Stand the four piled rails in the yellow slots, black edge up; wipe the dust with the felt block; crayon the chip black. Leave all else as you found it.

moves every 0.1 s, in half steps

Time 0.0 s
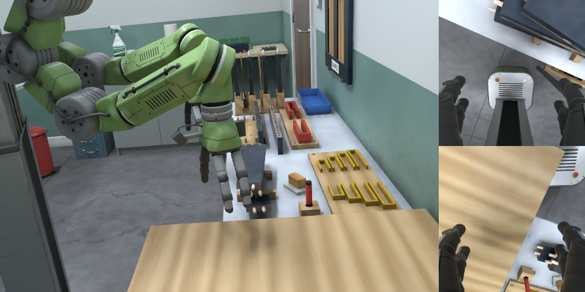C520 R493596448500600500467500594126t518426647i518574647m482574647r482426647e423556470 L477596542500600500533500406126t518574647i518426647m482426647r482574647e404549560

R497498500 L497498500
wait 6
B502501497
B508504486
L499500502 B517509471
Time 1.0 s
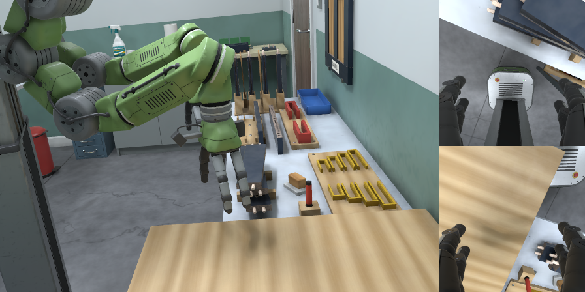C520 R492596447500600500468500595126t518426647i518574647m482574647r482426647e423556471 L478596541500600500532500405126t518574647i518426647m482426647r482574647e406549561

R502500504 B526514455
B533518442
B538520434
B541522430
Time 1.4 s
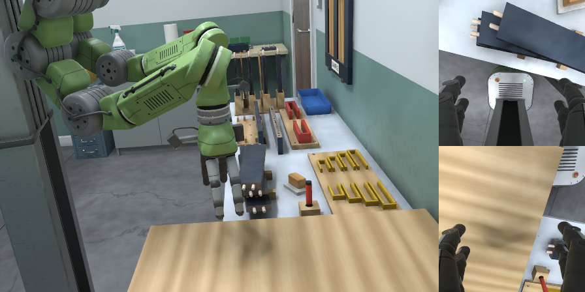C520 R491596442500600500484500599126t518426647i518574647m482574647r482426647e426556476 L492596537500600500516500401126t518574647i518426647m482426647r482574647e424549568

B541521430
B538519434
B533516442
B525513455
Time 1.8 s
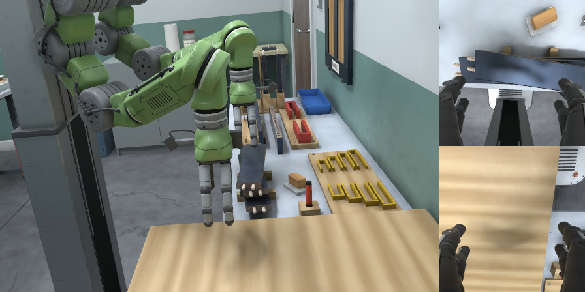C520 R490596436500600500503500600126t518426647i518574647m482574647r482426647e432556481 L509596529500600500497500400126t518574647i518426647m482426647r482574647e447549572

B517509470
B508505487
B508501498
B518501501
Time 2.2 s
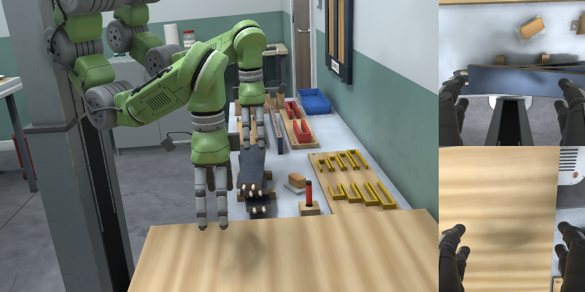C520 R489596434500600500509500600126t518426647i518574647m482574647r482426647e434556483 L514596526500600500491500400126t518574647i518426647m482426647r482574647e454549572

B533502500
B543502500
B545502501
B541502501
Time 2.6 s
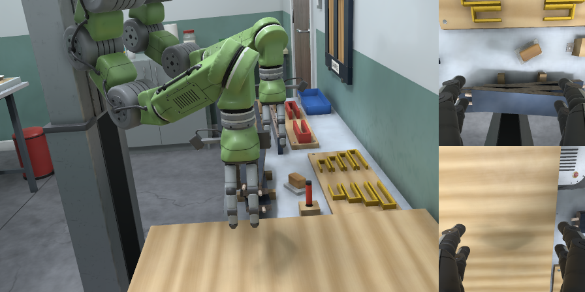C520 R506596433500600500509500600126t518426647i518574647m482574647r482426647e451557482 L530596525500600500491500400126t518574647i518426647m482426647r482574647e471549571

B531502500
B515501500
hold
hold
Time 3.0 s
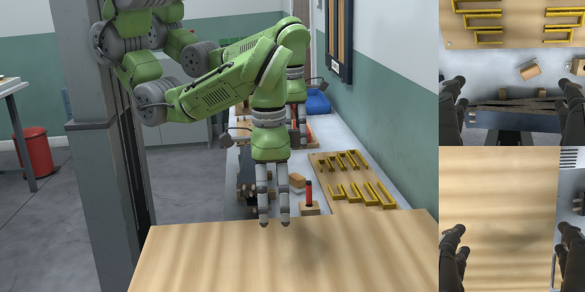C520 R515596433500600500508500600126t518426647i518574647m482574647r482426647e458556482 L539596525500600500491500400126t518574647i518426647m482426647r482574647e478549572

hold
hold
hold
hold
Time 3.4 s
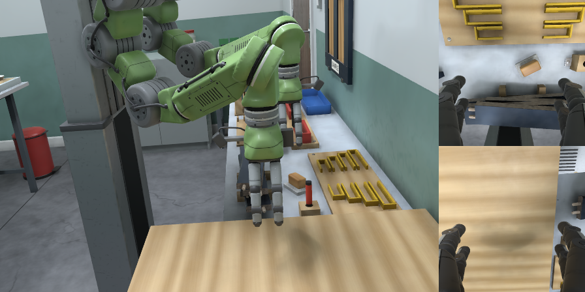C520 R513596433500600500508500600126t518426647i518574647m482574647r482426647e458556482 L538596525500600500491500400126t518574647i518426647m482426647r482574647e478549571

hold
hold
hold
hold
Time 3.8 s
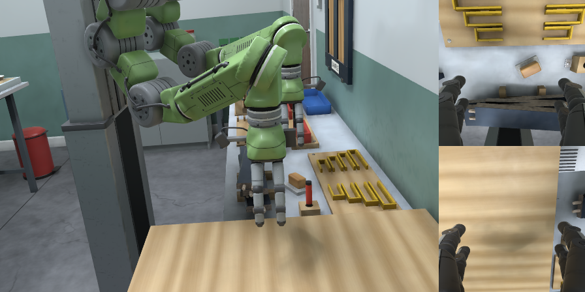C520 R513596433500600500508500600126t518426647i518574647m482574647r482426647e459556482 L538596525500600500491500400126t518574647i518426647m482426647r482574647e479549571

R523496513497492498500t500504500i500496500m500496500r500504500e504496498 L484498515500488500500t500496500i500504500m500504500r500496500
R549492528495482496500t500509500i500491500m500491500r500509500e508496496 L469498531500474500500t500490500i500510500m500510500r500490500
R563486540492472494500t500512500i500489500m500489500r500511500e511498496 L451498545500462500500t500488500i500512500m500512500r500488500
R563484543489464492500t500510500i500489500m500489500r500511500 L439500554500454500500t500490500i500511500m500511500r500489500
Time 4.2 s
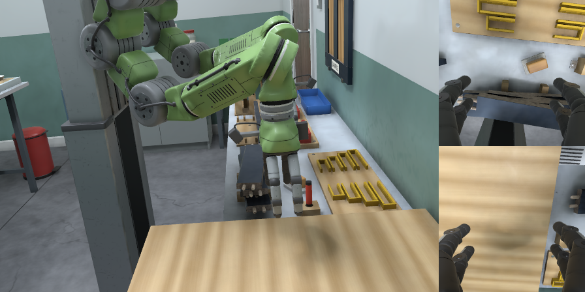C520 R522595438502600497497503600114t518435647i518565647m482565647r482435647e460556481 L532596530500600500508500400113t518565647i518435647m482435647r482565647e472550576

R551482542486456489500t500507500i500489500m500489500r500511500 L434498558500450500500t500493500i500511500m500511500r500489500
R541482536486450489500t500505500i500489500m500489500r500511500 L435498556502448501500t500495500i500511500m500511500r500489500
R535482534484448488500t500505500i500489500m500489500r500511500 L442498549502448501500t500495500i500511500m500511500r500489500
R531484531484448488500t500506500i500489500m500489500r500511500 L453498539502448501500t500494500i500504500m500504500r500496500
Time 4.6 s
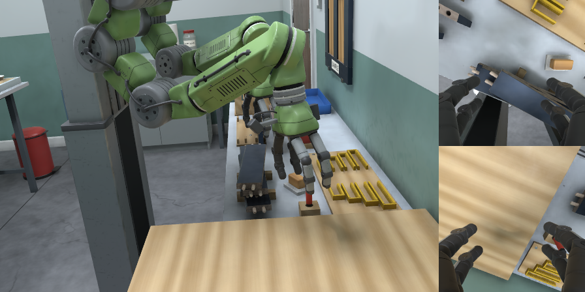C520 R532591445512599488463515592092t518444647i518552647m482552647r482448647e459557482 L519595542501600500544499410092t518556647i518449647m482449647r482551647e459552586

R529484532484448488500t500507500i500489500m500489500r500511500 L465500526500448503500t500493500i500504500m500504500r500496500
R527484531486448489500t500508500i500489500m500489500r500511500 L478500516502450501500t500492500i500504500m500504500r500496500
R528484529486448489500t500509500i500489500m500489500r500511500e489514504 L486500509502450501500t500498500i500510500m500510500r500490500e495502504
R500500500500500500500t500509500i500488500m500488500r500512500e503502500 L500500500500500500500t500502500i500501500m500501500r500499500
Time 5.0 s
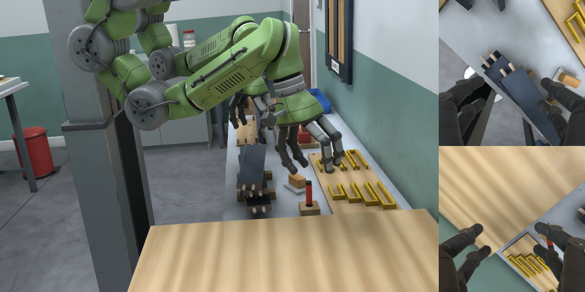C520 R539588452525595484433529569070t518453647i518539647m482539647r482461647e456559483 L514595546500600500574500433078t518548647i518454647m482454647r482546647e454553590

Rt500509500i500488500m500488500r500512500e503494500 Lt500498500i500499500m500499500r500501500e502500497
Rt500509500i500494500m500494500r500506500 Lt500489500i500513499m500513499r500487499
Rt500512500i500495500m500495500r500505500 Lt500478498i500529495m500529495r500471495
Rt500505499i500498499m500498499r500502499 Lt500473495i500538490m500538490r500462490
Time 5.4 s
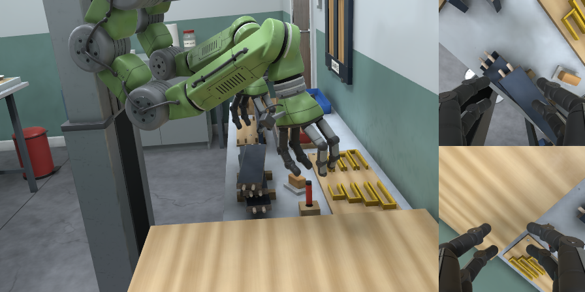C520 R538589450522596485440526576048t518465647i518529647m482529647r482471647e457558483 L515595545500600500568500426055t518538647i518467646m482467646r482533646e455553590

Rt500503499i500492498m500492498r500508498 Lt500503500i500492501m500492501r500508501
Rt500507498i500486496m500486496r500514496 Lt500513502i500478504m500478504r500522504
Rt500503500i500501500m500501500r500499500 Lt500520502i500471505m500471505r500529505
Ri500504501m500504501r500496501
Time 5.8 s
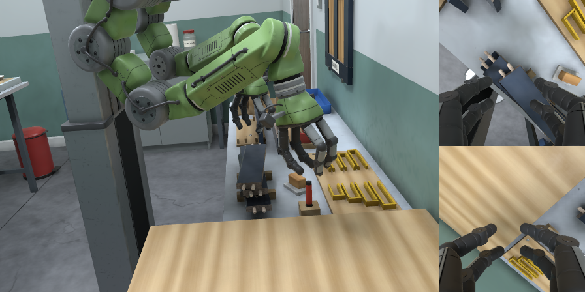C520 R537589450522596485440526576031t518472646i518519645m482519645r482481645e457558483 L514595545500600500568500426064t518541647i518461647m482461647r482539647e455553590

Rt500501501i500508502m500508502r500492502
Lt500501500
Re503506500
hold
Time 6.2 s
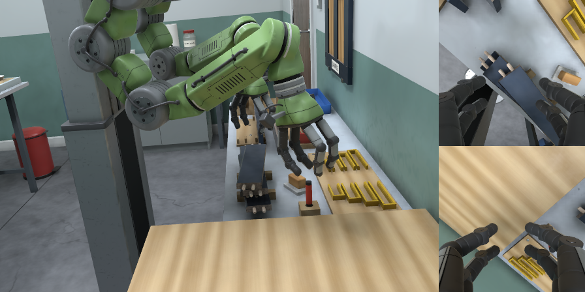C520 R537589450522596485440526576038t518473647i518527646m482527646r482473646e457559483 L514595545500600500568500426075t518546647i518455647m482455647r482545647e455553590

hold
hold
hold
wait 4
R508496516498490499500 L496498502500488500500
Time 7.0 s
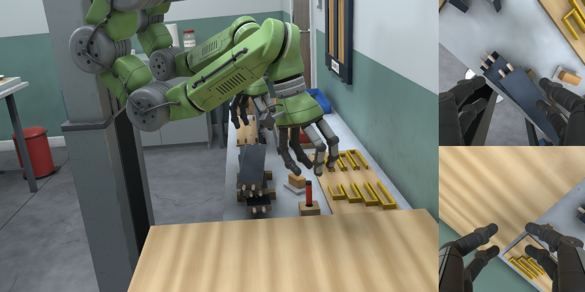C520 R538589450522596485439526575038t518473647i518527646m482527646r482473646e457559483 L514595545500600500568500427075t518546647i518455647m482455647r482545647e455553590

R520492533494476498500 L492498504500474500500
R531488549492466497500 L489498504500462500500
R538486559492460497500 L489500504500456500500
R540486563491456496500 L489498504500452500500
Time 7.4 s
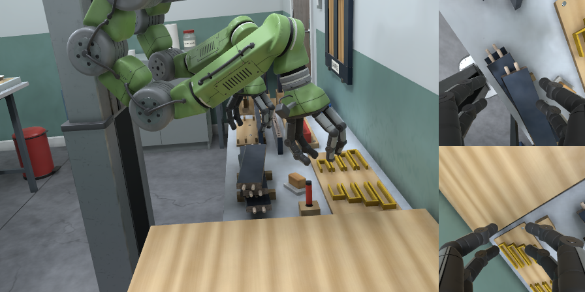C520 R545586461528595486423531555038t518473647i518527646m482527646r482473646e458559483 L512595546500600500586500449075t518546647i518455647m482455647r482545647e454555590

R542488564491454496500 L488498506500450500500
R543486563491454496500 L488498506500450500500
R543486563491456496500e527508501 L488500506500450500500e498502503
R538488559494458495500e517508501 L489498504500456500500e498506503
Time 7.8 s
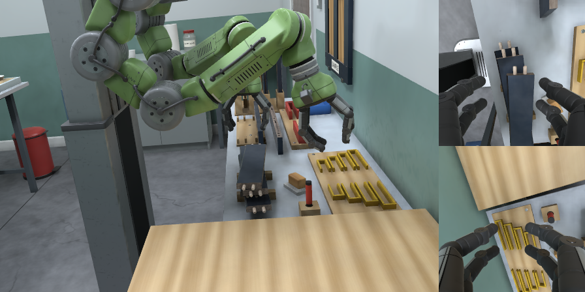C520 R554584475534593489410536525038t518473647i518527646m482527646r482473646e463559483 L510595547500600500599500484075t518546647i518455647m482455647r482545647e452556592

R534488551494464495500 L492498504500466500500
R523490535495474496500 L494498501500480500500
R513494522498484499500 L497500500
R506496509500492500500
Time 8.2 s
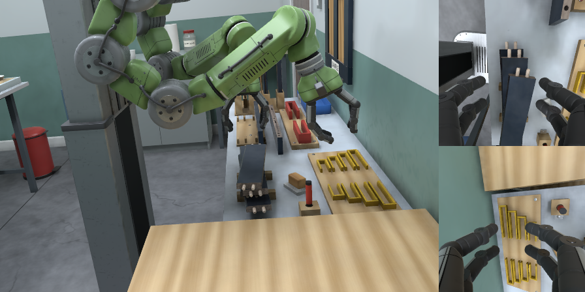C520 R559582482537593493408538508038t518473647i518527646m482527646r482473646e467559484 L509594548501600500600499497075t518546647i518455647m482455647r482545647e452557592

hold
hold
R497500500
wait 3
R497498500 L497498500
hold
hold
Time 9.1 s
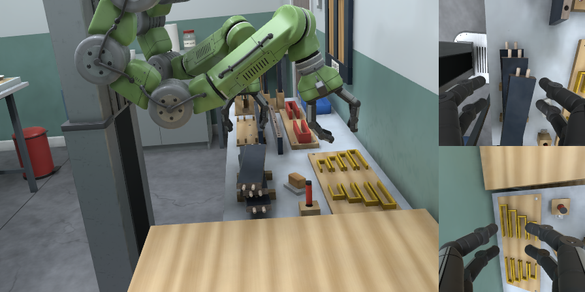C520 R559582482537592493408538508038t518473647i518527646m482527646r482473646e467559484 L509594548501600500600499496075t518546647i518455647m482455647r482545647e452557592

hold
L504514478500504500500
L509530454499510502500
L513542440500512503500e538518476
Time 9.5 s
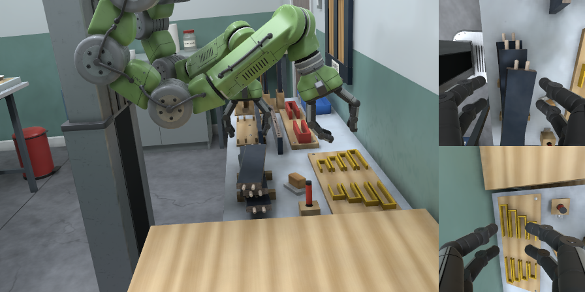C520 R559582482537592493408538508038t518473647i518527646m482527646r482473646e467559484 L511598541500600500600500492075t518546647i518455647m482455647r482545647e455560590

L513548437500512500500
L510550450498510499500
L506548469498506499500
R497498500 L501536486
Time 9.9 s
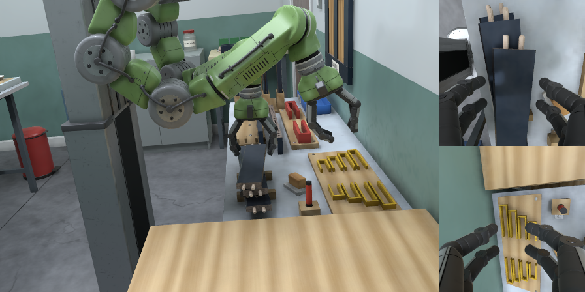C520 R559582482537592493408538508038t518473647i518527646m482527646r482473646e467558484 L513609532499600501599501486075t518546647i518455647m482455647r482545647e461564586

L498524496498502499500
hold
L499504502
hold
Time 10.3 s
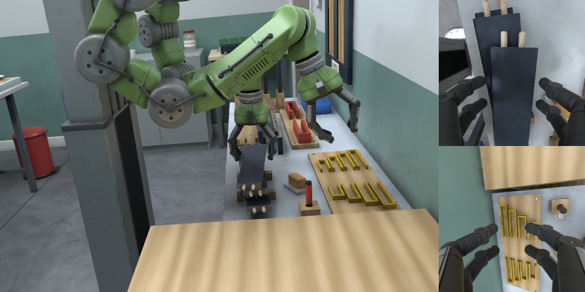C520 R559582482537592493408538508038t518473647i518527646m482527646r482473646e467558484 L513611532500600500599500485075t518546647i518455647m482455647r482545647e461566586

hold
R493498502499500494500 Lt500497500i500502500m500502500r500498500
R488494506498502489500 Lt500492500i500508500m500508500r500492500
R483492509496502485500 Lt500488500i500512500m500512500r500488500
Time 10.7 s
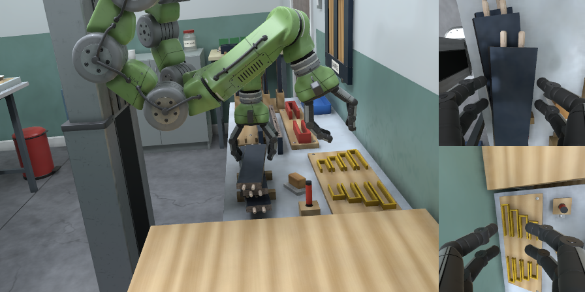C520 R558581482542590492410543508038t518473647i518527646m482527646r482473646e464559484 L513611532500600500599500485066t518541647i518458647m482459647r482541647e461566586

R480492510496502482500 Lt500498500i500503500m500503500r500497500
R479492511496504479500 Lt500492499i500514498m500513498r500487498
R480492510496504479500 Lt500483496i500528493m500526493r500474493
R480492510497502480500 Lt500476494i500537489m500535489r500465489
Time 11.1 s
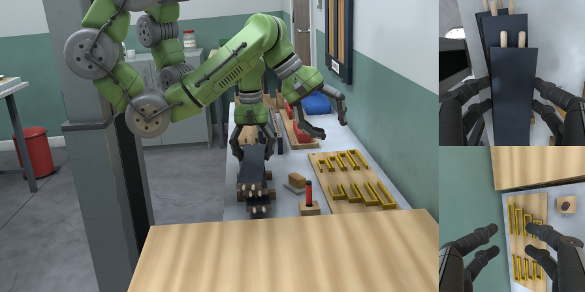C520 R554579485555583488417556508038t518473647i518527646m482527647r482473646e454563483 L513611532500600500599500485055t518535646i518465646m482465646r482535646e461566586

R480492510497502480500 L500494500t500480495i500530491m500530491r500470491
R479492511496502479500 L503484500t500484496i500525493m500525493r500474493
R479490511496502479500 L510474500t500486497i500521495m500521495r500478495
R480490510497504480500 L532468501500502500500t500488498i500518496m500519496r500481496
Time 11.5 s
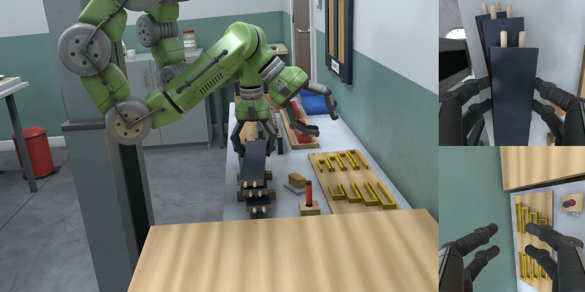C520 R550577487566574485427568508038t518473647i518527647m482527647r482473646e443564480 L515608532500600500599500485054t518535646i518465646m482465646r482535646e462565585

R480492510497504480500 L556464502t500489498i500517497m500517496r500482496
R482496514495502476500 L583470503500504500500t500490498i500516497r500483496
R481500518495504474500 L602480502500506500500i500515497m500516497
R481510525494506468500 L609484502498506499500
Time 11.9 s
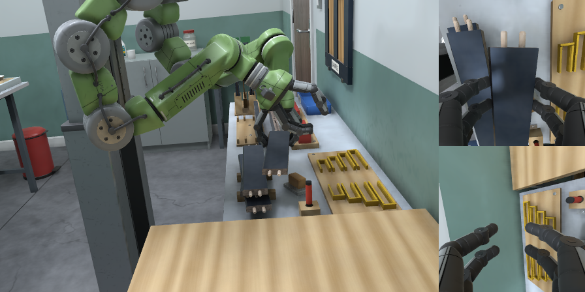C520 R546576490578560480440580508038t518473647i518527647m482527647r482473646e433564473 L533603532499600501598501481055t518535646i518465646m482465646r482536646e472561577

R482518534493506460500 L610486503498504499500
R482526544491506453500 L610484503498506499500
R481530551492506448500 L608480504500506497500
R482532554491506446500 L598466504500508497500
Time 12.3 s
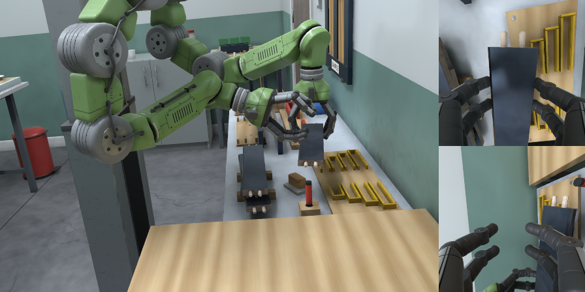C520 R543581499592529474471596504038t518473647i518527647m482527647r482473647e433566458 L556599533499600501597501477055t518535646i518464646m482465646r482536646e489557569

R484530551492506448500 L579448505498508499500
R487522543493504457500 L556434505498508499500
R489514532494504468500 L535430507500508497500
R492506517498502483500e516508512 L518446506500508497500e518456496
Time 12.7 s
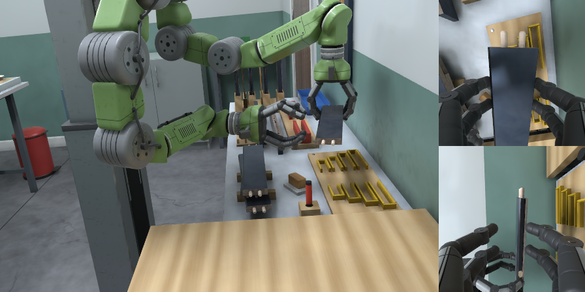C520 R541585507595501470499600500038t518473647i518527647m482527647r482473647e443571459 L568586534499600500596501471055t518535646i518464646m482465646r482536646e500547565

R495500506 L508466503e510470497
L502484501e506486499
Le504498498
hold
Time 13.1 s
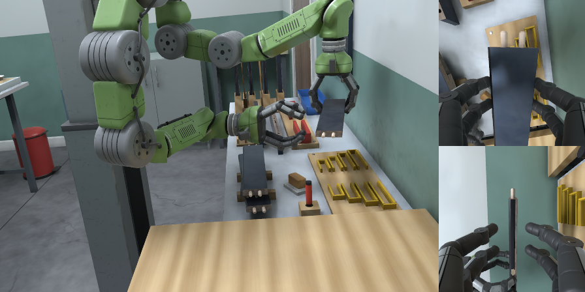C520 R541585507595500470500600500038t518473647i518527647m482527647r482473647e444571460 L568584534500600501595501470055t518535646i518464646m482465646r482536646e502543565

hold
R511498526
R525498549503500500500
R538498566
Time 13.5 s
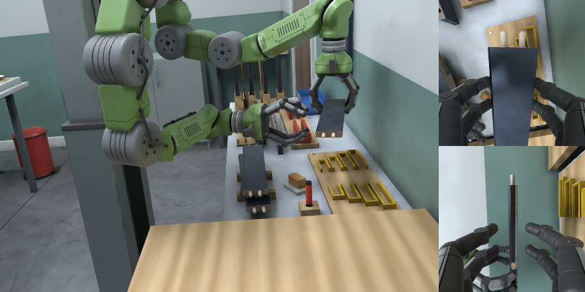C520 R544585513595500470500600501038t518473647i518527647m482527647r482473647e447573464 L568584534500600501595500470055t518535646i518464646m482465646r482536646e502544565

R544500568503500500500
R545498549503500500500
R541498526503500500500
R530498507
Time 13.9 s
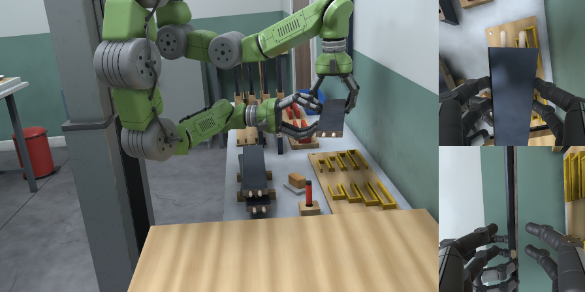C520 R554585522595500469501600503038t518473647i518527647m482527647r482473647e453575476 L569584535500600500595500470055t518535646i518464646m482465646r482536646e502544565

R517500498
R508500496
hold
hold
hold
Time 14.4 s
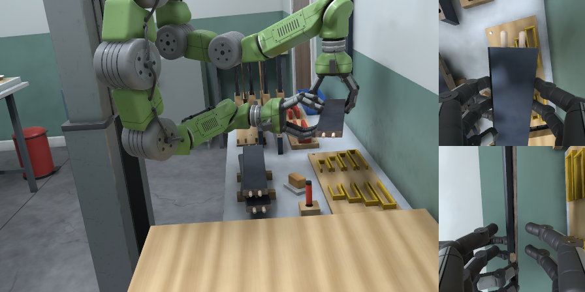C520 R556585522595500470501600503038t518473647i518527647m482527647r482473647e453575478 L568584534500600500595500470055t518535646i518464646m482465646r482536646e501544565

R497498500t500505500i500495500m500495500r500505500
Rt500511500i500489500m500489500r500511500
Rt500512500i500488500m500488500r500512500
hold
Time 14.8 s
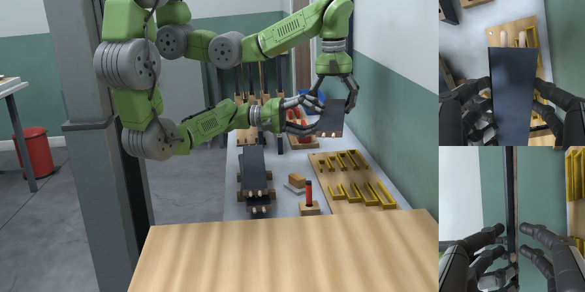C520 R556585522595500470501600503017t518484647i518517647m482517647r482483647e453575477 L568584534500600500595500470055t518535646i518464646m482465646r482536646e501544565

Rt500507498i500490497m500490497r500510497
Rt500515494i500479491m500479491r500521491
Rt500520490i500472485m500471485r500528485
Ri500474487m500474487r500525487
Rt500517492i500476488m500475488r500523489
Rt500516492m500476488r500522489
Rt500515493i500477489m500477489r500521490
Ri500478489
Rm500478489r500520490
Lt500495499i500508499m500509499r500492499
Lt500501500i500501500m500501500r500499500
Li500499500m500499500r500501500
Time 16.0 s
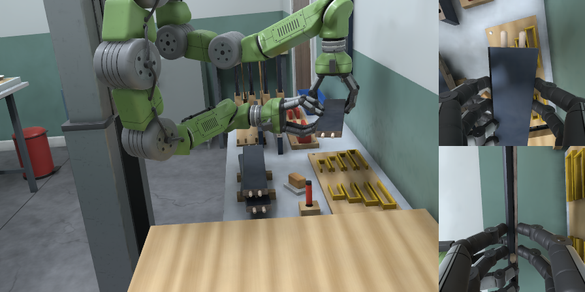C520 R556585522595500470501600503010t518487646i518514646m482514646r482488645e453575477 L568584534500600500595500470057t518537646i518463646m482463647r482536647e501544565

Lt500501500i500499500m500499500r500501500
L499492502t500502500i500498500m500498500r500502500
R500500500500500503500e500502500 L497484500t500503500i500498500m500498500r500503500e500482500
R508506496502498511500e500504500 L494476505t500508500i500491500m500491500r500508500e495474504
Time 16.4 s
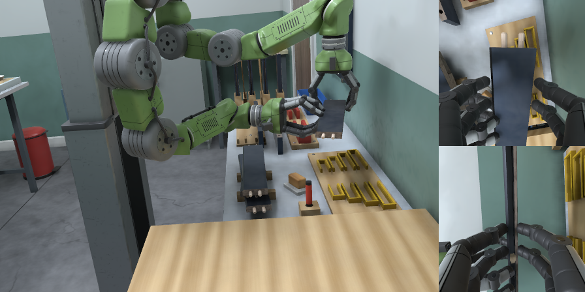C520 R556586522595502470498600503010t518487646i518514646m482514646r482487645e453575477 L568582535500600500595500470062t518539646i518461646m482461647r482539647e501542565

R518516493505496524500e496500499 L485474514500498500500i500492500m500492500r500508500e488476509
R526522489506494535500e496496502 L475482523500496500500i500494500m500494500
R528524489508494546500e500492507 L465496533500494500500t500502500i500498500
R526522489508492552500 L461508541500494500500
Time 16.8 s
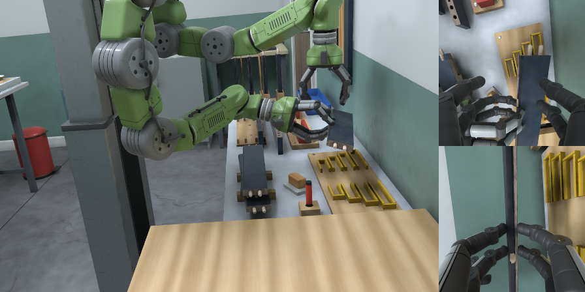C520 R562592519592531474470595507010t518487646i518514646m482514646r482487645e453575478 L563579540500600500596500473075t518545646i518454646m482454647r482546647e496540568

R519514492508492552500 L459512544500494500500
R515508494509492554500 L457512543502492501500
R512504497509492554500 L457512543502492501500
R512504497509490554500 L457514543500492503500
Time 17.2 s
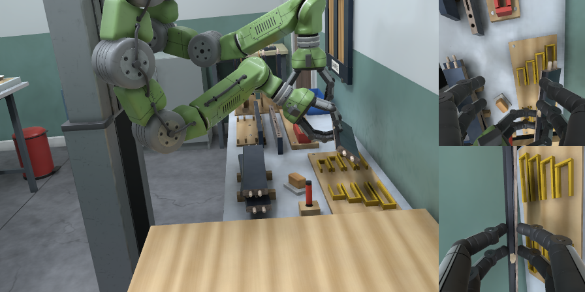C520 R565595518574565482436576510010t518487646i518514646m482514646r482487645e458573484 L554582550500600500598500479076t518546646i518454647m482454647r482546647e486543574

R511506496508490556500 L456514542500494503500
R511506496508492556500 L447516533500492500500
R511506496509492554500 L434522520500492500500
R512506494509492554500 L419530504502490501500
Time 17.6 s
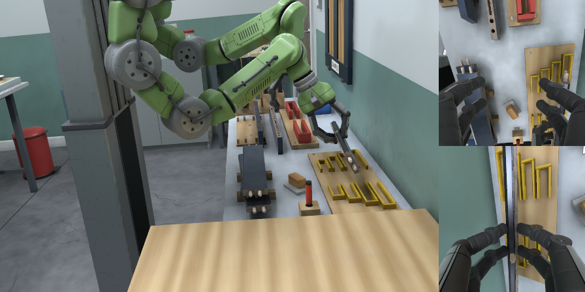C520 R567598518543590491410543509010t518487646i518514646m482514646r482487645e473568491 L542586555500600499599500484076t518546646i518454647m482454647r482546647e474546579

R512506494510492556500 L407534487502490501500
R511510496508492552500 L400538477502490501500
R511518496508492546500 L397540474500490503500
R507528498505494536500e562464507 L405536476500490503500e444534538
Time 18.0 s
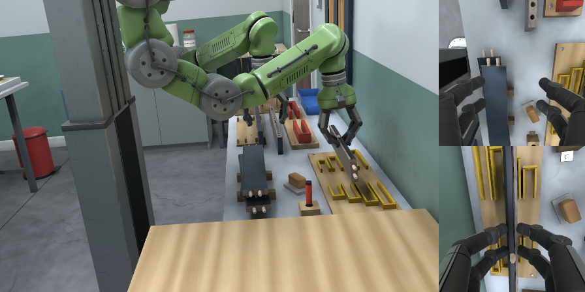C520 R569602517508600499400508505010t518487646i518514646m482514646r482487645e492560495 L522594551500600500600500492076t518546646i518454647m482454647r482546647e458552585

R504540498503498522500e536480502 L422528481499492502500e461528535
R501538498502498511500 L447520487499494502500
R498524499 L475510493
R497510500
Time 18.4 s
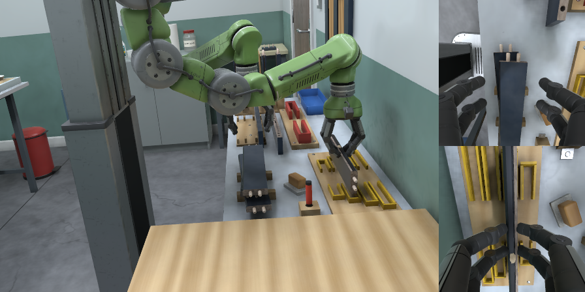C520 R570609517500600500400500504010t518487646i518514646m482514646r482487645e497557495 L513597549500600500600500496076t518546646i518454647m482454647r482546647e452556591

R498504499
R498500499
hold
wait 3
R497496498
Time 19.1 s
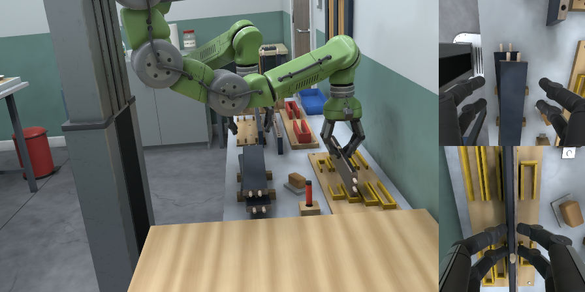C520 R570609517500600500400500504010t518487646i518514646m482514646r482487645e496558495 L513598549499600500600501496076t518546646i518454647m482454647r482546647e452556591

hold
hold
hold
R500500500506500499500 L496516479
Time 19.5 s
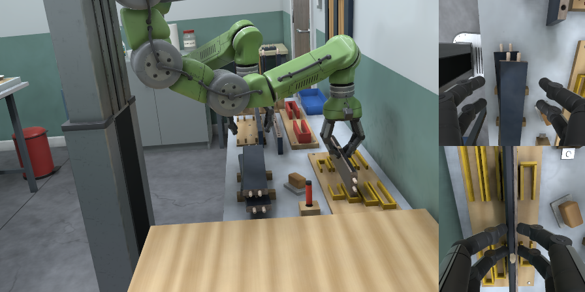C520 R569609517500600500400500504010t518487646i518514646m482514646r482487645e496558495 L513598548499600500600501496076t518546646i518454647m482454647r482546647e452556591

R501502498508500499500 L496534459501502498500
R501508498 L497550448501504498500
R500510497503500500500 L497556448
R498510493 L497554460498502499500
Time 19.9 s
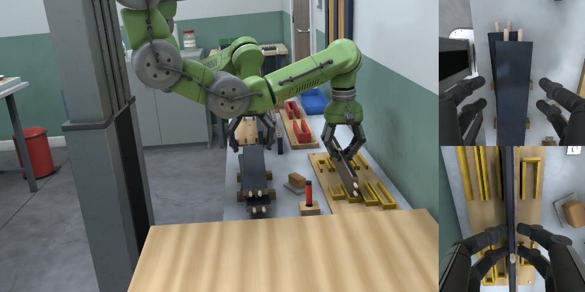C520 R570611516500600504400500504010t518487646i518514646m482514646r482487645e496559494 L512609538500600501600500494076t518546646i518454647m482454647r482546647e457562589

R497508490 L499546479
R496508495 L498532493
R497508500496500499500 L497518498
R498508503493500500500 L498508499
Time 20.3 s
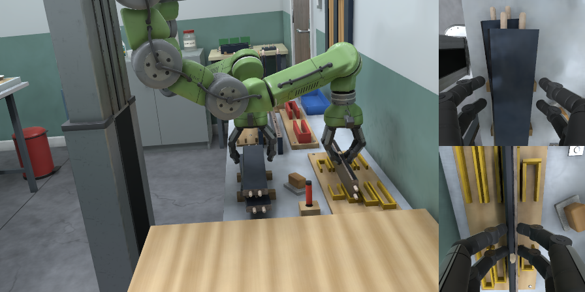C520 R570613516501600502400501504010t518487646i518513645m482514646r482487645e496559494 L512615536500600500600500493076t518546646i518454647m482454647r482546647e458566589

R499508504493500500500
R499504504
R499500502
hold
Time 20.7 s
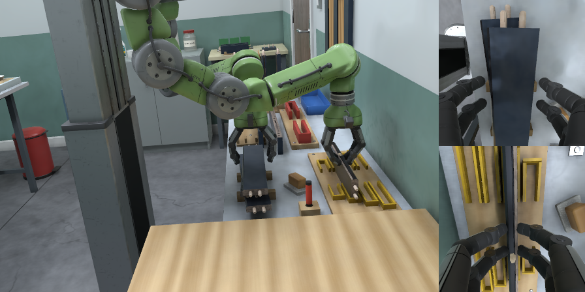C520 R570614516501600500400501504010t518487646i518513645m482514646r482487645e496559495 L512615536500600500600500493076t518546646i518454647m482454647r482546647e458566589

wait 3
R499502502
hold
hold
Rt500512495i500483493m500483493r500516493 Lt500497500i500503500m500502500r500497500
R499504502t500504498i500494498m500494498r500506498 Lt500491500i500509500m500508500r500492500
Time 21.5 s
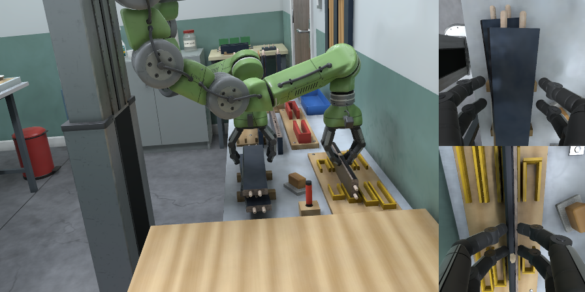C520 R570614516501600500400501504010t519487646i518514646m482514646r482487645e496559495 L512615536500600500600500493073t518544646i518455647m482455647r482545647e458566589

R499502502t500499500i500501500m500501500r500499500 Lt500488500i500512500m500512500r500488500
R497498500t500499500i500501500m500501500r500499500 Lt500499500i500502500m500502500r500498500
R497484498t500498500i500501500m500501500r500498500 Lt500493500i500511499m500511499r500489499
R493466492498502496500t500498500i500501500m500502500r500498500 Lt500483496i500525494m500524494r500476494
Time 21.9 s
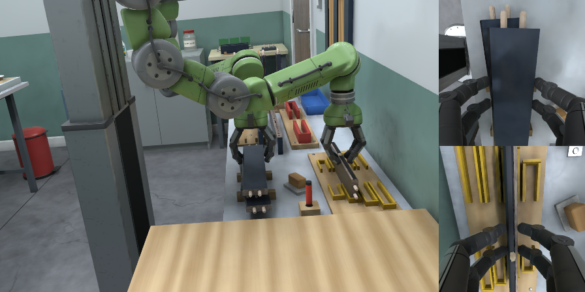C520 R570612516501600500400501504015t519485646i518516646m482516646r482485646e496559495 L512615536500600500600500493056t518536646i518464646m482464647r482536646e458566589

R483448477496502485500t500498500i500502500r500498500 L497498500t500472493i500538488m500538488r500462488
R469438459495502474500t500497500m500502500r500497500 L497494500t500475493i500535489m500534489r500465489
R454434438495506461500i500502500m500502500 L498482499t500479494i500530491m500529491r500470491
R447436424492508454500t500498500r500498500 L504470498t500482496i500526494m500525494r500475494
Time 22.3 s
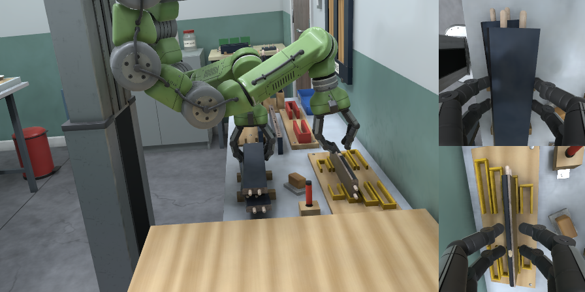C520 R564599506524597496403524507020t519482646i518518646m482518646r482482646e482562490 L513613536500600500600500493054t518534646i518465646m482465646r482535646e458566589

R443440416490508450500i500502501r500498501 L521458499500502500500t500485497i500523495m500522495r500478495
R446442419489506449500 L542452497500506500500t500486497i500521495m500520495r500480495
R448450430488506446500 L574458496500508500500t500487498i500520496m500519496r500481496
R451458445488508446500 L595470494500510500500i500519496m500518496r500482496
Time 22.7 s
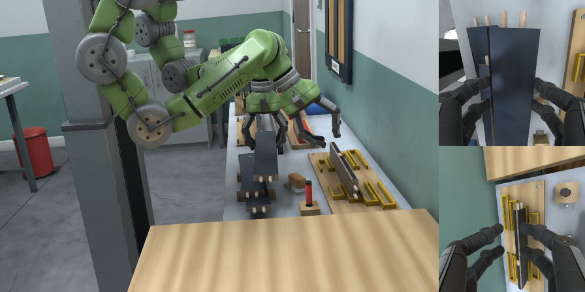C520 R553587490558581488419559508022t519481646i518520647m482519646r482481647e453568482 L524605536500600501599500489054t518535646i518464646m482465646r482535646e464562583

R457474475490510447500 L606476495500510500500t500488497
R463488502491510446500 L609476495498510499500i500518496m500517496
R466500525490508444500 L609476495498510499500
R469506537490506444500 L609476495500512497500
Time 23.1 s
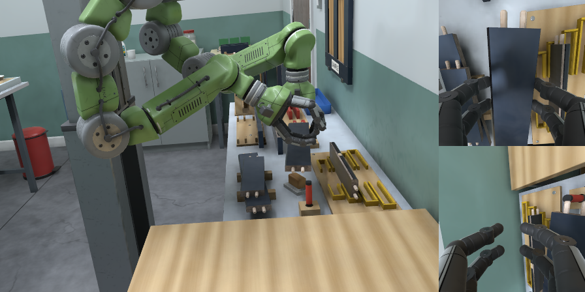C520 R546584491582552478448585508022t519481646i518520647m482519646r482480647e430567470 L547600535499600501598501481055t518535646i518464646m482464646r482535646e481558572

R470510543490506444500 L608474494500512497500t500487498i500520496m500519496r500481496
R473510542491506443500 L599470495498510499500
R476508542490504444500 L578454496498510499500
R478506539492504451500 L550442500500510497500
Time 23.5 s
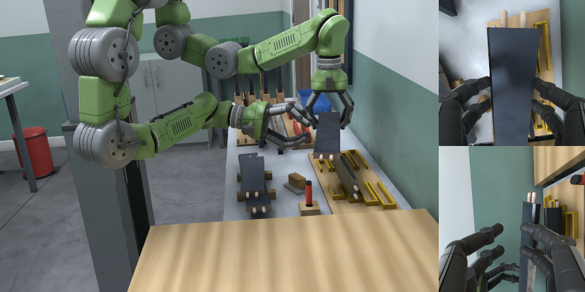C520 R542585499595515472485599502022t519481646i518520647m482519646r482480647e435568455 L567593534499600501596501473055t518535646i518464646m482465646r482535646e498551566

R480504530494504465500 L523438503498508496500
R484502521495502476500 L503444502497504498500
R492500511497500488500 L496464502498502499500
hold
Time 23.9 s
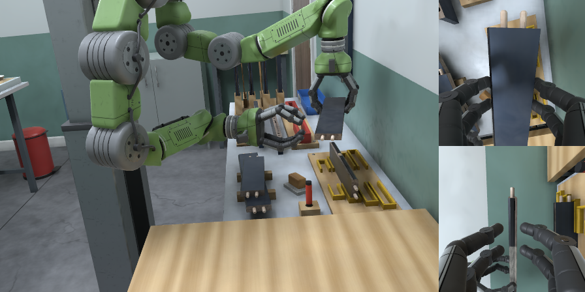C520 R539585502596500471500600500022t519481646i518520647m482519646r482480647e441570456 L568583534501600500595500470055t518535646i518464646m482464646r482535646e501544565

hold
hold
hold
hold
R496498502
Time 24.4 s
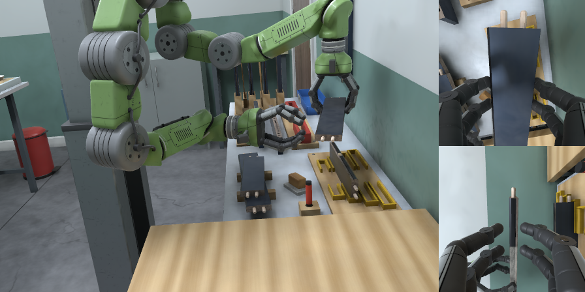C520 R540586502596500470500600500022t519481646i518520647m482519646r482480647e441571456 L568584534500600500595500470055t518535646i518464646m482464646r482535646e501544565

R496496502
Li500519496m500518496r500482496
hold
hold
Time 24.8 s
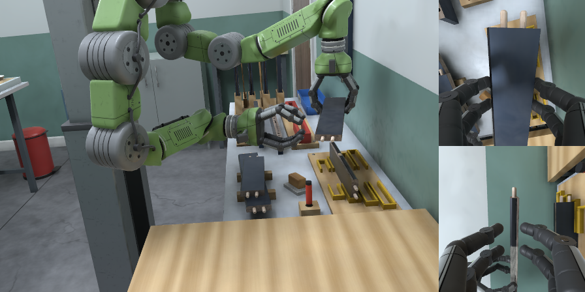C520 R539585502596500470500600500022t519481646i518520647m482519646r482480647e441570456 L568584534500600500595500470055t518535646i518464646m482464646r482535646e501544565

R509500524501500498500t500494501i500506500m500506501r500494500
R521500551t500492501i500507500m500508501r500493500
R534500574503500500500
R543500583503500500500m500504500
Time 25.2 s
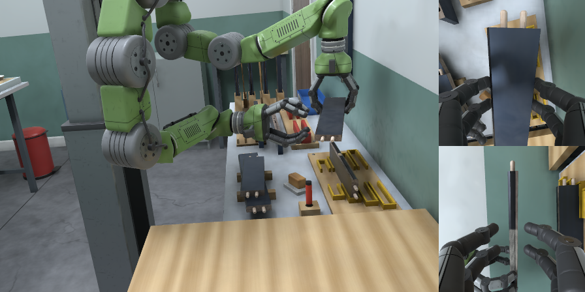C520 R545585513595500470501600502036t519474647i518526647m482526647r482474647e446574464 L568584534500600501595500470055t518535646i518464646m482464646r482535646e501544565

R545500569503500500500r500498500
R545500547503500500500
R539500522
R529498502
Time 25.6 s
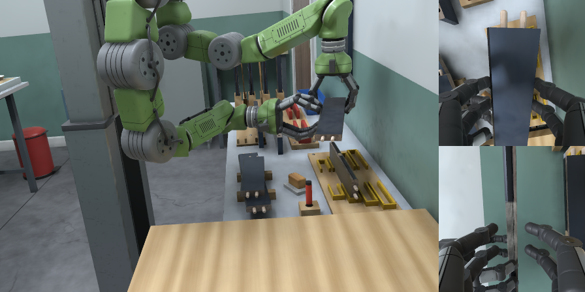C520 R554586522595500470501600503037t519473647i518526647m482527647r482473647e453576476 L568584534500600500595500470055t518535646i518464646m482464646r482535646e501544565

R515498496
hold
hold
R497500500
Rt500504500i500496500m500497500r500503500
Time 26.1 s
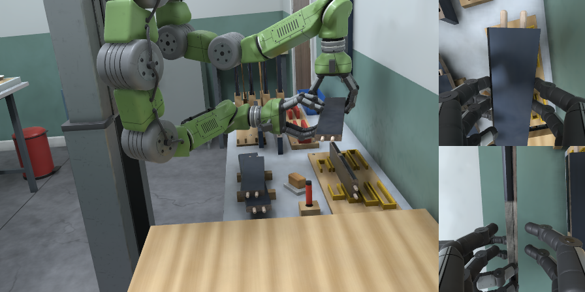C520 R556586522595500470501600503037t519473647i518526647m482527647r482473647e453576477 L568584534500600500595500470055t518535646i518464646m482464646r482535646e501544565

Rt500510500i500491500m500491500r500509500
Rt500513500i500487500m500487500r500512500
Rt500506500i500489500m500488500r500513500
Rt500506500m500494500r500506500
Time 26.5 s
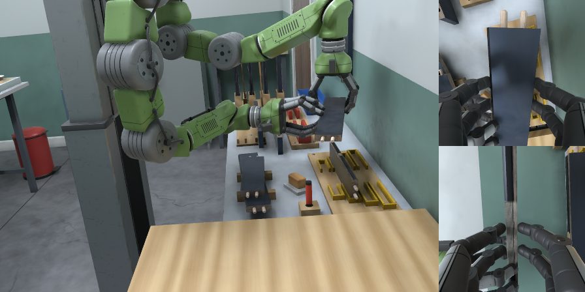C520 R556586521595500470501600503014t519484647i518515647m482515647r482485647e453576477 L568584534500600500595500470055t518535646i518464646m482464646r482535646e501544565

Rt500503499i500497499m500498499r500502499
Rt500508497i500492496m500492496r500507496
Rt500511495i500486493m500486494r500513494
Ri500485493m500486494r500513494
Rt500512495i500484493m500484493r500514494
R497498500t500513494i500482492m500483492r500515493
Rm500482492r500516493
hold
Rt500514494i500480491m500481492r500517493 Lt500491499i500514498m500513498r500486498
Lt500497500i500505500m500505500r500495500
Re500502500 Lt500501500i500499500m500499500r500501500e502490501
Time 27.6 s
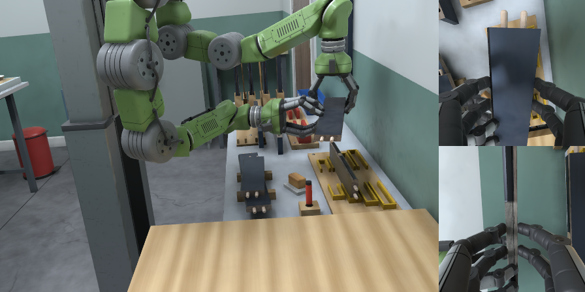C520 R556586521595500470501600503010t519487646i518513646m482514646r482487645e453576477 L568584534500600500595500470056t518536647i518464646m482464647r482536647e501544565

Lt500501500i500499500m500499500r500501500
L499496502t500502500i500499500m500499500r500502500
R500498500502500501500t500513494i500481492m500482492r500516493 L499486502t500502500i500498500m500498500r500502500
R502500497501498506500 L496478502t500505500i500495500m500495500r500506500
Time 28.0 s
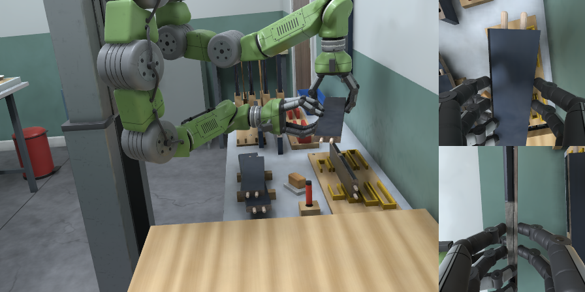C520 R556586521595501470500600503010t519487646i518514646m482513646r482487646e453577477 L568583534500600500595500470060t518538647i518462647m482462647r482538647e501542565

R510502490502498517500e495500496 L487474508t500508500i500492500m500492500r500508500e491476506
R517502481505496529500e489496494 L477476517500498500500
R525504477506494542500e490492497 L464486531500494500500
R529506475507492550500e496490509 L455498539500494500500e478502513
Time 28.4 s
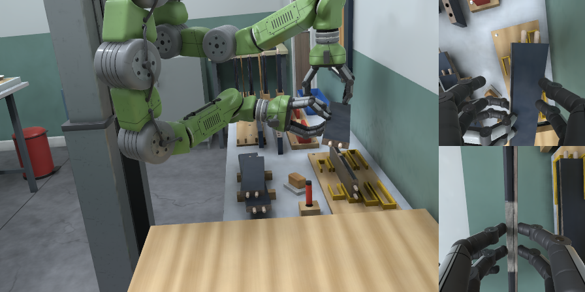C520 R560588518594521473480598506010t519487646i518514646m482513646r482487646e451576476 L564578538501600500596499472075t518545647i518455647m482454647r482545647e497539568

R530504480510492553500 L451508541502494501500r500501500
R530504487510492553500 L450510542500492500500
R526504495509492554500 L449512544500492500500
R524502501508492556500 L449510544500494503500
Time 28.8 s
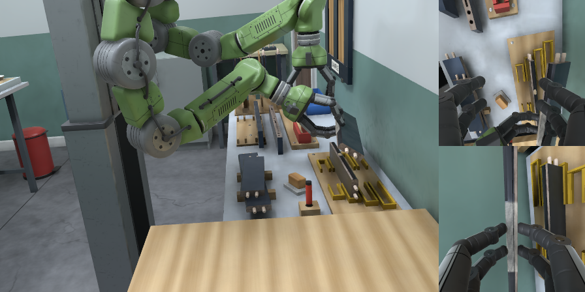C520 R566590515580557481443582510010t519487646i518514646m482513646r482487646e457574483 L554580547501600500597499477075t518546647i518454647m482454647r482545647e486543574

R525504504508492556500 L449512541500494503500
R526504502509492554500 L447514537502492501500
R526504502509490554500 L438522526502492501500
R526504502509490554500 L429532511502490501500
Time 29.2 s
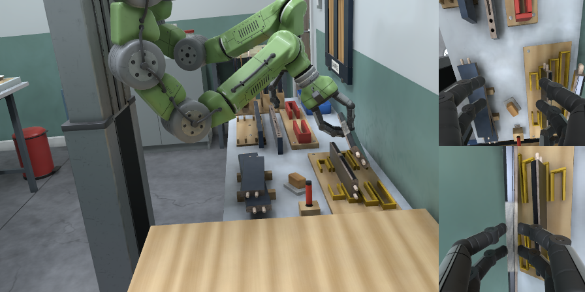C520 R572593516551585490415552510010t519487646i518514646m482513646r482487646e475569492 L543583554501600500598499482075t518546647i518454647m482454647r482545647e473545579

R527504501509492554500 L416544494502490501500
R524506501509492554500 L408552483500490500500
R523514500508492549500 L407556477499488502500
R520522500506494542500 L410554477500488503500
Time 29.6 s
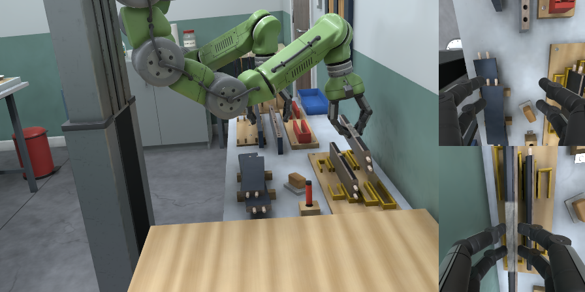C520 R576595516515599497401515506010t519487646i518514646m482513646r482487646e497558496 L524594552501600500600499491075t518546647i518454647m482454647r482545647e458554585

R512542501504496528500e552468504 L425546480500492503500
R504556501504498515500 L445534486499494502500
R498556499 L469518491
R498542499
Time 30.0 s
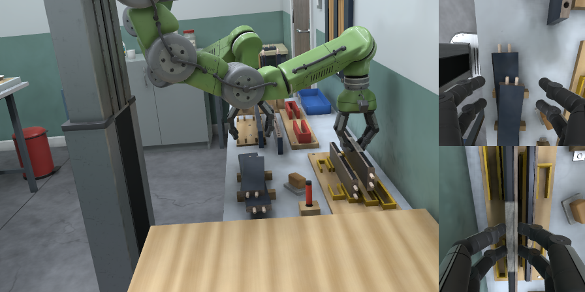C520 R578606516500600500400500504010t519487646i518514646m482513646r482487646e505555496 L513601549501600500600499496075t518546647i518454647m482454647r482545647e451558592

R497522498
R498506499500500500500
hold
R497498500
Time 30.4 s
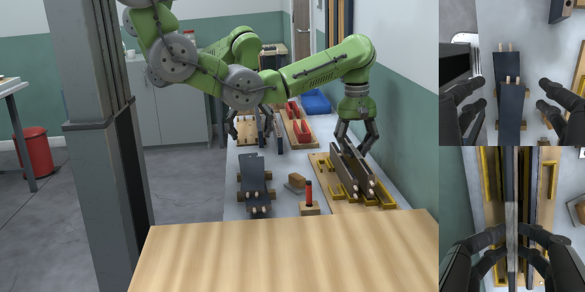C520 R578609516500600500400500504010t519487646i518514646m482513646r482487646e505556496 L512601549500600500600500495075t518546647i518454647m482454647r482545647e452558592

L498502496
R497498500504498498500 L497514478500502500500
R497498500507498498500 L495530456500504500500
R498504499506498499500 L496544439501506498500
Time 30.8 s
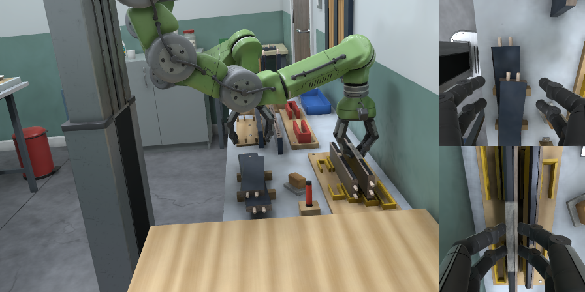C520 R578609517500600502400500504010t519487646i518514646m482513646r482487646e504557496 L512605544500600500600500494075t518546647i518454647m482454647r482545647e454560591

R498510496 L497554435500506500500
R498510493m500483492r500515494 L497554448
R497508490 L497548468498502499500
R498508493 L495536486498502499500
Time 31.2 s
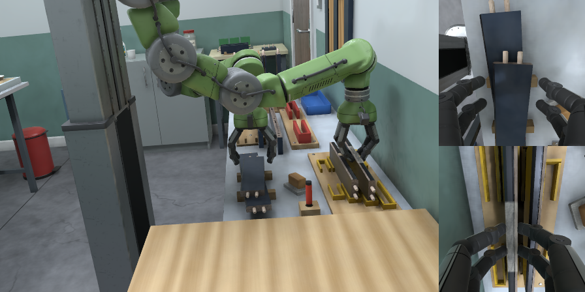C520 R578612515500600503400500503010t519487646i518513646m482513646r482487646e503557495 L512616533500600501600500491075t518546647i518454647m482454647r482545647e460566588

R497508500497500500500 L495524496
R498508503494500501500 L498512499
R499508504493500500500
R498506503
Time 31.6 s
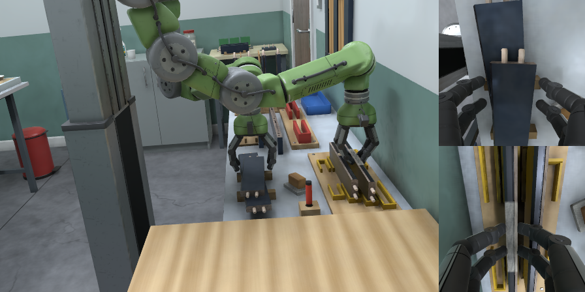C520 R578614516500600500400500503010t519487646i518513646m482513646r482486646e504557496 L512619533500600500600500491075t518546647i518454647m482454647r482545647e459567588

hold
hold
hold
Rt500510496i500485494m500487495r500512496 Lt500497500i500503500m500502500r500498500
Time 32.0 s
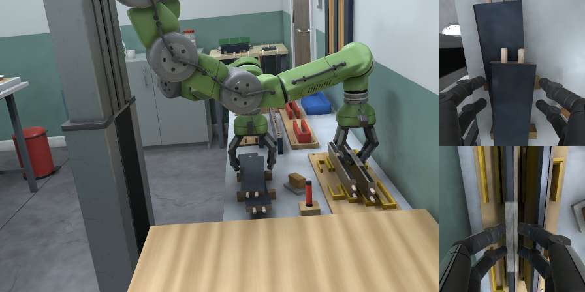C520 R578614516500600499400500503010t519487646i518513646m482513646r482486646e504557496 L512619533500600500600500491075t518546647i518454647m482454647r482545647e459567588

Rt500504499i500495499m500496499r500504499 Lt500492500i500509500m500508500r500492500
Rt500499500i500501500m500501500r500499500 Lt500488500i500512500m500511500r500488500
R497494500t500499500i500501500m500501500r500499500 Lt500498500i500501500m500502500r500498500
R497482498t500498500i500502500m500502500r500498500 Lt500495499i500509499m500508499r500492499
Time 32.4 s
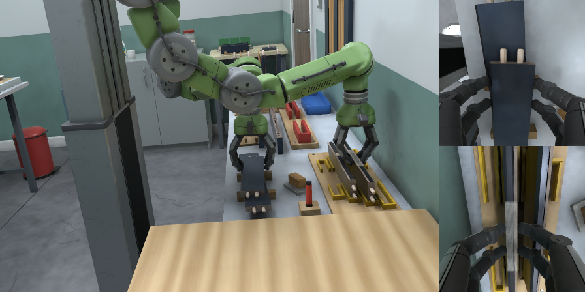C520 R578613516500600499400500503014t519485647i518515647m482515646r482484646e504557496 L512619533500600500600500491061t518538647i518461647m482461647r482538647e459567588

R493466492501502496500t500498500i500502500m500502500r500498500 Li500509499m500507499
R480450477498502486500t500497499i500503499m500503499r500497499 Lt500493499i500511499m500509499r500491499
R462440461496502479500i500503500m500503500r500498500 L497494500t500493500i500510499m500510499r500491499
R447440444495504471500t500498500r500498500 L497482500t500492499i500511498m500511498r500489498
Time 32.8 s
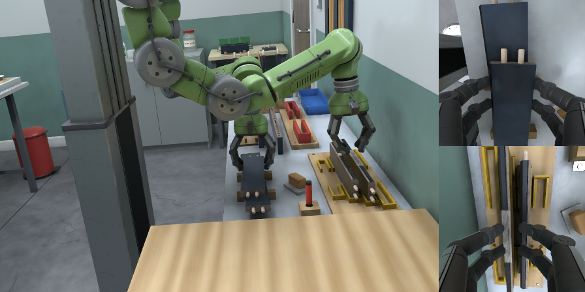C520 R573603510512599498401512504020t519482646i518518646m482518646r482482646e496560493 L512619533500600500600500491056t518536647i518464646m482464647r482536647e459567588

R436444432493506462500 L500466500t500491499i500513498m500512498r500488498
R431448425493506460500i500501500m500501500 L511450498t500490498i500514497m500513497r500486497
R431448425491506458500 L526442499i500515497m500515497r500485497
R437452434491506458500 L552448502500502500500t500489498i500517497m500516497r500484497
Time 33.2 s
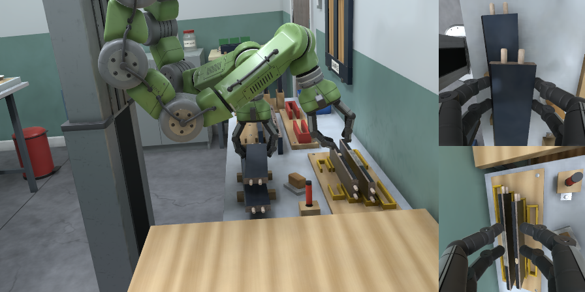C520 R560591495541591492409542507022t519481647i518519647m482519646r482481646e470567486 L516608533500600500600500490055t518535646i518464646m482464646r482535647e461564586

R442460448490508457500 L578460504500504500500t500488498i500518497m500517497r500482497
R450472477489508454500 L596470505500506500500t500487497i500519496m500519496r500481496
R458484506490508450500 L607476508500506500500t500486497i500521496m500520496r500480495
R467496530490508447500 L612478507
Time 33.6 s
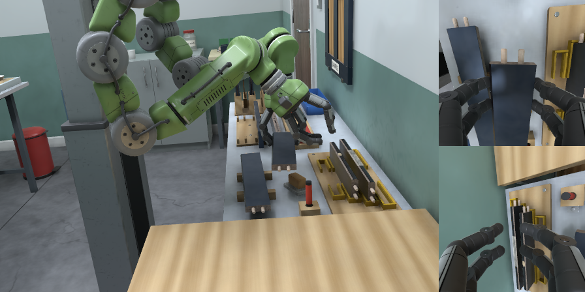C520 R551585491568571484429570508022t519481647i518519647m482519646r482481646e444570479 L537603534499600500599501487055t518535646i518464646m482464646r482535647e473560576

R472502547490508444500 L611478506500504497500i500520496
R474504553491506443500 L609478505500506497500m500519496r500481496
R475506556491506443500 L608476507500508497500t500487497i500519496
R476506555491506443500 L595466504500508497500m500518496r500482496
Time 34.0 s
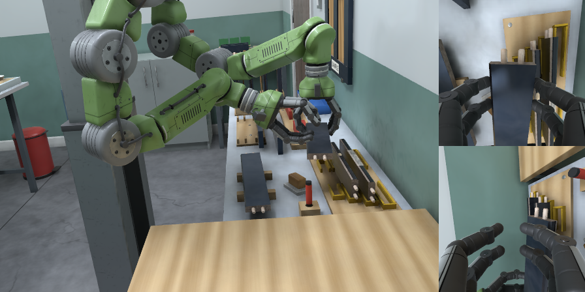C520 R546585501589537475463593506022t519481647i518519647m482519646r482481646e436570464 L560598536499600501598501482055t518535646i518464646m482464646r482535647e491555569

R476504555490504444500 L573454500500510497500
R477504550490504447500 L545440494500514497500
R480502543493504457500 L519432492498516499500
R487498528496502472500 L500448493498512499500
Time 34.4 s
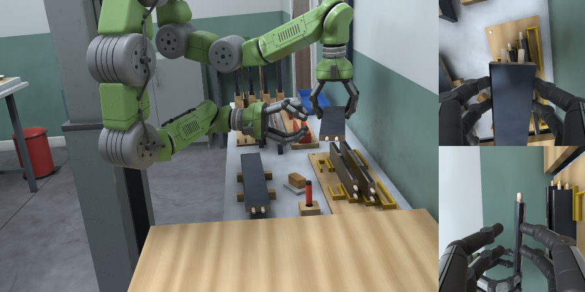C520 R543585510595504471496600501022t519481647i518519647m482519646r482481646e445573462 L569586535500600501596500473055t518535646i518464646m482464646r482535646e501546565

R492498514498500486500 L495470496498508499500
R496500505499500494500 L497488498
hold
hold
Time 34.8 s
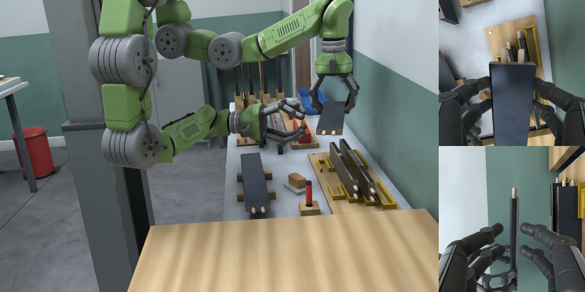C520 R542585511596500470501600500022t519481647i518519647m482519646r482481646e446573463 L568584534500600500595500470055t518535646i518464646m482464646r482535646e502544565

hold
R510500523t500497500i500503500m500503500r500497500
R526500545503500500500t500492500i500508500m500508500r500492500
R541500551506500499500
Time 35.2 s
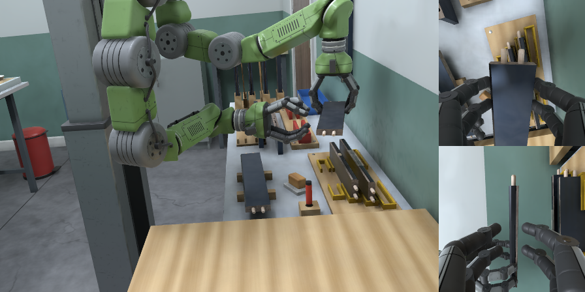C520 R546585517595500470501600502032t519476647i518524647m482523646r482477646e449575468 L568584534500600500595500470055t518535646i518464646m482464646r482535646e502544565

R546502545
R543500525503500500500
R534498508
R521500499
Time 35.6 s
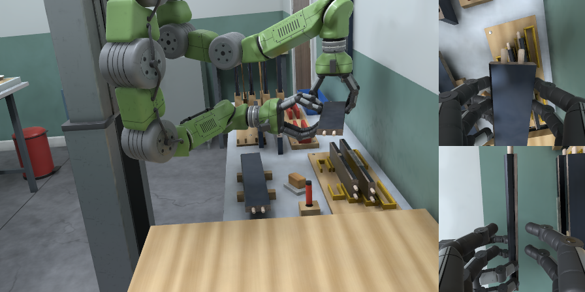C520 R555586522595500470501600503038t519473647i518527647m482527646r482473646e453576477 L569584534500600500595500470055t518535646i518464646m482464646r482535646e502544565

R508500496
R501498498
hold
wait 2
Rt500506500i500494500m500495500r500505500
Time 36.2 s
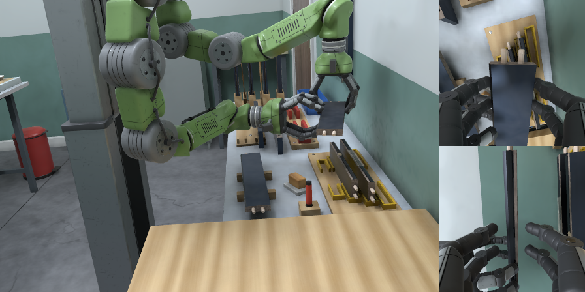C520 R556586522595500470501600503038t519473647i518527647m482527646r482473646e453576477 L569584534500600500595500470055t518535646i518464646m482464646r482535646e502544565

Rt500511500i500489500m500490500r500510500
Rt500512500i500488500m500489500r500511500
Rt500505500i500489500m500489500r500511500
Rt500505500i500495500m500496500r500504500
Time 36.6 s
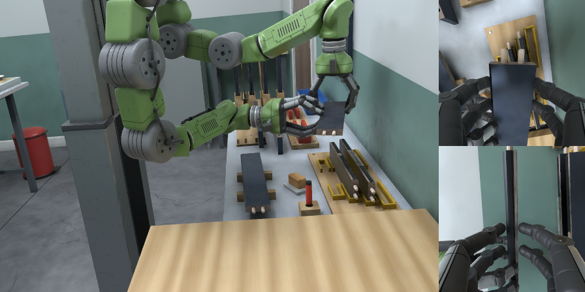C520 R556586521595500470501600503015t519485647i518516647m482516646r482484646e453576477 L569584534500600500595500470055t518535646i518464646m482464646r482535646e502544565

Ri500499500m500496500r500504500
Rt500507498i500490496m500491497r500508497
Rt500513494i500480491m500481492r500518492
Rt500515493i500476489m500478490r500521490
Rt500512494i500480491m500482491r500517492
Ri500482492m500483493r500516493
Rt500511495i500483492m500484493r500515493
hold
Ri500482492m500483492r500516493 Lt500494499i500510499m500509499r500491499
Lt500499500i500501500m500501500r500500501
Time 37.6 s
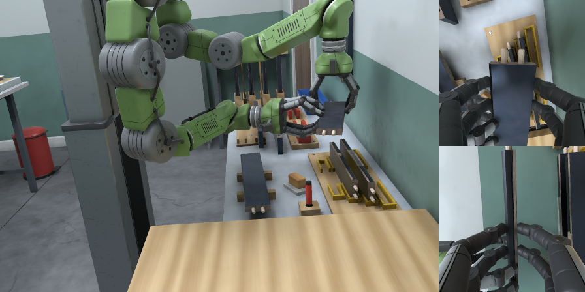C520 R556586521595500470501600503010t519487646i518513646m482514646r482487646e453576477 L568584534500600500595500470055t518535646i518464646m482464646r482535647e502544565

Lt500501500i500499500m500499500r500501500
Lt500501500i500499500m500499500r500501500
R497498500500500503500 L497492500t500502500i500498500m500498500r500502499
R498500499e500502500 L496482502t500503500i500498500m500498500r500503500e499482502
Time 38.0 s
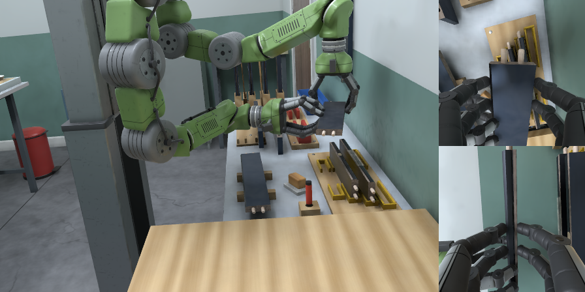C520 R556586521595501470500600503010t519487646i518513646m482513646r482487646e453576477 L568583534500600500595500470059t518537646i518462646m482462647r482537647e502544565

R498502496502498511500e495506494 L491476506t500508500i500492500m500492500r500508500e492474504
R499504492505496524500t500512494i500481491r500517492e496506495 L482476514500498500500t500508500r500508500e483474509
R501506488506494535500e495500494 L470482523500496500500e472484517
R502508484506494545500e489488494 L457496530500496500500e482496511
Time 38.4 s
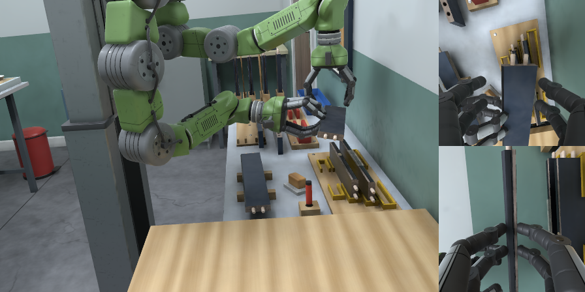C520 R557588520595517472484599506010t519487646i518513646m482513646r482487646e451577475 L565579537500600500596500472074t518545646i518455646m482455647r482545647e498539567

R504508485508492552500t500514494i500480491m500481491r500518491e494492498 L449508537500494500500e452512527
R504506491509492554500t500515493i500479490m500480490r500520490e498500506 L446514542500494500500e444516530
R506504495509492554500i500478490m500479490e506504515 L445516543502494501500e447522527
R508502499509492554500 L447514543502494501500
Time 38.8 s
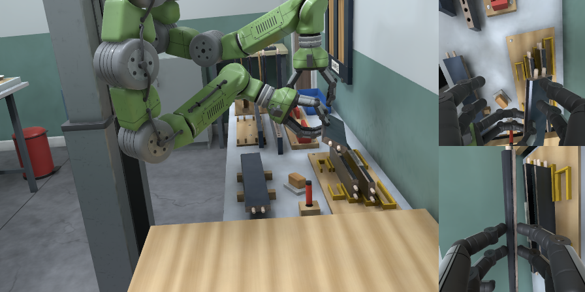C520 R557591517582553480448585510010t519487646i518513646m482513646r482487646e452576478 L554581545501600500597499476076t518546646i518454646m482454647r482546647e486543573

R510504500508492556500r500521490 L449516541502494501500
R510504500508492556500 L449516541502494501500
R510504497508492556500 L445516539500494500500
R510502497507490553500 L442520534500492500500
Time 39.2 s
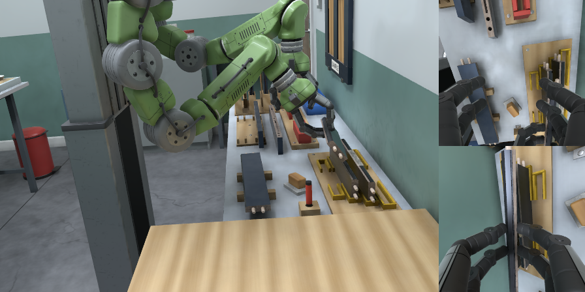C520 R559593517555583489418556510010t519487646i518513646m482513646r482487646e465573488 L544585554501600500598499480076t518546646i518454646m482454647r482546647e474546579

R510502497509490554500 L436528522502492501500
R510504497508492556500 L429540504500490503500
R510508497507492553500 L424552485500488503500
R507516498508492546500 L418560473502488501500
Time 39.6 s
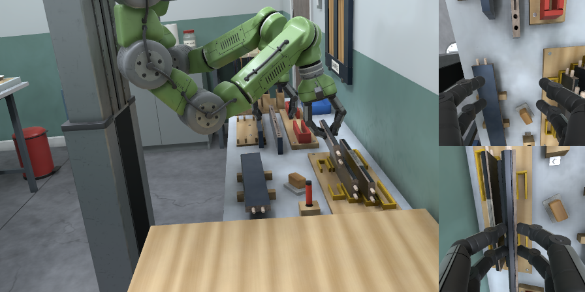C520 R561595517519598496402519506010t519487646i518513646m482513646r482487646e484566494 L529593555501600500599499488076t518546646i518454646m482454647r482546647e461553584

R504532498506494535500 L417562467502488501500
R501552498503498522500 L426554469499490502500
R498558499502498511500 L444540478499492502500
R498550499 L468522489
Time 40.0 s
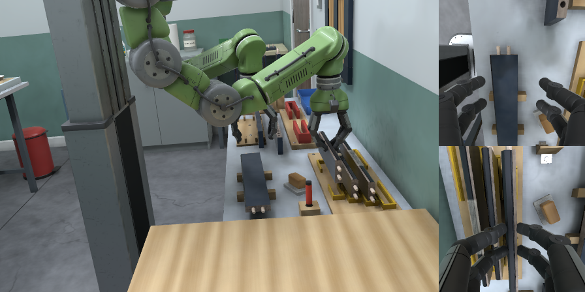C520 R561605517499600500400499504010t519487646i518513646m482513646r482487646e491564494 L514604549500600501600500495076t518546646i518454646m482454647r482546647e452559591

R498530499 L486510495
R498512499
hold
R497498500
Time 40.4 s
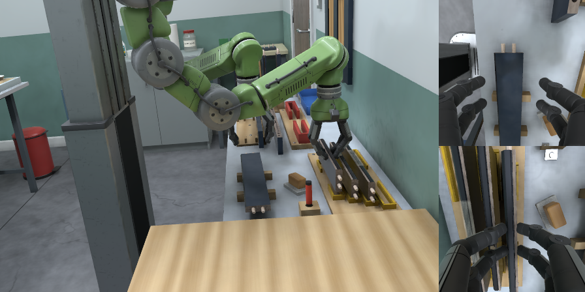C520 R561609517500600500400500503010t519487646i518513646m482513646r482487646e490565494 L513605549500600500600500496076t518546646i518454646m482454647r482546647e451560592

hold
R497498500503502500500 L496508489500498500500
R498498499508504499500 L494524468
R498502499508502499500 L492542451498498499500
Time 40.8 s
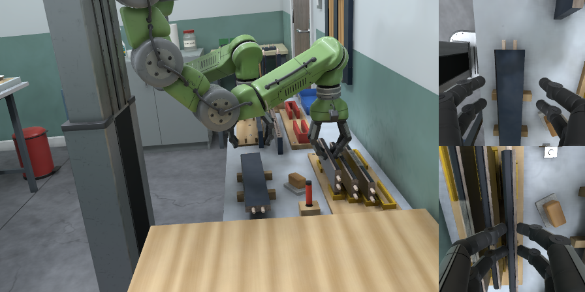C520 R561609517500600502400500505010t519487646i518513646m482513646r482487646e490566493 L512608546500600500600500497076t518546646i518454646m482454647r482546647e453561591

R500508497506502499500 L491554446498496499500
R496512495 L491556453
R497510490 L493550470
R496508492 L495540486
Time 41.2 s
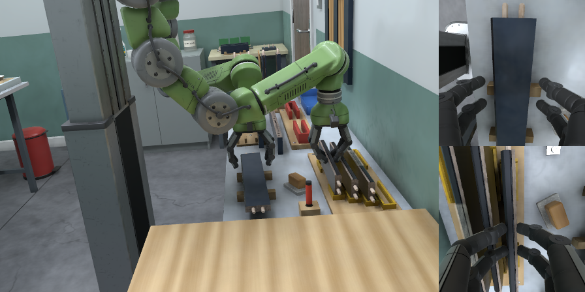C520 R561611516500600505400500506010t519487646i518513646m482513646r482487646e489567492 L511619536500600500600500498076t518546646i518454646m482454647r482546647e457567590

R497508498497500500500 L498526496
R498510503493500500500 L498514499
R498510506492500501500
R498506506494500501500
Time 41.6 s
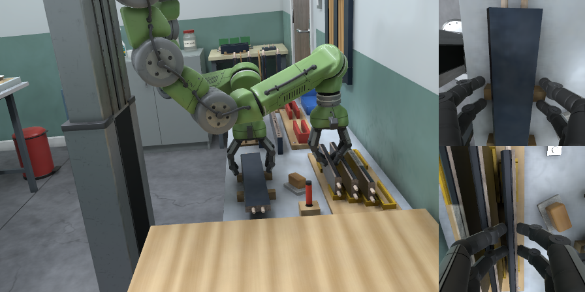C520 R561614517500600501400500505010t519487646i518513646m482513646r482487646e489567493 L511623536500600500600500498076t518546646i518454646m482454647r482546647e457568590

hold
hold
R500500500
hold
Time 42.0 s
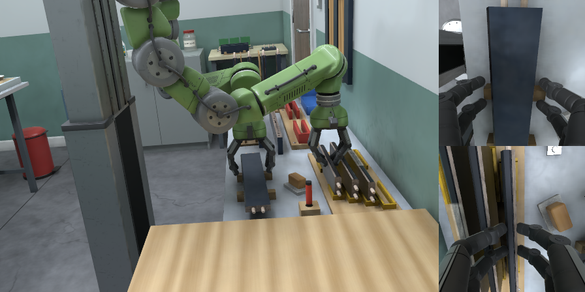C520 R561614517500600500400500505010t519487646i518513646m482513646r482487646e489567494 L511623536500600500600500498076t518546646i518454646m482454647r482546647e457568590

hold
hold
R497502500t500508497i500489496m500489496r500511496 Lt500494500i500506500m500505500r500494500
Rt500499500i500499500m500499500r500501500 Lt500488500i500512500m500511500r500489500
R498500499i500501500m500501500r500499500 Lt500488500i500512500m500512500r500488500
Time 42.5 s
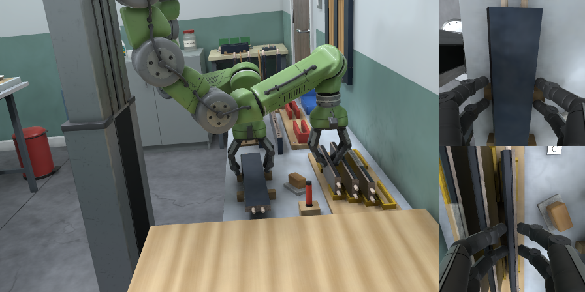C520 R561614517500600500400500505013t519485646i518514647m482515646r482486646e489567494 L511623536500600500600500498060t518538646i518462646m482460647r482539647e457568590

R498496499t500498500i500501500m500501500r500498500 Lt500496500i500506500m500506500r500494500
R497482498498500499500t500498500i500502500m500501500r500498500 Lt500494499i500510499m500510499r500490499
R493466492498500496500t500498500m500502500r500497500 Lt500491499i500514498m500513498r500487498
R479448479498502489500i500502499m500502499 Lt500490498i500516497m500514497r500486497
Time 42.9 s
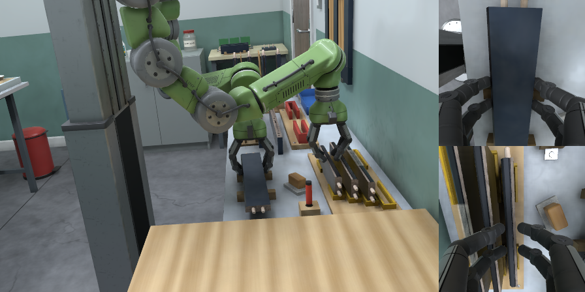C520 R560609516503600499400503505017t519483646i518516647m482517647r482484646e488567493 L511623536500600500600500498055t518535647i518464647m482464647r482536647e457568590

R463440462496502479500t500498500i500503500m500502500r500497500 L497496500t500489498i500516497m500515497r500485497
R450440444495504471500i500503500m500502500 L496482499t500488498i500517497m500516497r500484497
R441442432492506464500 L498464499i500519496m500517496r500482496
R436444426492506461500t500499500 L501444498t500487497i500520496m500519496r500481496
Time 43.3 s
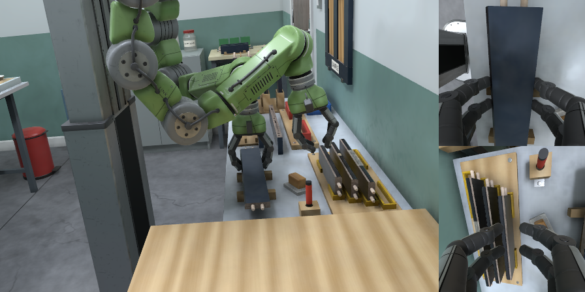C520 R550596503526597495404526508021t519481646i518519646m482519646r482481646e472570488 L511618536500600500600500498055t518535646i518464646m482464647r482535647e457567590

R436448429490506460500 L510430500t500486497i500522496m500520496r500480496
R445458443490506457500m500501500 L533432500500502500500t500485497i500522495m500521495r500479495
R457470460489506454500 L557444501500506500500t500486497m500520495r500480495
R472482481490506450500r500499500 L584460501500510500500i500521496m500519496r500481496
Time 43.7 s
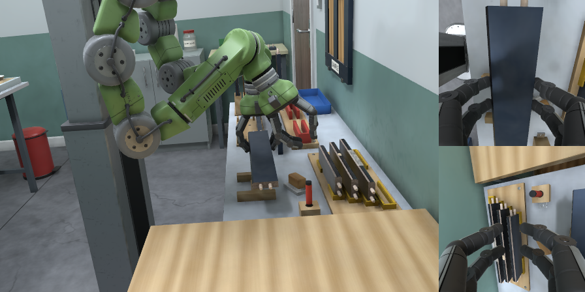C520 R541588492554583488417556509022t519481646i518519647m482519646r482481646e446573480 L519606536500600500600500495054t518535646i518464646m482464647r482535647e461563585

R484492498490508447500 L602472502500510500500t500487497i500520496
R488498509491508446500 L610478503500510500500m500518496r500482496
R490500513490506444500 L613478503498512499500i500519496
R491502516490506444500 L613478503500512497500
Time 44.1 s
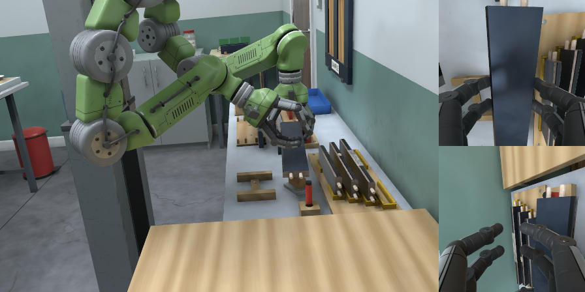C520 R539586493581555478445583508022t519481646i518519647m482520646r482480646e429569464 L543601537499600500599501487055t518535646i518464646m482464647r482535647e477559575

R492502517490506444500 L609474502500512497500
R492502517490504444500 L597462498498514499500i500520496
R494502515490504444500 L585448494498514499500
R492502514492504448500 L564434491500516497500
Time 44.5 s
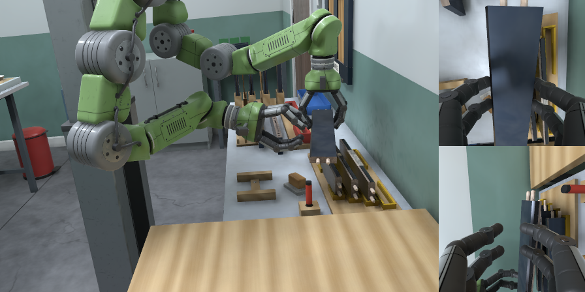C520 R539586496594518472482598503022t519481646i518519647m482520646r482480646e433568452 L563593536499600501597501477055t518535646i518464646m482464647r482535647e495552568

R493500512494504458500 L544430488498516496500
R494498508496504472500 L524448491497510498500
R496498505498502486500 L511472496498504499500
R498498503 L501488498
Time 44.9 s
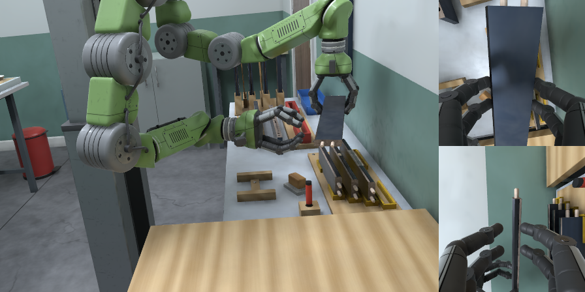C520 R538585497596500470500600501022t519481646i518519647m482520646r482480646e438569452 L568584534500600500596500471055t518535646i518464646m482464647r482535647e501544565

R499498502498500499500
R497498500
hold
R499500504t500497500i500504500m500503500r500497500
R511500526t500492500i500508500m500507500r500493500
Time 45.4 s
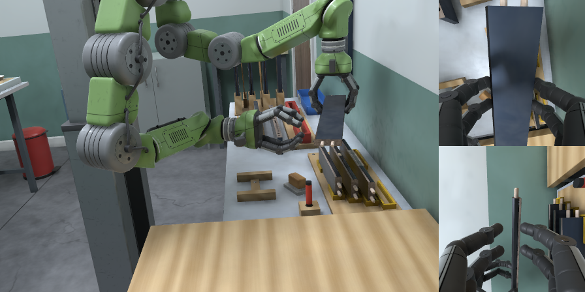C520 R538585497595500470500600500024t519480646i518520647m482520646r482480646e438569452 L568584534500600500596500471055t518535646i518464646m482464647r482535647e501544565

R521500551503500500500m500507500
R532500577
R539502590503500500500t500499500
R545500587504500498500
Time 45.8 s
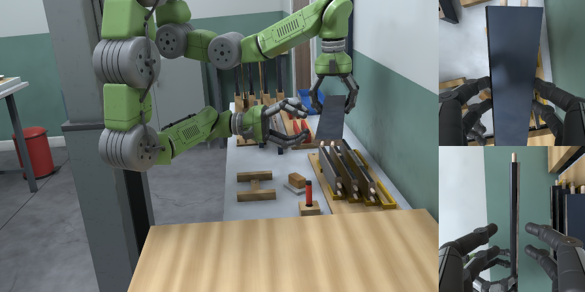C520 R544586512595500470501600502038t519473646i518527647m482527646r482474646e447575465 L568584534500600500596500471055t518535646i518464646m482464647r482535647e501544565

R544500571
R540500543503498500500
R535500517
R524500501502498501500
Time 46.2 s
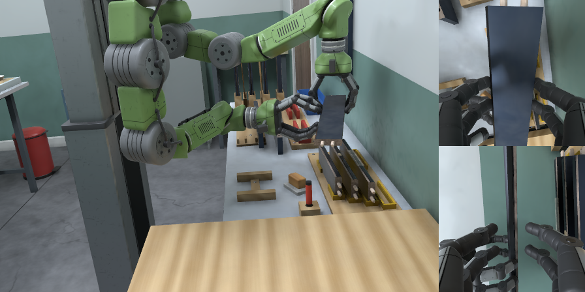C520 R554586522595499470502600504038t519473646i518527647m482527646r482473646e453577476 L568584534500600500596500471055t518535646i518464646m482464647r482535647e501544565

R512498497
R504498498
hold
hold
hold
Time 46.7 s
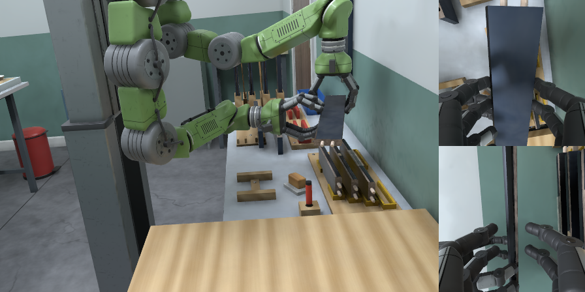C520 R556586522596500471501600504038t519473646i518527647m482527646r482473646e453577477 L568584534500600500596500471055t518535646i518464646m482464647r482535647e501544565

R498500499t500505500i500494500m500495500r500505500
Rt500511500i500489500m500489500r500510500
Rt500511500i500488500m500488500r500511500
Rt500510500i500489500m500489500r500511500
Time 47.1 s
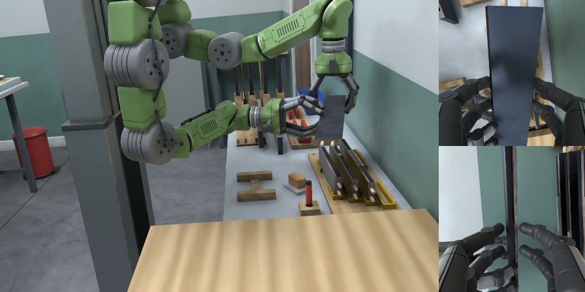C520 R556586521596500471501600504017t519484646i518517647m482517647r482483646e453577477 L568584534500600500596500471055t518535646i518464646m482464647r482535647e501544565

Rt500506498i500490497m500491497r500509497
Rt500500501i500499500m500499500r500501500
Rt500505498i500492497m500492497r500507498
Rt500512495i500483493m500483493r500516494
Rt500519491i500474487m500474488r500525488
Rt500517492m500476488r500523489
Ri500477489m500477489r500522489
Rt500515493i500478489m500478490r500521490
Ri500478490m500479490
Ri500479490r500520490
Rr500520491
L499498502t500494499i500510498m500509498r500491498
Lt500501500i500501500m500501500r500499500
Li500499500m500499500r500501500
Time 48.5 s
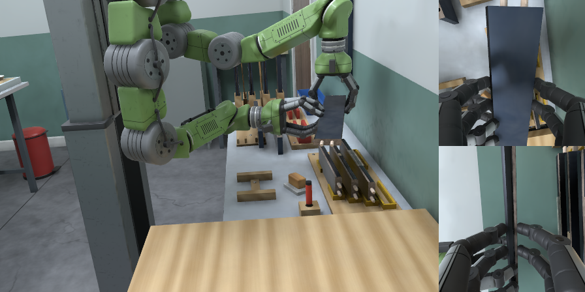C520 R556586521596500471501600504010t519487646i518513646m482513646r482487646e453577477 L568584534500600500596500471056t518536646i518464646m482463647r482536647e501544565

Lt500501500i500499500m500499500r500502500
R497498500499500502500 L497492500t500502500i500498500m500498500r500502500
R500498500500500503500 L497482500t500503500i500498500m500498500r500503500
R509498494502498511500e500500503 L495476504t500508500i500492500m500492500r500508500e498474503
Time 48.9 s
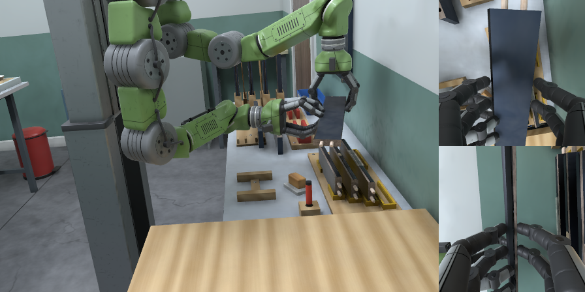C520 R556586521596501471500600504010t519487646i518513646m482513646r482487646e453577477 L568582534500600500596500471061t518538646i518461646m482461647r482538647e501543565

R520498487505496524500e494498498 L490474510500496500500t500508500r500508500e491470506
R529498482505494536500e496498499 L483480519500490500500e483478512
R537500478508494546500t500514494m500480491e500498513 L476494525500486500500e476492515
R541500476508494552500e513498525 L473504529500486500500
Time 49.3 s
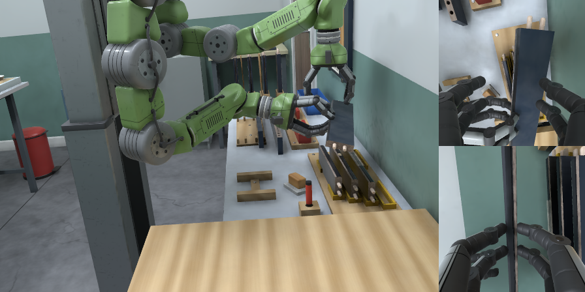C520 R562588518593526474475596508010t519487646i518513646m482513646r482487646e452577477 L565579538500600500597499477075t518546646i518455646m482454647r482545647e498539568

R545500477509492554500e532498537 L472508534500484500500
R545500477509490554500e552494544 L472510534502484501500
R545502477508490556500 L470510533502484501500
R545502481508490556500 L471510531500484500500
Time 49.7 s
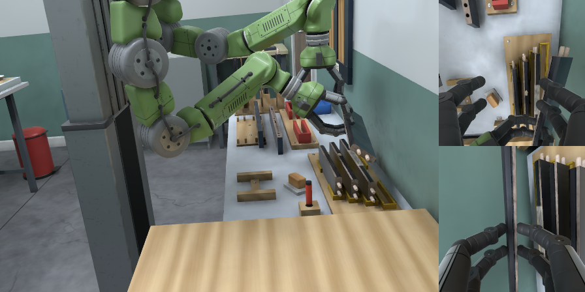C520 R572589513576563483438578511010t519487646i518513646m482513646r482487646e462576486 L560580545501600500599499488076t518546646i518454646m482454647r482546647e491541572

R542504487509492554500i500480491r500519491 L473510532500484500500
R538504496507492553500 L471512531502482501500
R531506506507490553500 L468514529502482501500
R529506512509492554500 L464522515500478500500
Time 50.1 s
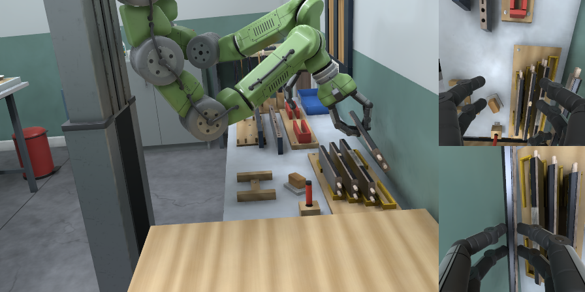C520 R580592512546588491412547509010t519487646i518513646m482513646r482487646e485569493 L554583551501600500600499501076t518546646i518454646m482454647r482546647e484544575

R529508515509492554500 L457536497500474500500
R526512515508492552500 L448550476502470501500
R523520513506492545500 L443562456500464503500e464540505
R516534509506494535500e548468506 L443564449499464502500e468540506
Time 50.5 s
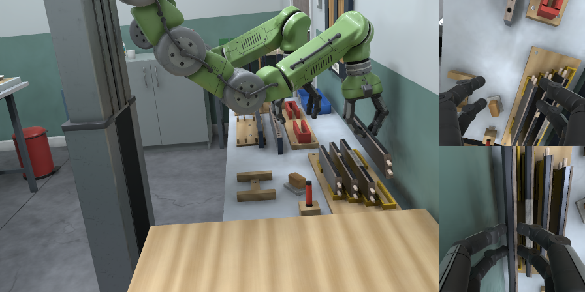C520 R585596515510599498401511506010t519487646i518513646m482513646r482487646e508557497 L544593547500600500597500523076t518546646i518454646m482454647r482546647e476552577

R509550504503498522500m500481491e536470502 L449558454500468500500e474538505
R502556504502500511500e517482501 L464538468500476500500
R499548502 L482516484
R496536499 L494504495
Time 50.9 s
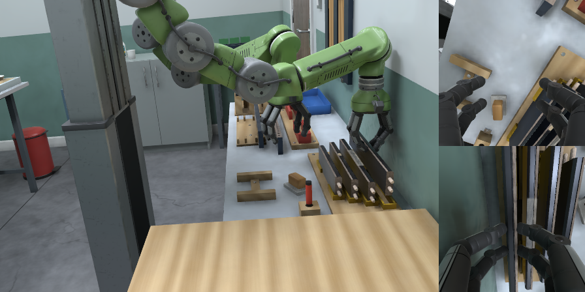C520 R586607516499600500400499505010t519487646i518513646m482513646r482487646e513553497 L537602540500600501592500540076t518546646i518454646m482454647r482546647e472558578

hold
hold
hold
hold
hold
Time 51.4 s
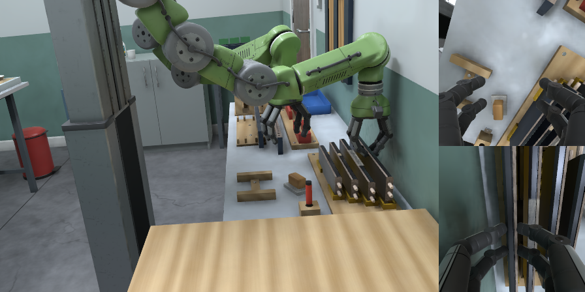C520 R587609516500600500400500505010t519487646i518513646m482513646r482487646e512554497 L537602540500600500592500540076t518546646i518454646m482454647r482546647e472558578

hold
R497496498
hold
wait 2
R499498502503498500500
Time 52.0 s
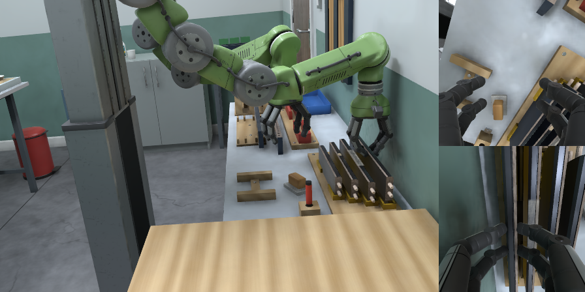C520 R587609516500600500400500505010t519487646i518513646m482513646r482487646e512554497 L537602540500600500592500540076t518546646i518454646m482454647r482546647e472558578

R500500503506498499500
R499506502506500499500
R498510499
R498510493
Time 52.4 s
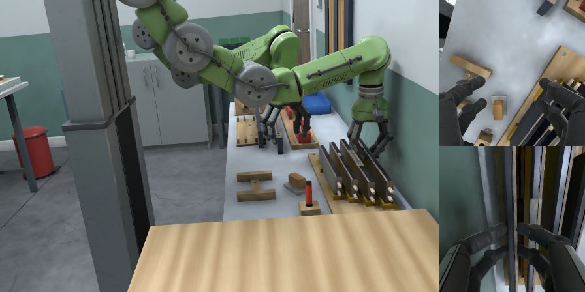C520 R587611516500600503400500504010t519487646i518513646m482513646r482487646e512554496 L537602540500600500592500540076t518546646i518454646m482454647r482546647e472558578

R497506490
R496506495
R498508499497500500500
R498510503494500501500
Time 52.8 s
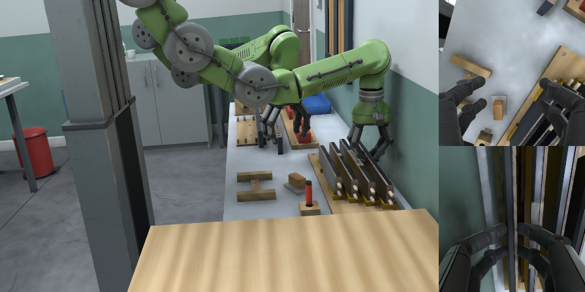C520 R587613515500600502400499504010t519487646i518513646m482513646r482487646e512555496 L537602540500600500592500540076t518546646i518454646m482454647r482546647e472558578

R499508504494500501500
R498502503
hold
hold
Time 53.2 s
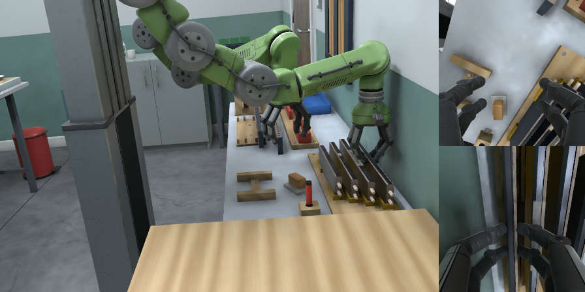C520 R587614516499600500400499504010t519487646i518513646m482513646r482487646e512554497 L537602540500600500592500539076t518546646i518454646m482454647r482546647e472558578

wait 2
R497500500t500511495i500485494m500485494r500515493 Lt500497500i500503500m500503500r500497500
Rt500504498i500495498m500495498r500505498 Lt500491500i500509500m500508500r500492500
Rt500499500i500501500m500501500r500499500 Lt500488500i500512500m500512500r500488500
R497494500t500499500r500499500 Lt500488500i500512500m500512500r500488500
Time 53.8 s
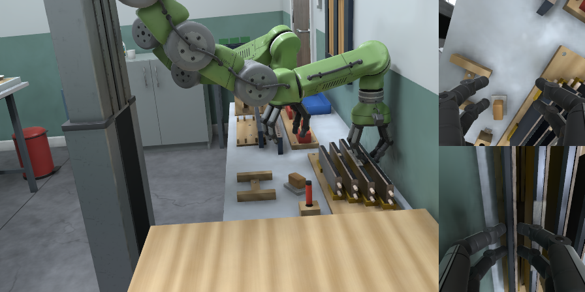C520 R587614516499600500400499504012t519485646i518514646m482514646r482485646e512554497 L537602540500600500592500540061t518538646i518461646m482461647r482539647e472558578

R497480500t500499500i500502500m500502500r500499500 Lt500497500i500505500m500505500r500495500
R495464496500502497500t500498500i500502500m500502500r500499500 Lt500489498i500517497m500517497r500483497
R485454486498510499500t500497500i500503500m500503500r500498500 Lt500497500i500503500m500504500r500497500
R471452473500518500500i500504500m500503500r500497500 Lt500492499i500510498m500511498r500489498
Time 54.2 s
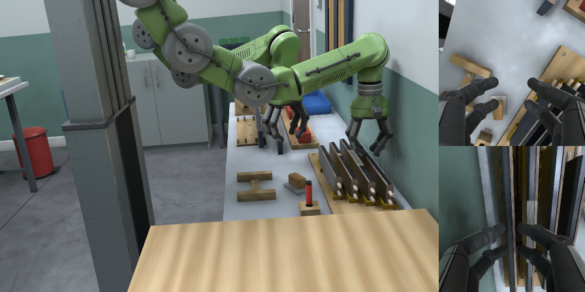C520 R585608515500600500400500507017t519483646i518516646m482516646r482484646e511555497 L537602540500600500592500540037t518528645i518475645m482474645r482526645e472558578

R455464453500532500500m500503500 Lt500502501i500495501m500496501r500504501
R439480438500542500500t500499500r500498500 Li500496501m500496501
R430490430499548502500
R426494426500552503500 L498500496
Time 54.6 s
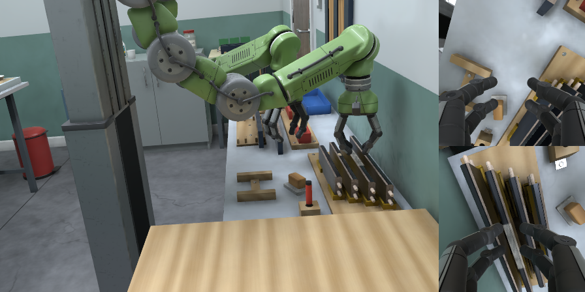C520 R574602503501600500406501534022t519481646i518519646m482519646r482481646e500561491 L537602540500600500592500540042t518529646i518471646m482471647r482529646e472558578

R426496426500552503500 L500502480
R427496427499552502500 L501506458500498500500
R434496432499552502500 L504510432
R442498441499554502500 L505518414498498499500
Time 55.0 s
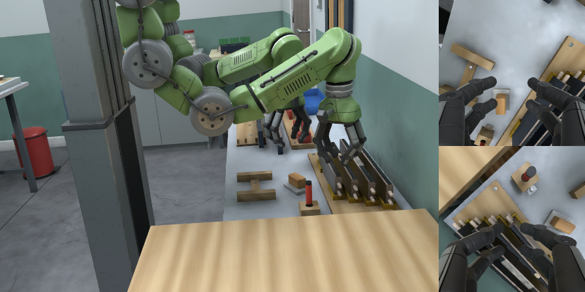C520 R559601488501600501425500567022t519481646i518519646m482519646r482481646e487566485 L537604531500600501591500540043t518529646i518470646m482470647r482529646e476559574

R453498452499554502500 L506526409498498499500
R462498464500552503500 L504538415
R469498471500550503500 L502554441498498499500
R474498475499552502500 L500566467
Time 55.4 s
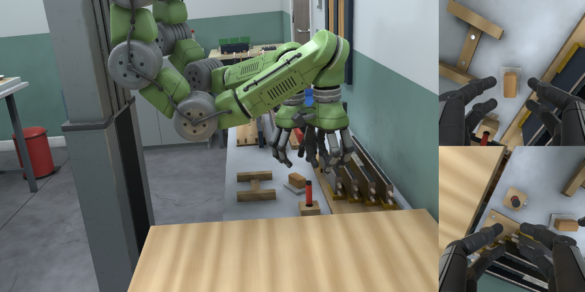C520 R551601480500600501456499590022t519481646i518519646m482519646r482481646e479566482 L539612514500600501591500542043t518529646i518470646m482470647r482529646e483561566

R475498476499552502500 L498566489
R474498478499550502500 L498556499
R476498479499546502500 L498536503
R481498483500538500500 L499520502
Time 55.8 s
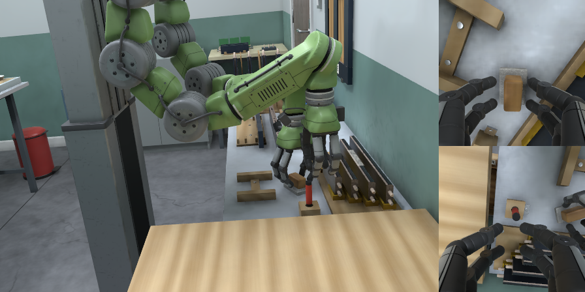C520 R546601474500600501492499600022t519481646i518519646m482519646r482481646e475566481 L539624513500600500591500542043t518529646i518470646m482470647r482529646e483565565

R486498489500524500500 L499508502
R494498495500512500500
hold
R497500500
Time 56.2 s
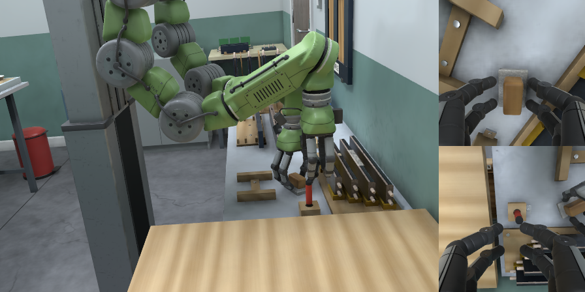C520 R544601473500600501504499600022t519481646i518519646m482519646r482481646e473566481 L539625513500600500591500542043t518529646i518470646m482470647r482529646e482565566

hold
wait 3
R500500503
R499500504
hold
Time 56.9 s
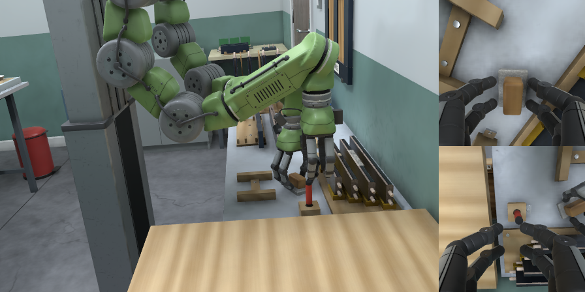C520 R544601473500600501503499600022t519481646i518519646m482519646r482481646e473566481 L539625513500600500591500542043t518529646i518470646m482470647r482529646e482565566

hold
hold
L499500502t500495500i500505500m500506500r500495500
L499502502t500489500i500511500m500511500r500489500
Lt500488500i500512500m500512500r500488500
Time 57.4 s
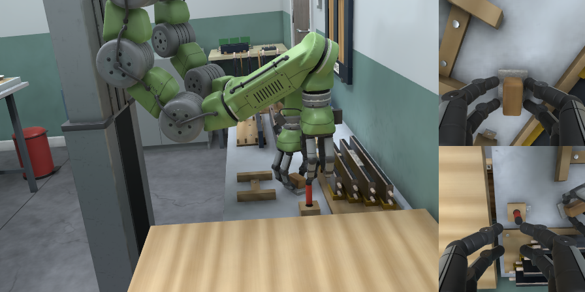C520 R544601473500600501503499600022t519481646i518519646m482519646r482481646e473566481 L539626513500600500591500542029t518522647i518477647m482477647r482523647e482565566

Re497492500 Lt500498499i500504499m500505499r500496499e500502500
Lt500490496i500515494m500516494r500485494
Lt500482493i500525489m500526489r500475489
L499494502t500477490i500532484m500533483r500467484
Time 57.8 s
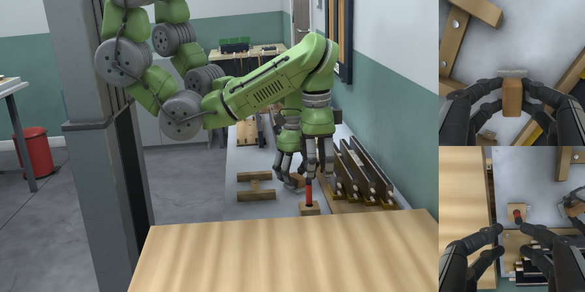C520 R544601473500600501503499600022t519481646i518519646m482519646r482481646e473565481 L539626513500600500591500542020t518518646i518482645m482482646r482518645e482566566

R499498504e499492502 L500488500t500477489i500533483m500534482r500466483e500500500
R500498507 L498472499r500467483
R499498512 L497452500t500478490i500532484m500533483r500468484
R499500517 L500432503
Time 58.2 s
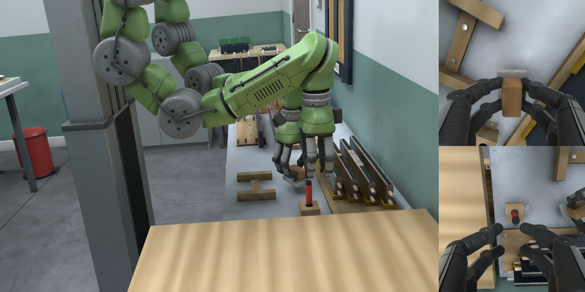C520 R545601475500600501503499600022t519481646i518519646m482519646r482481646e472564482 L539618513501600500591500542020t518517645i518482645m482482646r482518645e482565566

R498498519e498494503 L504418505500502500500e506490495
R498498513 L519424515500508500500i500531485m500532484r500469485
L539442525502514501500
L564468538502522501500
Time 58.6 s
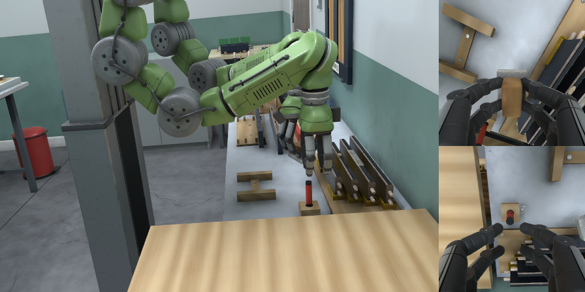C520 R544601477500600501503499600022t519481646i518519646m482519646r482481646e472563482 L545604516501600500594500535020t518517645i518482645m482482646r482518645e486561564

L582486550500528500500
L593496556500532500500
L595500557500532500500
L592500557501532498500t500479490i500530485m500531484r500470485
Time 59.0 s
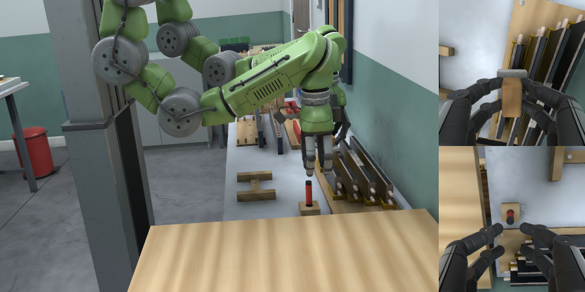C520 R545601477500600501503499600022t519481646i518519646m482519646r482481646e472563482 L565604528499600499599501513020t518517645i518482645m482482646r482518645e497557564

L587500554501530498500
L572500544501524498500
L553498533500518497500
L527498518
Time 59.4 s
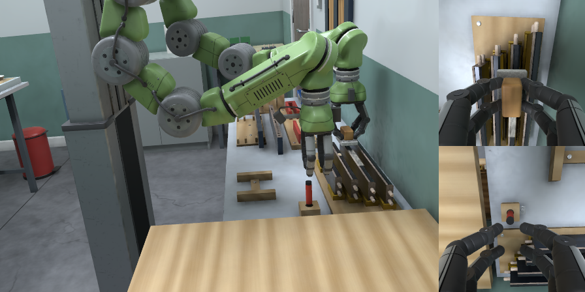C520 R545601477500600501503499600022t519481646i518519646m482519646r482481646e472563482 L579604536500600500600500496020t518517645i518482645m482482646r482518645e507552565

hold
hold
hold
R498514499498502499500t500497500i500503500m500503500r500497500 L499510494
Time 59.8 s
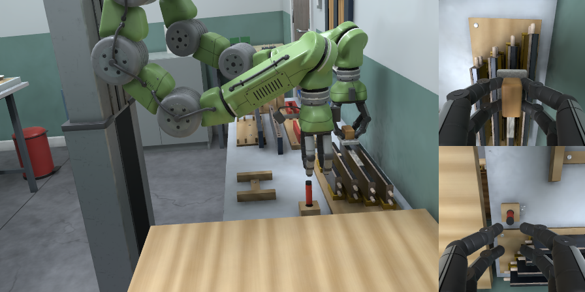C520 R545601477500600501504499600022t519481646i518519646m482519646r482481646e472563482 L579604537500600500600500496020t518517645i518482645m482482646r482518645e508552565

R500532497497502500500t500496500i500504500m500504500r500496500e497510500 L500522487
R501540498t500497500e494508501 L497522470
R500540500 L495512454
R497540500 L494504438500502500500
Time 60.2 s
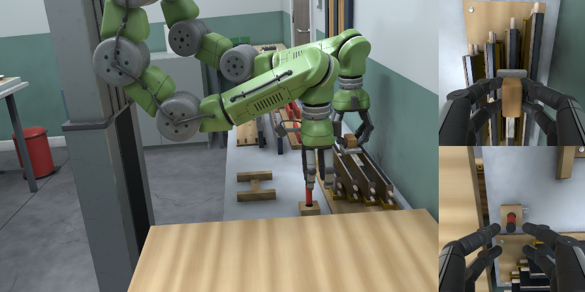C520 R545610476499600500504500600030t519477646i518523646m482523646r482477646e471566482 L579608529500600500600500496020t518517645i518482645m482482645r482518645e509553562

R497538500 L495500431
R498540499 L494500428
R500538500 L493500427
R499530502 L494500425
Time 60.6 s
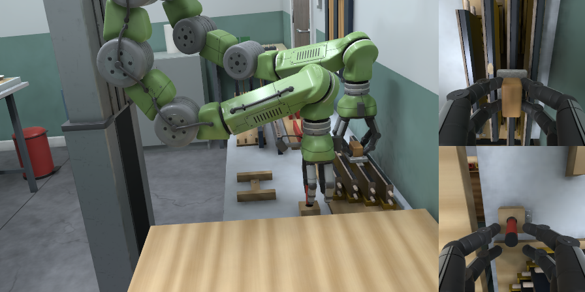C520 R545618476500600500504500600030t519477646i518523646m482523646r482477646e469569482 L578608513500600500600500495020t518517645i518482645m482482645r482518645e512550554

R499520502 L494500428
R499508502 L495500434
R497502500 L496500446
L498500483
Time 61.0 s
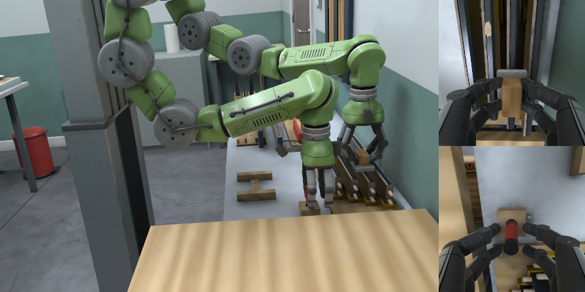C520 R545620476500600500504500600030t519477646i518523646m482523646r482477646e469569482 L578608500500600500600500495020t518517645i518482645m482482645r482518645e515545546

L499500522
L502500554
R499498504 L500500573
L502500580
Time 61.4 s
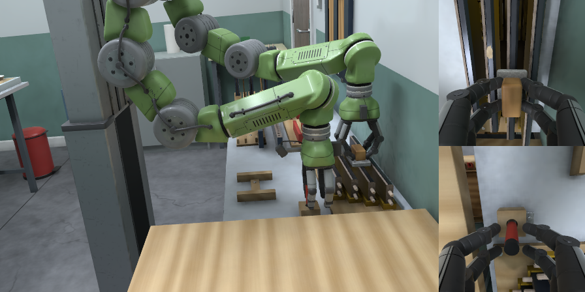C520 R545620476500600500504500600030t519477646i518523646m482523646r482477646e469569482 L578608511500600500600500495020t518517645i518482645m482482645r482518645e513549551

L502500580
L502500580
L502500580
L502500580
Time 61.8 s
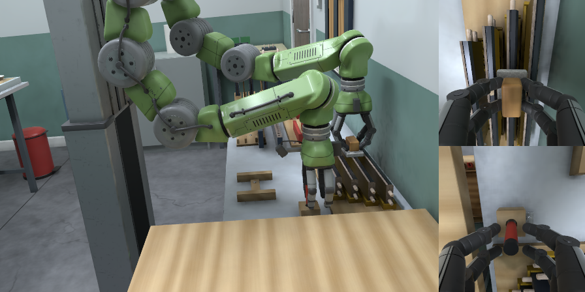C520 R545620476500600500504500600030t519477646i518523646m482523646r482477646e469569482 L579608527500600499600500495020t518517645i518482645m482482645r482518645e509553560

L501496581
L503488585
L503480588
L503478585
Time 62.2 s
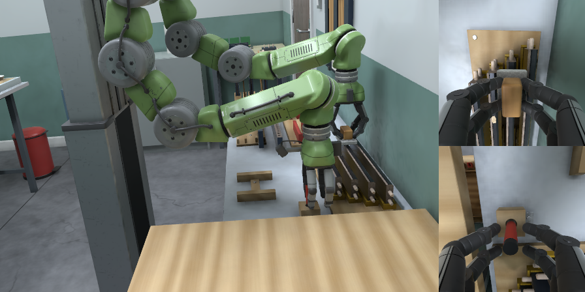C520 R545620476500600500504500600030t519477646i518523646m482523646r482477646e469569482 L580605545500600499600500495020t518517645i518482645m482482645r482518645e507554568

L501480571
L500486543
hold
hold
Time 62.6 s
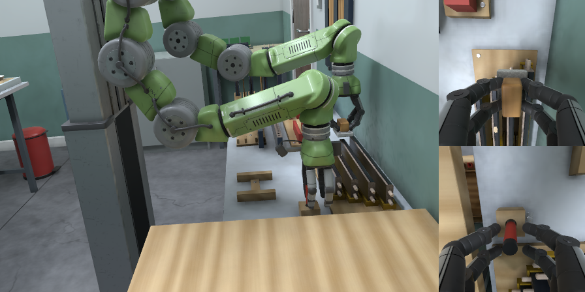C520 R545620476500600500504500600030t519477646i518523646m482523646r482477646e469569482 L580603553500600499600500495020t518517645i518482645m482482645r482518645e506554572

hold
hold
Rt500503500i500498500m500498500r500502500 L499498527
R497498500t500508500i500492500m500492500r500508500 L500498553
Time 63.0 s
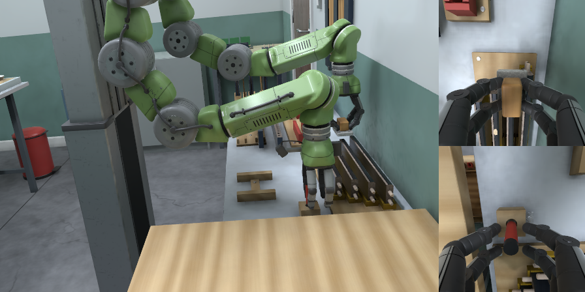C520 R545620476500600500504500600027t519479646i518522646m482522646r482478646e469569482 L580603556500600500600500495020t518517645i518482645m482482645r482518645e506554572

Rt500512500i500488500m500489500r500512500 L500500566
Rt500503500i500497500m500497500r500503500 L500500563
Rt500507497i500489496m500489496r500511496 L502498544
Rt500515493i500478490m500479490r500521490 L500498523
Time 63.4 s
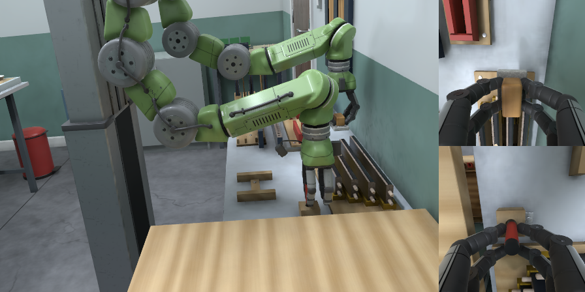C520 R545620476500600500504500600010t519487646i518513646m482511645r482489645e469569482 L581603567500600499600500495020t518517645i518482645m482482645r482518645e505554577

Rt500522489i500469484m500470484r500530484
Rt500524488i500468482m500474485r500526485
Rt500522489i500470483m500477487r500523487
Rt500521489i500471484m500479488r500521488 L497498500
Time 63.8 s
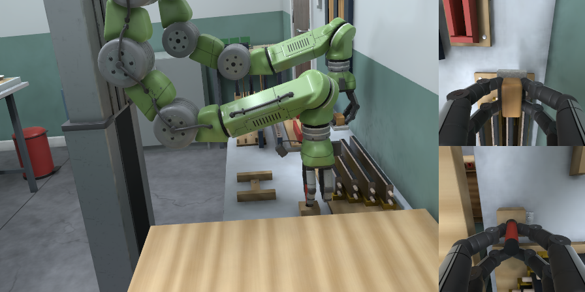C520 R545620476500600500504500600007t519489645i518512645m482505642r482495643e469569482 L581603567500600500600500495020t518517645i518482645m482482645r482518645e505554577

R497490500t500519490i500472485m500480489r500520489
R497476500t500518491i500473486m500482490r500518490
R500456500i500474487m500482491
R500438500t500517492i500475487m500483491r500517491
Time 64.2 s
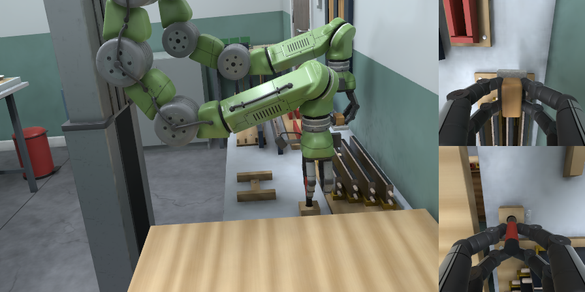C520 R545614476500600500504500600008t519489645i518512645m482505643r482495643e469568482 L581603567500600500600500495020t518517645i518482645m482482645r482518645e505554577

R502424504
R506424512i500476488m500484491r500516491
R519442532m500484492r500516492e529462505 Le503502500
R536462552t500516493i500477489m500485492r500515492e538462509 Le503504500
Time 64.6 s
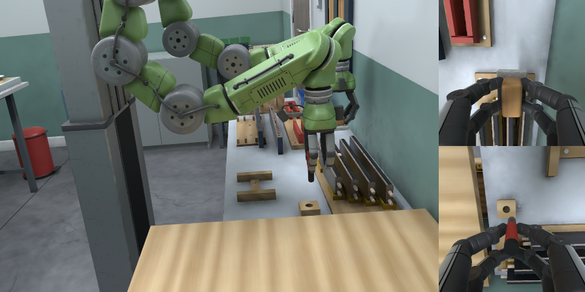C520 R548600481500600499504501600008t519488646i518512645m482505643r482495643e473562483 L580603567500600500600500495020t518517645i518482645m482482645r482518645e505554577

R551482572
R560494583
R565500590t500515493i500478490m500486493r500514493
R565502592i500479490
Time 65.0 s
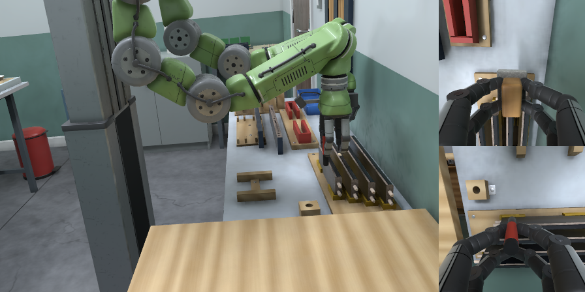C520 R561599498499600499504501600008t519488646i518512646m482505643r482495643e486558487 L581604567500600500600500495020t518517645i518482645m482482645r482518645e505555577

R563502593t500514493m500487493r500513493
R561500589502500497500m500488494r500513494
R550500570
R534500548i500480491r500512494
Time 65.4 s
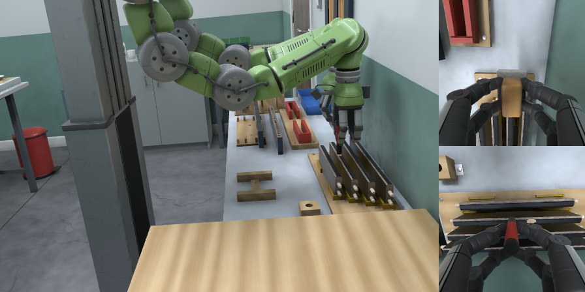C520 R573600515499600499504501600008t519488646i518512646m482506643r482495643e500555495 L581604568500600500600500495020t518517645i518482645m482482645r482518645e505555577

R515500524t500514494
R504498505
hold
Rt500513494
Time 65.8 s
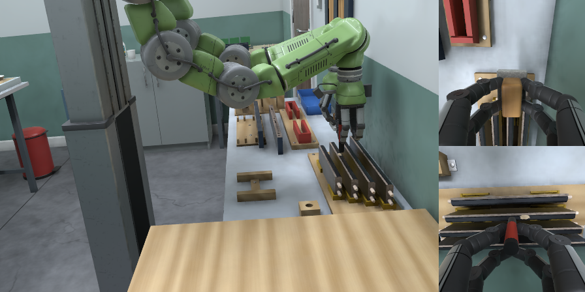C520 R574600517500600500504500600008t519488646i518512646m482506643r482495643e502554496 L580603568500600500600500495020t518517645i518482645m482482645r482518645e505555577

hold
Ri500481491m500489495r500511494
hold
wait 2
R498510509
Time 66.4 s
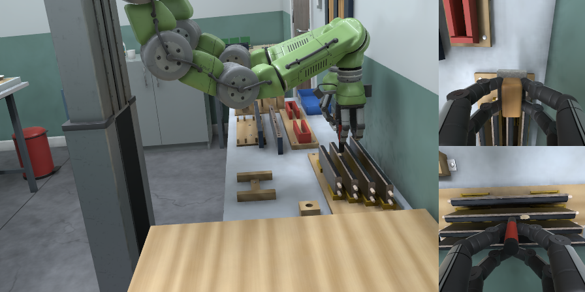C520 R574600517500600500504500600008t519488646i518512646m482506643r482495643e502554496 L581603568500600500600500495020t518517645i518482645m482482645r482518645e505555577

R499518517497500500500
R501520518
R499518514
R497512508
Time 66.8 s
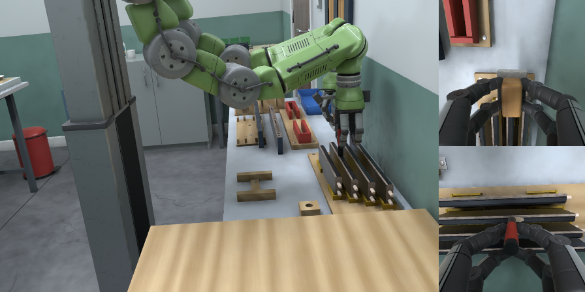C520 R575604521500600499504501600008t519488646i518512646m482506643r482495643e502555498 L581604568500600500600500495020t518517645i518482645m482482645r482518645e505555577

R498504503
R497504508
R499504517
R499504524
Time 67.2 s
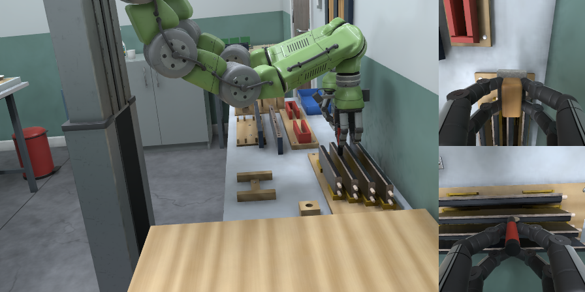C520 R575604523500600499504501600008t519488646i518512646m482506643r482495643e503555499 L580603567500600500600500495020t518517645i518482645m482482645r482518645e505555577

R499504522
R496504505
R495504486t500513494i500478489m500487493r500513493
R493504477
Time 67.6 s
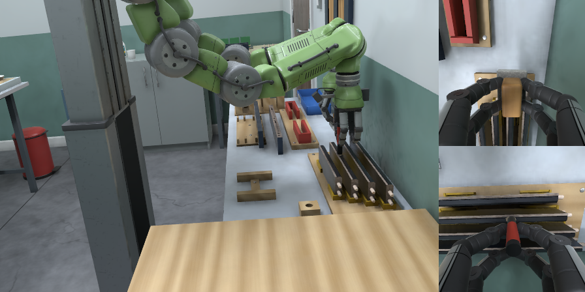C520 R575604524500600499504501600008t519489646i518512645m482506643r482495643e503554500 L581604568500600500600500495020t518517645i518482645m482482645r482518645e505555577

R493504477
R494504491
R496504509t500515493m500486493r500514493
R497504520
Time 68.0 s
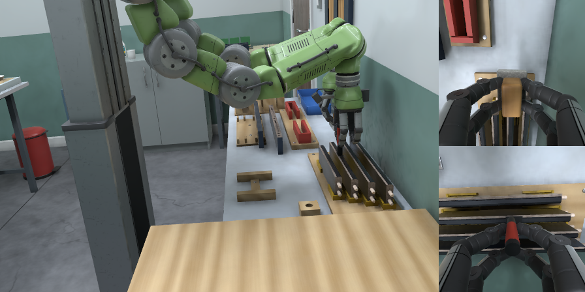C520 R575604523500600499504501600008t519488646i518512645m482506643r482495643e503555499 L580603567500600500600500495020t518517645i518482645m482482645r482518645e505555577

R497504520
R496502505
R495504486
R497504475
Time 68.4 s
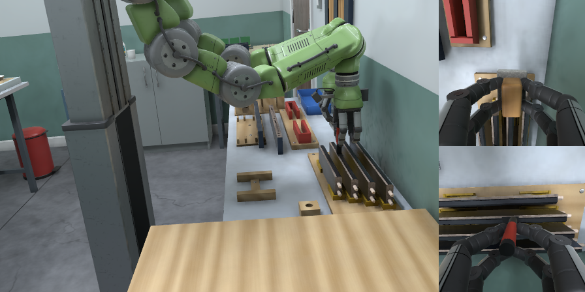C520 R575604524500600499504501600008t519488646i518512645m482506643r482495643e503555499 L581604568500600500600500495020t518517645i518482645m482482645r482518645e505555577

R498504476
R497504490
R498504509
R497504520
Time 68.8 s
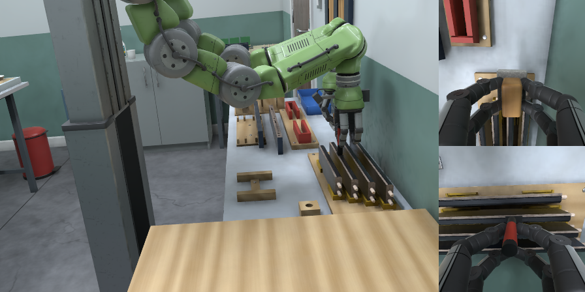C520 R575604523500600499504501600008t519488646i518512645m482506643r482495643e503555499 L580603567500600500600500495020t518517645i518482645m482482645r482518645e505555577

R497502520
R496502505
R495502486
R494502475
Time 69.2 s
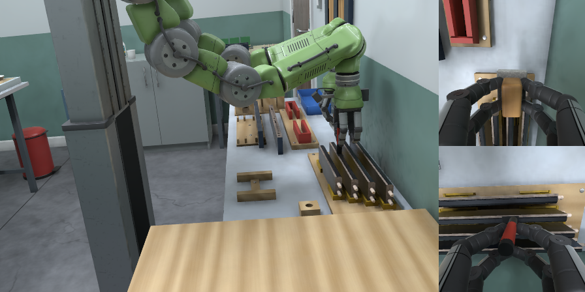C520 R575604524500600499504501600008t519488646i518512645m482506643r482495643e503554500 L581604568500600500600500495020t518517645i518482645m482482645r482518645e505555577

R493502472
R494490478t500517492i500480492
R492478481
R483470469
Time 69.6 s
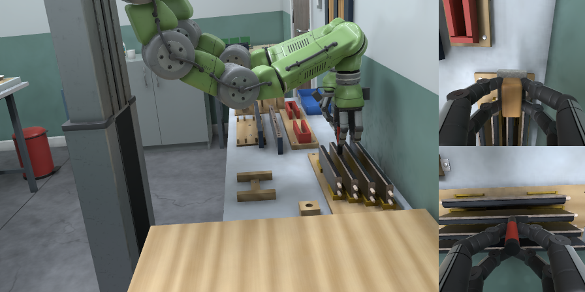C520 R574601519500600499504501600008t519489646i518513646m482506643r482495643e502555498 L581604568500600500600500495020t518517645i518482645m482482645r482518645e505555577

R469474451
R452484431t500514493i500479490m500487493r500513493
R441492415
R436498406t500513494i500480491m500488494r500512494
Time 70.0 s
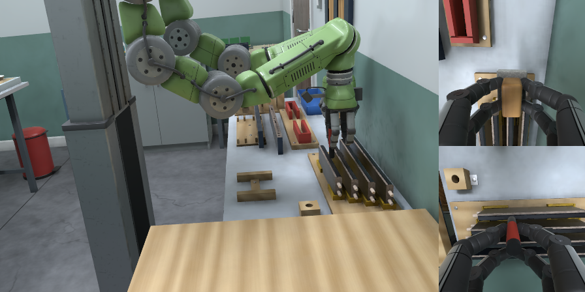C520 R564599504501600499504501600008t519489646i518513646m482506643r482495643e492558491 L580603568500600500600500495020t518517645i518482645m482482645r482518645e505555577

R434500405
R434502405r500511494
R436504406m500489494
R443510416
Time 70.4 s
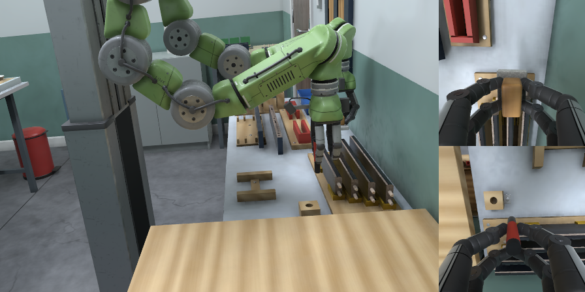C520 R551599484501600499504501600008t519489646i518513646m482506643r482495643e478560484 L580603567500600500600500495020t518517645i518482645m482482645r482518645e505555577

R452520431
R467538455
R481550475
R493546490
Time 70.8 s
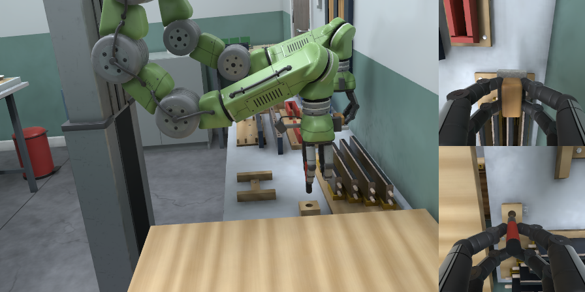C520 R545608476500600499504501600008t519489646i518513646m482506643r482495643e471564482 L580603567500600500600500495020t518517645i518482645m482482645r482518645e505555577

R497534498
R497518500
hold
hold
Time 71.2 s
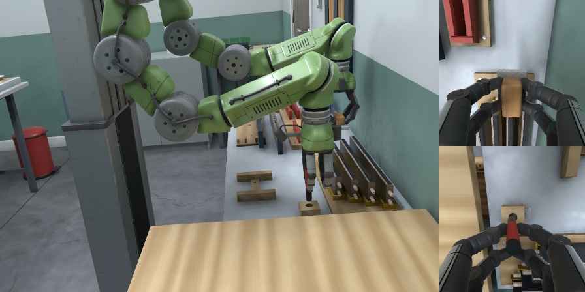C520 R545611476500600499504501600008t519489646i518513646m482506643r482495643e470566482 L581603567500600500600500495020t518517645i518482645m482482645r482518645e505555577

hold
hold
hold
R500504500503500500500
R500512500505500496500
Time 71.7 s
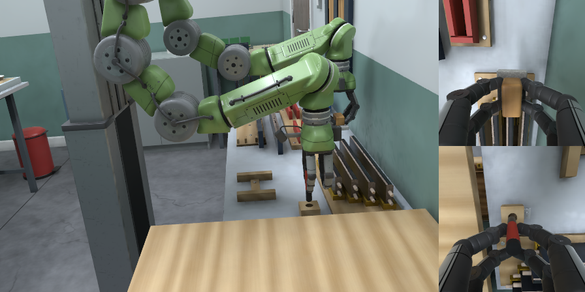C520 R545612476500600500504500600008t519489646i518513646m482506643r482495643e470566482 L581603567500600500600500495020t518517645i518482645m482482645r482518645e505555577

R499518502505500496500
R499522502504500498500
R500524500
R498524499501500498500
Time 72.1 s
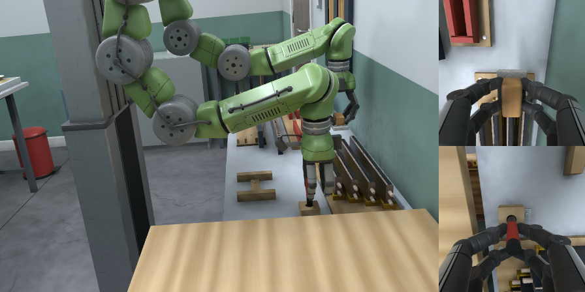C520 R545617476501600502504497600008t519489646i518513646m482506643r482495643e469567482 L580603567500600500600500495020t518517645i518482645m482482645r482518645e505555577

R497522500
R497516500
R497510500
R498504499
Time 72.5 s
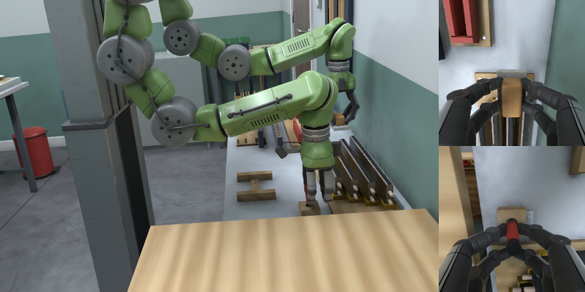C520 R545620476502600503504497600008t519489646i518513646m482506643r482495643e468568482 L581603567500600500600500495020t518517645i518482645m482482645r482518645e505555577

hold
hold
R499500502t500510496i500485494m500491496r500509496 L481500478500494500500
R499502502t500503499i500495498m500497499r500503499 L464500455500488500500
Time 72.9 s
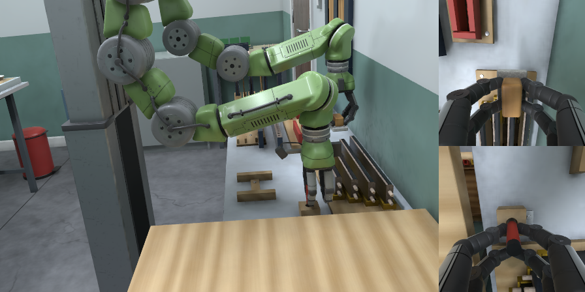C520 R545621476502600503504497600008t519489646i518513646m482506643r482494643e468569482 L578604564500600500600500498020t518517645i518482645m482482645r482518645e504555576

Rt500499500i500501500m500501500r500499500 L445500433500484500500
Rt500499500i500501500m500501500r500499500 L435500420500480500500t500478489i500530486r500469485
R497498500t500498500i500502500m500502500r500498500 L431502412502478501500
R498492499t500498500i500502500m500502500r500498500 L432502411500478500500
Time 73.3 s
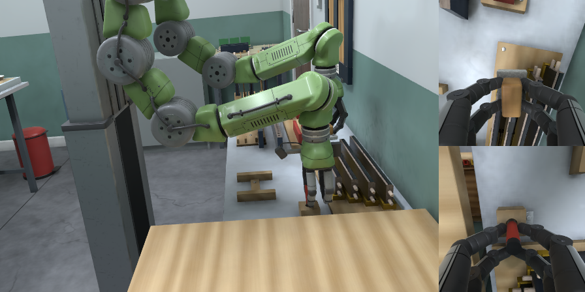C520 R545620476502600503504497600013t519486646i518515646m482508643r482492644e468569482 L565604547500600501599500513020t518517645i518482645m482482645r482518645e495559572

R500476500t500494500i500506500m500506501r500493501 L431504410499478502500
R499460502t500489500i500511500m500514502r500485502 L428504413499478502500
R497440500t500488500i500511500m500517502r500483502e506496499 L428502413499478502500e472502484
R494426501m500514502r500487502 L431504412499478502500
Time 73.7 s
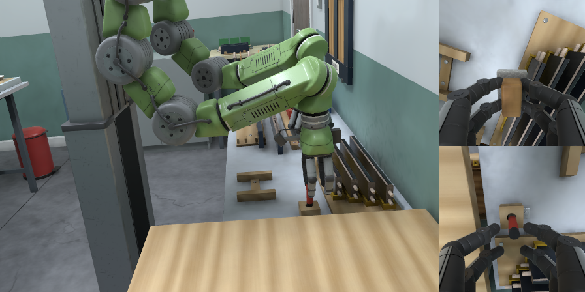C520 R545611476503600503504497600035t519475646i518526646m482522645r482478646e469567482 L550605528500600501596500529020t518517645i518482645m482482645r482518645e488561568

R486418502 L435508418499478502500
R476418502m500504501r500496501 L441516425499480502500
R468424503 L456534446498486499500
R462434504 L471552465498492499500
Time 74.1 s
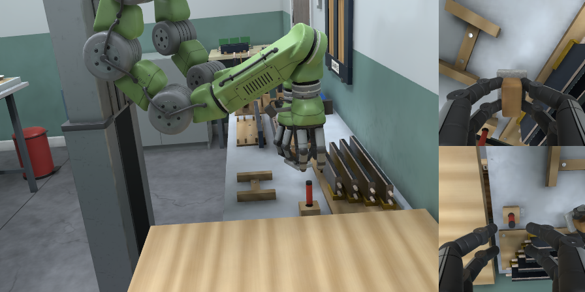C520 R540594476503600503504497600039t519473646i518528646m482527647r482473647e468561482 L540611514500600501591499541020t518517645i518482645m482482645r482518645e484563565

R469454504 L486564485
R480474503 L497566498
R492490501 L500556503
L500538503
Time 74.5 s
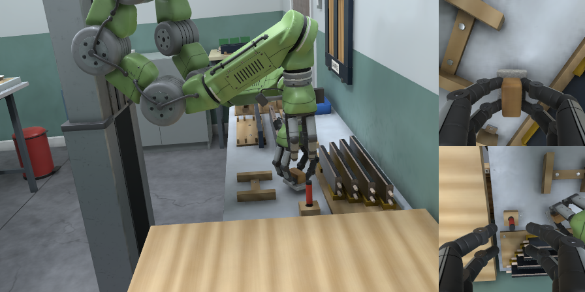C520 R536589476502600503504497600039t519473646i518528646m482527647r482472647e464556482 L539623513500600501591500542020t518517645i518482645m482482645r482518645e483567565

L499520502
L499510502
L499502502
hold
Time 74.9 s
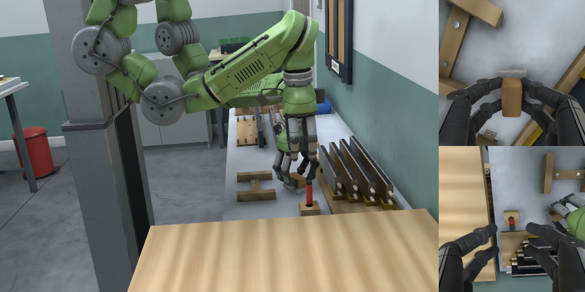C520 R536589476502600503504497600039t519473646i518528646m482527647r482472647e464556482 L539625513500600500591500542020t518517645i518482645m482482645r482518645e483568565

R499498502
hold
hold
L499498502t500483493i500524490m500525489r500476490
L499496502t500494498i500509497m500509497r500491497
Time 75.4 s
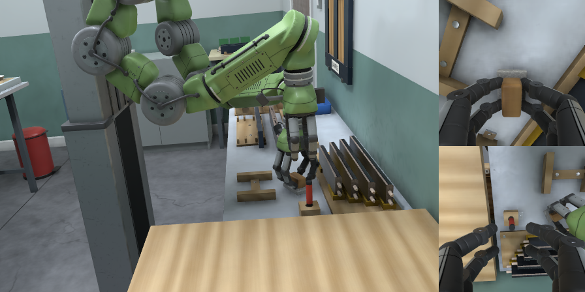C520 R536589476502600503504497600039t519473646i518528646m482527647r482472647e464556482 L539625513500600500591500542020t518517645i518482645m482482646r482518645e483568565

Lt500501500i500499500m500499500r500501500
Lt500501500i500499500m500499500
L497492500t500501500i500499500m500499500r500501500
L497480500t500502500i500498500m500499500r500502500
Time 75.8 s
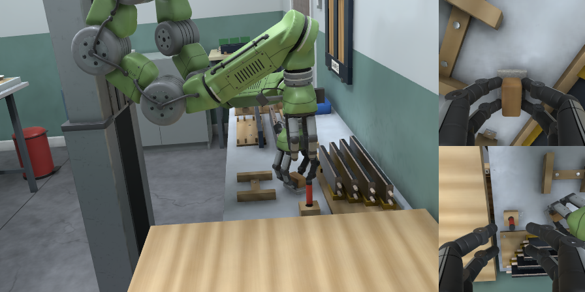C520 R536589476502600503504497600039t519473646i518528646m482527647r482472647e464556482 L539625513500600500591500542024t518520646i518479646m482480646r482520646e483567565

L499460502t500506500i500495500m500494500r500506500
L499442502500498500500t500509500i500492500m500491500r500509500
L499428502t500507501i500493501
L500418500t500504501r500505501
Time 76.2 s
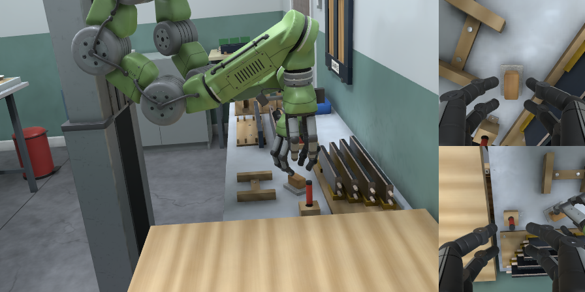C520 R536589476502600503504497600039t519473646i518528646m482527647r482472647e464556482 L539613513500600500591500542039t518528646i518473646m482472646r482528646e483565565

L499416502
L497420500t500501500i500499500
L497436500i500499500
L499454502
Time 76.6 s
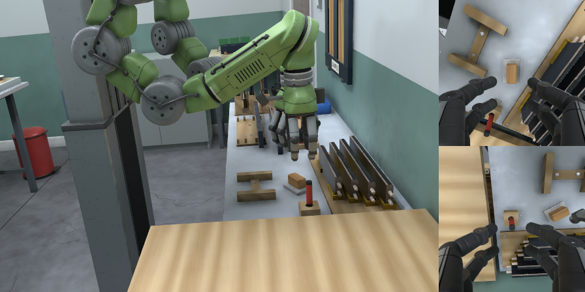C520 R536589476502600503504497600039t519473646i518528646m482527647r482472647e464556482 L539597513500600500591500542043t518530647i518471647m482470646r482530647e485559563

Re500502500 L499476502e504474498
hold
L499498502
hold
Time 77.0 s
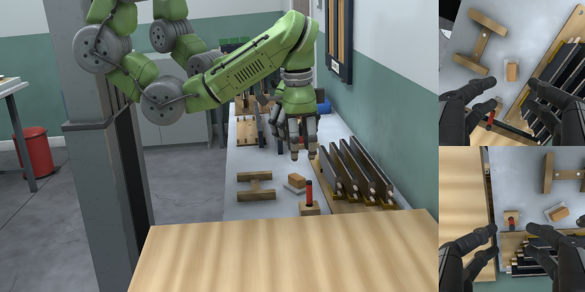C520 R536589476502600503504497600039t519473646i518528646m482527647r482472647e464556482 L539594513500600500591500542043t518530646i518470647m482470646r482530647e485555563

hold
hold
hold
hold
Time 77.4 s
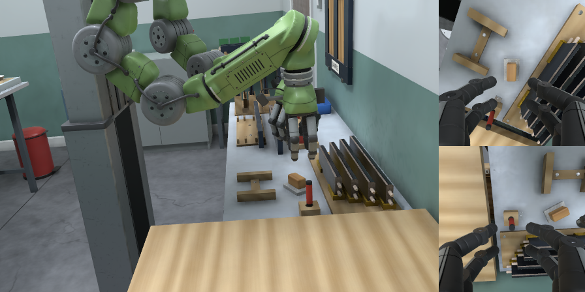C520 R536589476502600503504497600039t519473646i518528646m482527647r482472647e464556482 L539594513500600500591500542043t518530646i518470647m482470646r482530647e485555563

hold
hold
hold
hold
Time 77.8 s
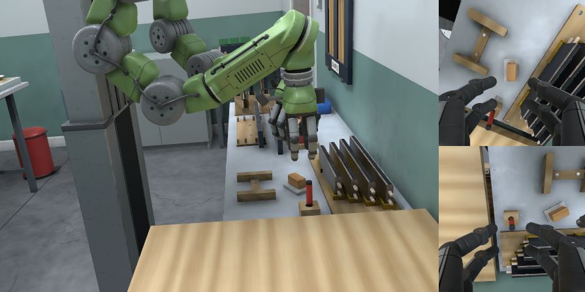C520 R536589476502600503504497600039t519473646i518528646m482527647r482472647e464556482 L539594513500600500591500542043t518530646i518470647m482470646r482530647e485555563

done
